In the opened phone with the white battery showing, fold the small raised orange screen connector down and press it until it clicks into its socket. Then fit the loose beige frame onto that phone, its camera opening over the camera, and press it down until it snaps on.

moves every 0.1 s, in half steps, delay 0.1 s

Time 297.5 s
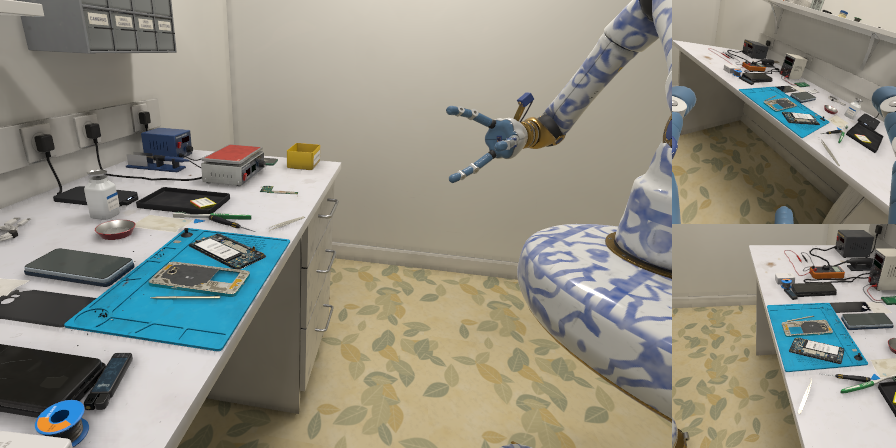C523 R568543459413508451453519586142t500418647i571541647m429541647e638473445

hold
R494500497500502498500t500506500i495497500m505497500
R485502494500504498500t500512500i490494500m510494500
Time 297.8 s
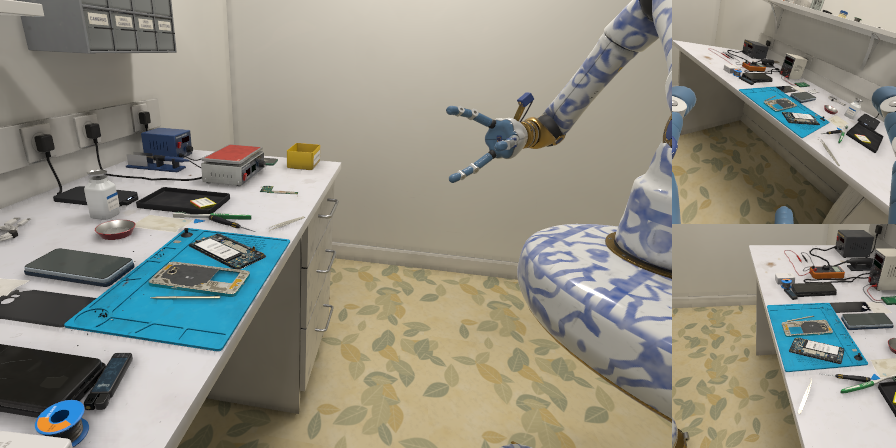C523 R568543459413508452454519587142t500419647i570540647m430540647e638472444

R467506490501510494500i490494500m510494500
R447510485499516492500t500509499i491495499m509495499
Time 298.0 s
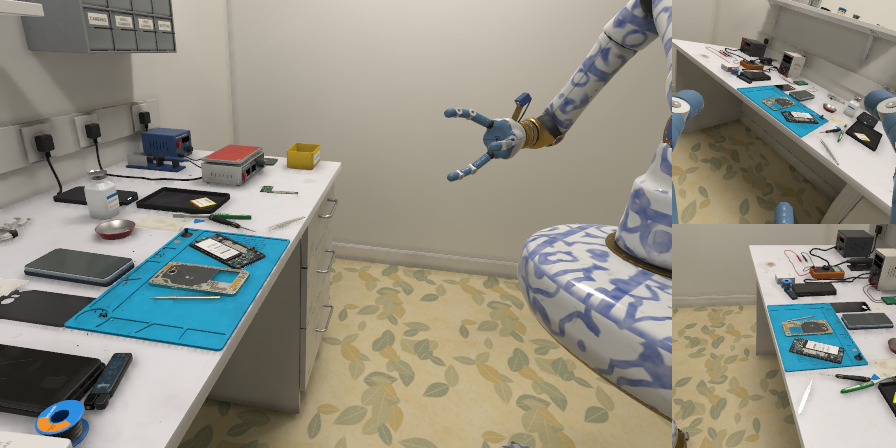C523 R564544458411510455457520588127t500429647i562536647m438536647e637471444

R426512479499522488500t500506500i492495500m508495500
R408514475498528484500t500506500i496498500m504498500
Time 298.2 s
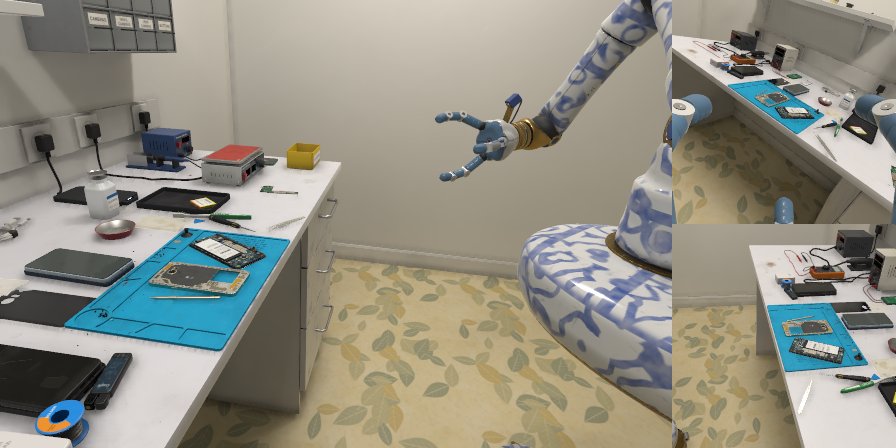C523 R557546456409513461465522591117t500433646i557533647m443533647e634468443

R395516471496532481500i499500500m501500500
R387518470496534481500t500505501i486492500m514492500
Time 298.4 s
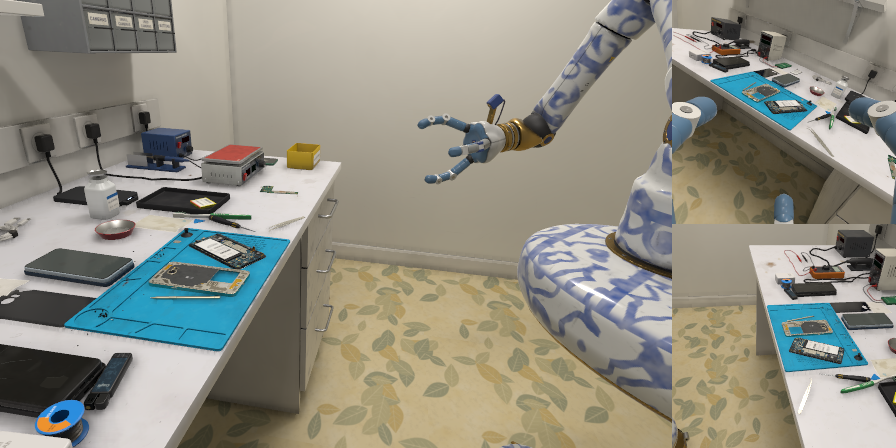C523 R545548454406518472477525594112t500436647i556532647m444532647e630465441

R385522470496536481500t500497500i498499500m502499500
R385522472494538481500t500501500
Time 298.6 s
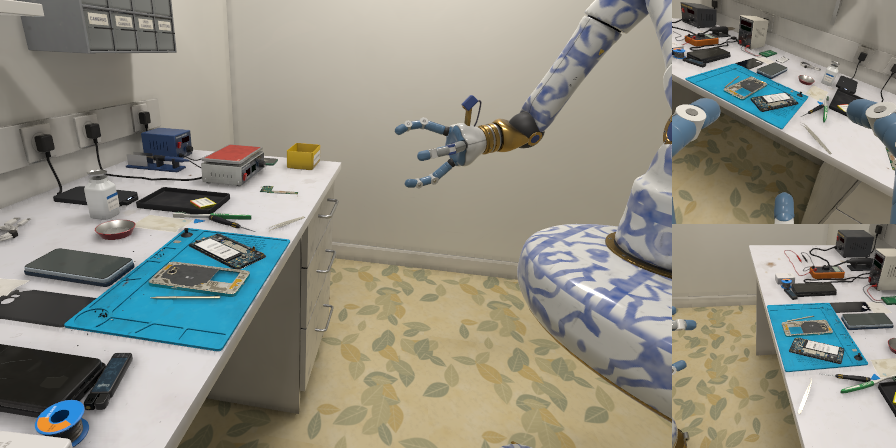C523 R533550451404524483490528596100t500437647i549528647m452528647e624463440

R387522472492538481500
R386522474493538479500
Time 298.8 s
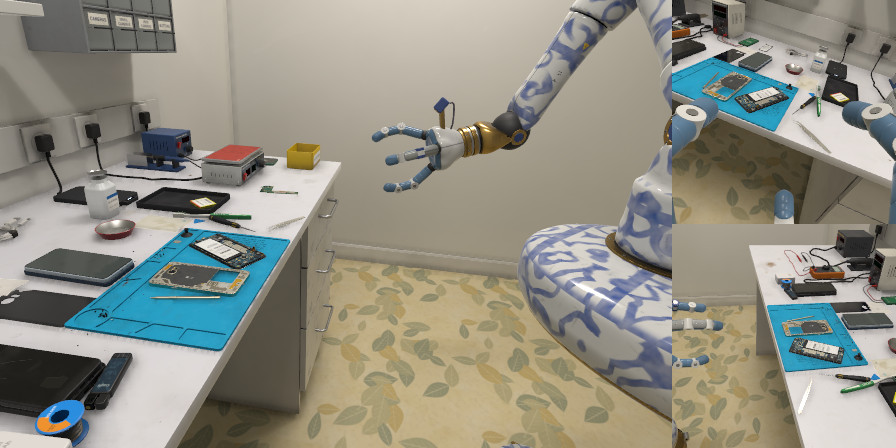C523 R520553449405530495505531595107t500437647i552530647m448530647e617463440

R388524474490538481500
R390524476490538483500
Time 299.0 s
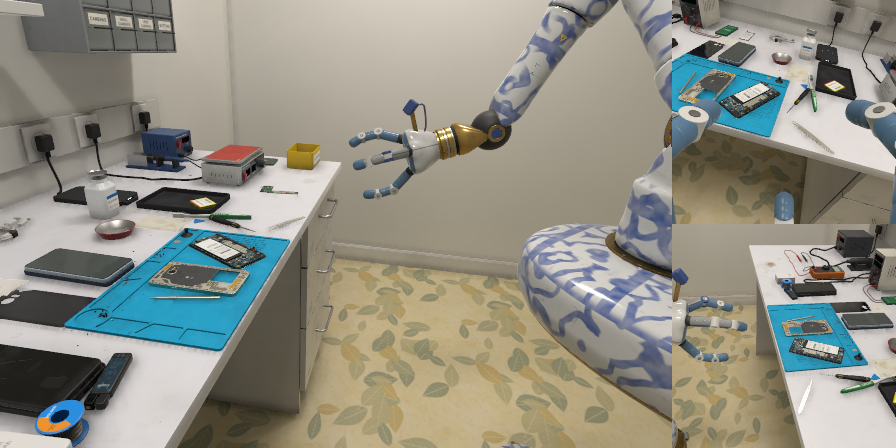C523 R508555447407536506519534592107t500438647i553531647m447531647e607462438

R408520481492534485500
R435512486495524489500
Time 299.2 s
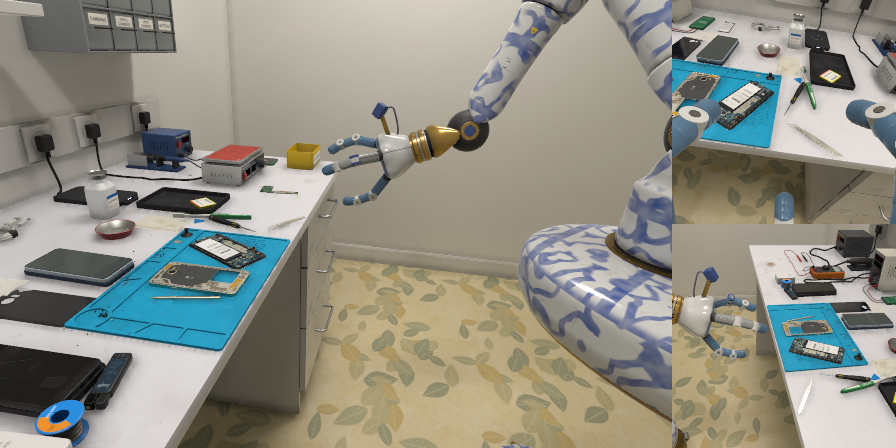C523 R498558445411542516532536588108t500438647i553531647m447531647e595461435

R455508490497518492500
R461512493497516494500e427486443
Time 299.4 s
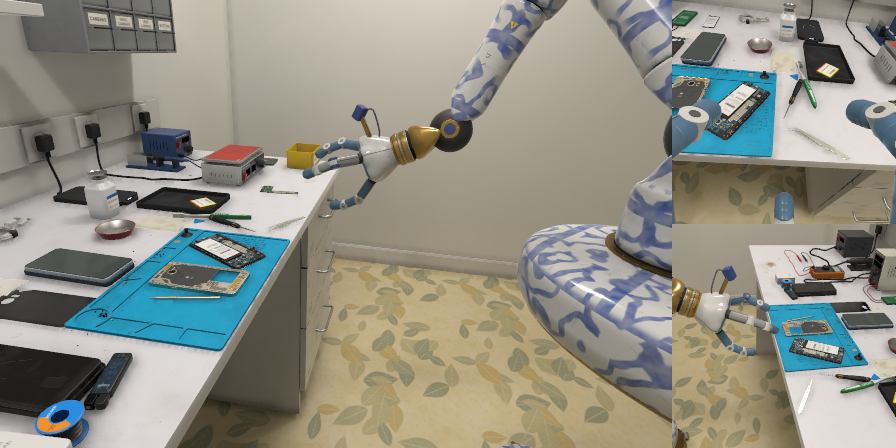C523 R493559444413545521538536585108t500438647i553531647m447531647e589461432

R461516491495514493500e398478399
R459510493495514493500e386480363
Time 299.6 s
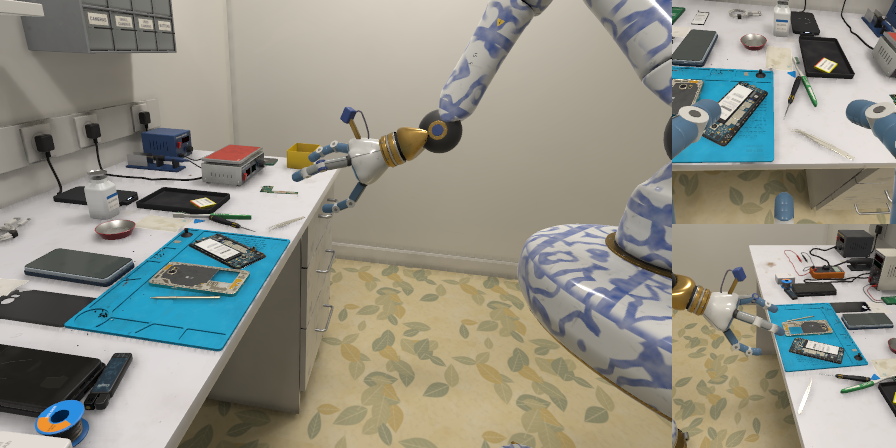C523 R489562443415547523543537582108t500438647i553531647m447531647e579459422

R458504495497516494500e390492345
R458504495497518494500e402510345
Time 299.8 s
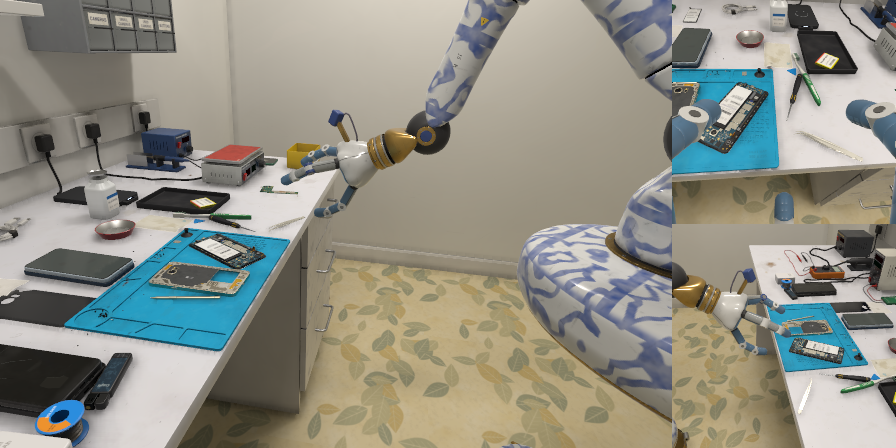C523 R485563443417549527548538579108t500438647i553531647m447531647e567458407

R457504493497518496500e416526351
R455504492497518496500e434536369
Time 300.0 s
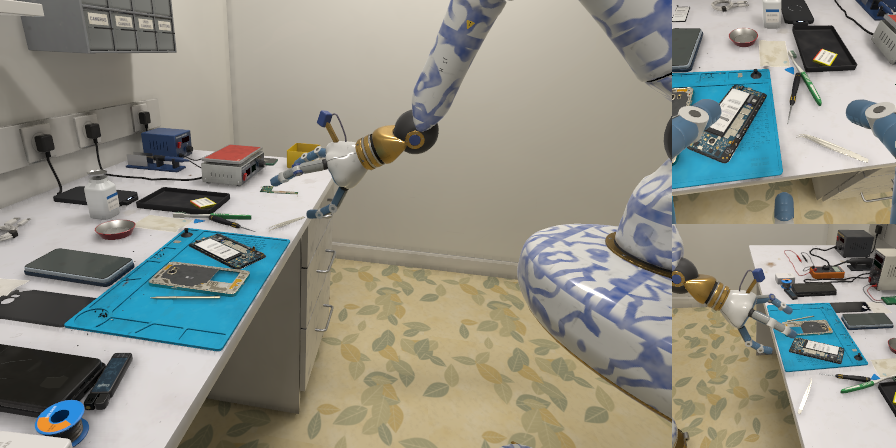C523 R481563442420552530553538576108t500438647i553531647m447531647e558461392

R452504494497518496500e448544387
R436512492495524493500e451558391
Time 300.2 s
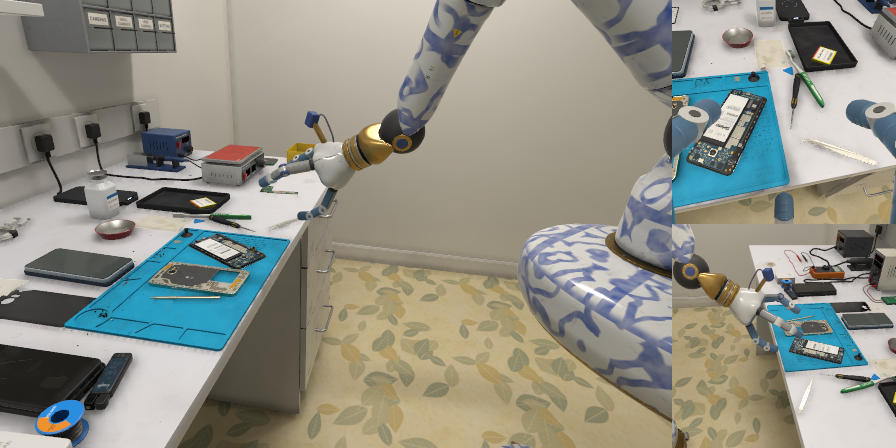C523 R476564442423554534558539572108t500438647i553531647m447531647e553465381

R419518488491530491500e453566406
R417518486491532491500e464560433
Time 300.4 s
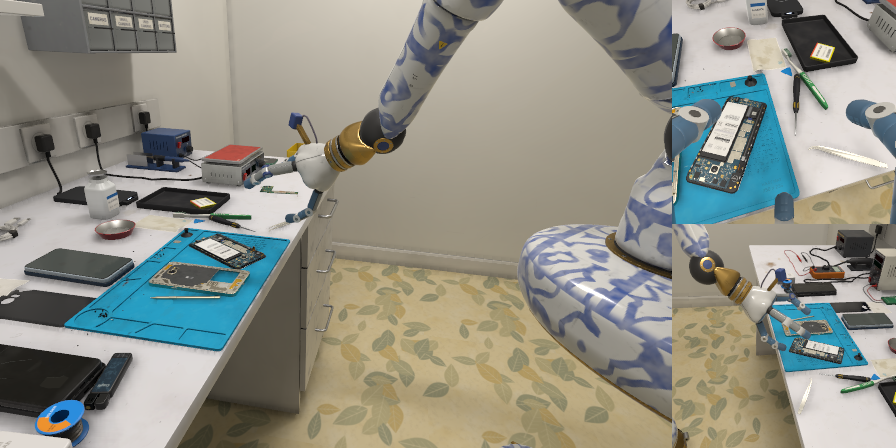C523 R467566441428557539566539564108t500438647i553531647m447531647e548472372

R433514488493528493500e474548463
R455510492495518495500e482534480
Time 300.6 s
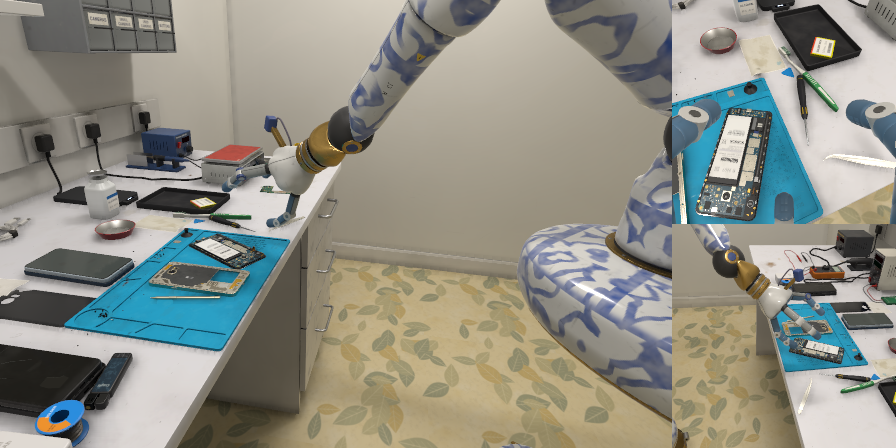C523 R460568440434561545574539555108t500438647i553531647m447531647e545476368

R470506494496512498500e487524490
R486504498e495512495
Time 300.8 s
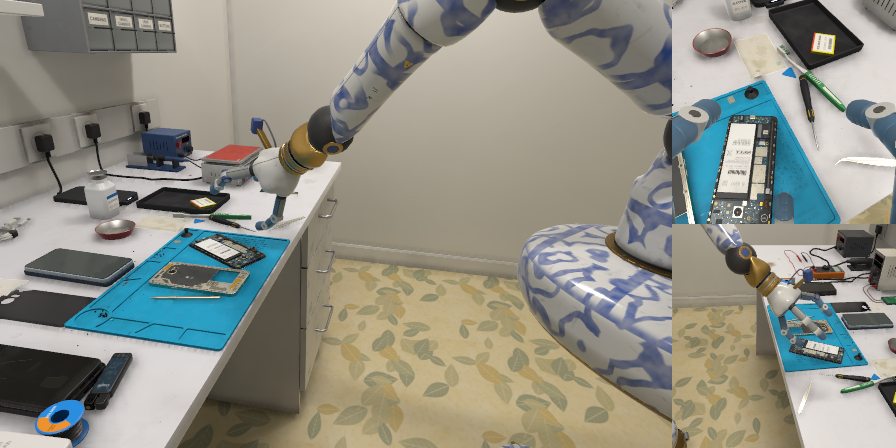C523 R457568439437562546576539551108t500438647i553531647m447531647e544479367

hold
hold
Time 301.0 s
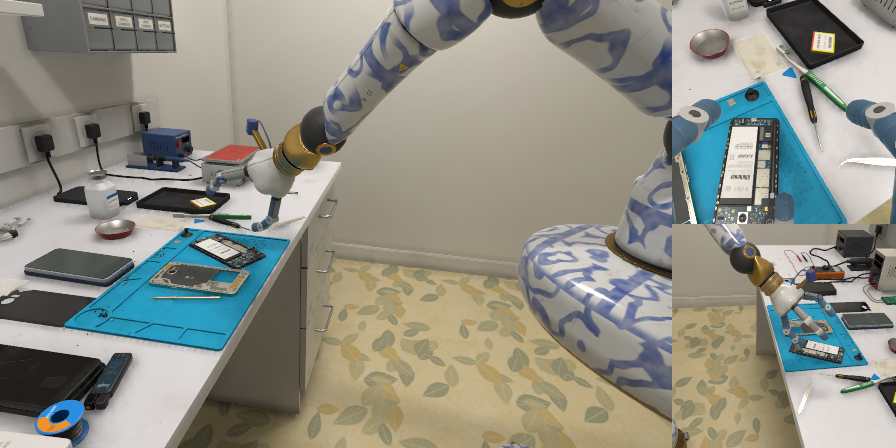C523 R456569439437562547577539551108t500438647i553531647m447531647e544479367

R502512498
R506526497500502500500
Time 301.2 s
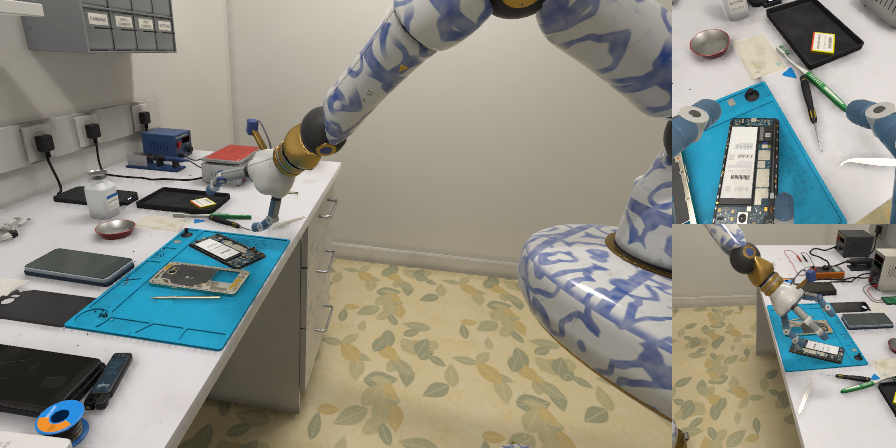C523 R457570439437562547577539551108t500438647i553531647m447531647e543480367

R505534495e487536472
R503536492e486544468
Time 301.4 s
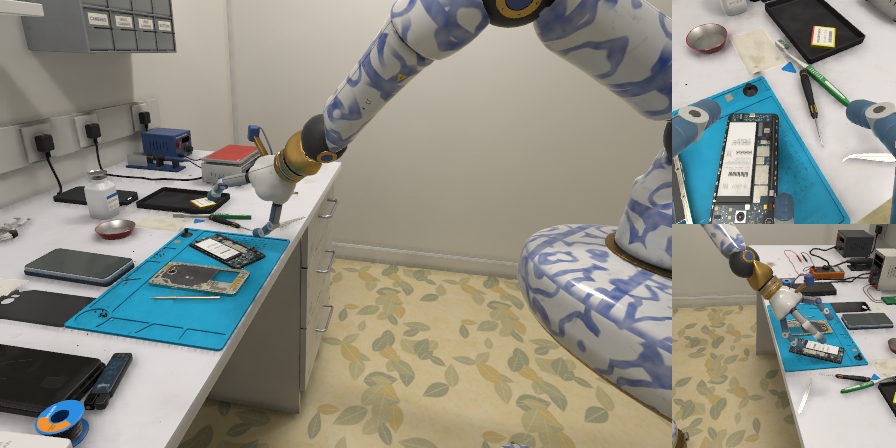C523 R457573439438562547577539550108t500438647i553531647m447531647e542484364

R497526490
R494512487
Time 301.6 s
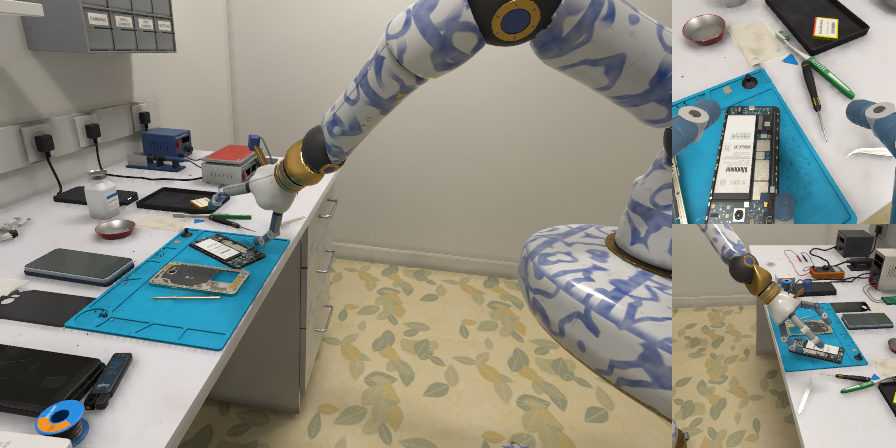C523 R457577437438562547577539550108t500438647i553531647m447531647e541487362

R490502485
R490502485
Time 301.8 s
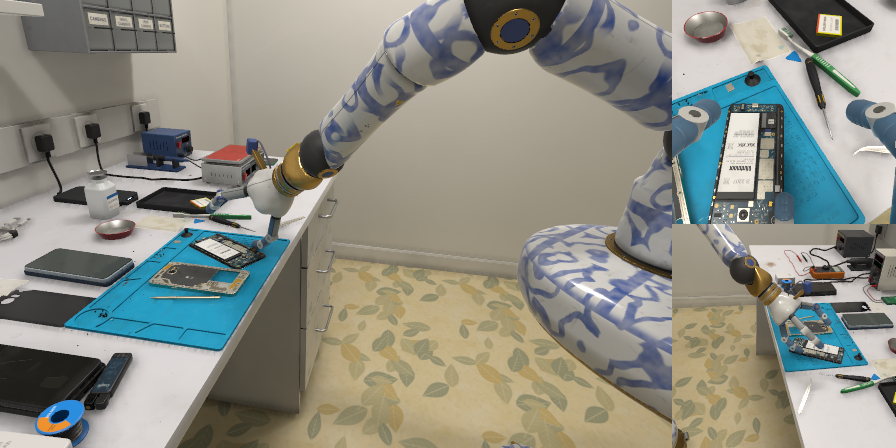C523 R456577436438562547577539550108t500438647i553531647m447531647e541488361

R491502489e498512486
R495502493
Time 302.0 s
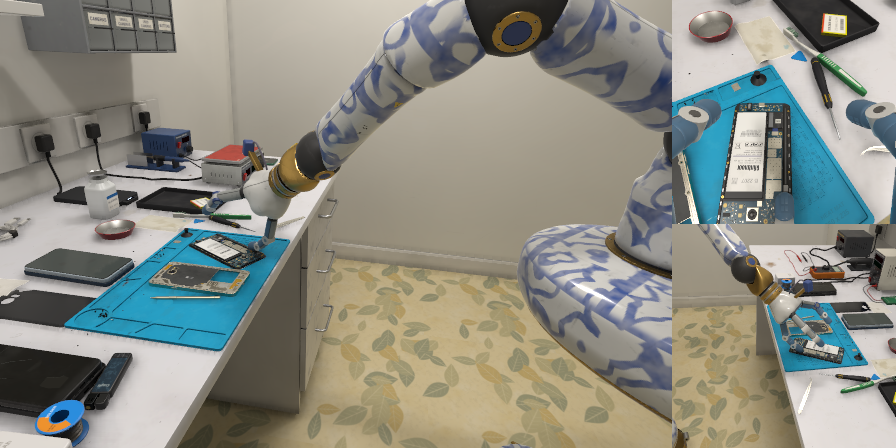C523 R455577435438562547577539550108t500438647i553531647m447531647e540489359

R497504496
R498506498
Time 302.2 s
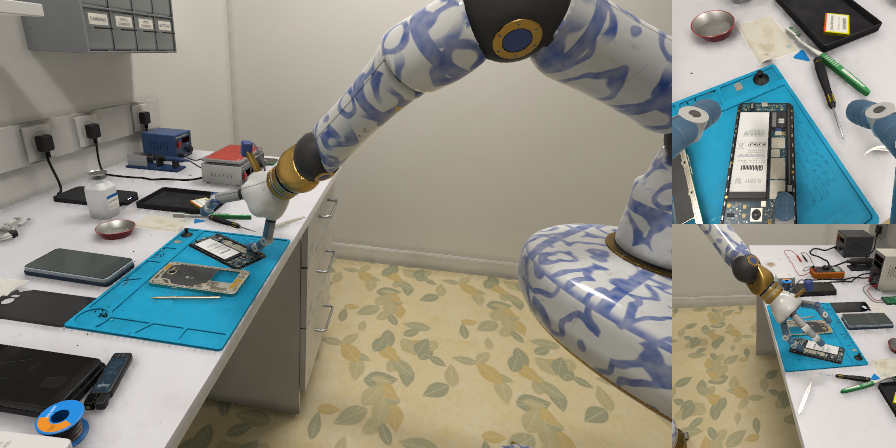C523 R455578434438562547577539550107t500438647i553531647m448531647e540490359

R498506498
R498506500m497500500e497514490
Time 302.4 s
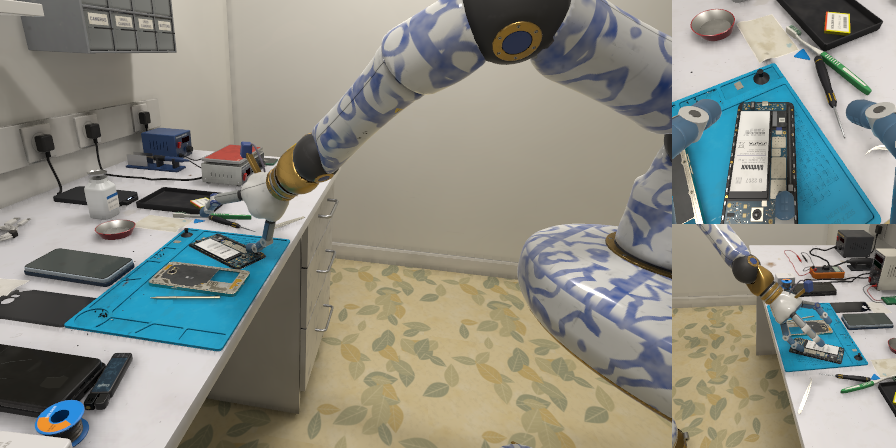C523 R454578434438562547577539550106t500438647i553531647m449530647e540490358

Re497514490
Rm495501500
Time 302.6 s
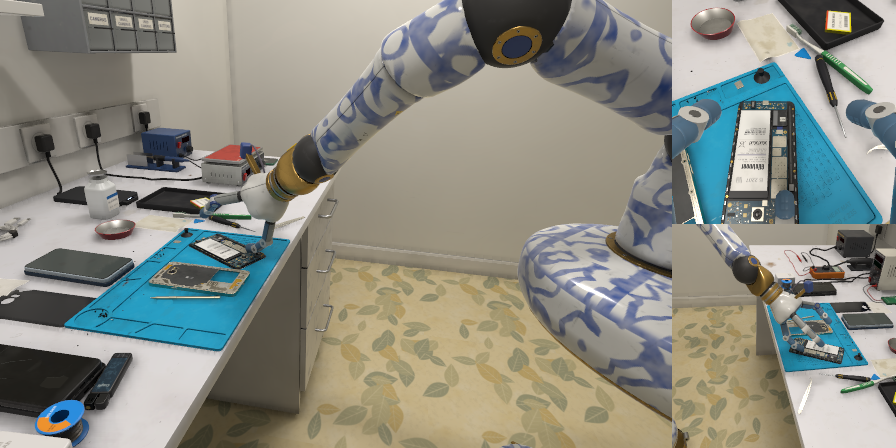C523 R454578434438562547577539550105t500438647i553531647m450530647e540491358

Rm494502499
Rm493502499
hold
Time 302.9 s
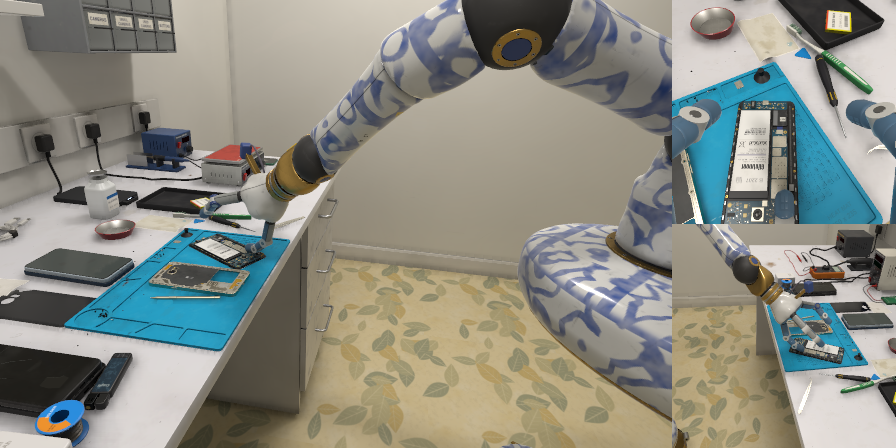C523 R454578434438562547577539550106t500438647i553531647m449530647e540491358

R500498500m492503499
R500494500m492503499
R499486496498502502500m492503499
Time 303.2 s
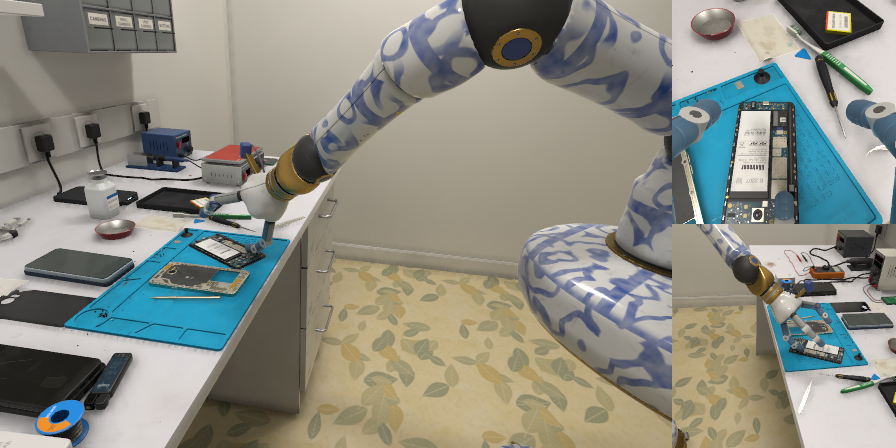C523 R454578434438562547577539550107t500438647i553531647m447530647e540491357

R495482489493502505500
R491486477485504510500m500501500e506486499
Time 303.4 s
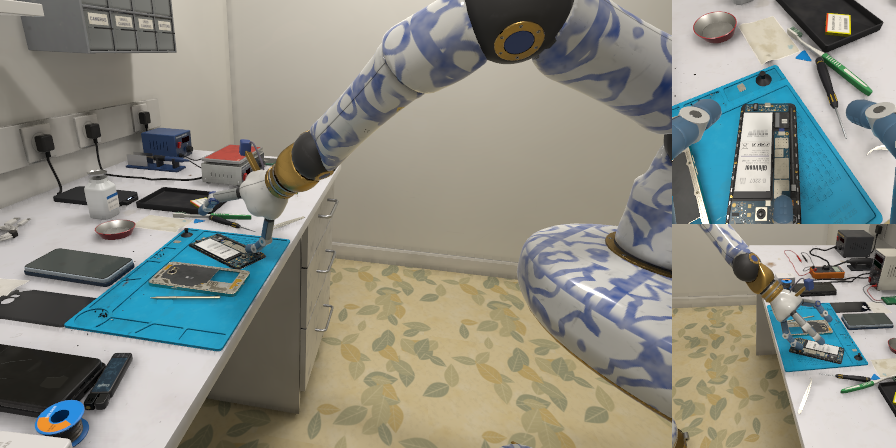C523 R454576433437562546577541548111t500438647i553531647m442532646e541489358

R486492466476506513500m504499501e506488499
R481500455468508516500e505484509
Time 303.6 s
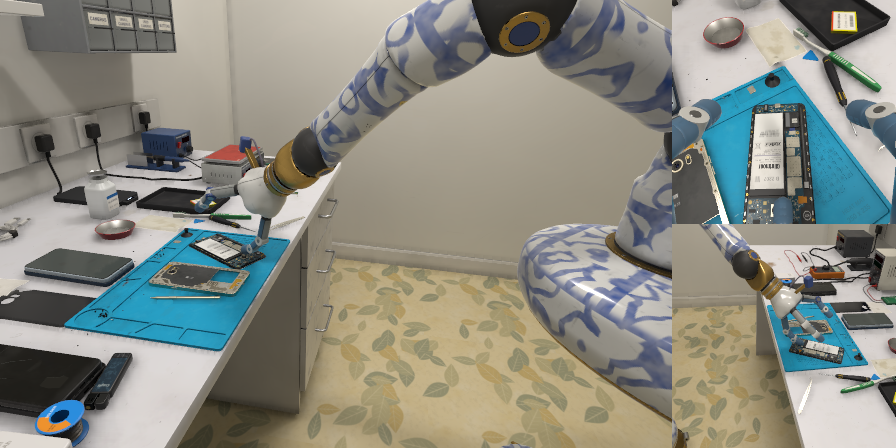C523 R452575429435563543576549543110t500438647i553531647m443533646e541488357

R478506449464510518500e502482518
R476510447462512517500m502499500e502486520
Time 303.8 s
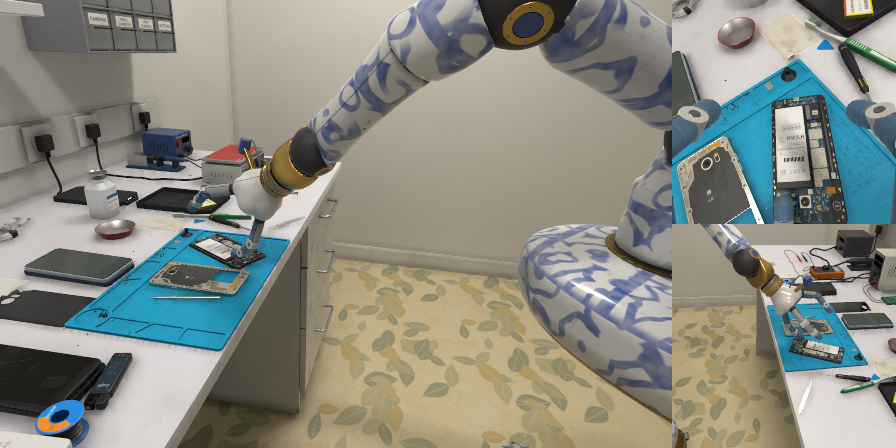C523 R450576423432564537574559533109t500438647i553531647m445532647e542486359

R477510445462514515500e500492514
R476512447460516513500e500494516
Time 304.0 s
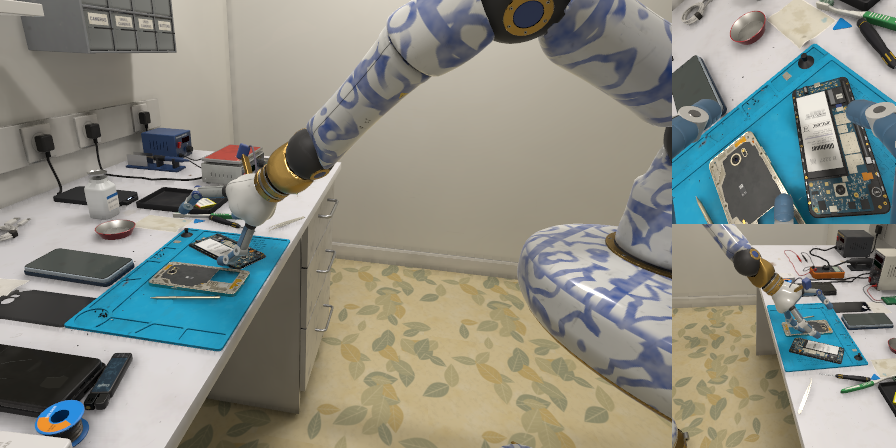C523 R447577417430564531571567520108t500438647i553531647m446531647e542485360

R476512449460514511500e498496520
R478512453463510509500
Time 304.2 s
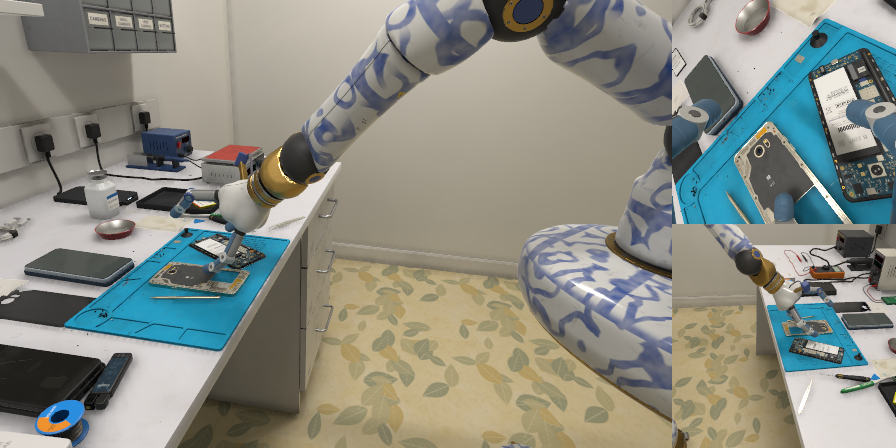C523 R444579412429566526569572506108t500438647i553531647m446531647e542485362

R483512460467506508500
R488508470473500505500
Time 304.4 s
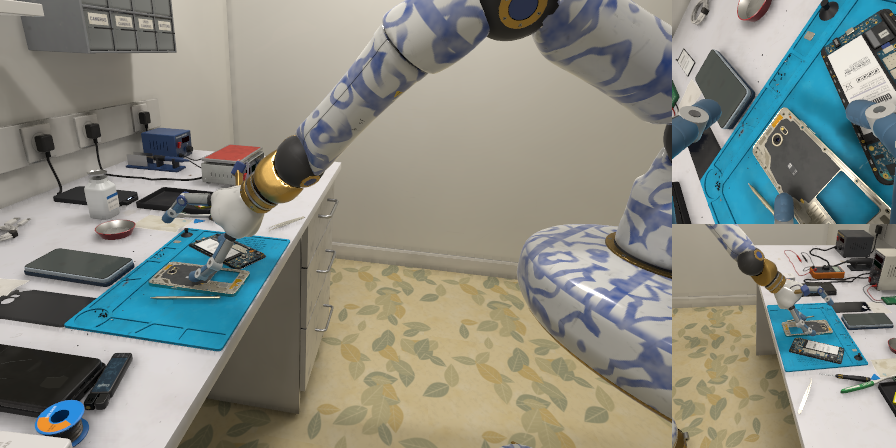C523 R442580407428566520566575494108t500438647i553531647m446531647e541484365

R492506481482494502500
R497502492490494501500
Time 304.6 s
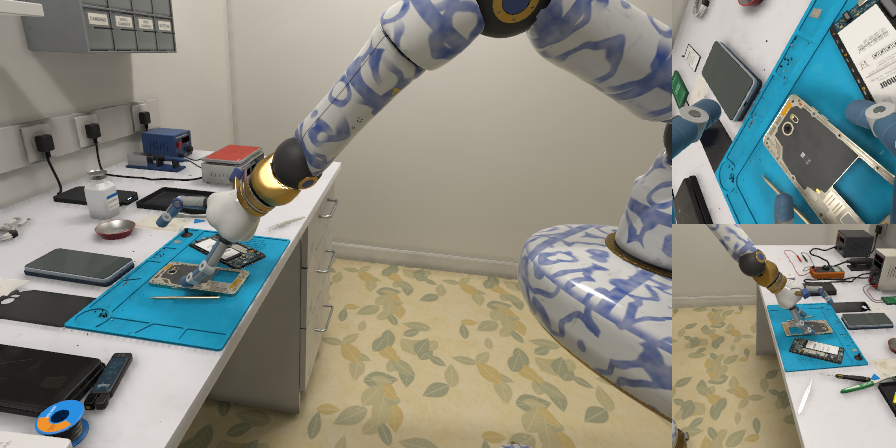C523 R441581405427567514566575490108t500438647i553531647m446531647e541484370

hold
hold
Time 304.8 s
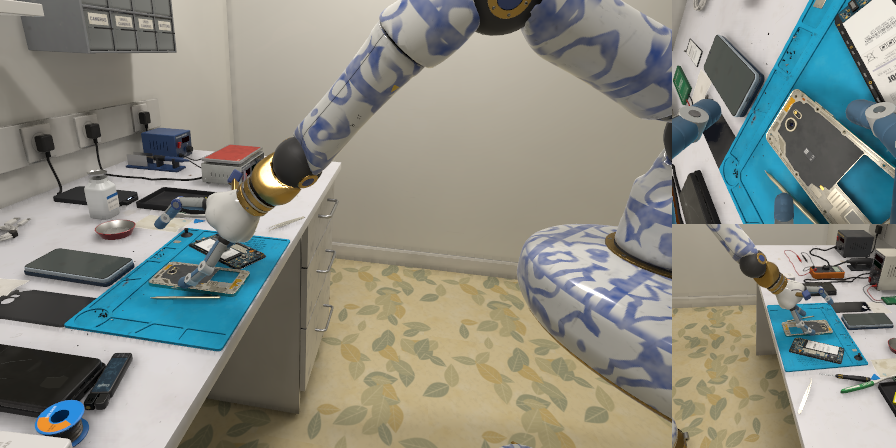C523 R441581404426567512566575489108t500438647i553531647m446531647e541483371

hold
R500506500t500502500i498499500m502499500
R500514498t500508500i494496500m507496500
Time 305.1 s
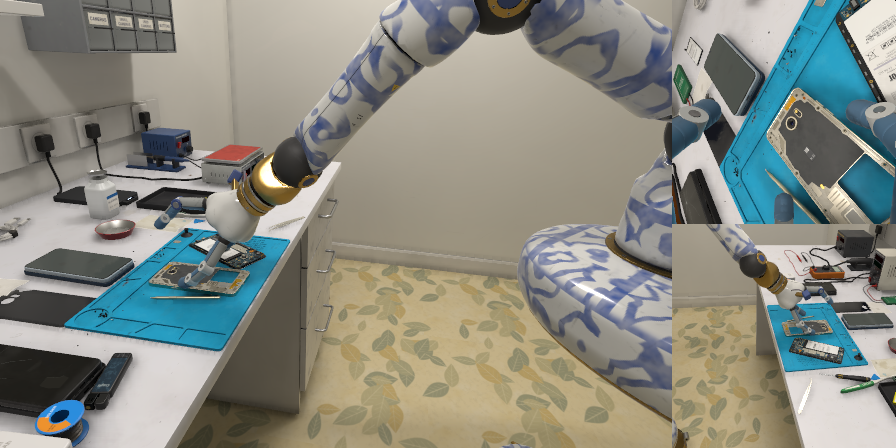C523 R441581404426567512566574490108t500438647i553531647m446531647e541484372

R500520496t500511500i490494500m510494500
R502522496t500510500i490494500m510494500
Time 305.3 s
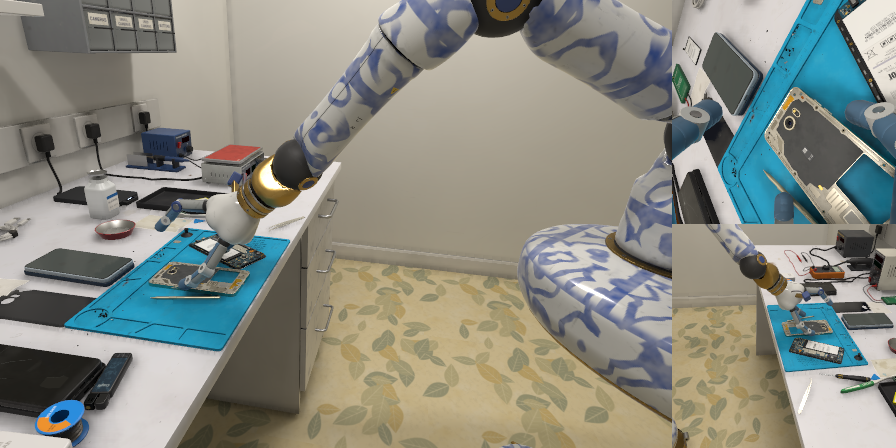C523 R441583404427567512566574490100t500442647i550529647m450529647e540485371

R502518498t500507500i490494500m510494500
R500512500t500504500i490494500m510494500
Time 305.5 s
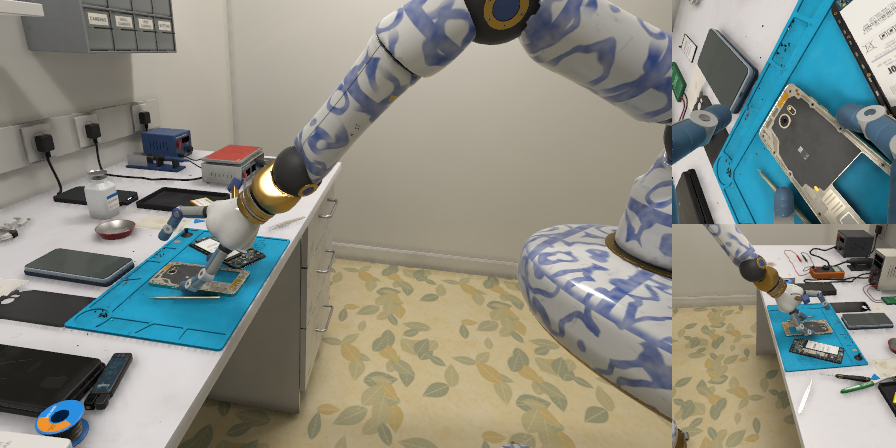C523 R441585403427567512566574490086t500449647i544525647m456525647e540487370

Rt500504500i496498500m504498500
R500504500t500504500i495499500m505498500
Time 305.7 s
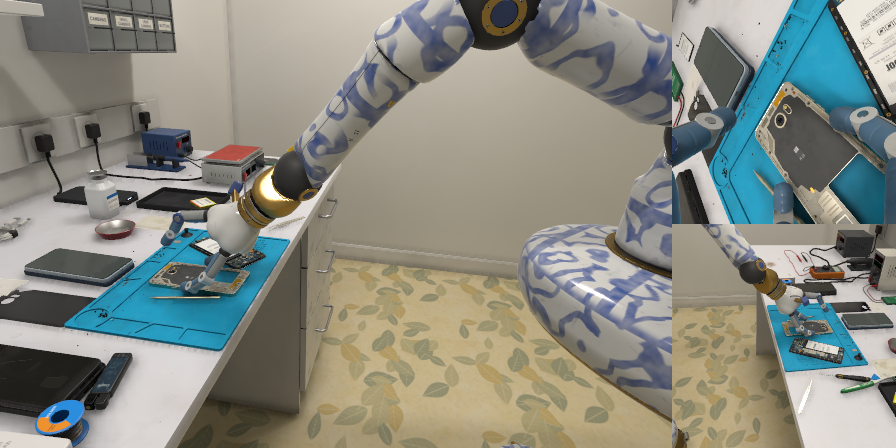C523 R441586403426567512566574490078t500451647i541521647m459521647e540487370

Rt500505500i495500500m505500500
Rt500505500
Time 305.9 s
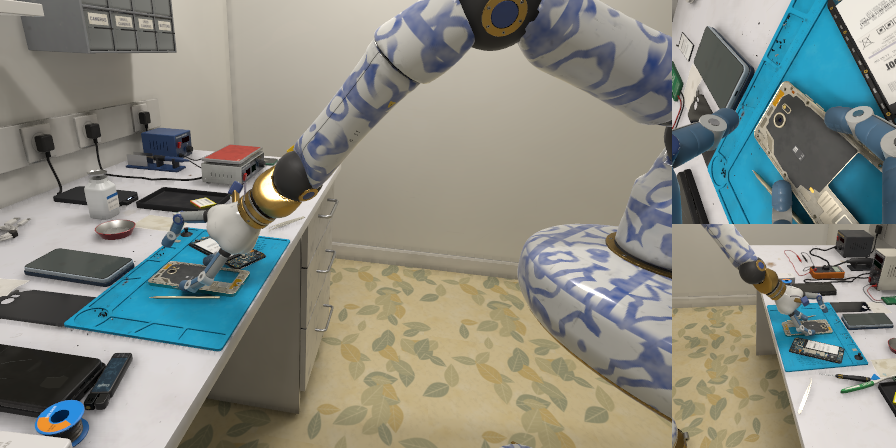C523 R441586403426567512566574490075t500453647i541520647m460521647e540487370

Rt500501500i498502500m502502500
R500504502t500508498i487496497m513495497
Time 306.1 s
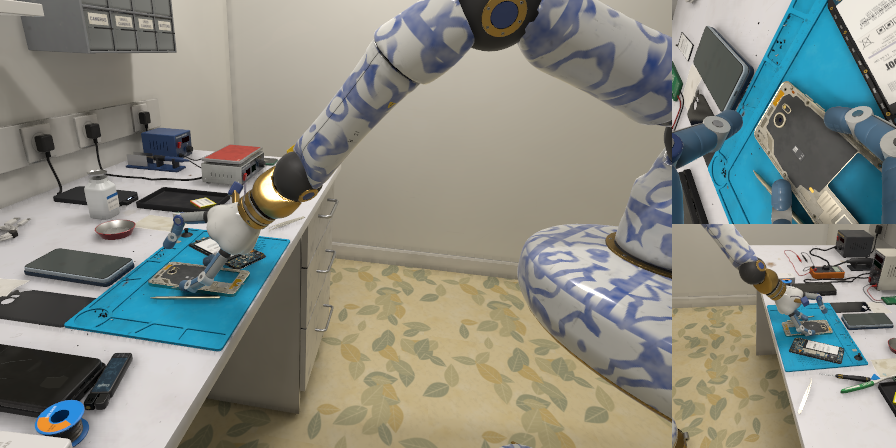C523 R441586403426567512566574490073t500456647i541520647m460520647e540487370

Rt500518495i473488492m526488492
Rt500528491i462482485m537481485
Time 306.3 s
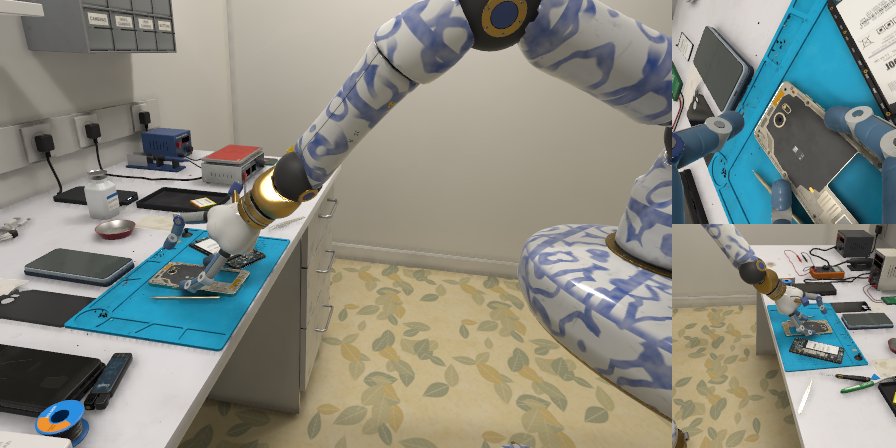C523 R441586403427567512566574490070t500460646i540519647m460519646e539488370

Rt500518495i466485488m534485488
Rt500486504i496504500m503505500
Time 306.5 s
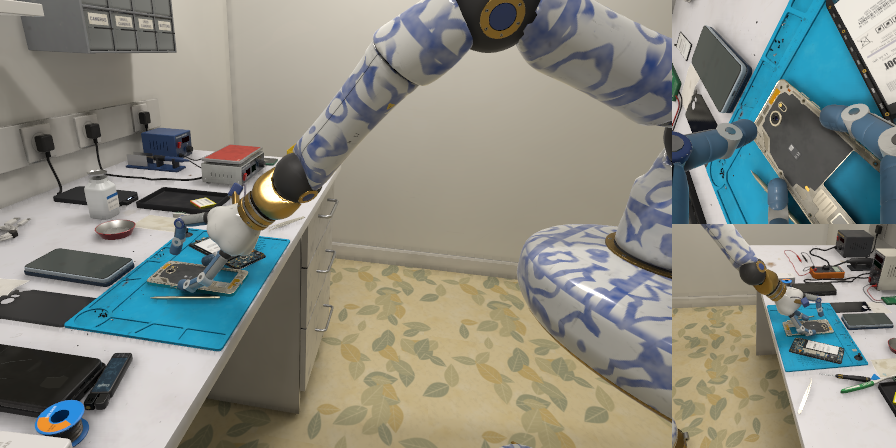C523 R441587404427567512566574490054t500478641i540512646m460511646e539488370

Ri496509501m504510501
R500500500i495511501m504511501
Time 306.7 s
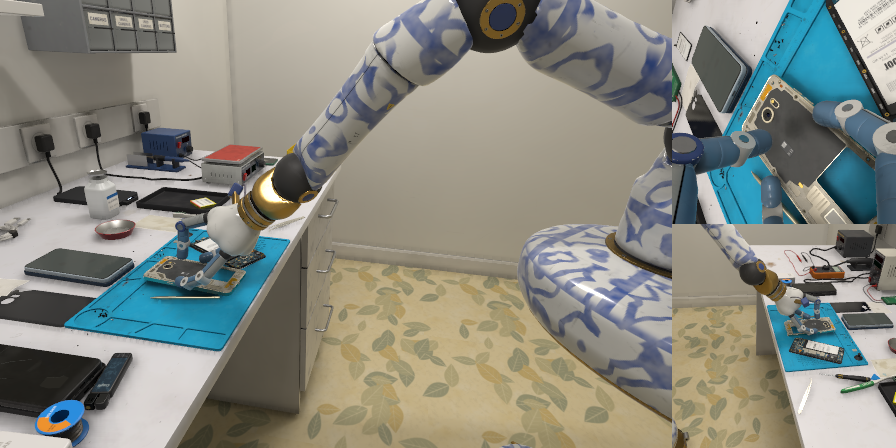C523 R441586404427567512566574490059t500471644i540513646m460513646e539488370

Rm505507500
Ri493506500m506506500
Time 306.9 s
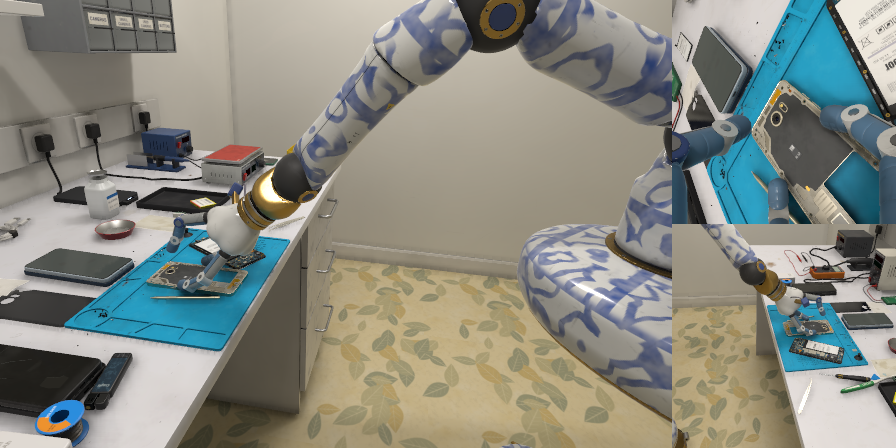C523 R441586404426567512566575490069t500460646i540517647m460518647e539488370

Ri493507499m507507500
R502504500500500498500i492507499m508507500
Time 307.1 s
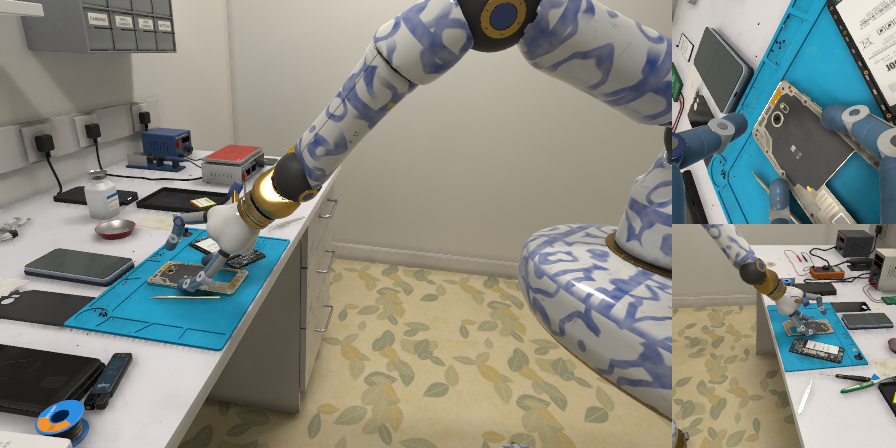C523 R441586404426567512566575490070t500459647i540518647m460519647e539488370

R502500498i491507499m509507499
R502494500i489507499m510507499
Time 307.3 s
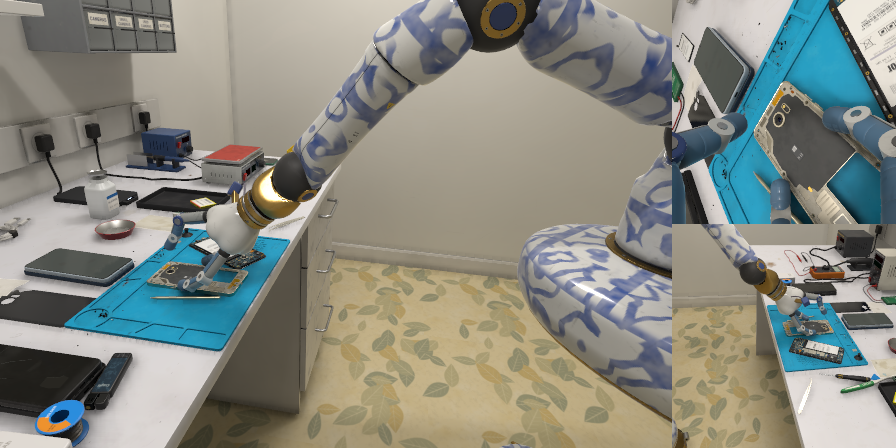C523 R441586403426567512566574490070t500459647i540520647m460520647e540487370

R502486500i488505499m511506499
R502478500
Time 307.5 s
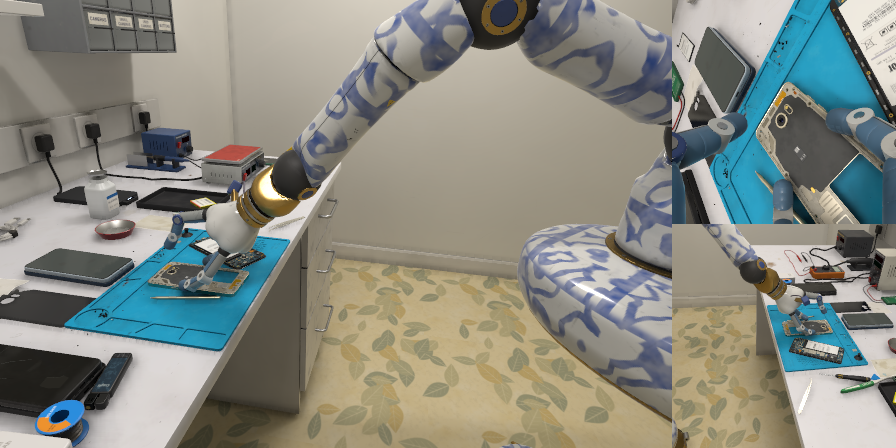C523 R441585403427567512566574490073t500459647i540525647m460524647e540486371

R502476500i487499498m513499498
R500480500i487497498m514497498
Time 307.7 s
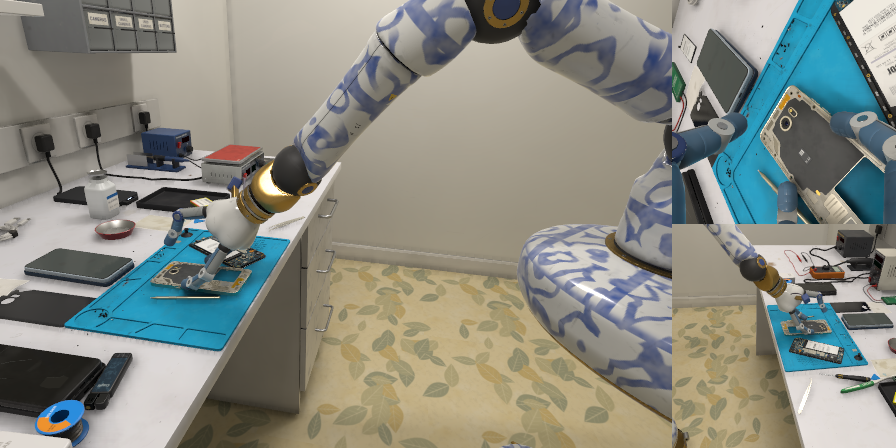C523 R441582404427567512566574490075t500459647i539527647m460528648e541484371

Ri486496497m515496497
R500496500i485495497m515495497
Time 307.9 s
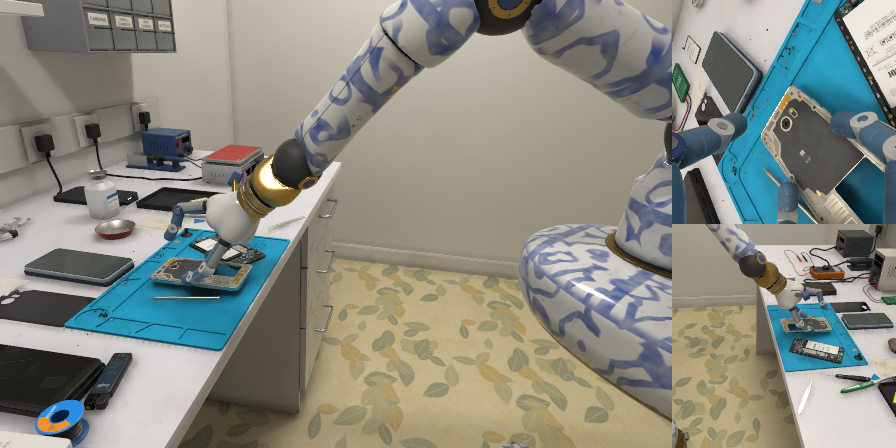C523 R441581403427567512566574490075t500459647i539527647m460527648e541483372

Ri484494497m516493497
R500498500i483493496m517492496
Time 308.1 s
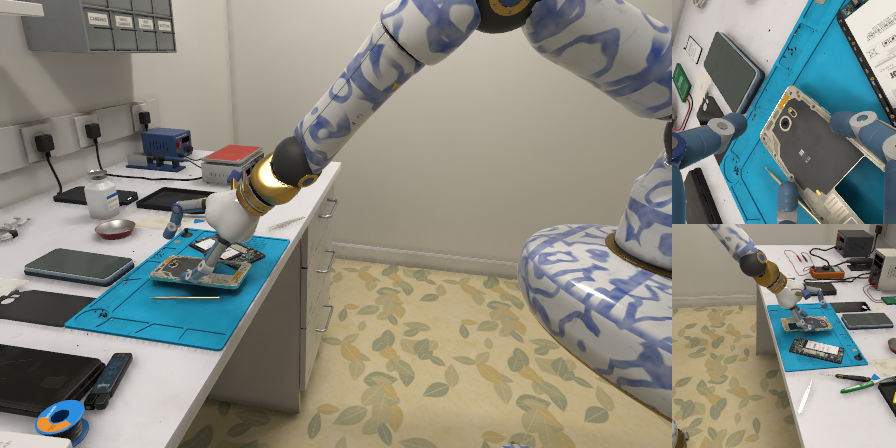C523 R441581403427567512566574490074t500459647i540525647m460526647e541483372

Ri483493496m517492496
Ri482493496m518493496
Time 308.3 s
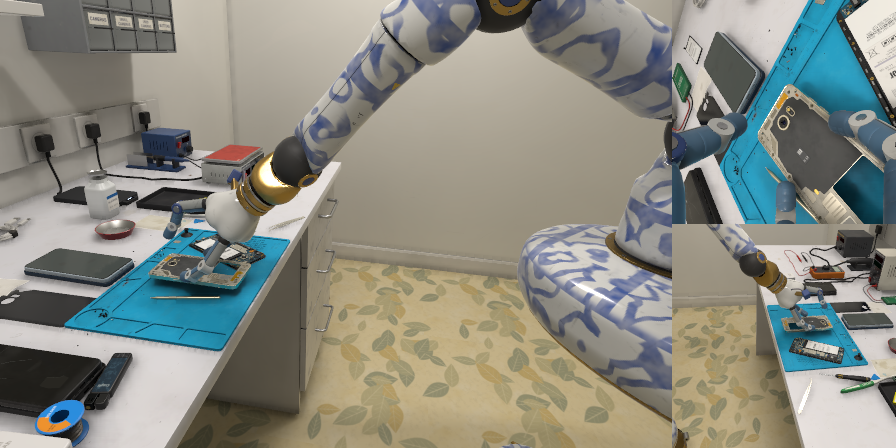C523 R441581403427567512566574490073t500459647i540524647m460524647e541483372

Ri481494496m519494496
Ri480494496m520494496
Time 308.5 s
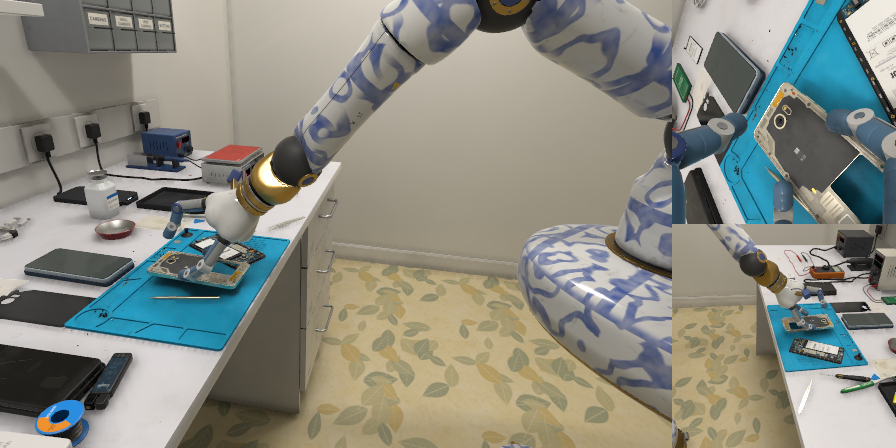C523 R441580403427567512566574490072t500459647i540522647m460522647e541483372

Rm521494496
Ri479495495m522495495
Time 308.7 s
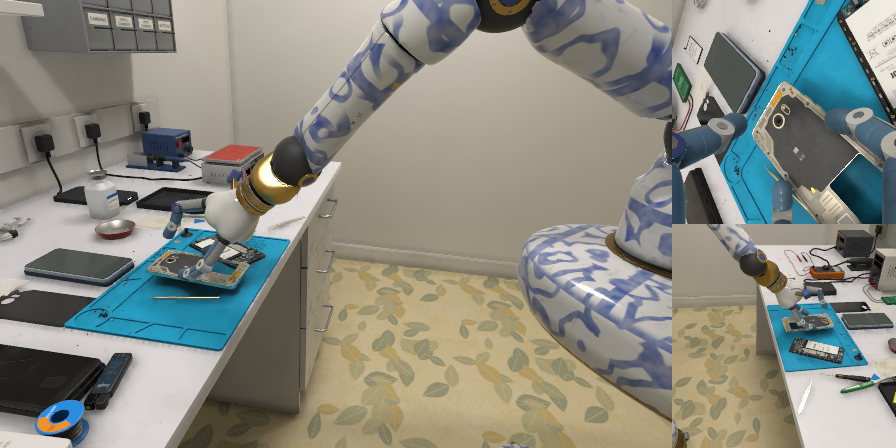C523 R441580403427567512566574490071t500459647i540521647m460521647e541483372

Ri478495495m523495495
R502500500t500496500i481498496m520498496
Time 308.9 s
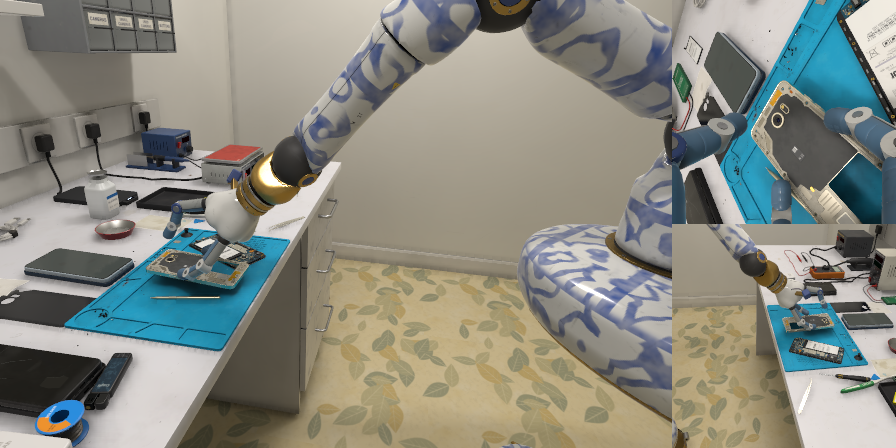C523 R441581403427567512566574490071t500459647i540520647m460520647e541483372

R508500499t500494500i482499496m518499496
R519500496i482500496m518500496
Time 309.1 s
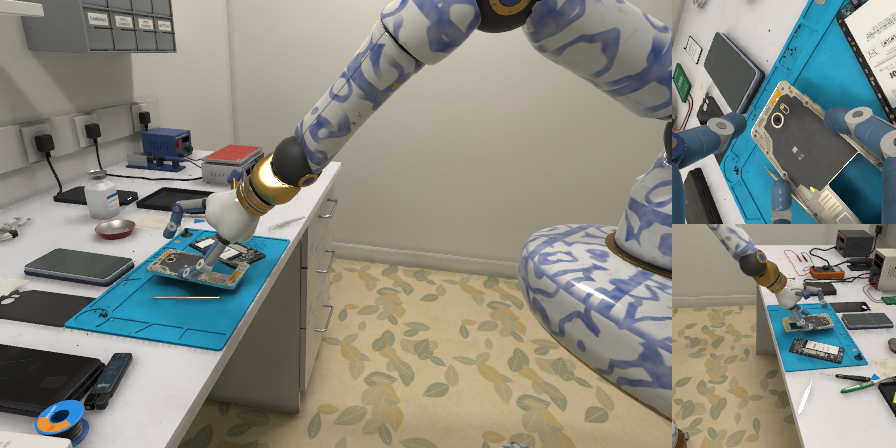C523 R442581403427567512566574490073t500456647i540521647m460520647e542483371

R533500492m518500496
R548502490i483500497m517500496
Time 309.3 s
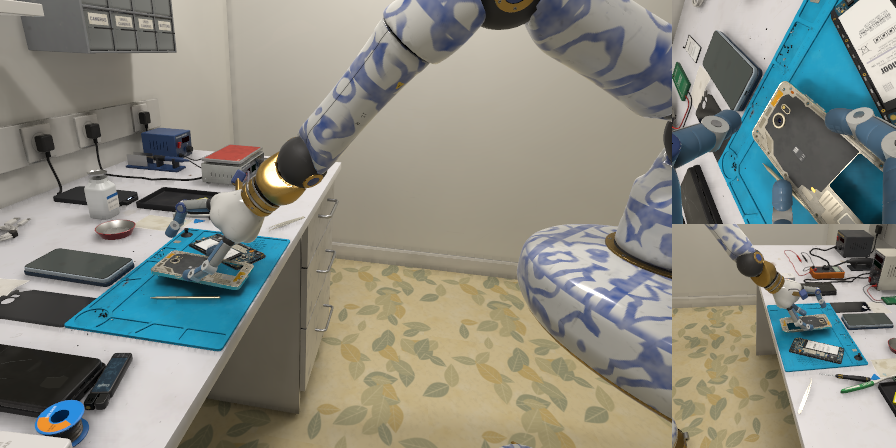C523 R445581403427567512566574490076t500454647i540522647m460522647e542481368

R558502487
R560504487i483499497m517499497
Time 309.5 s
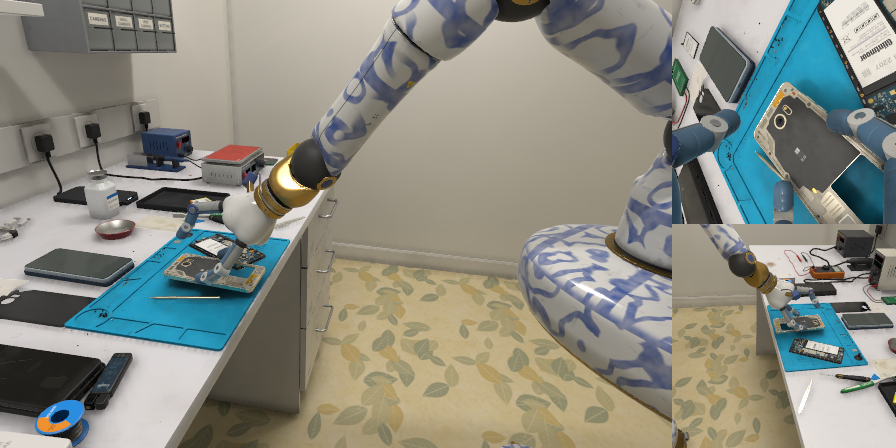C523 R451581401427567512566574490076t500453647i540523647m460523646e544479364

R550508490m517499497
R535512492
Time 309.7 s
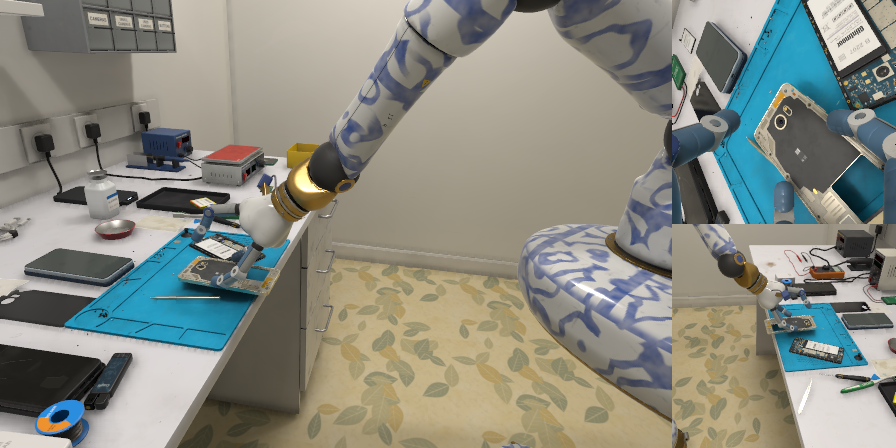C523 R457582400427567512566574490077t500453647i540523647m460523646e545478361

R519514496i484499497
R508514499
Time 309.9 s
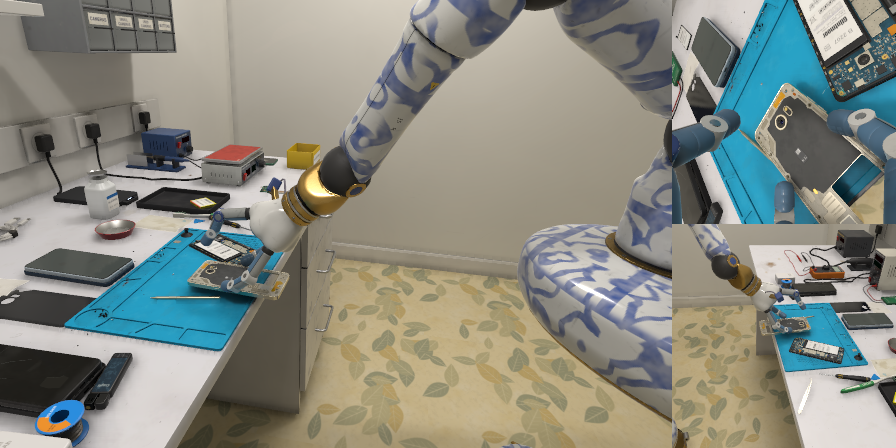C523 R459583400427567512566574490077t500453647i540523647m460524646e545478359

R502512500
R502510500
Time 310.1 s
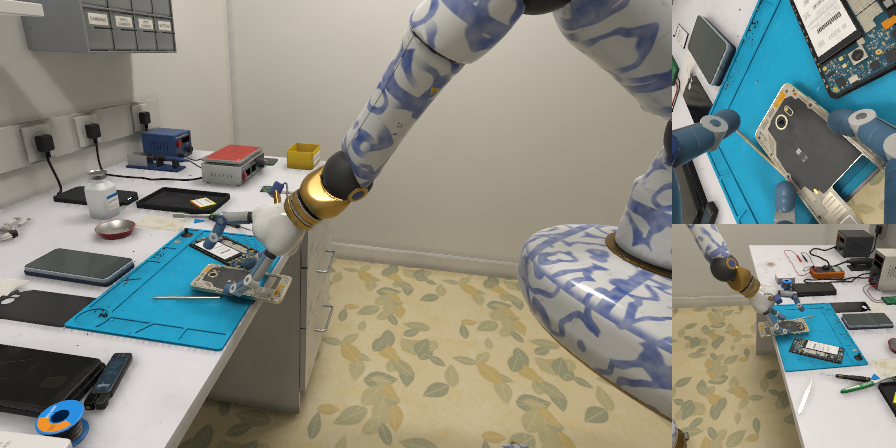C523 R459584400427567512566574490077t500453647i540524647m460524646e545479359

Rm516498497
R500506500
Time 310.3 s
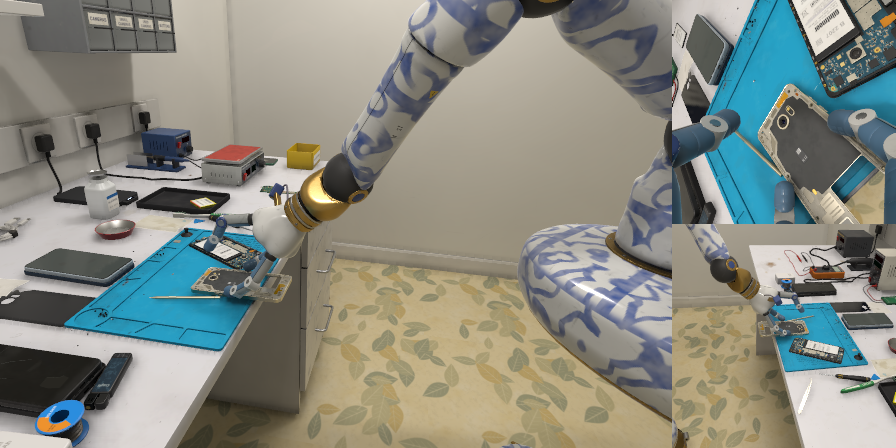C523 R460585400427567512566574490077t500453647i540523646m460523646e545480359

Ri484499497
hold
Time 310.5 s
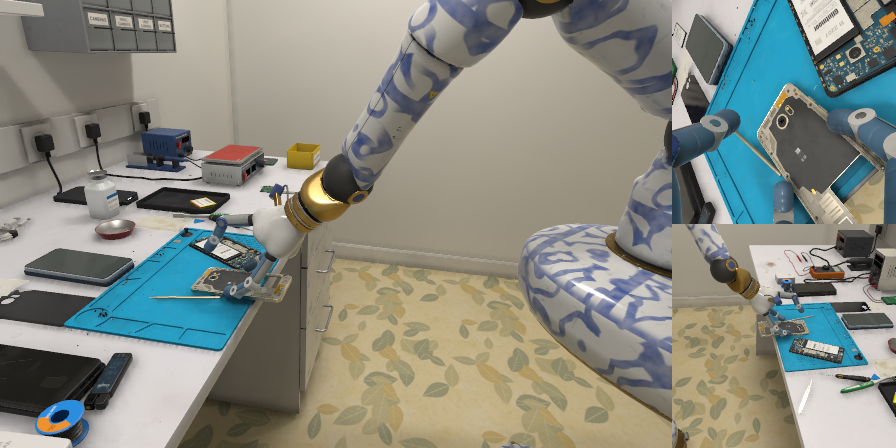C523 R460585400427567512566574490076t500453647i540523646m460523646e545480359

Ri484500498
Rm515500498
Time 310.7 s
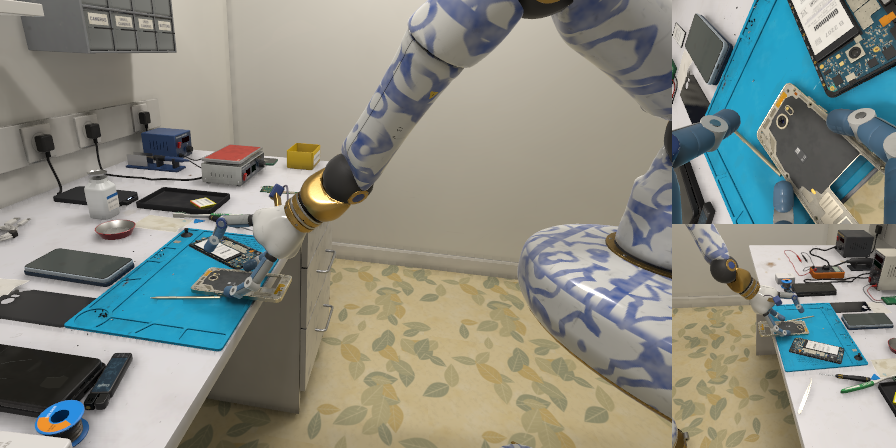C523 R460585400427567512566574490076t500453647i540523646m460522646e545480359

Ri485500498
R500500500
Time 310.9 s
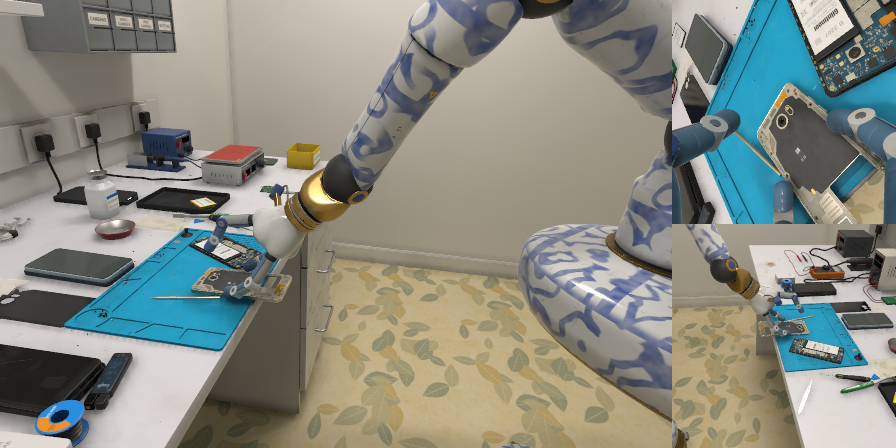C523 R460585400427567512566574490076t500453647i540523646m460522646e545480359

hold
Ri485500498m515500498
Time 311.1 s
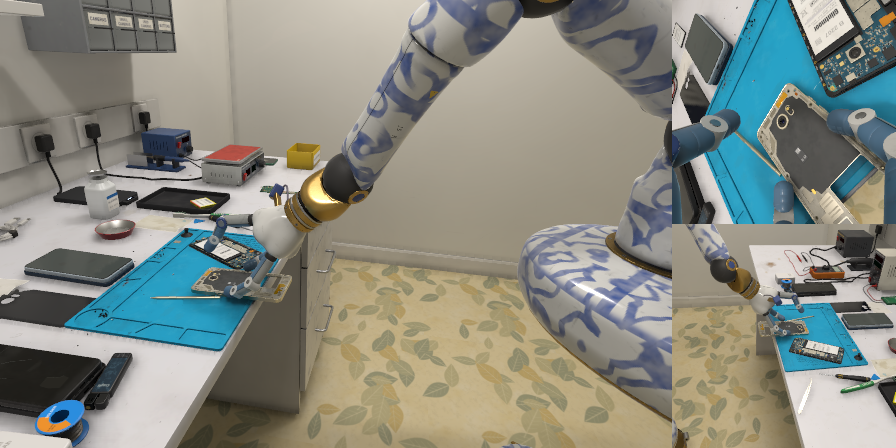C523 R460585400427567512566574490076t500453647i540523646m460523646e545480359

hold
R500500500m514501499
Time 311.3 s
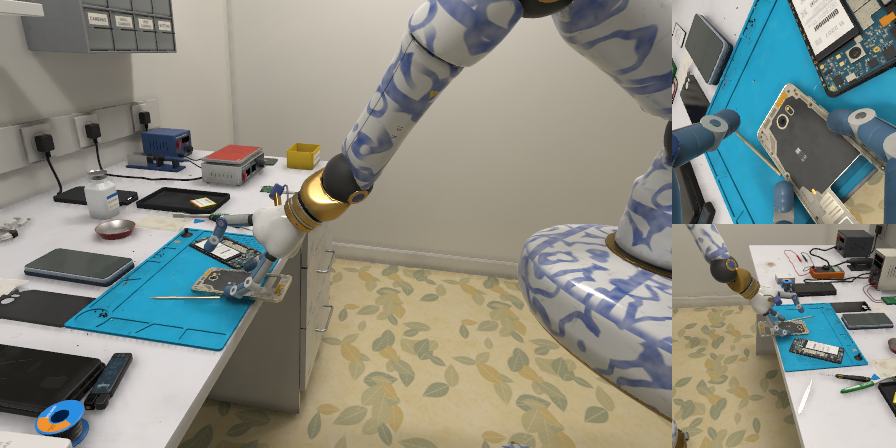C523 R460585400427567512566574490076t500453647i540523646m460523646e545480359

Ri485501498
hold
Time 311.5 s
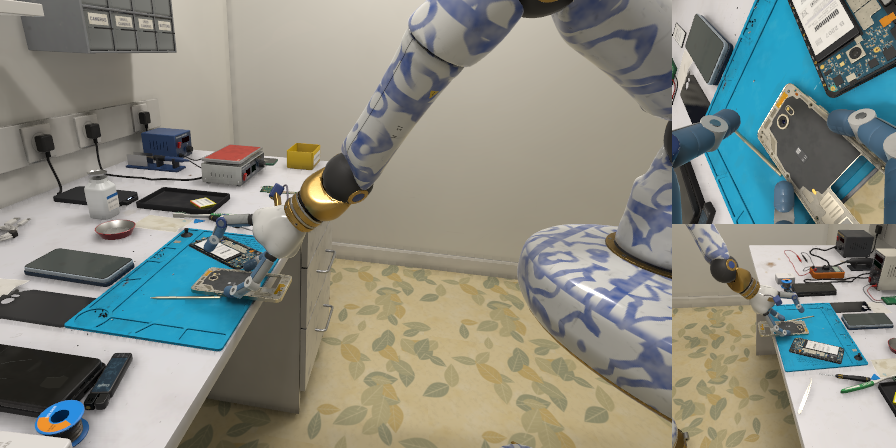C523 R460585400427567512566574490077t500453647i540524646m460523647e545480359

Ri486500498
hold
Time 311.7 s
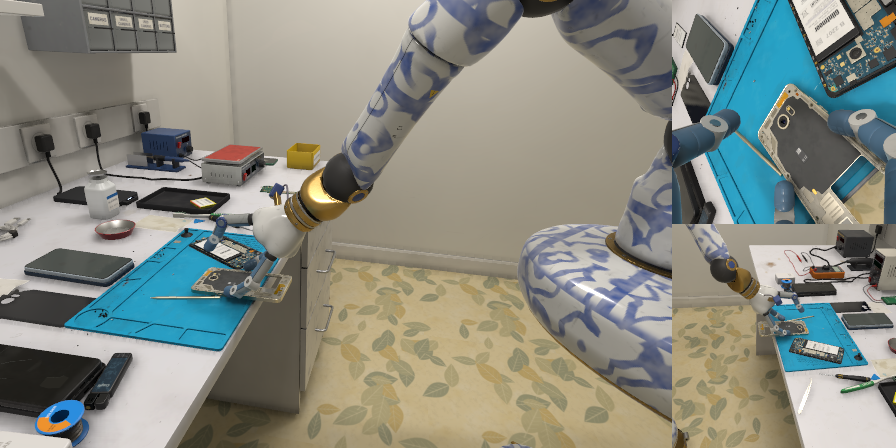C523 R460585400427567512566574490077t500453647i540524647m460523647e545480359

Rt500495500i490502499m509503499
R500504500t500490500i496506500m503506500
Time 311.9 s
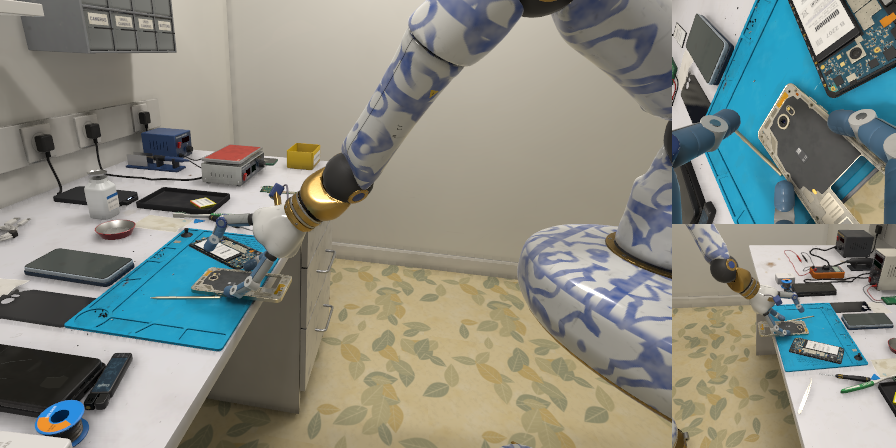C523 R460585400427567512566574490077t500452647i540524647m460523647e545480359

Rt500486500i503509500m496510500
Rt500489500i505511500m494511500
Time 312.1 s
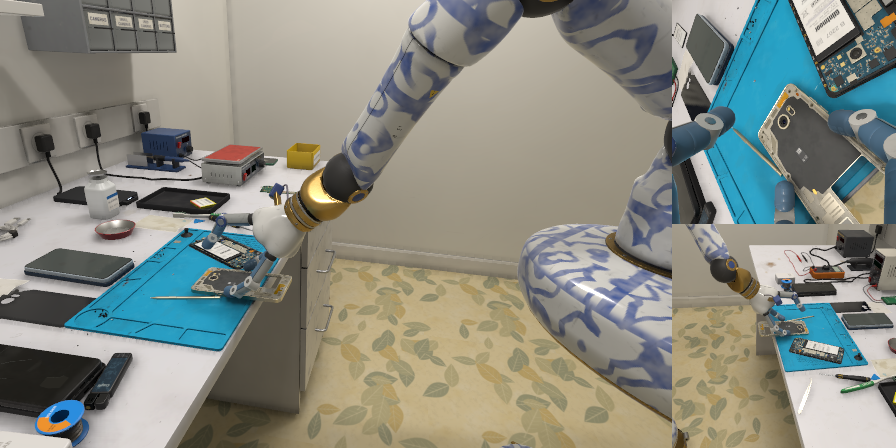C523 R460585400427567512566574490083t500444647i540525647m460524647e545480359

Ri508511500m491512500
Ri511512500m489512500
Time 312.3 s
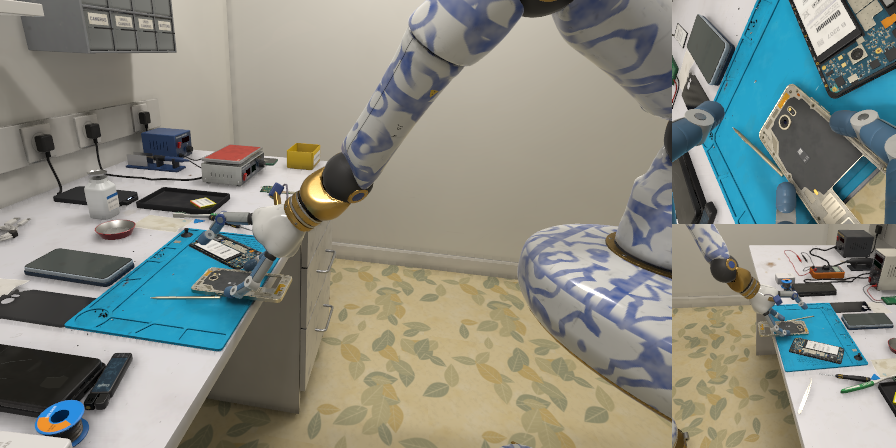C523 R459585400427567512566574490094t500439647i542526647m455531647e545480359

Ri512512500m491508499
Ri509508499m490508499
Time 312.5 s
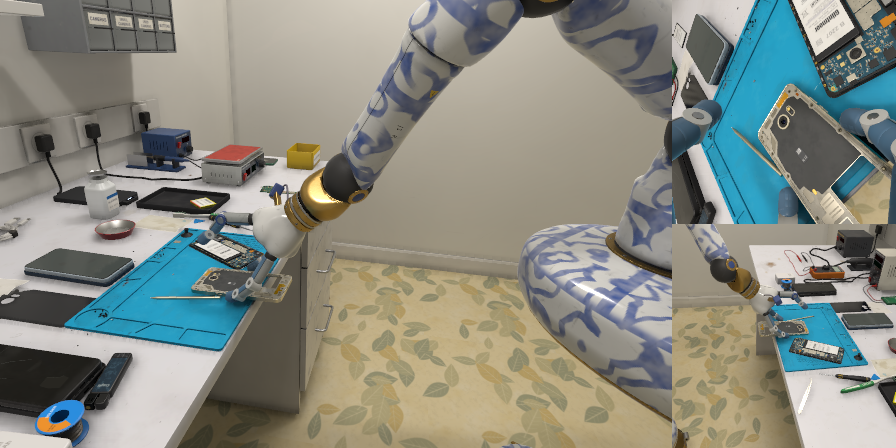C523 R460585400427567512566574490099t500438647i546532647m454531647e545480359

Ri510508499m489508499
Ri511508498m489507498
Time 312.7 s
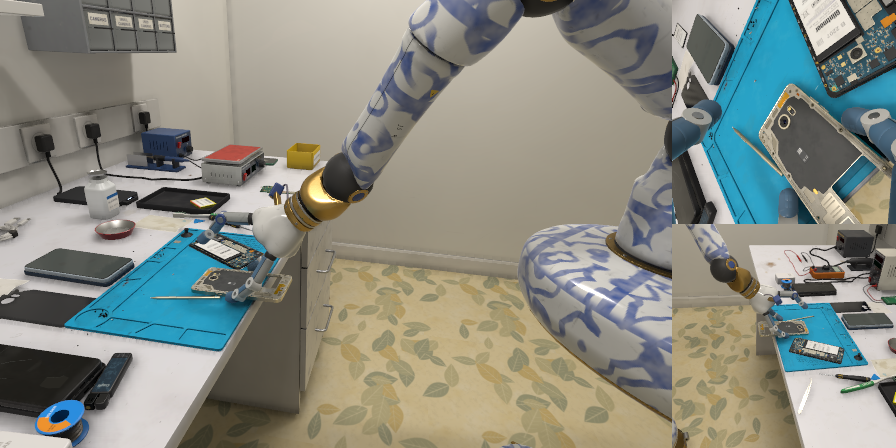C523 R460584400427567512566574490101t500438647i547532647m453532647e545480359

Ri512507498m488507498
Ri512506498m488506498
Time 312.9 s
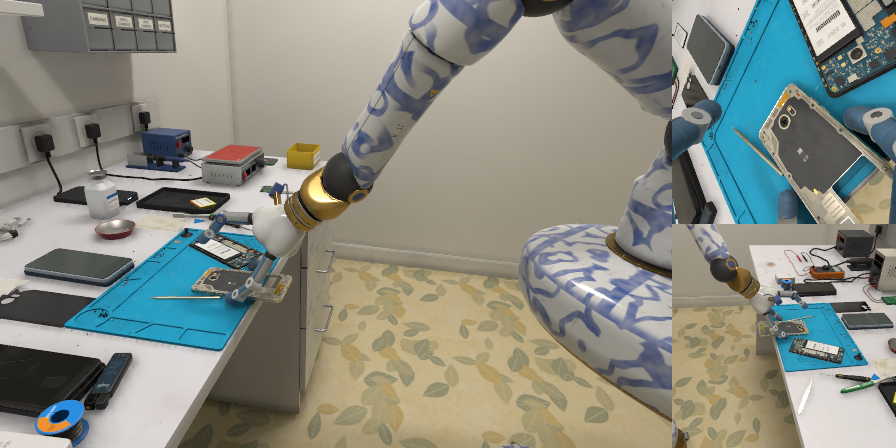C523 R460584400427567512566574490105t500438647i550533647m449533647e545480359

Ri511505498m489505498
Ri510505499
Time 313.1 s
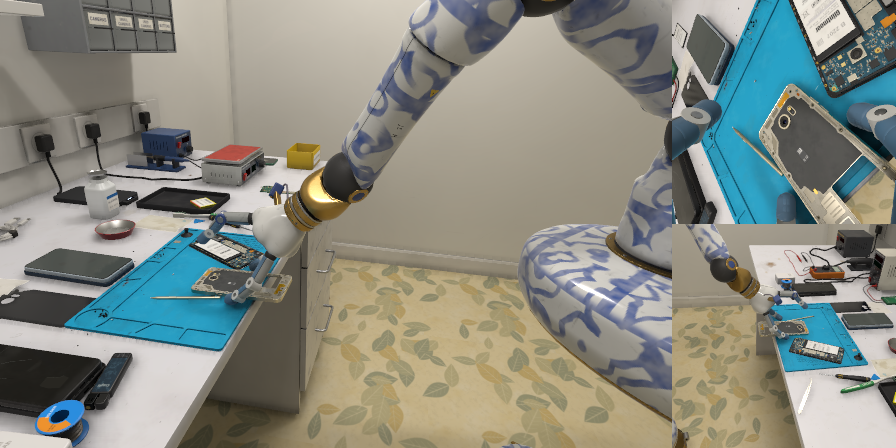C523 R460584400427567512566574490109t500438647i554533646m446533646e545480359

hold
Ri507504499m494504499
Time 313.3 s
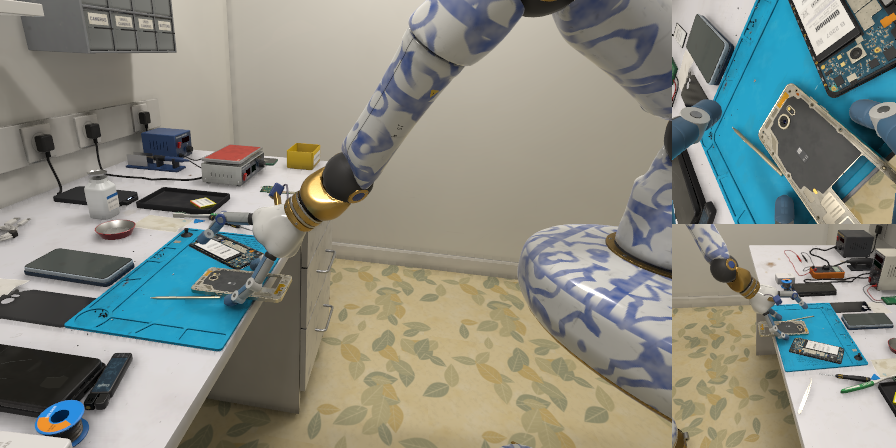C523 R460585400427567512566574490111t500438647i556533646m444533646e545480359

hold
Ri505504499m496504499
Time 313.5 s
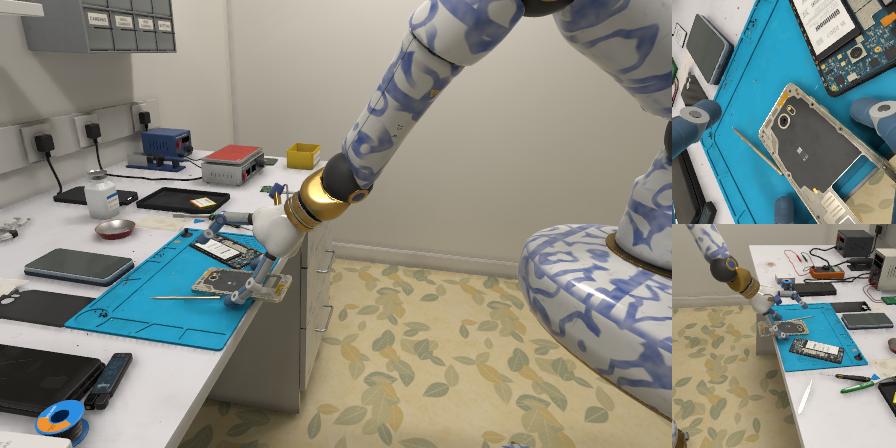C523 R460585400427567512566574490112t500438647i557532646m443533646e545480359

Ri504504499m497503500
Ri503504499
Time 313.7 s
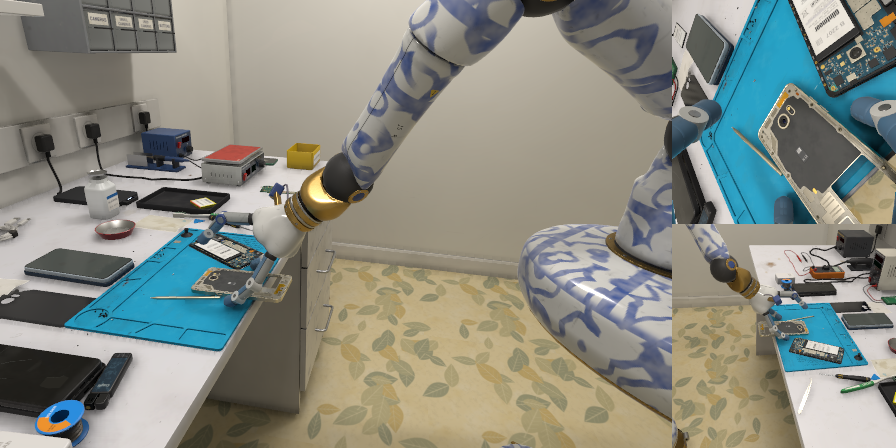C523 R460585400427567512566574490112t500438647i557532646m443532646e545480359

Rm498503500
R500502500i502503500m499503500
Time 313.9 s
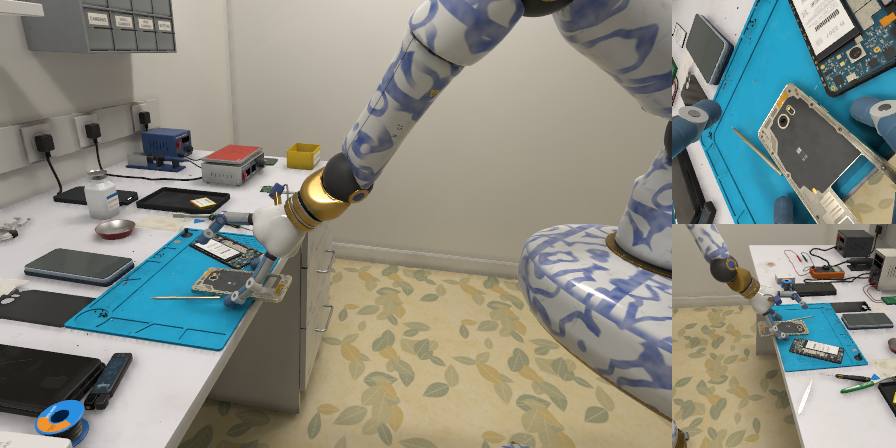C523 R460585400427567512566574490112t500438647i557532646m443532646e545479359

hold
R500500500i501503500m500502500
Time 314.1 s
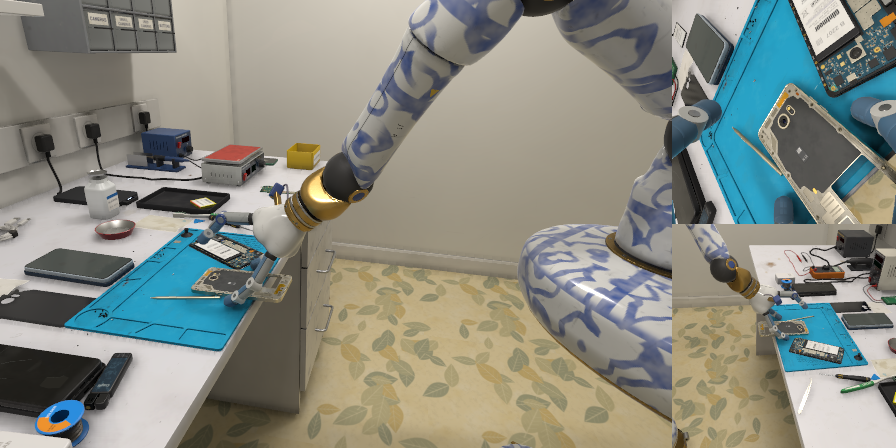C523 R460584400427567512566574490112t500438647i557533646m443533646e545479359

R500498502i500502500m500502500
R500496502i499501500m501501500
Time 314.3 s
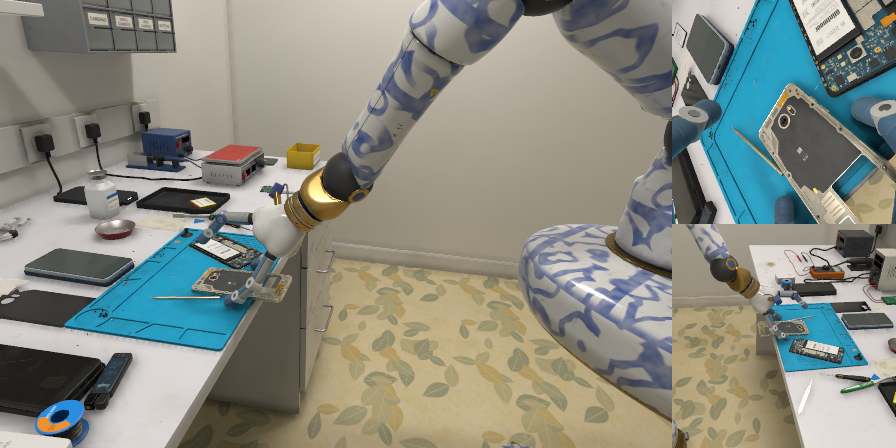C523 R460584400427567512566574490113t500438647i557533646m443533646e545479359

R500496500m502500500
Ri498498500m502498500
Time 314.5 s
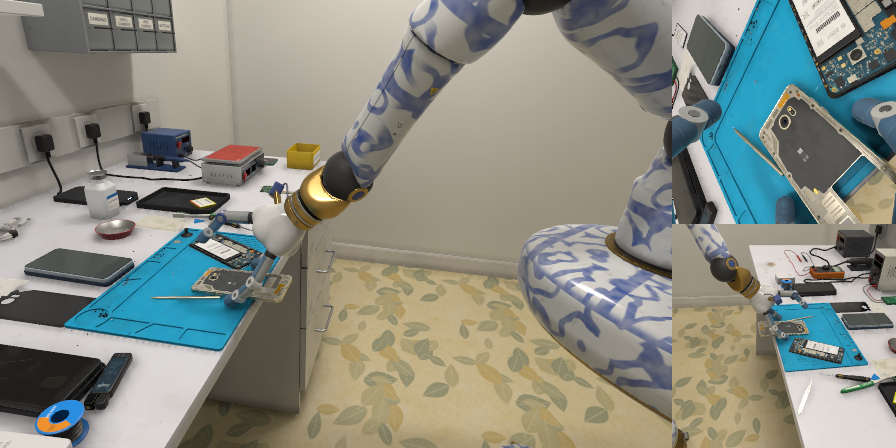C523 R460584400427567512566574490113t500438647i557534646m444534646e545479359

Ri497497500m502497500
hold
hold
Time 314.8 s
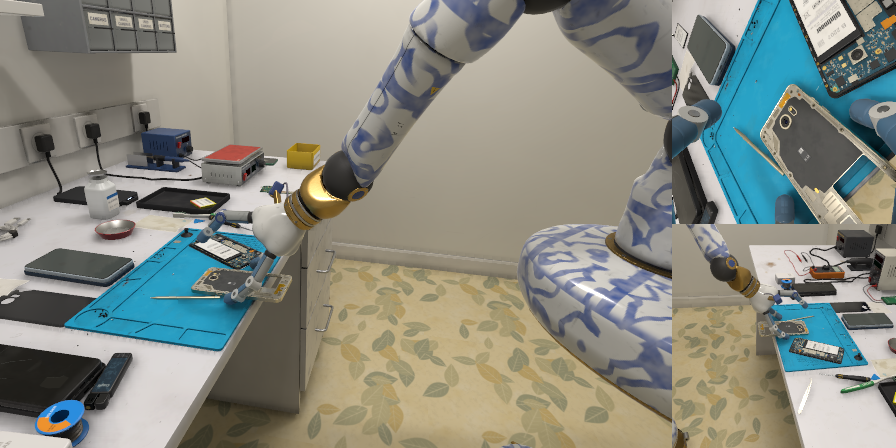C523 R460584400427567512566574490109t500438647i554531646m446531646e545479359

R500494500
R500488500500498500500
R500484500500494498500
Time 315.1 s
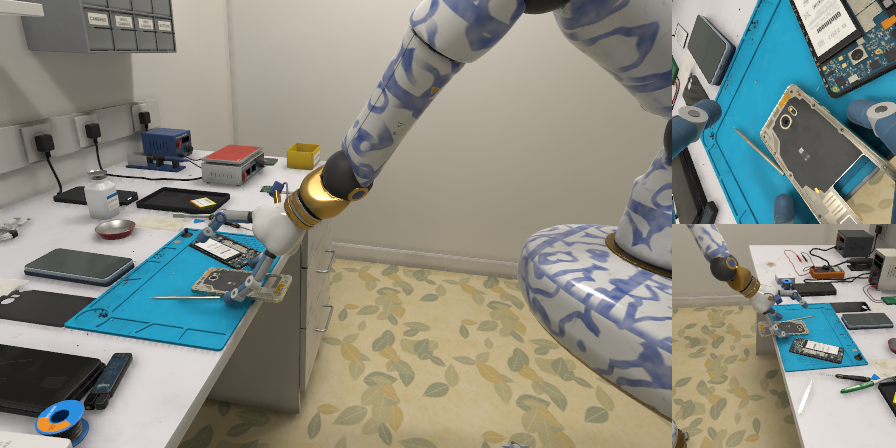C523 R460583400427567512566574490108t500438647i554531646m446531646e546478360

R500480500500486498500
R500480500499472494500
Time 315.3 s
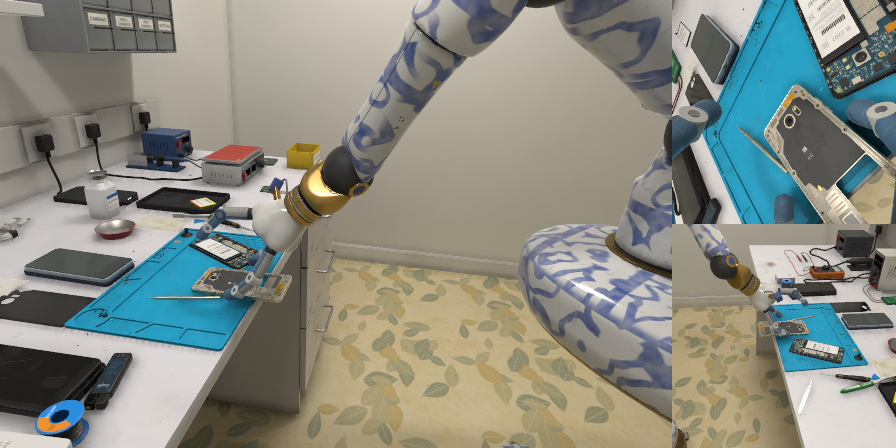C523 R459581399427568510567574492108t500438647i554531646m446531646e546476362

R498484498499458490500
R498488498499446488500e503484589
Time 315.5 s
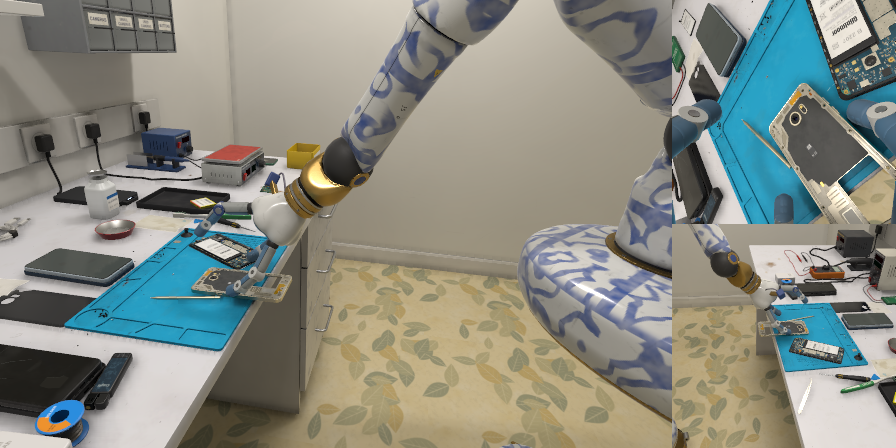C523 R460580399428570501570572500108t500438647i554531646m446531646e547473371

R499490496502438486500e499500576
R500494498504436484500e491516555
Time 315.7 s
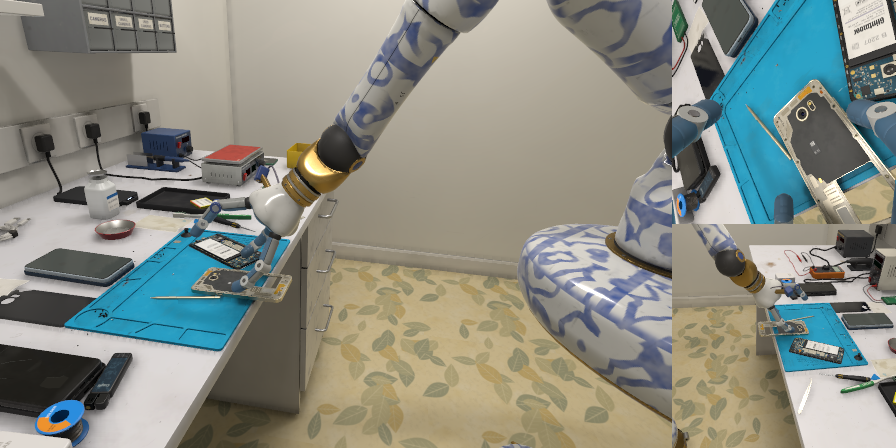C523 R459578398433573487571569515108t500438647i554531646m446531646e547472379

R500496498504434484500
R502498496506434485500
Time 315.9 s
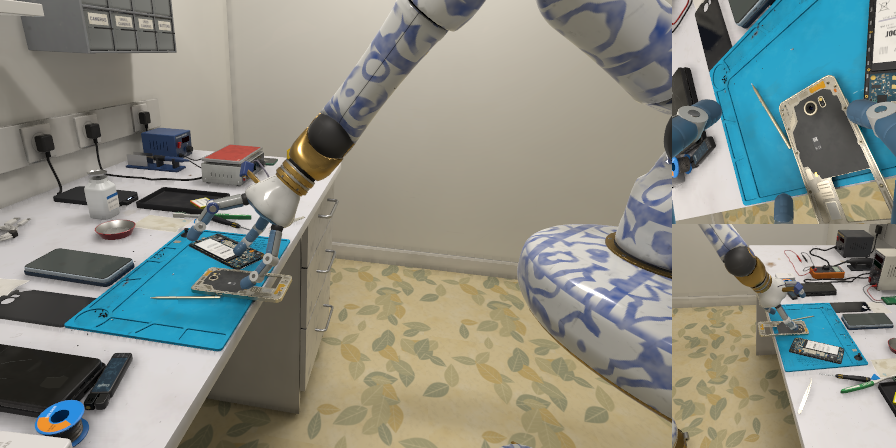C523 R459578397441577474569564534108t500438647i554531646m446531646e546475383

R504496497508434487500
R505496495510434487500
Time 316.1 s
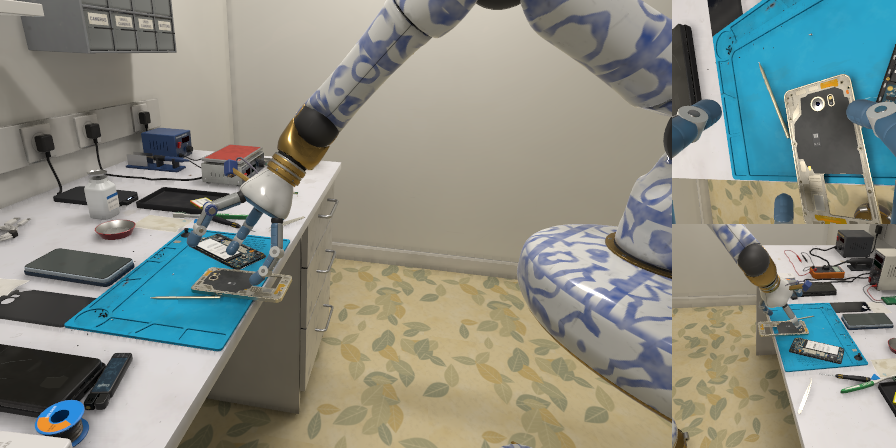C523 R460578396453580463562559552108t500438647i554531646m446531646e543479385

R504498497511436489500e476554511
R505498495513436492500
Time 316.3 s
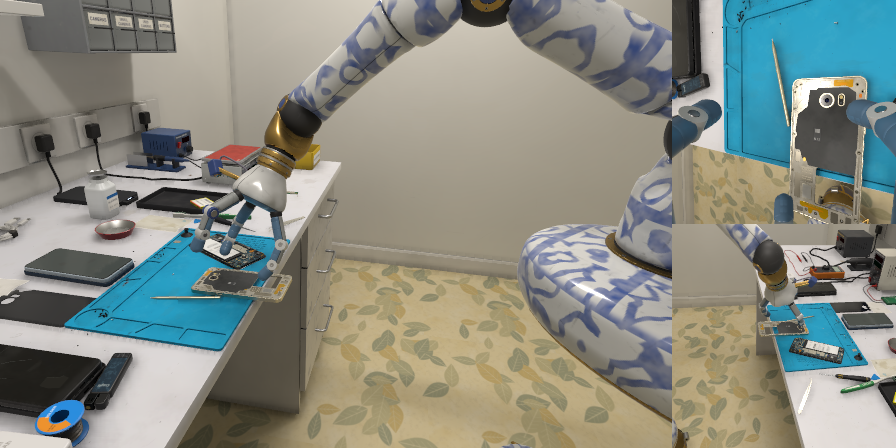C523 R461577396467584457550554568108t500438647i554531646m446531646e541485386

R507498495513436494500
R507498495513436496500
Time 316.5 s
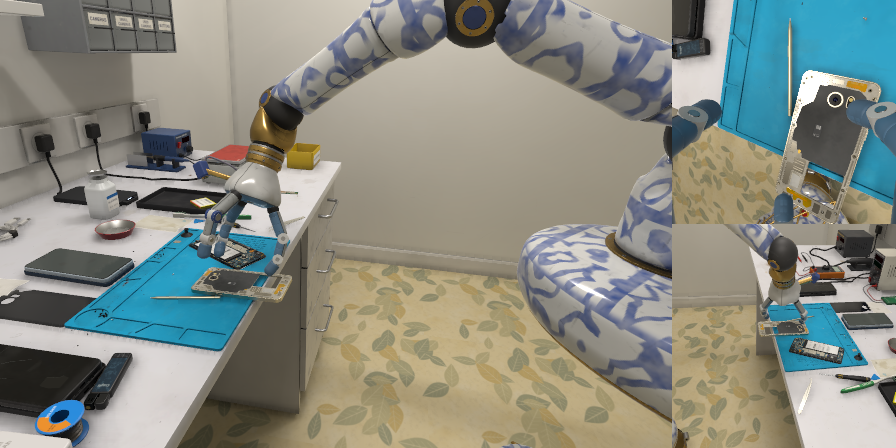C523 R462577395480587455533549581108t500438647i554531646m446531646e539491388

R506500497512436498500
R508504497510434499500
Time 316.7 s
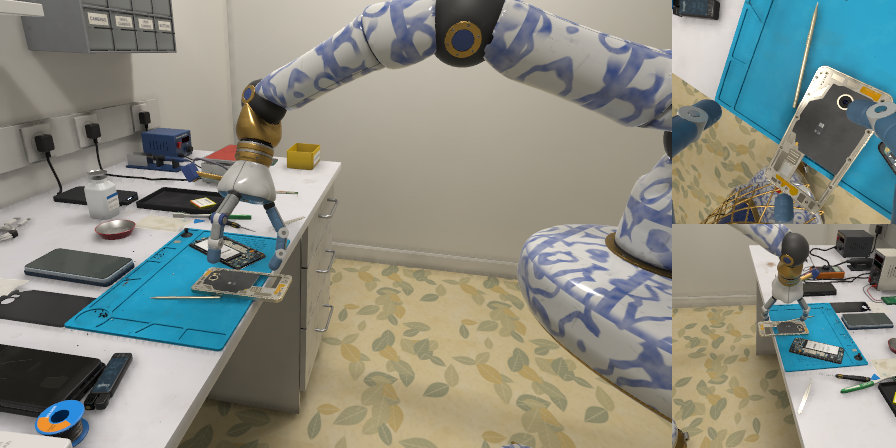C523 R463577395492590456514544589108t500438647i554531646m446531646e537497389

R510506497510436499500
R516506498510436501500
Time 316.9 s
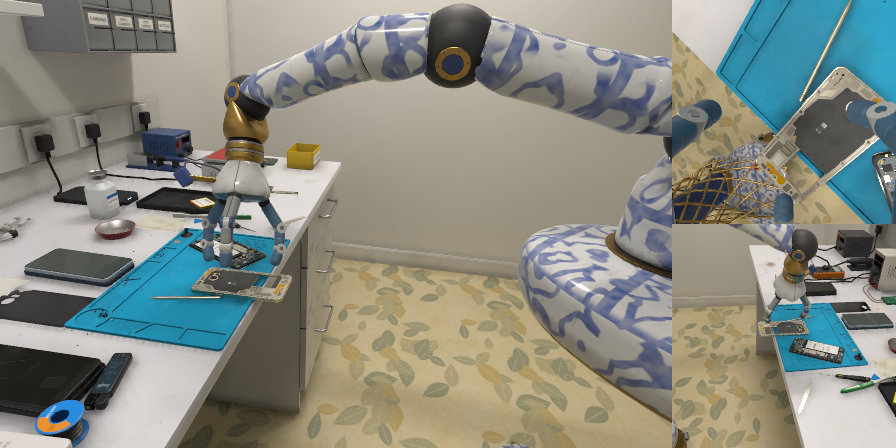C523 R464578395503591460492541591108t500438647i554531646m446531646e536504391

R523506495508434503500
R525506497508434503500
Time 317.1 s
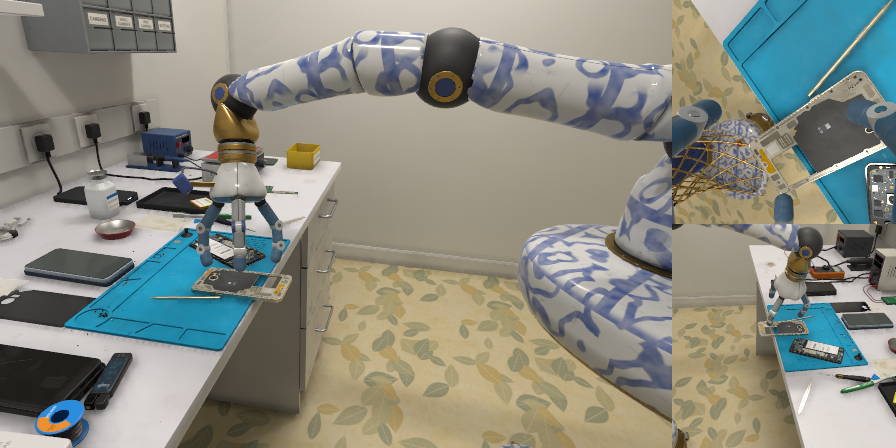C523 R466579394511593465470537588108t500438647i554531646m446531646e535507391

R522506501510436503500
R516506502509436505500
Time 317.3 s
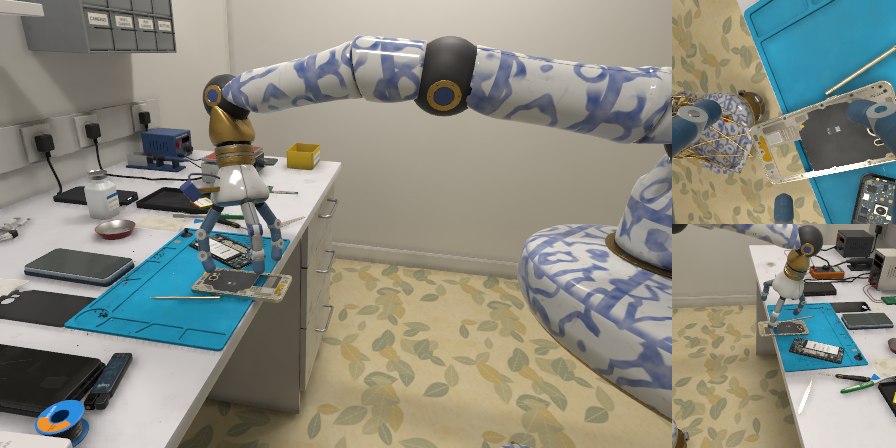C523 R469579395518594472448534579108t500438647i554531646m446531646e535508389

R512506503507436507500
R503508506505436507500
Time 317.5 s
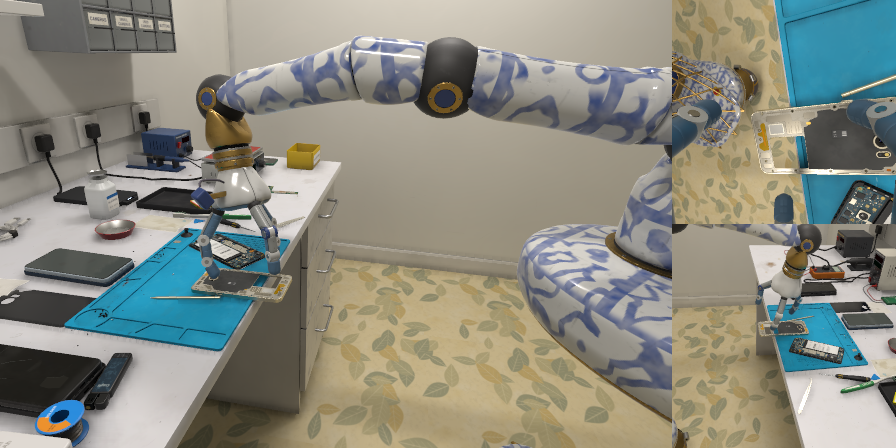C523 R470580395522595479430530565108t500438647i554531646m446531646e534507386

R497510508505438509500
R493512509505444509500
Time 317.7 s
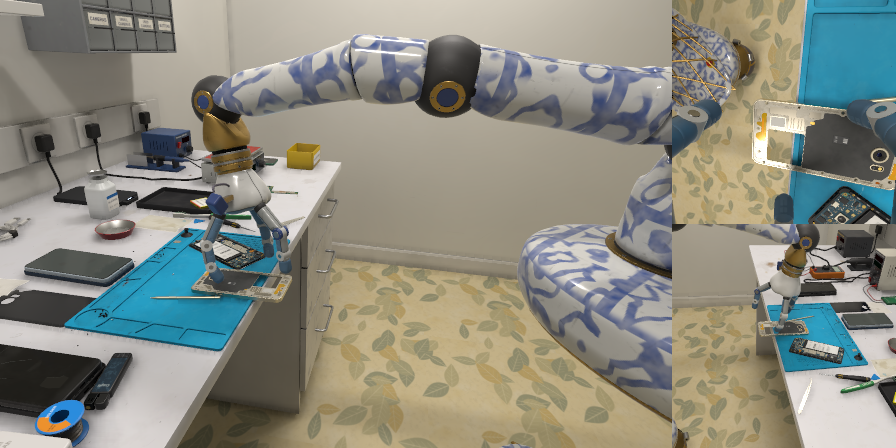C523 R471581396523596487416527547108t500438647i554531646m446531646e534508385

R493510509505452509500
R495512505503466506500e496496481
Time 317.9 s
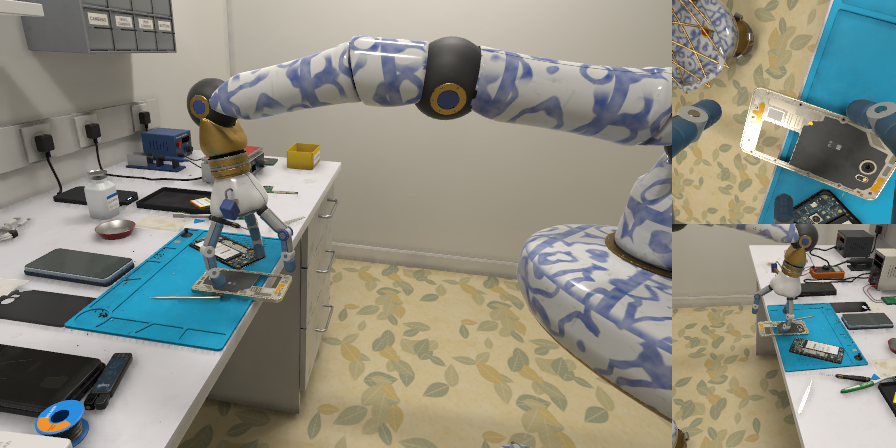C523 R470582397522597493407523530108t500438647i554531646m446531646e534508383

R498508502501480504500e498496484
R500504502500490502500
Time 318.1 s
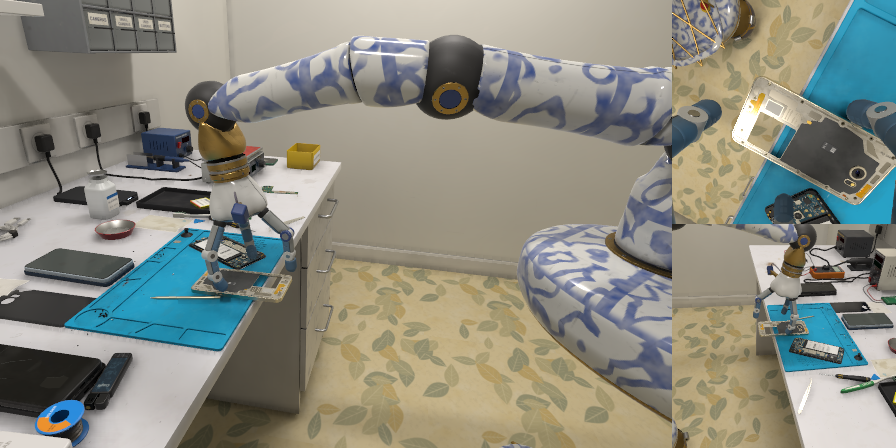C523 R469584398521598496404521519108t500438647i554531646m446531646e534507381

hold
hold
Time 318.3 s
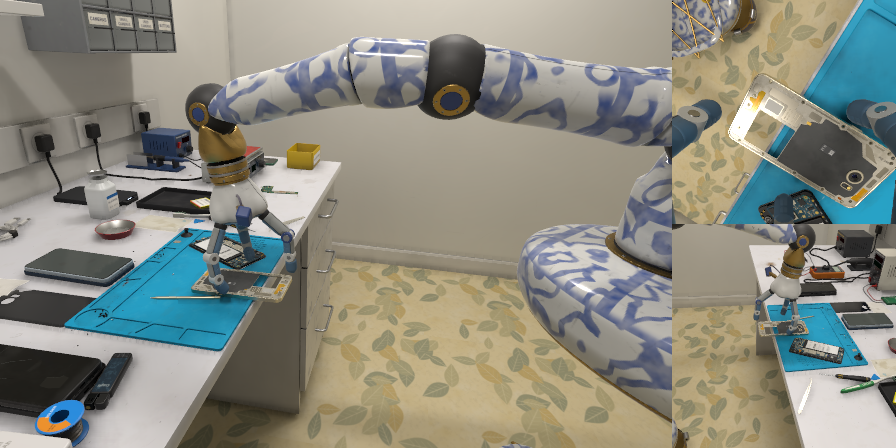C523 R469584398520598496404521516108t500438647i554531646m446531646e534507381

hold
R500506500502500500500t500503500i495497500m506497500
R500512502t500509500i490494500m511494500
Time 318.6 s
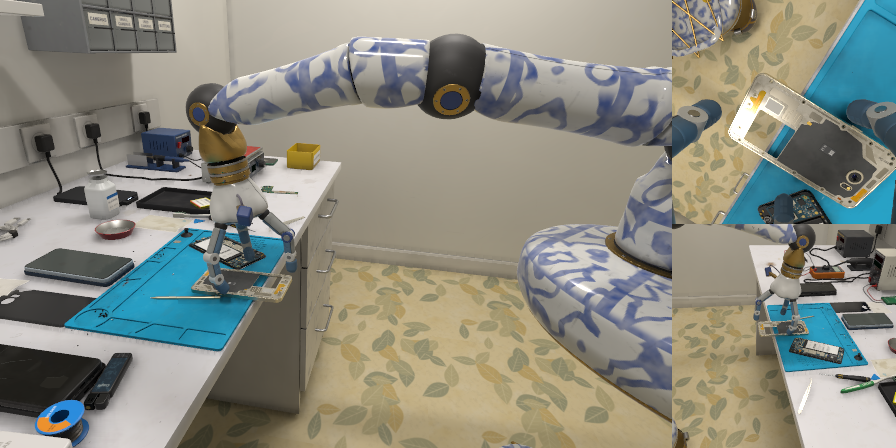C523 R469584398520598496404521516108t500438647i554531646m446531646e534507381

R500516500t500510500i489494500m511494500
R500518500t500509500i489494500m511494500
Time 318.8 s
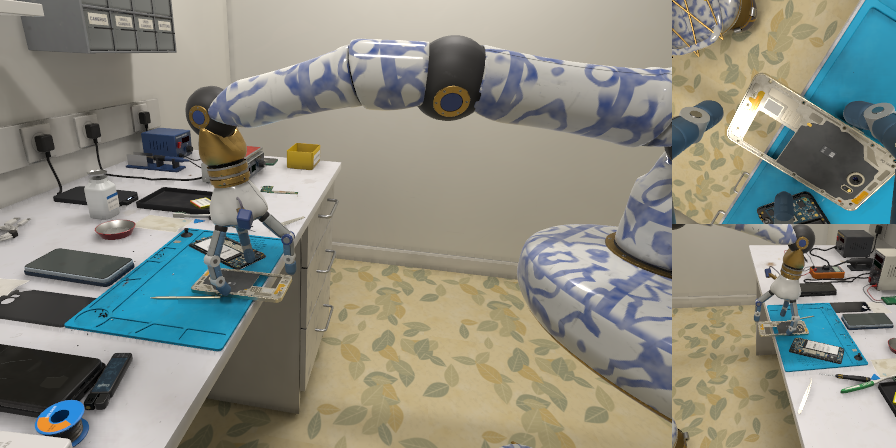C523 R469586398520598497404521516095t500443647i548528646m452527646e534508381

R500514500t500506500i490494500m510494500
R500508502t500504500i496497500m504497500
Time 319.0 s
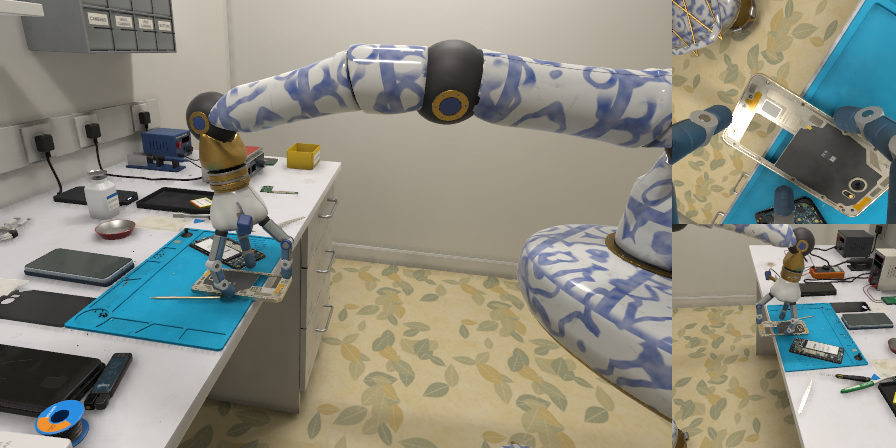C523 R469588398520598497404521516083t500449647i542524646m458524646e534509381

R500506500t500505500i496498500m504498500
Rt500504500i495498500m505498500
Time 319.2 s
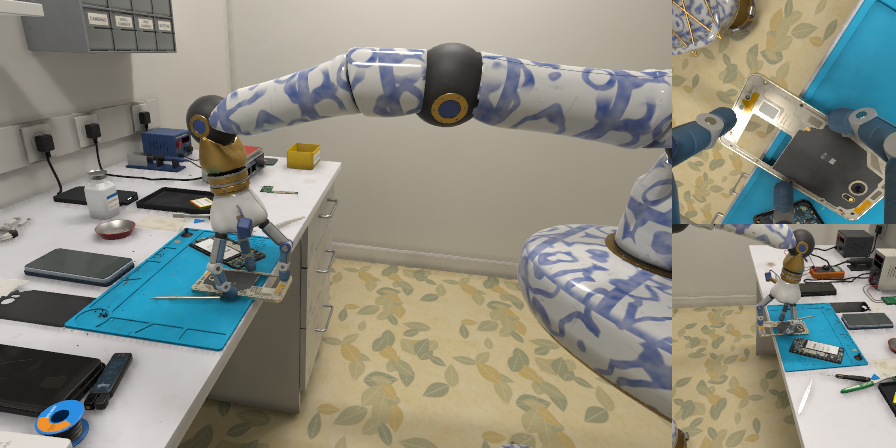C523 R469588398520598497403520516078t500451647i541522646m460522646e534510381

Rt500505500
Rt500505500
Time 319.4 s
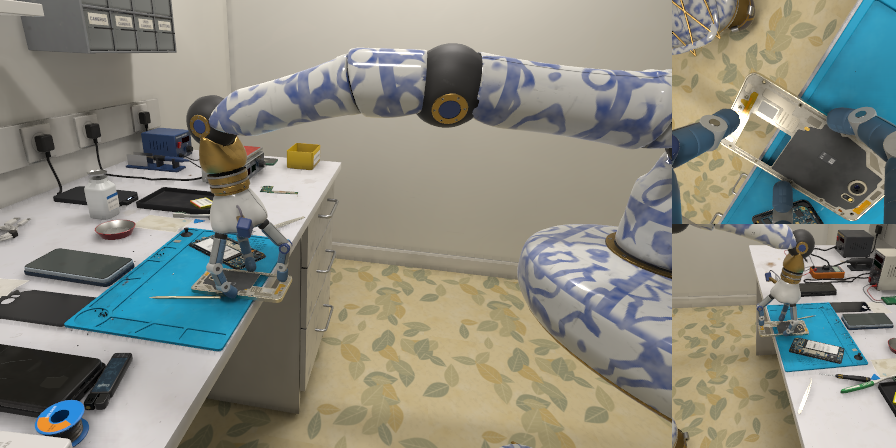C523 R469588398520598497403520516076t500454647i541522646m460522646e534510381

Rt500501500i498500500m502500500
R502506500t500510498i485493498m514493498
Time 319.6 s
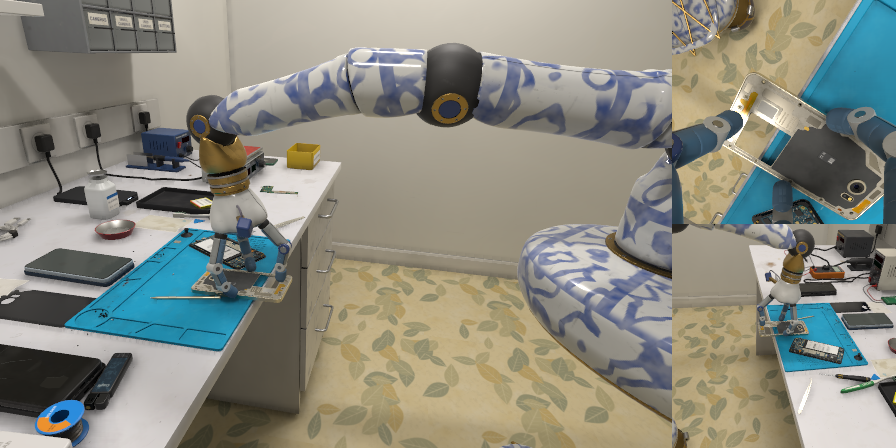C523 R469588398520598497403520516073t500457647i541522646m460521646e534510381

Rt500521494i470485491m530485491
Rt500532489i457478481m542478481
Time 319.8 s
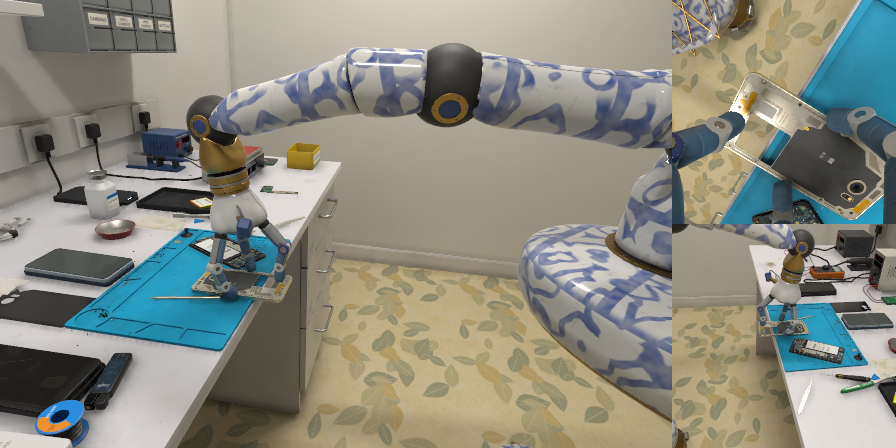C523 R469588398519598497403520516070t500461646i540521646m460520646e534510381

Rt500521492i461482484m539482484
Rt500483505i495506500m503505500
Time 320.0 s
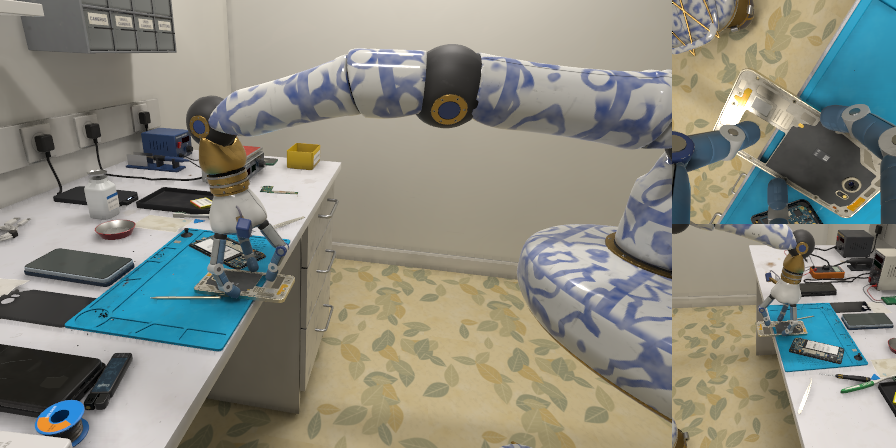C523 R469588398520598497403520516051t500482639i540511646m460510646e534510381

Ri495513501m504512501
Ri494514501m504513501
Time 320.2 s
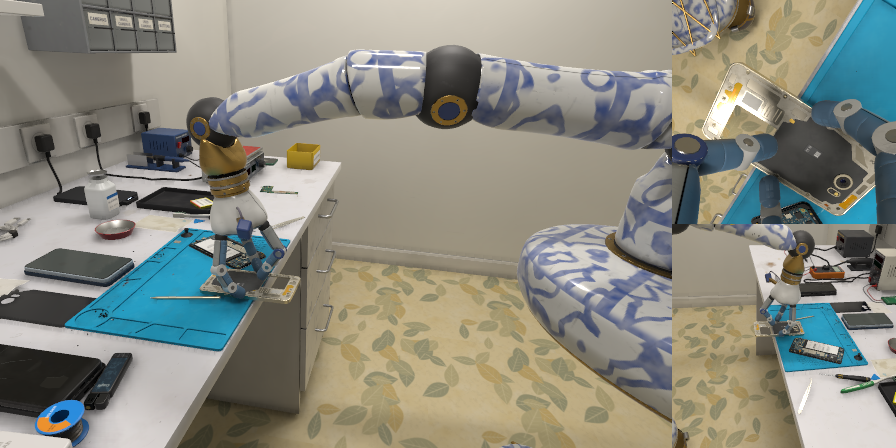C523 R469588398520598497403520516056t500474643i540511646m460510646e534510381

Ri494511501m505511501
Rm506509500
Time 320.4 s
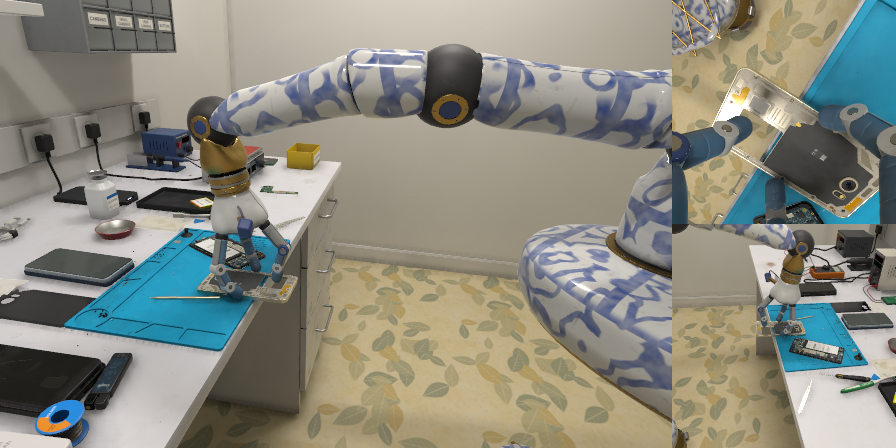C523 R469588398520598497403520516068t500460646i539517646m459516646e534510381

Ri493508500m507508500
Ri492508500m508509500
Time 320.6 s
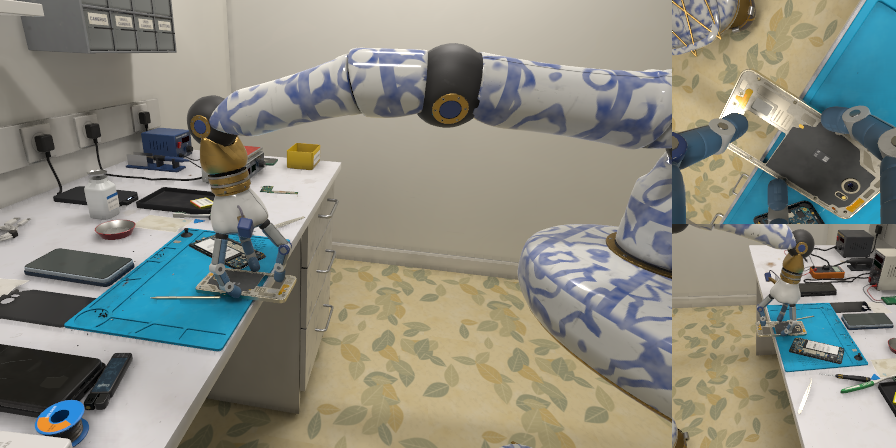C523 R469588398520598497403520516069t500460646i539519647m459518646e534510381

R500500500i491508499m510509500
R500494500m511509500
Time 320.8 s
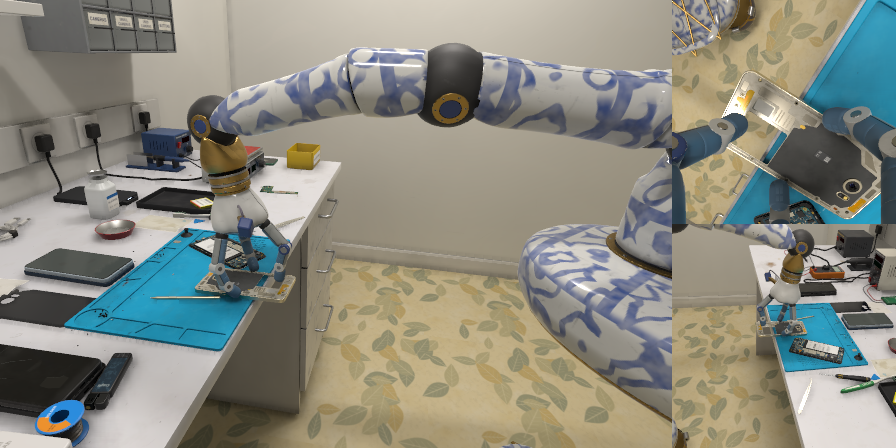C523 R469588398520598497403520516070t500459646i539520647m460520647e534509381

R498484500i490505499m512507499
R500476500i489500499m512503499
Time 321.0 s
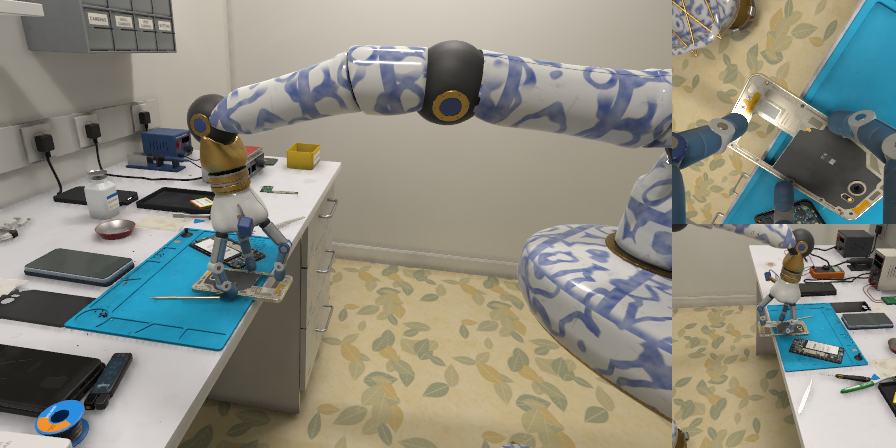C523 R469587398520598497403520516075t500459646i540527647m460526647e534509381

R500476500i487498498m513499498
R500482500i486496498m514498498
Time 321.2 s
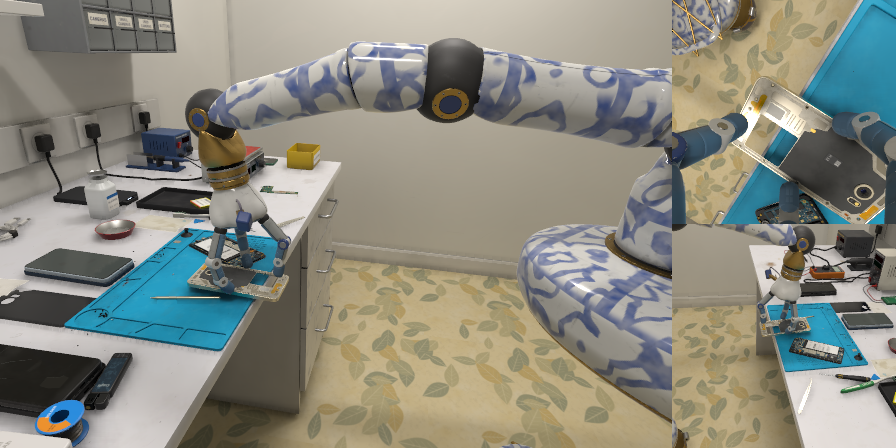C523 R469584398520598497403520516076t500459646i540528647m461529647e534507381

Ri485495498m515497498
Ri484494497m516495497
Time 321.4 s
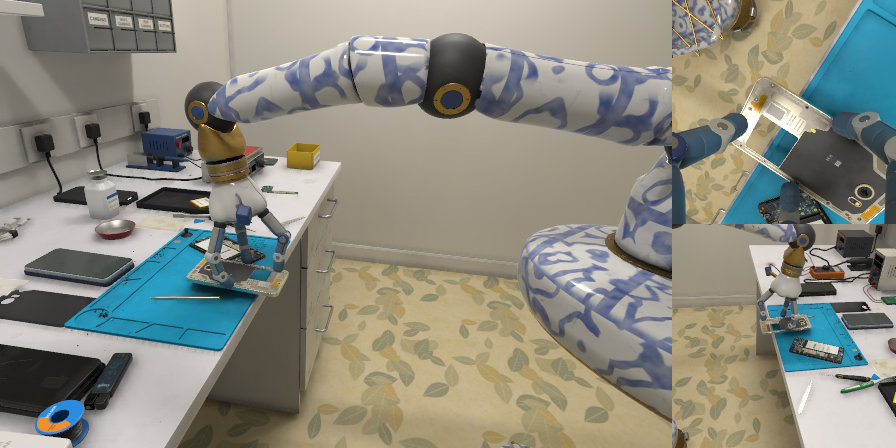C523 R469583398520598497403520516076t500459646i540528647m461529647e534507381

Ri483492497m517494497
Ri483492497m518493497
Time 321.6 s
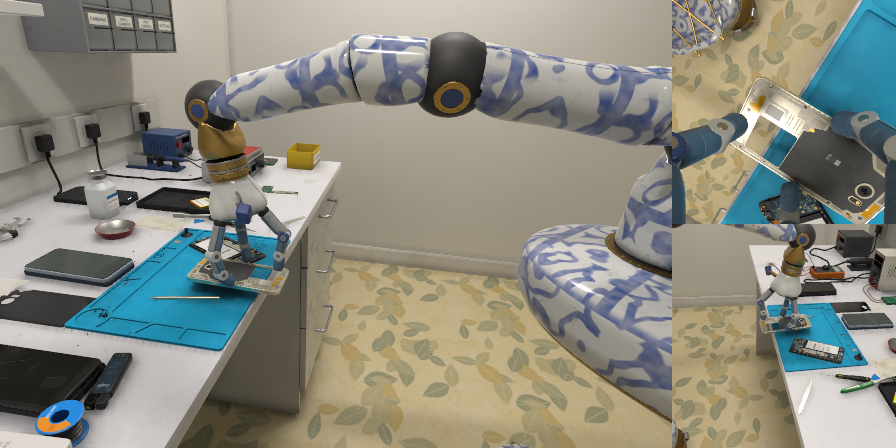C523 R469583398520598497403520516075t500459646i540526647m461529647e534507381

Ri482492497m518492496
Ri481493496m519491496
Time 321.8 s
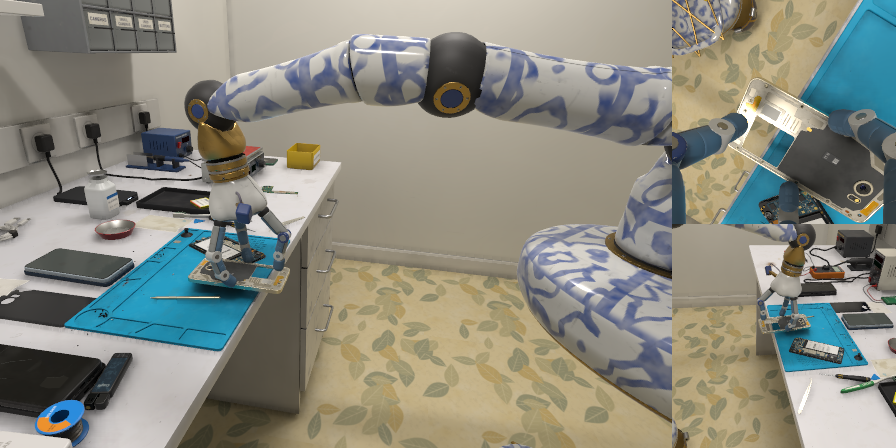C523 R469583398520598497404520516073t500459646i540522647m461527647e534507381

Ri480495496m519490495
Ri479496495m519490495
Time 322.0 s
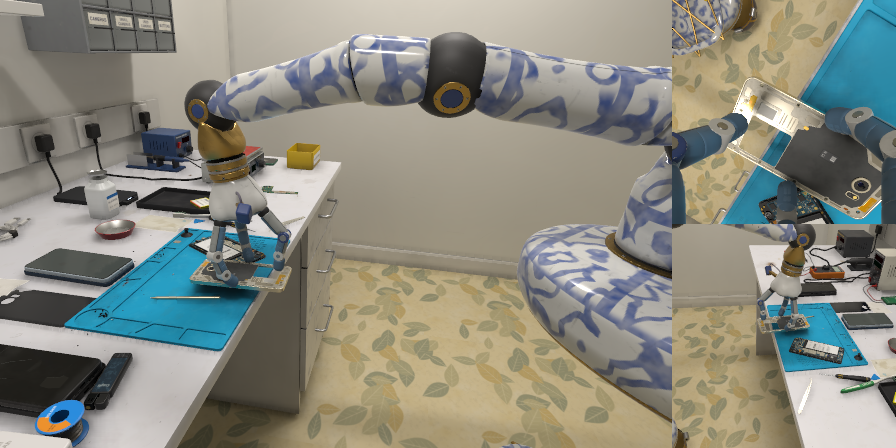C523 R469583398520598497404521516072t500459646i540520647m461525647e534507381

Ri478496495m520491495
Rm521492495
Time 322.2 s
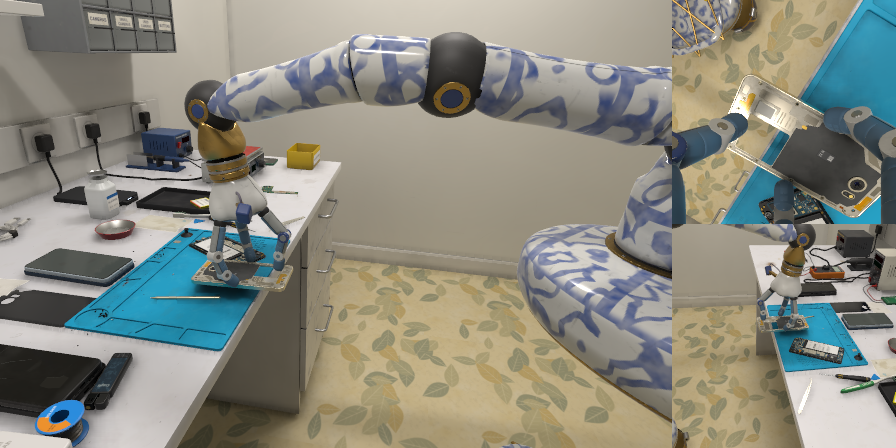C523 R469583398520598497404521516070t500459646i540520647m460521647e534507381

Ri477497495m523494495
Rm524495495
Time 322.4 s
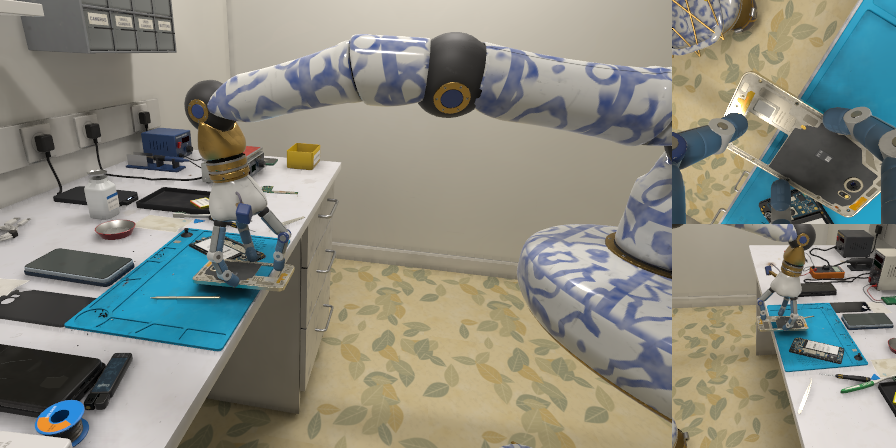C523 R469583398520598497404521516070t500459646i539520647m460519647e534507381

Ri476497494
Ri475497494m525496494
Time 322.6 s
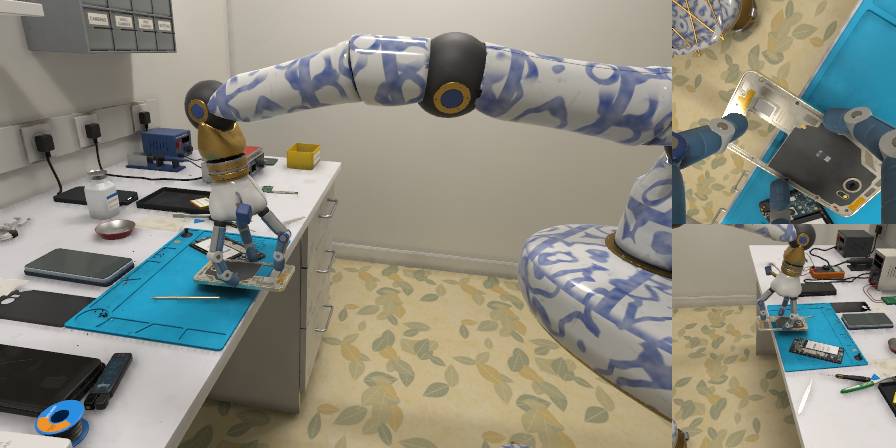C523 R469583398520598497404521516070t500459646i539520647m460519647e534507381

Rm526496494
Ri474497494
Ri473497493m527497493
Ri472497493m528497493
R500498502500496500500t500496500i475499494m525499494
R498496504500486500500i475500494m525500494
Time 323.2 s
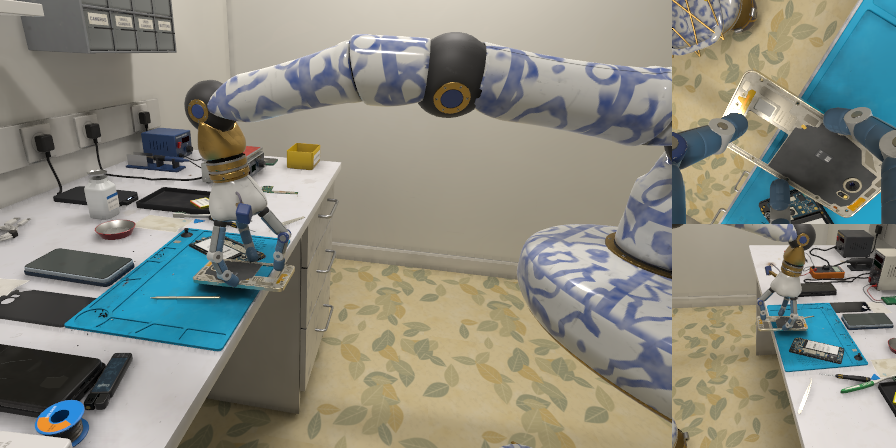C523 R469583398520598497403521516070t500459646i539520647m460519647e534507381

R499496506500472498500m526500494
R501494510500456496500m526501494
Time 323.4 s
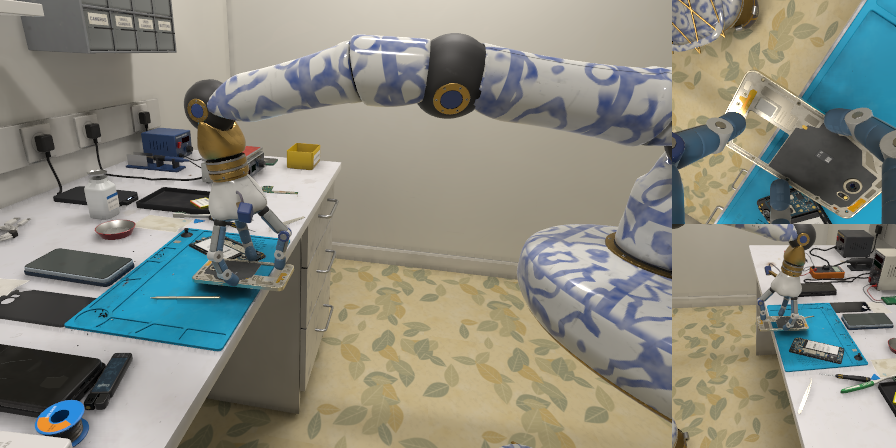C523 R469582399521598499403521509073t500456646i539522647m460520647e534508382

R499492512500444496500
R499492512500436496500
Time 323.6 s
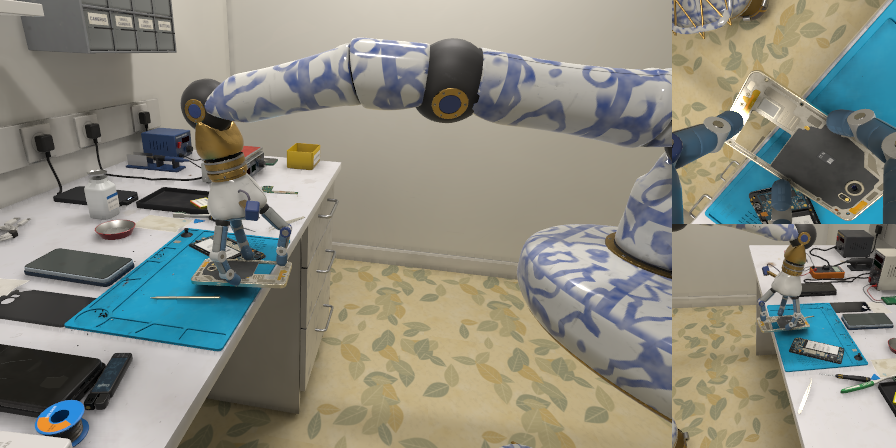C523 R469582400522597503403522491074t500456646i540523647m460521647e534509382

R497492512500434496500m526499493
R492490513500434498500i474497493
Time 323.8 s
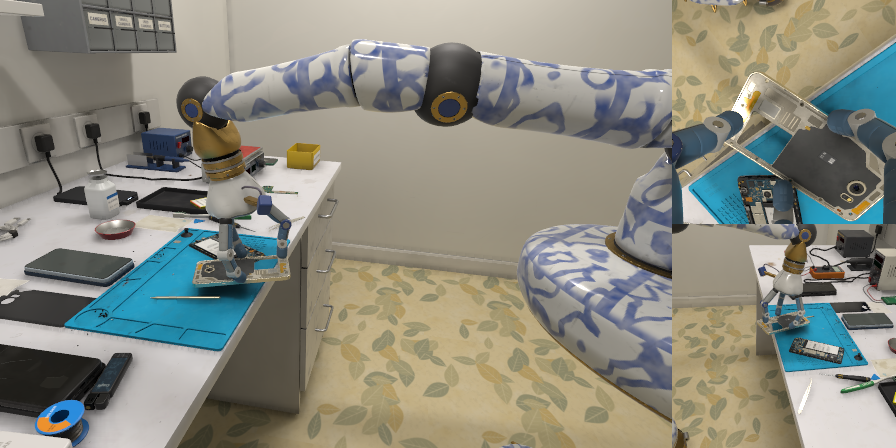C523 R469581402522597508408524468075t500456646i540523647m460522647e534509381

R488490513502436498500
R484492512502436496500i474496493m527498493
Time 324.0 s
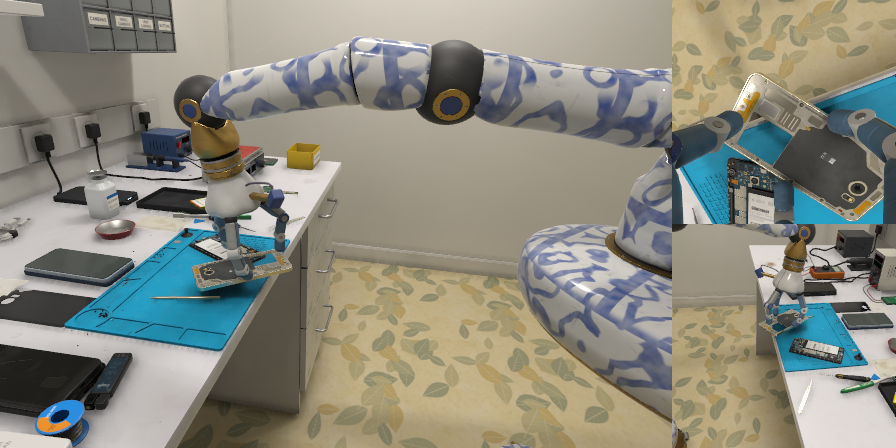C523 R467580403520597513419524447075t500456646i540523647m460524647e534507380

R480494512504434497500i473496493m527497493
R476494513504434497500
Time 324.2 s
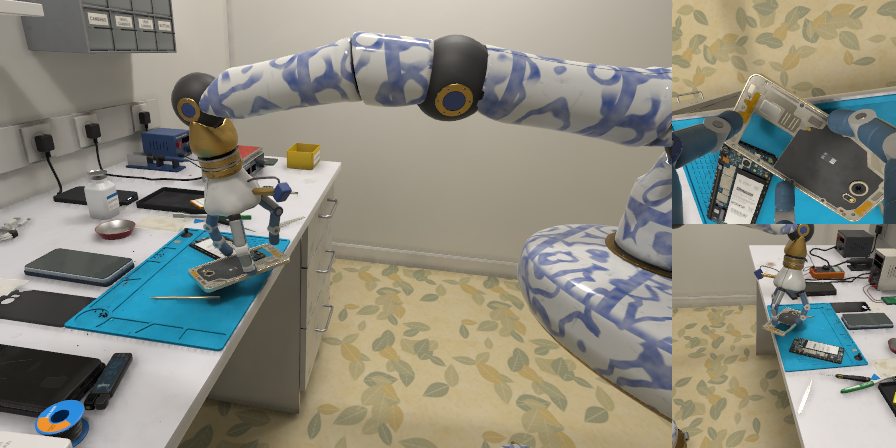C523 R466579405518596519435526429075t500456646i540524647m461524647e534508379

R472492511506436497500i473495493m527496493
R468496512508436497500
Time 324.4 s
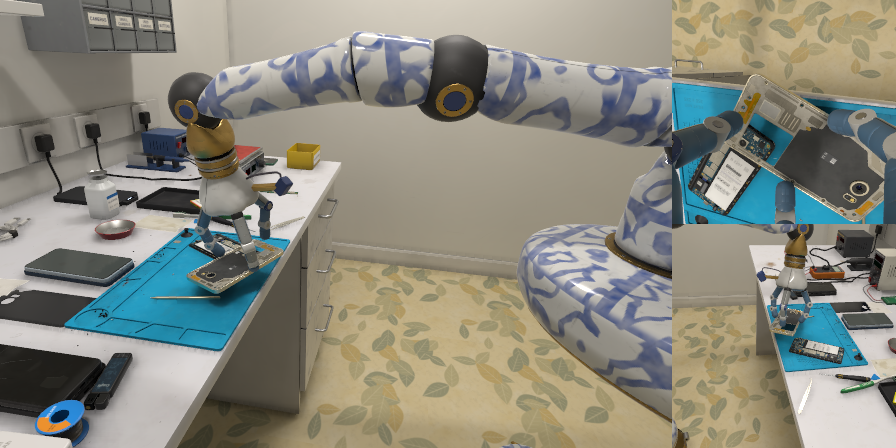C523 R463578406514596525454529416075t500456646i540524647m461524647e534508378

R464498512510436497500i472495493m527495493
R460498511512436499500
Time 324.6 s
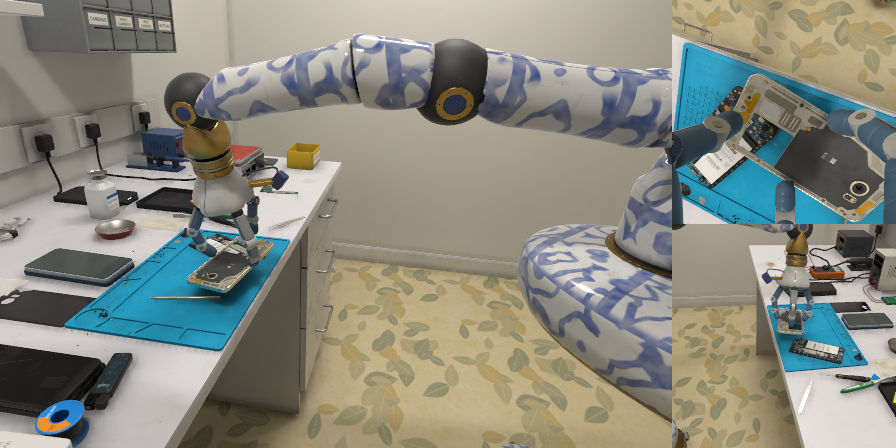C523 R459578408509595531476532408075t500456646i540524647m461524647e534509378

R454498510512436501500i472495492
R448496510510436503500i472494492m527494493
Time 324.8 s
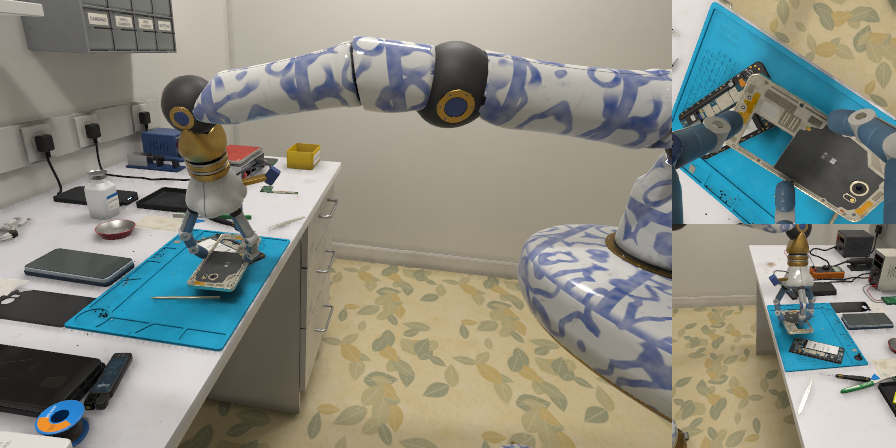C523 R454578409501593536498536407075t500456646i540524647m461524647e534508376

R447496508510436503500i471494492e501496488
R451498508511436505500m528494493e502478484
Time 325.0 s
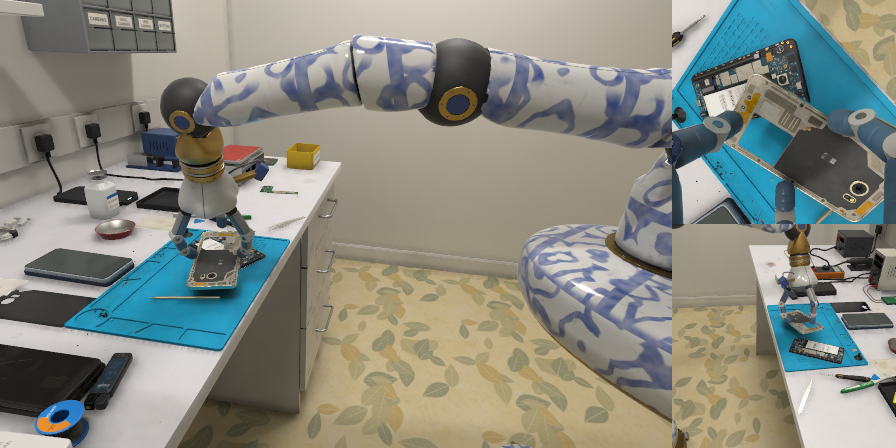C523 R449578410492592538520539410075t500456646i540523647m460524647e534509376

R455496507511436507500e506458487
R461496505509434507500i471494492m528494492e509450493
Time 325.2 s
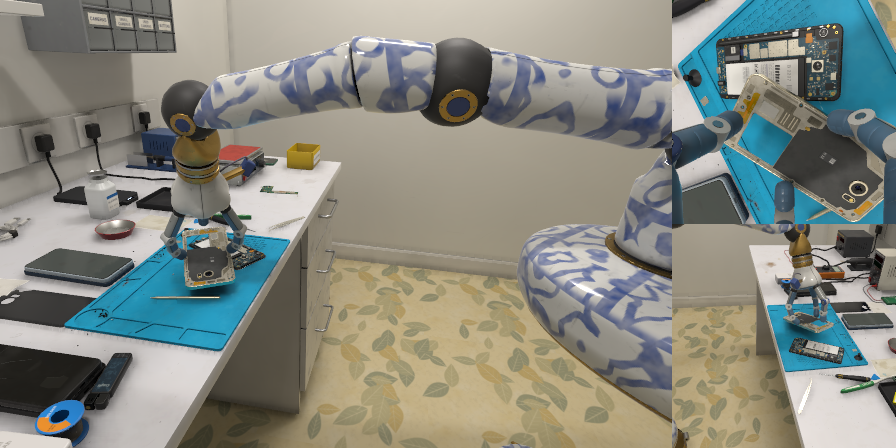C523 R443578411482590539541543419075t500456646i540523647m460524647e534505375

R469500504507440507500
R477506505505452509500
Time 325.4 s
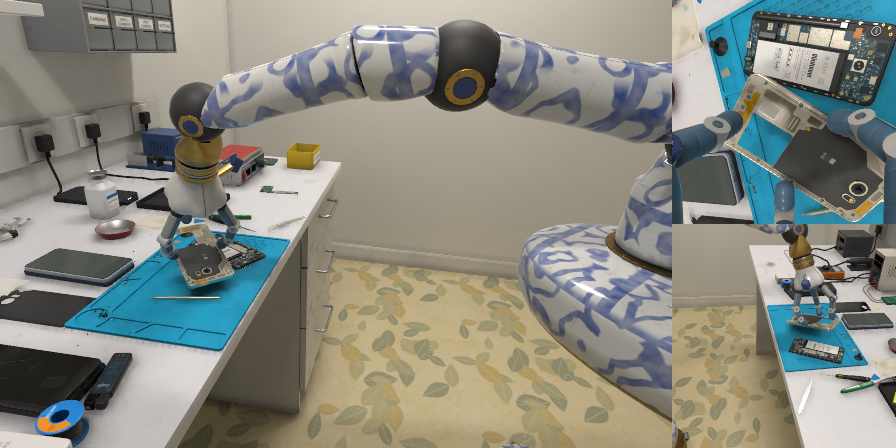C523 R439577411471589536558547433075t500456646i540523647m460523647e535501375

R483512504505466509500m529493492
R492516499507482511500i470493492
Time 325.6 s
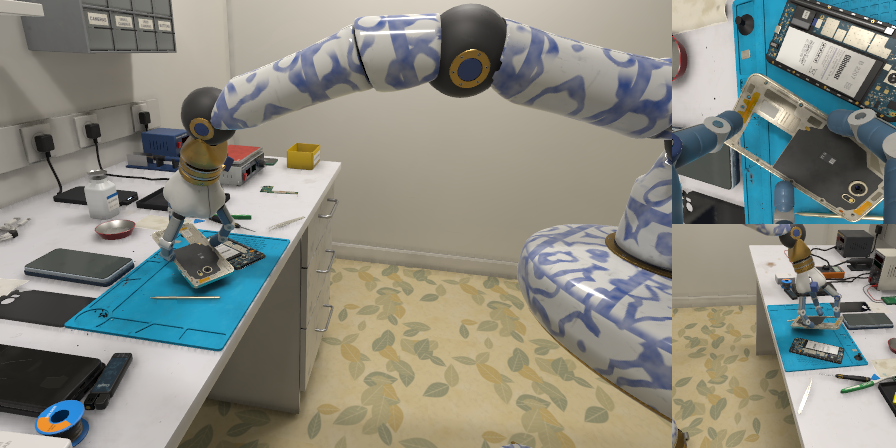C523 R437578412463587533566549444075t500456646i540523647m460523647e536498376

R498514498510492515500
R504510499516498520500
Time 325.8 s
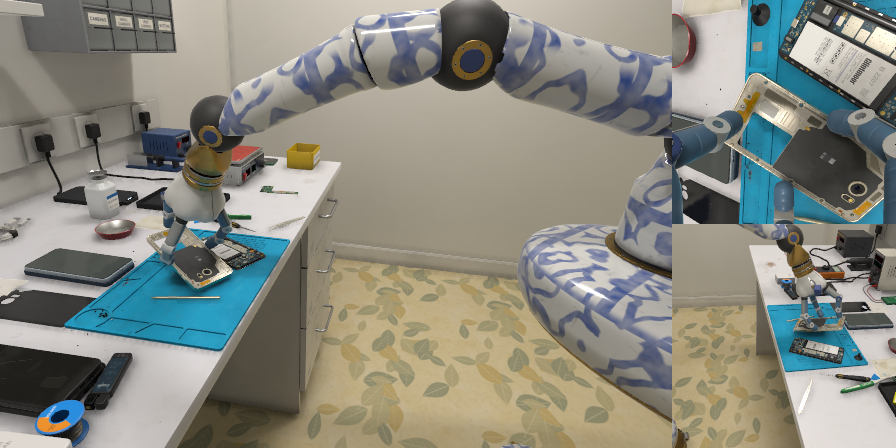C523 R436580411458584533567554449075t500456646i540523647m460523647e536496373

R506508499517500524500i470493491m530494492
R504504499519502527500
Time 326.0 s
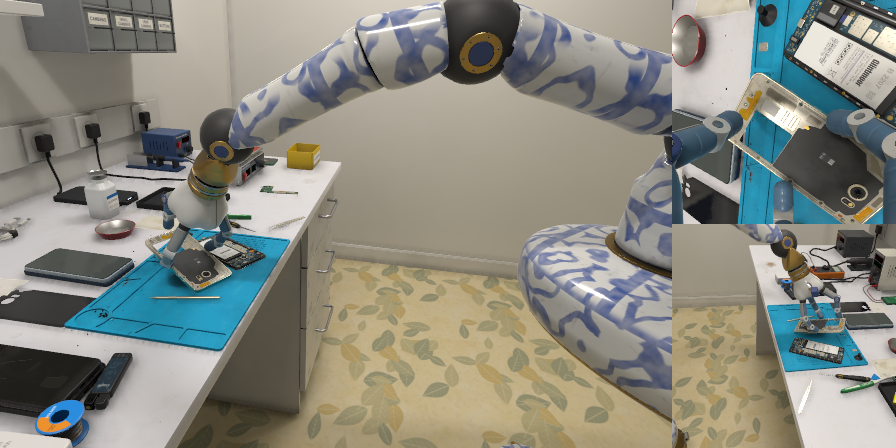C523 R436581411451579538563562453074t500456646i539523647m460522647e537495367

R504504499519502525500
R504504499517500522500
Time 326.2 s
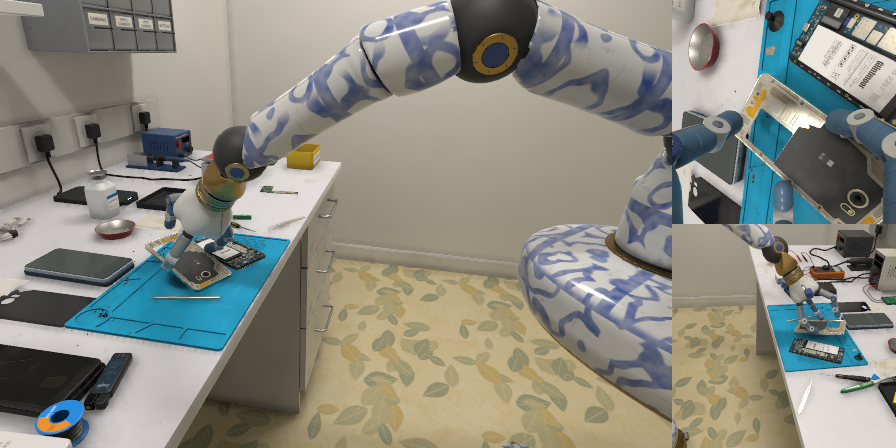C523 R436581411444571543557570457074t500456646i539522647m460522647e538497359

R504502499514500518500m531494491
hold
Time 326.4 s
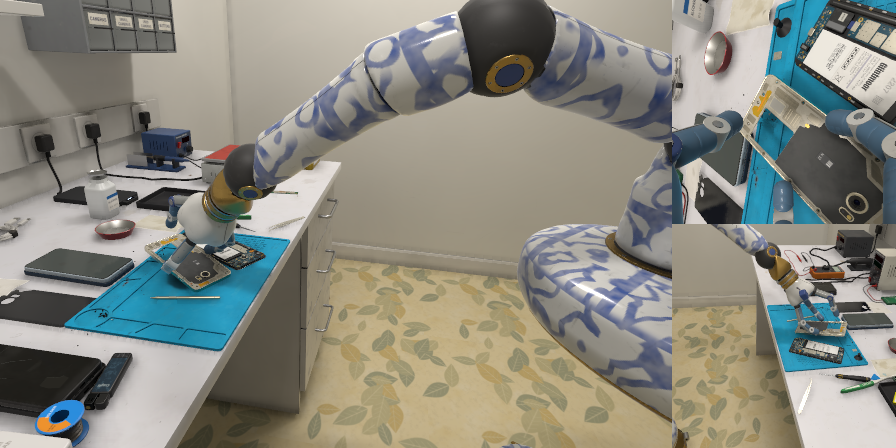C523 R436581411439564546551577462074t500456646i539522646m460522647e539500353

R498496502497502496500
R497492508488500482500
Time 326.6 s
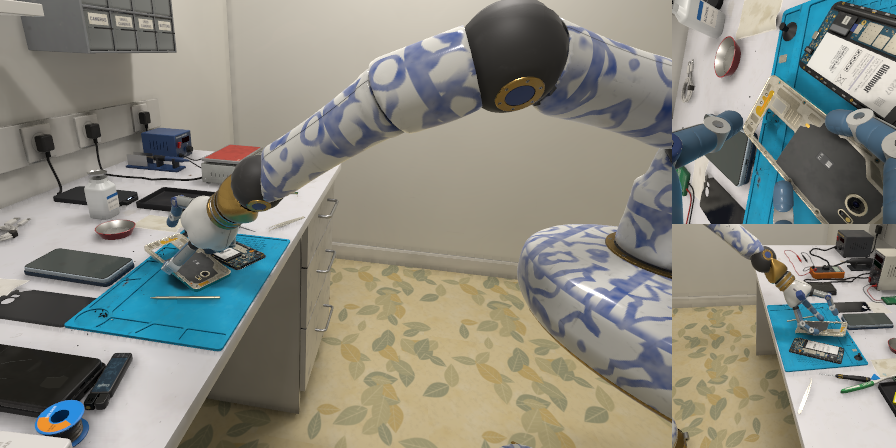C523 R436581411438562547550578463074t500456646i539522646m460522647e539500354

R502486518483500478500i470494491m532494491
R510484533483500476500
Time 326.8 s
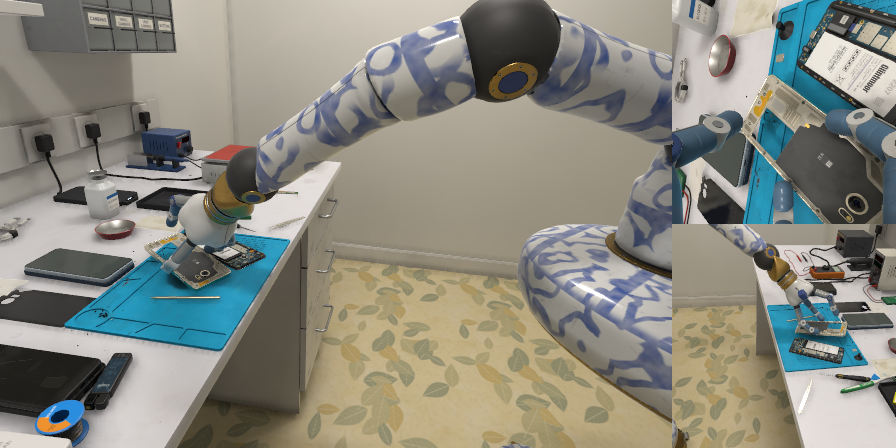C523 R436581412443569544555572459074t500456646i539522646m460522647e538495362

R520486549482498480500
R527490560486496484500i469495491
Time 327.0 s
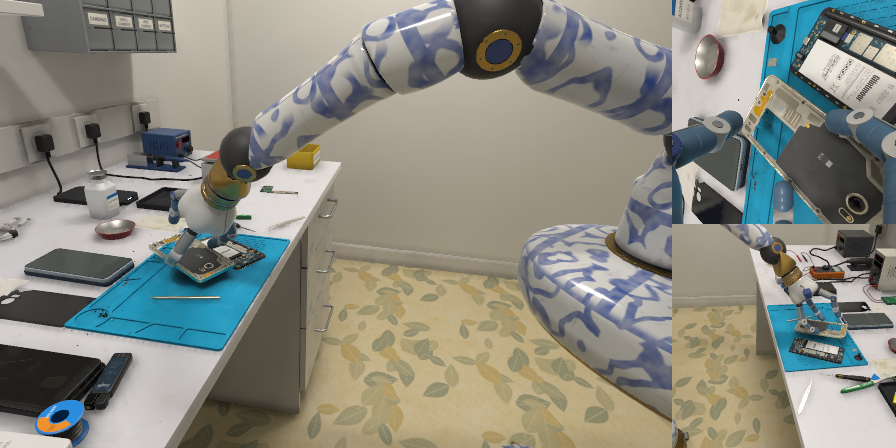C523 R438580416449576540561565454074t500456646i539522646m460523647e538491372

R528494554490498487500
R521496539493498491500
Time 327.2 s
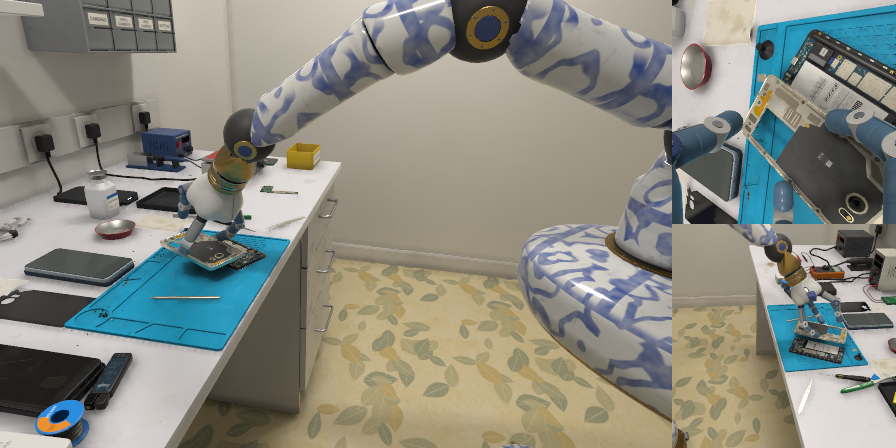C523 R441579423453580536565560452074t500456646i539522646m460522647e539489379

R511496524495498495500m533494490
R505498511
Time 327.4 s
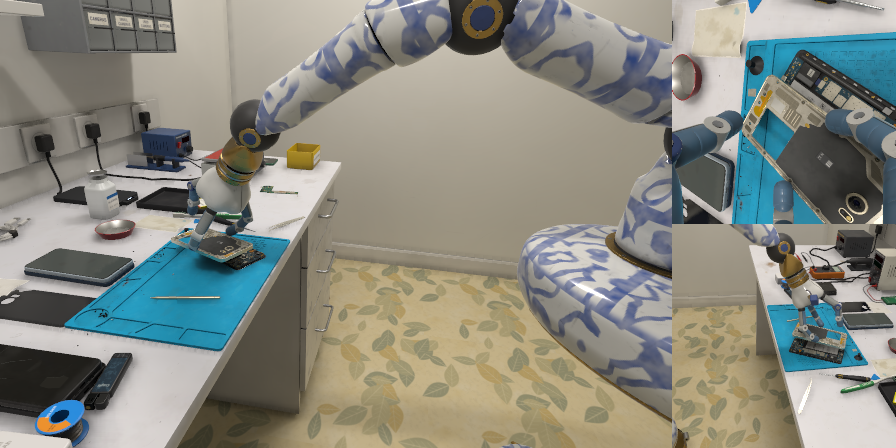C523 R443579426454582534566557451074t500456646i540522646m460522647e539488383

R502500502i468495491
hold
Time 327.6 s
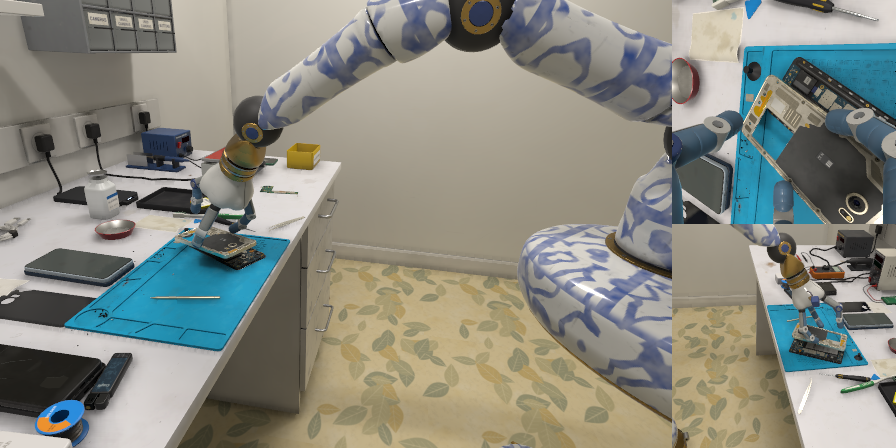C523 R443579427455583533567556451074t500456646i540522646m460523647e539488383

Rm534493490
R502502502
R505504507502502502500
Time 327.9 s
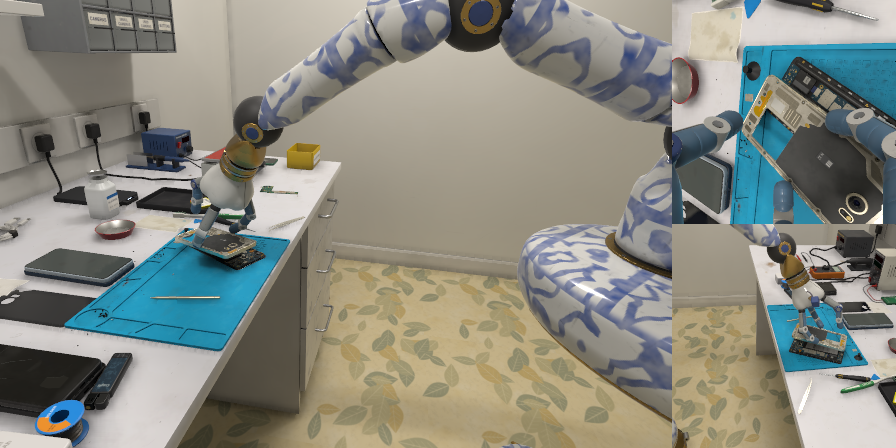C523 R443579427455583533567556451074t500456646i540522646m460522647e539488383

R513508512503502504500
R516512516505504507500m535493490
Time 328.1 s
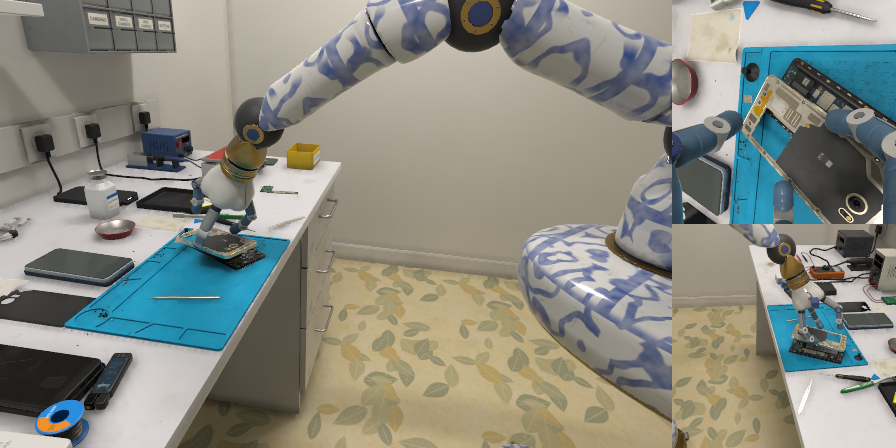C523 R444579428454582534566557451074t500456646i540522646m460522647e540487383

R518516518505504507500i467496491
R514518516503502506500
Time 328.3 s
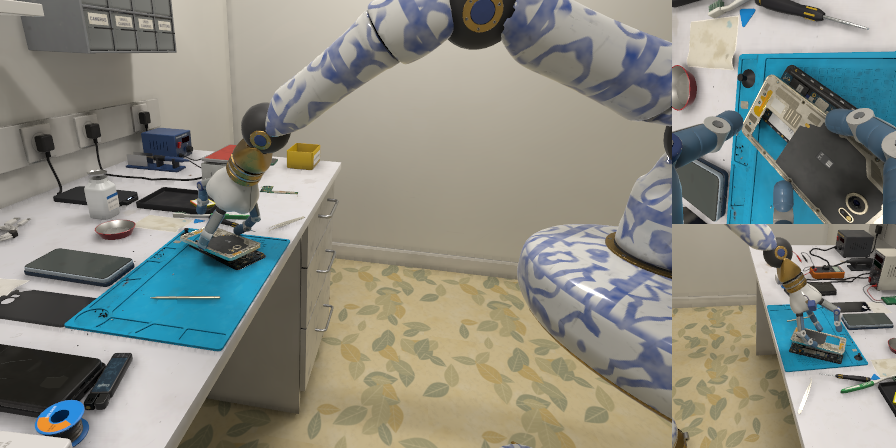C523 R446581430453580536564560451074t500456646i540522647m460522647e539487381

R511514511
R505508507
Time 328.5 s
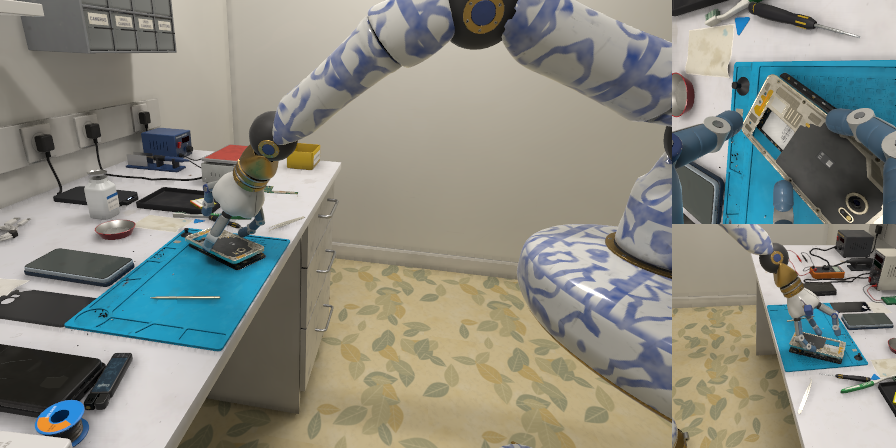C523 R447583431451579537562562451074t500456646i540522647m460522647e539487381

R504504502502500500500m535494489
hold
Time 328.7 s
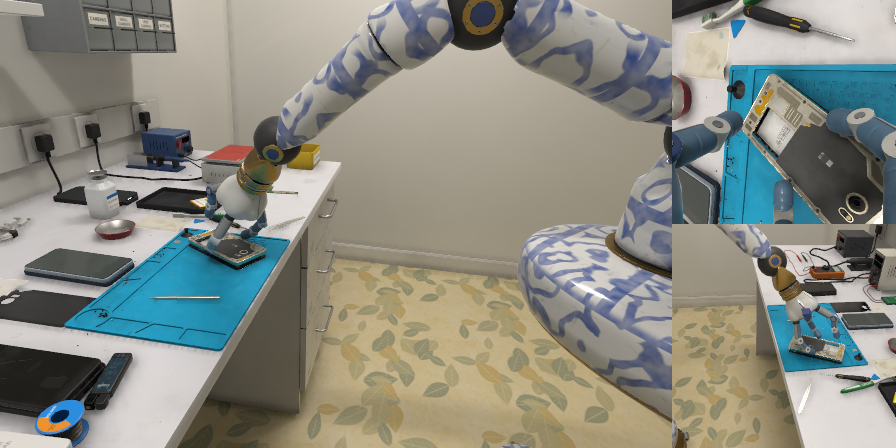C523 R448583432451579537562562451074t500456646i540522647m461522647e539487381

R500500500i466495490
hold
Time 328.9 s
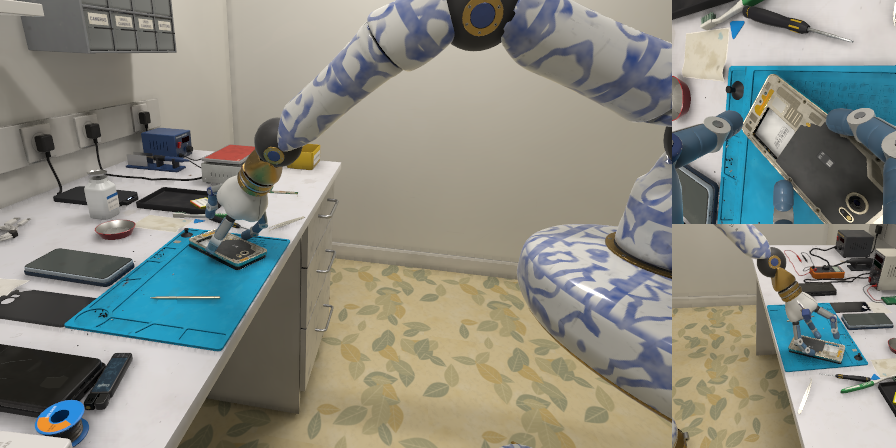C523 R448584432451578538562562452074t500456646i540522647m461522647e539488381

Ri465495490
hold
Rm536494489
R498500498
R498502498500498500500
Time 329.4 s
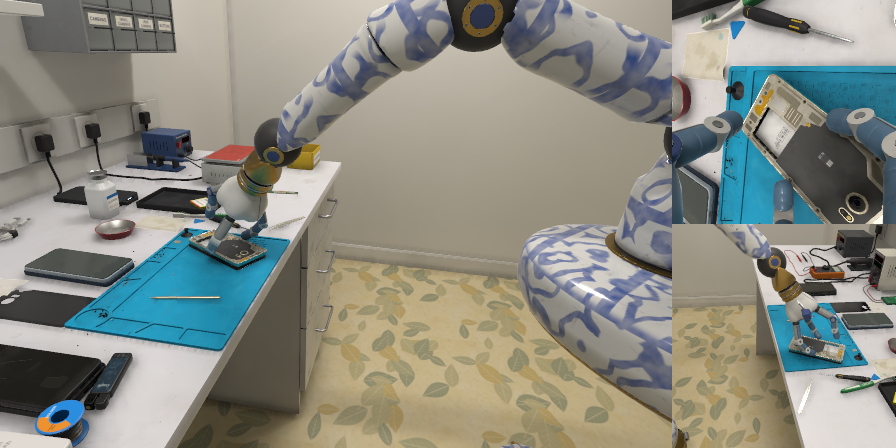C523 R448584432451578538562562452074t500456646i540522647m461522647e539488381

Ri464495489
R500502500500500500500
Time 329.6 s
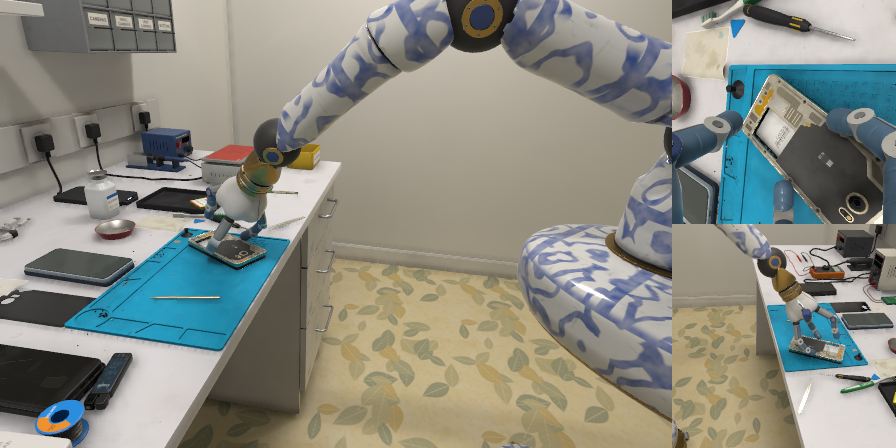C523 R447584431451578538562562452074t500456646i540522647m461522647e539488381

R500504500500502500500
hold
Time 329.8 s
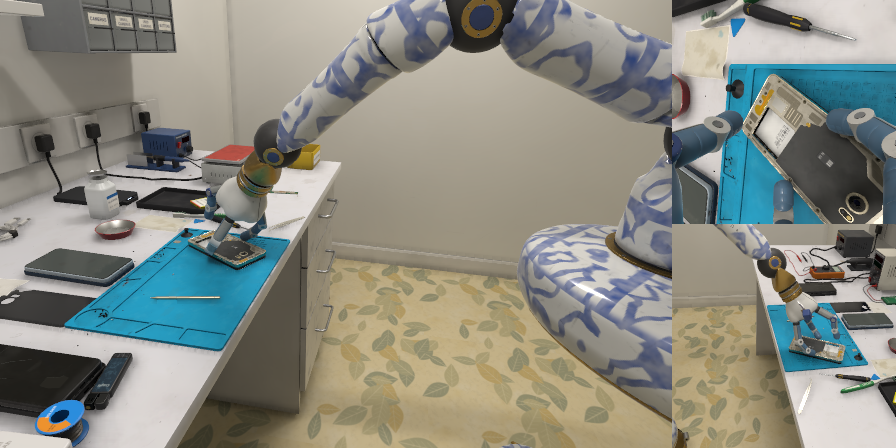C523 R447584431451578538562562452074t500456646i540523647m461522647e539488381

R502502500
hold
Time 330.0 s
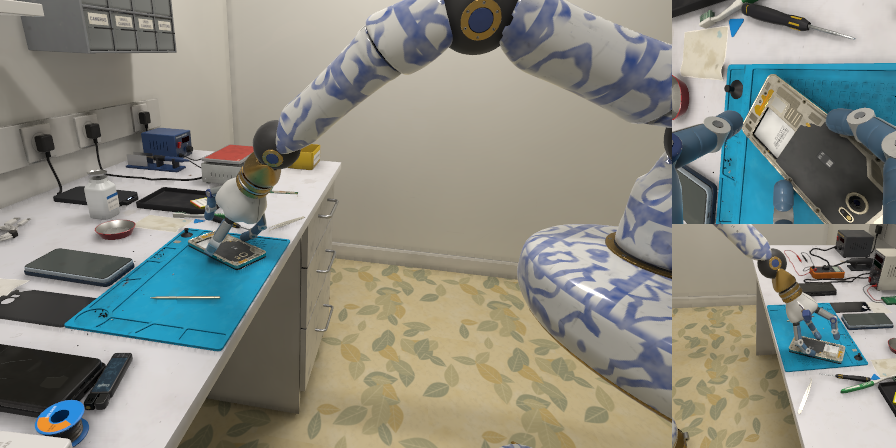C523 R447585432451578538562562452074t500456646i540522647m461522647e539488381

R500504502500498500500i463495488
R500502502500496500500m537494488
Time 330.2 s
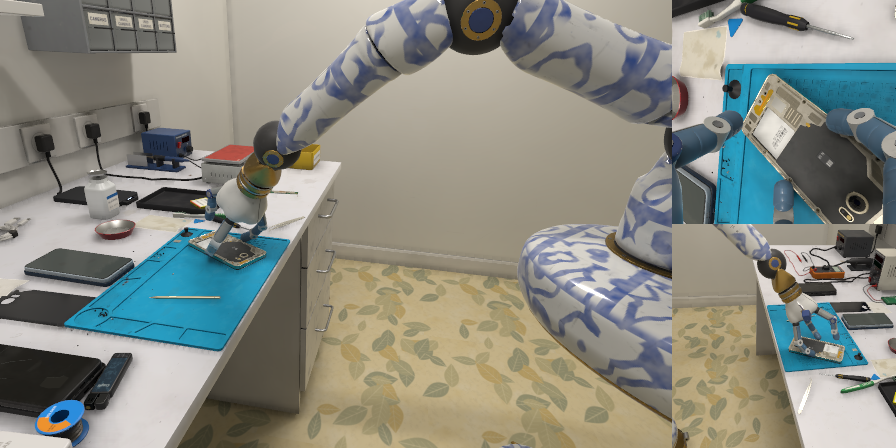C523 R447585432451578538562562452074t500456646i540522647m461522647e539489381

R498502500
R498502500500500500500
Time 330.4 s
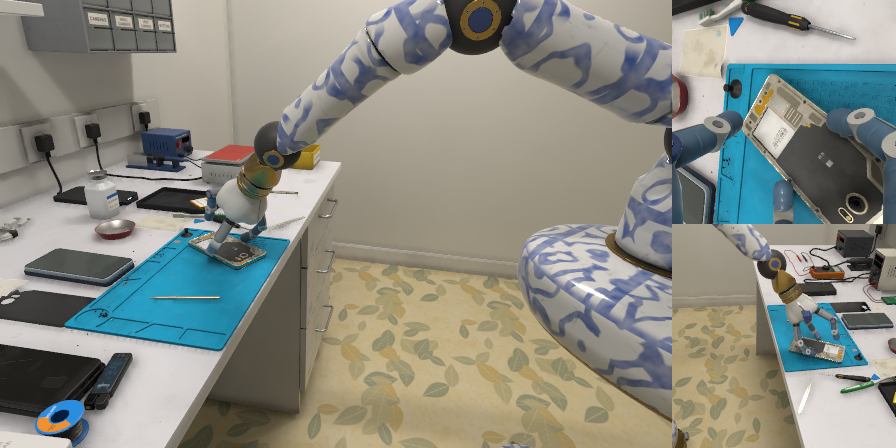C523 R447585432450578537563562453074t500456646i540523647m460522647e539488382

R500502498500504500500
Ri462495488
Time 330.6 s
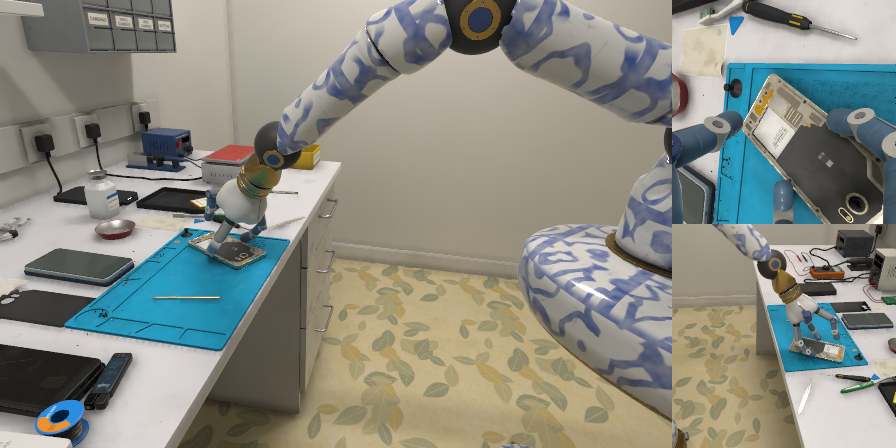C523 R447585432451578538563562453074t500456646i540523647m461522647e539489381

R500502500
hold
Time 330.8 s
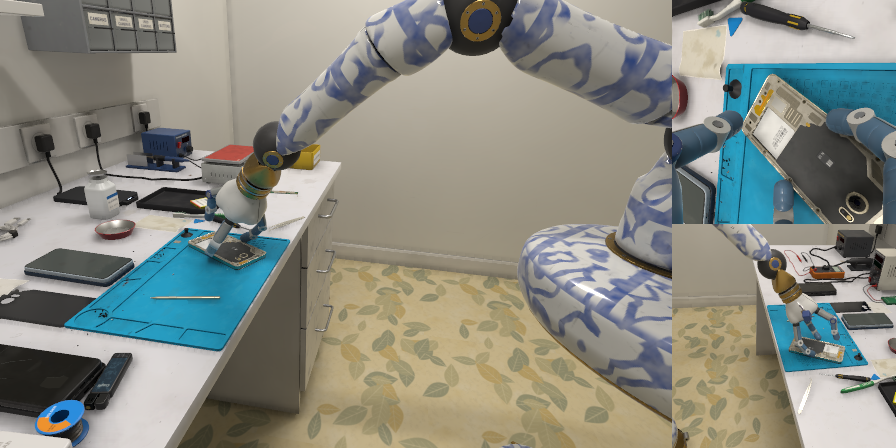C523 R447585432451578538562562452074t500456646i540522647m461522647e539489381

R500502500500500500500i462495487
hold
Ri461495487m538495488
hold
R500504500
R500508500
R500512500
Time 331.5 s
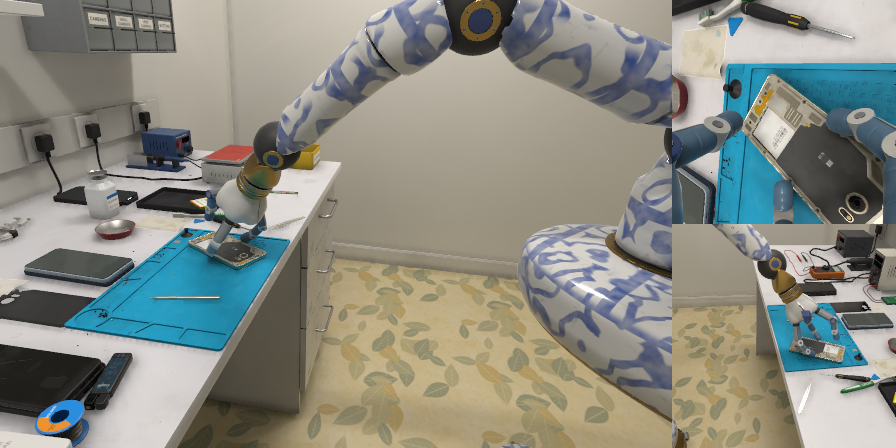C523 R447585432451578538562562452074t500456646i540522647m461522647e539489381

R500518500
R500522500
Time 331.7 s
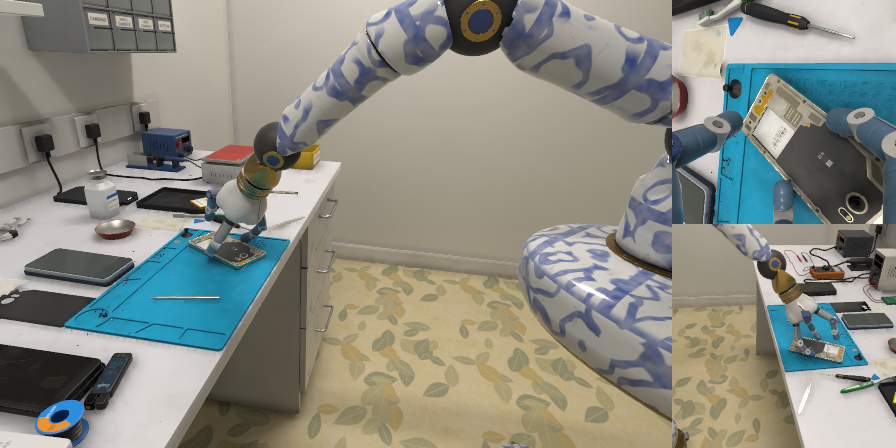C523 R447585431451578538562562452074t500456646i540522647m461522647e539489381

R500524502i460497487m538496488
R498526502
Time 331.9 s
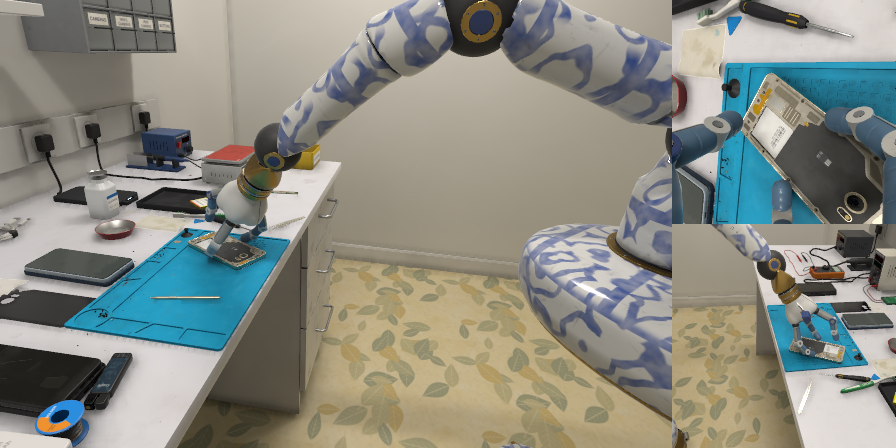C523 R448586431451578538562562452073t500456646i540520646m461520646e539489381

R498526502m539498488
R498526504i459500487m539499488
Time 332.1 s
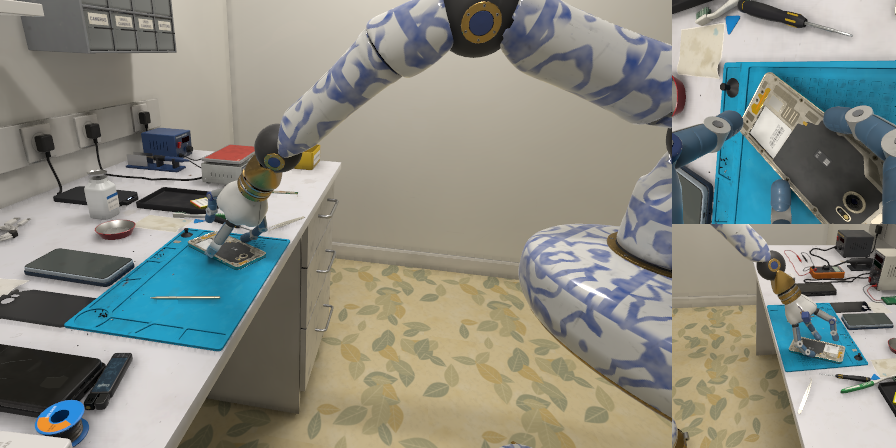C523 R448586431451578538562562452072t500456646i541519646m461519646e538490381

Rm539500488
Rm539501489
Ri458501487
Ri458502487m539502489
R498522504t500494500i462505489m535506491
R498514504t500489500i466509492m530510494
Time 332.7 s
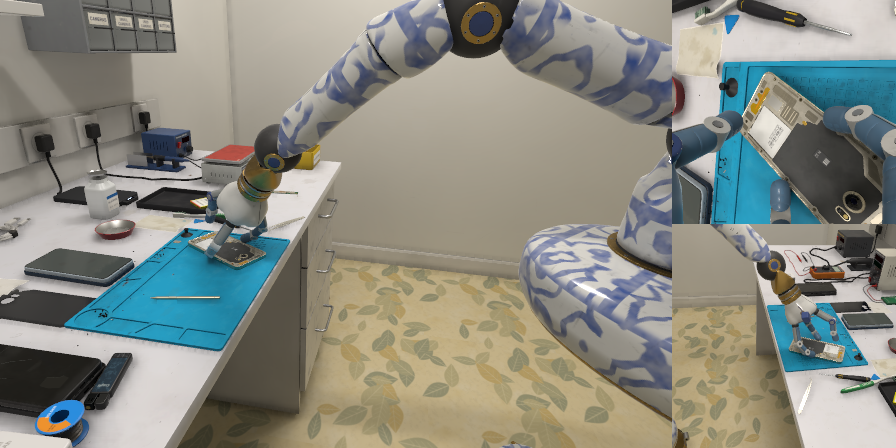C523 R448586431451579538562562452073t500455646i541519646m461519646e538490381

R498508504t500484500i472514495m524515497
R498506502t500487500i475516496m521516498
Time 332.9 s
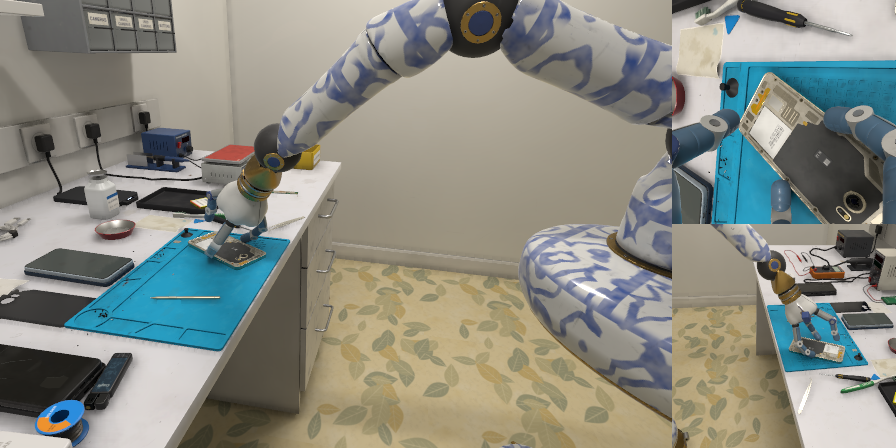C523 R447585432451579538562562452079t500448647i540522646m460522646e539489381

R500506500i478516496m519516498
R502506498i481515497m516515498
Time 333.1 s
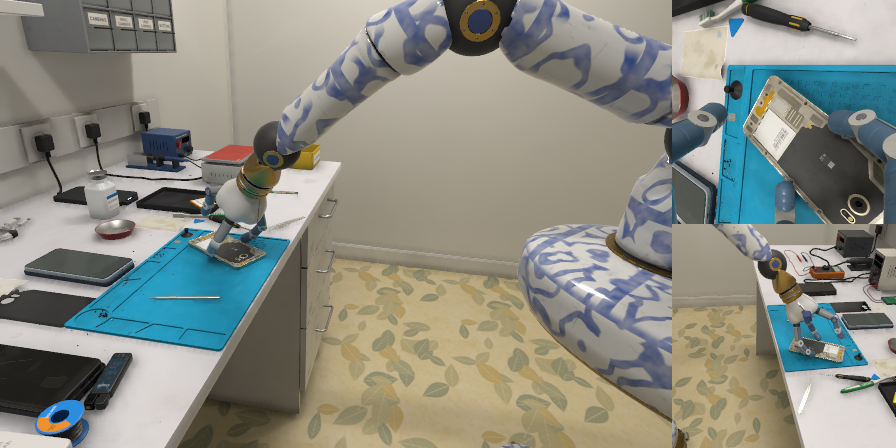C523 R447585432451578538562562452088t500439647i539527647m460527647e539489382

Ri484514496m514514497
Ri486515496m512514497
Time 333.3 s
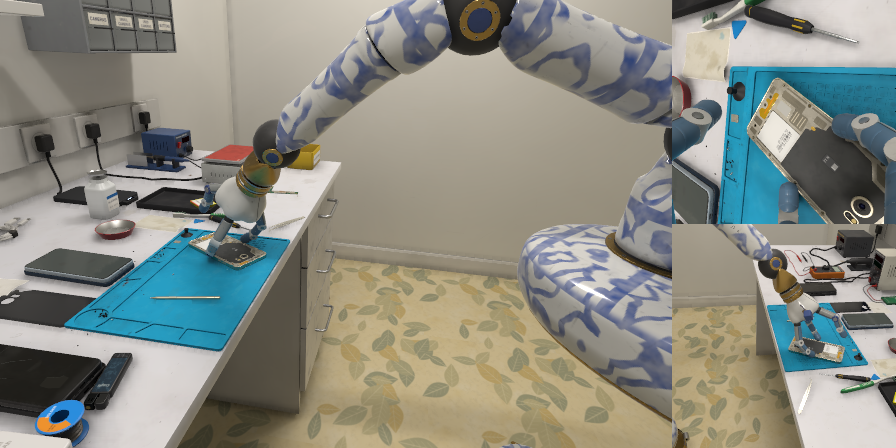C523 R447584432450578538562563452091t500438647i539530647m460530648e539489382

R507510495i488514497m510515497
Ri491514497m508515497
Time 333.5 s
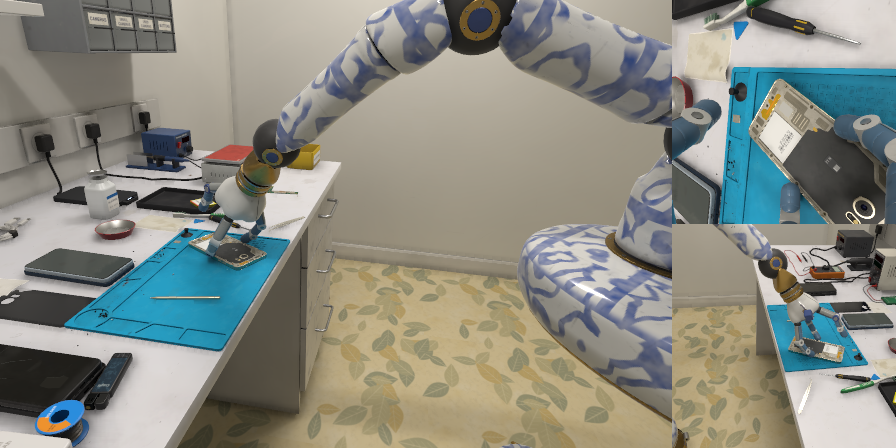C523 R447584432450578538562563453093t500438647i539533647m460532647e539488381

R504512497i494512498m506513498
R504510497i497511498m503512498
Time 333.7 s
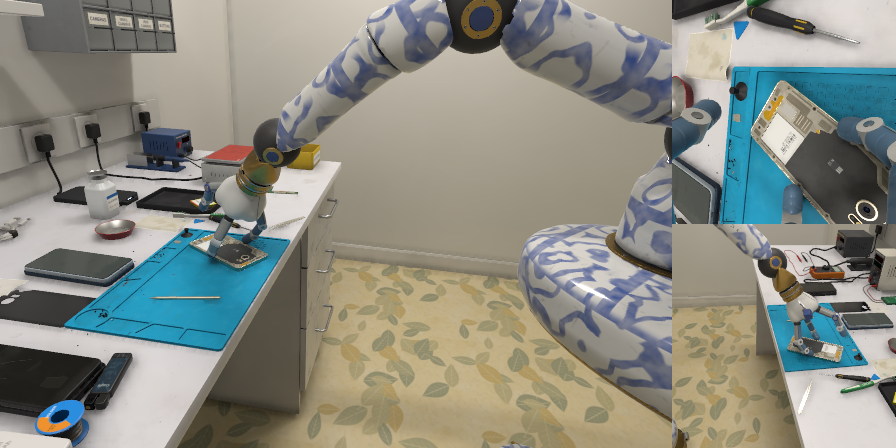C523 R447584432450578538562563452095t500438647i539534647m460534647e539488381

R504508497i499511498m501512498
R504506497i501511499m498512498
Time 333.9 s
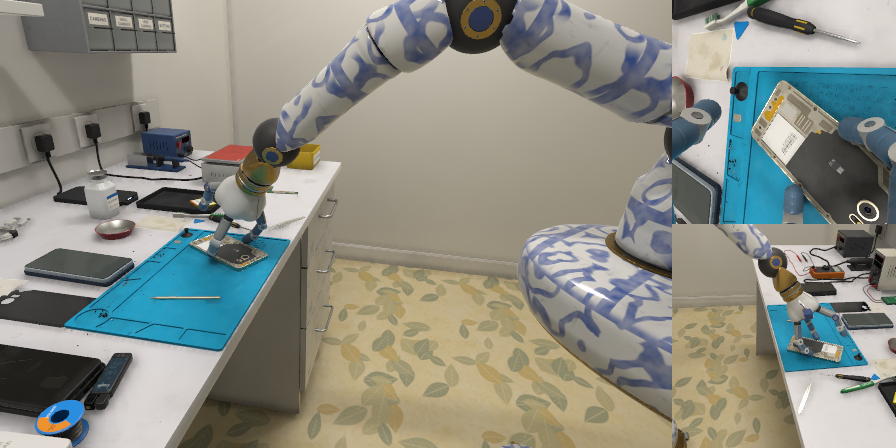C523 R447583432450578538562563452096t500438647i539536646m460535647e539488381

Ri504510499m496511498
R504508497i506507499m493508498
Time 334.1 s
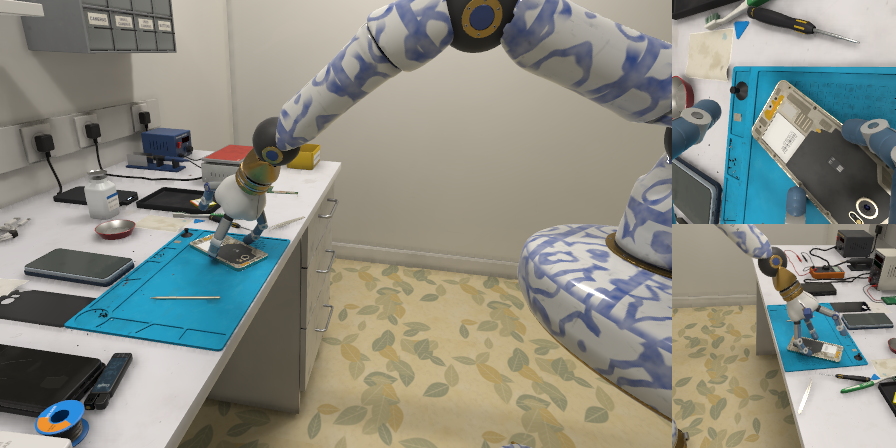C523 R447583432451578538562562452100t500438647i540538646m459540646e539488381

Ri508506499m492505499
Ri509505499m493501500
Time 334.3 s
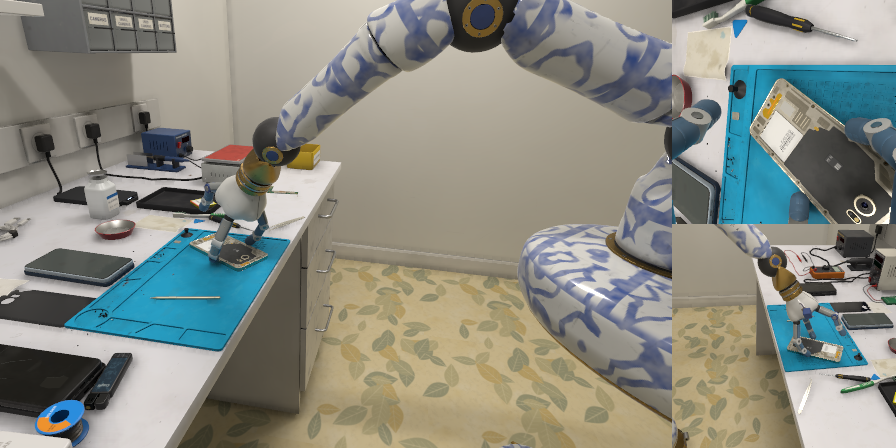C523 R447584431451579538562562452108t500438647i545542646m455543645e539488381

Ri507500500m493499500
Ri507498500m493499500
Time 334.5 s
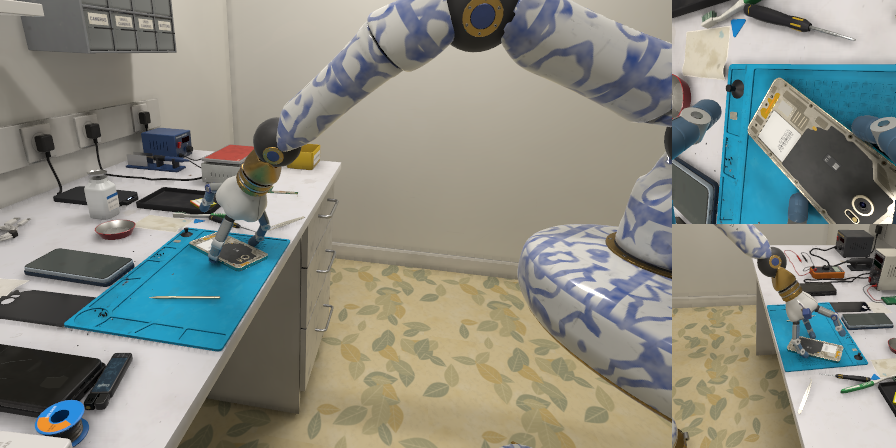C523 R447584431451579538562562452109t500438647i547542646m453542646e539488381

R500502502i506497500m493498500
R500494502i506496500m495497500
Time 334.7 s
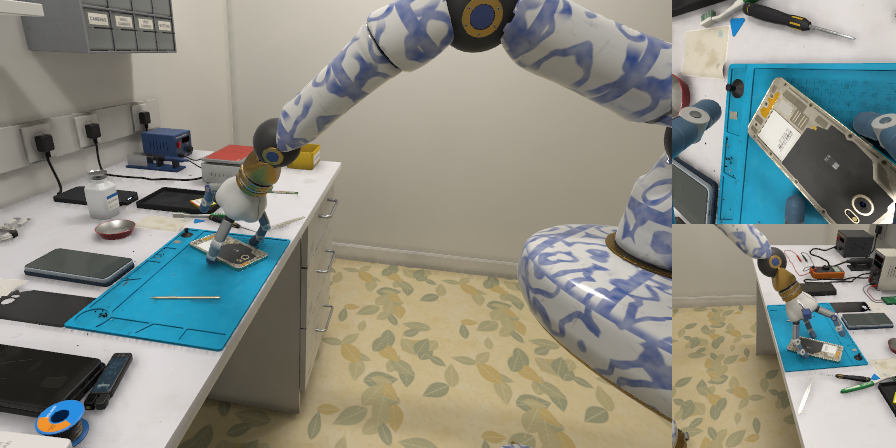C523 R447584431451579538562562452112t500438647i551540646m449541645e539488381

R506480499i504493501m495493501e505486491
R517462494i501493501m499492501e514466486
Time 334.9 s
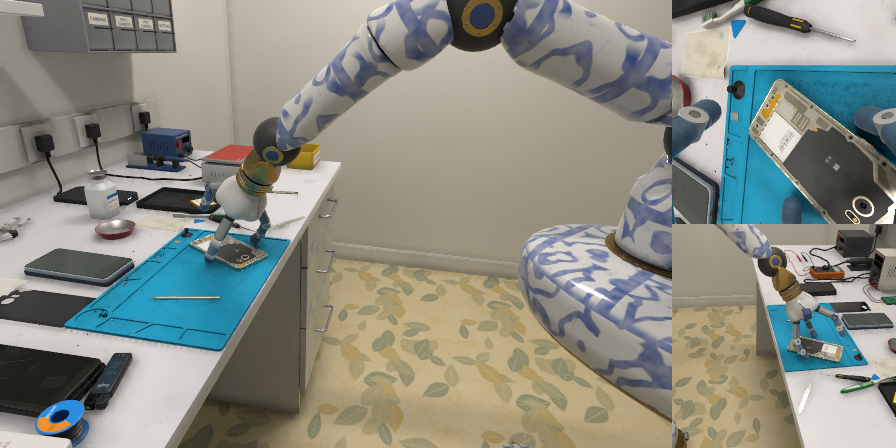C523 R448582432451579538562562452113t500438647i554537646m446538646e540486380

R527446491i500494501e524446485
R542432487e536428482
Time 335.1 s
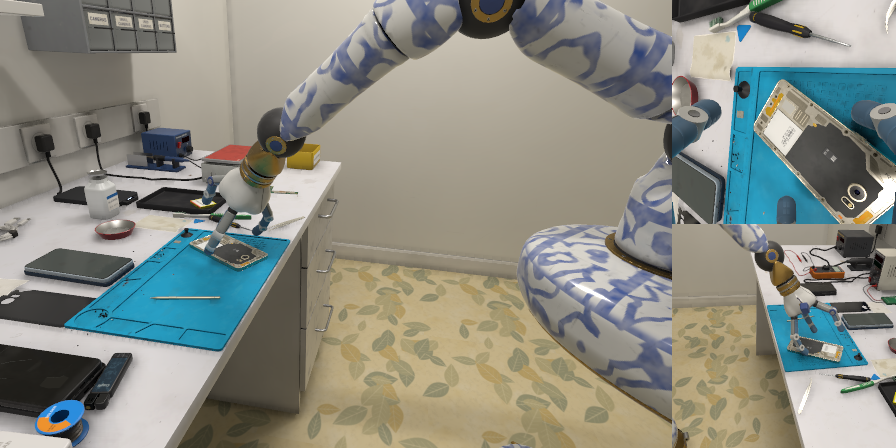C523 R451577431451578538562562452110t500438647i555533647m445533646e542481379

R552426484i499498500m501498500e547422480
R555426483
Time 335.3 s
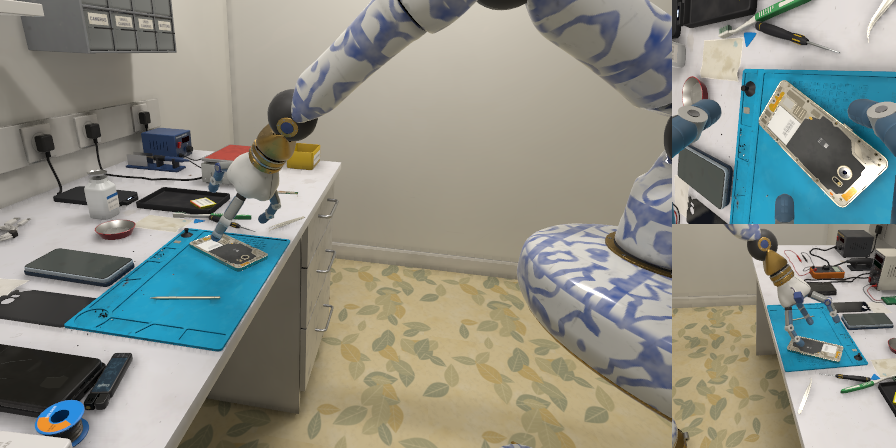C523 R456569429450578538562563452109t500438647i554531647m446532647e547472377

R546438486
R533456490
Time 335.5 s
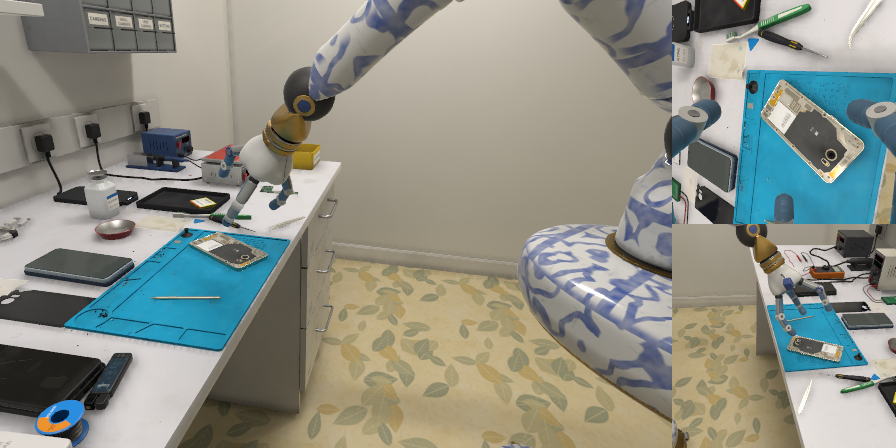C523 R461562427450578538562563452108t500438647i554531647m446531646e552465375

R519474494
R508488497
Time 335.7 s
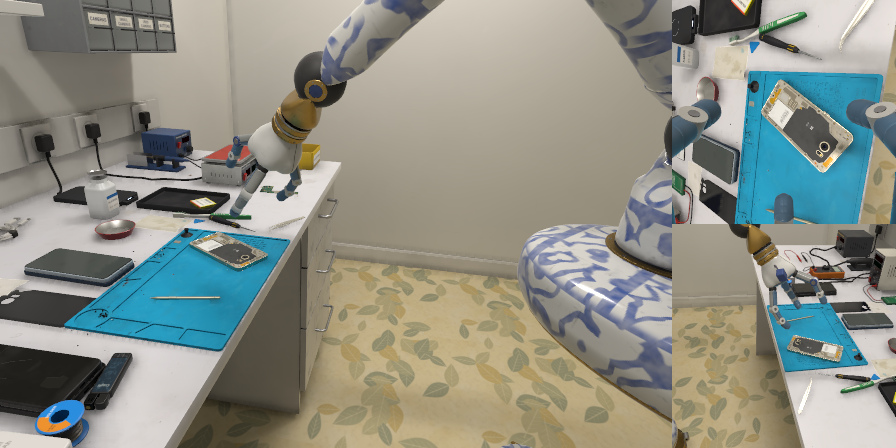C523 R464558426450578538562562452108t500438647i554531647m446531646e555462374

hold
hold
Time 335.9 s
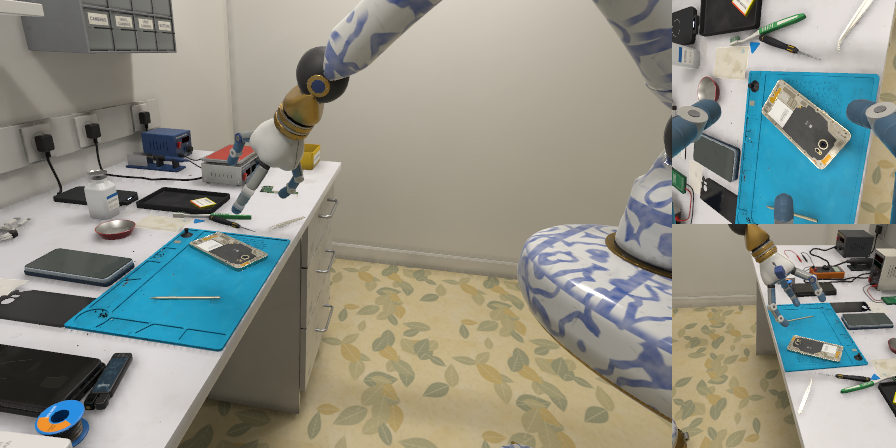C523 R464558426451578538562562452108t500438647i554531647m446531646e555462374

hold
hold
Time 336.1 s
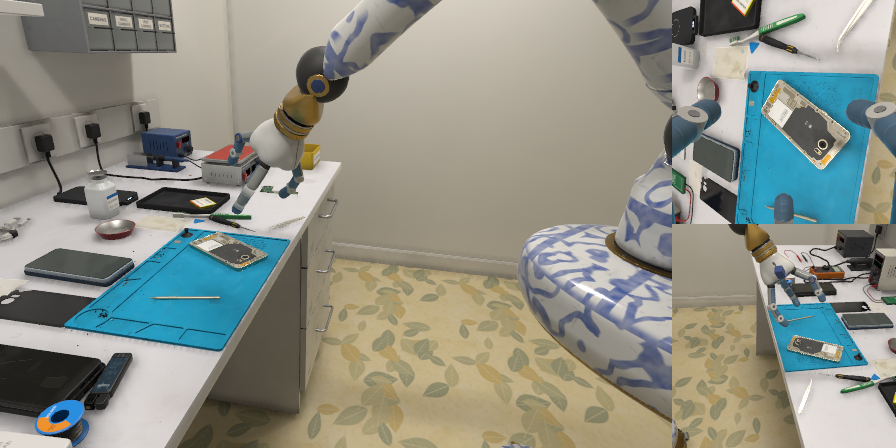C523 R464558426451578538562562452108t500438647i554531647m446531646e555462374

hold
hold
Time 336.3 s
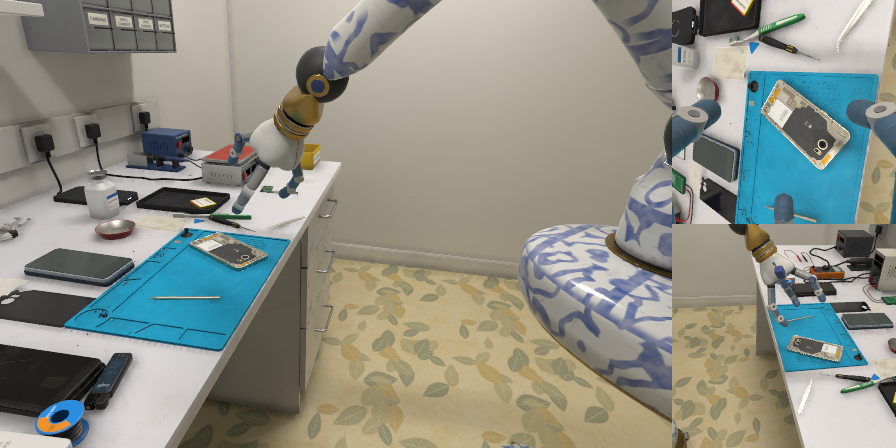C523 R464558426451578538562562452108t500438647i554531647m446531646e555462374

hold
hold
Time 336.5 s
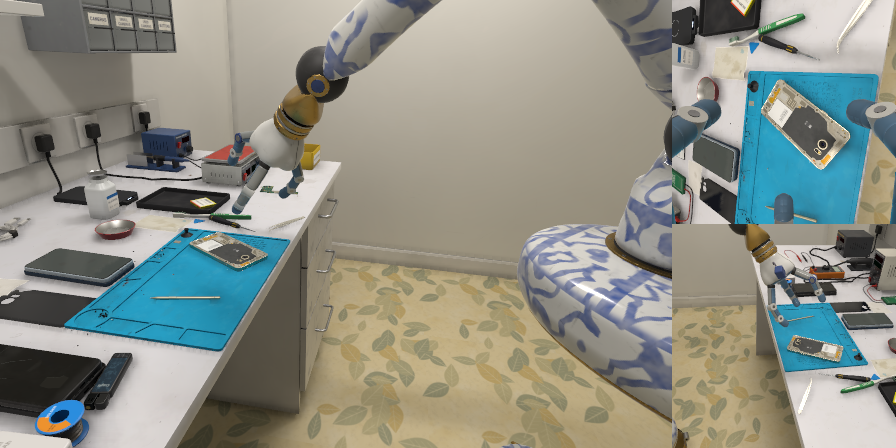C523 R464558426451578538562562452108t500438647i554531647m446531646e555462374

done
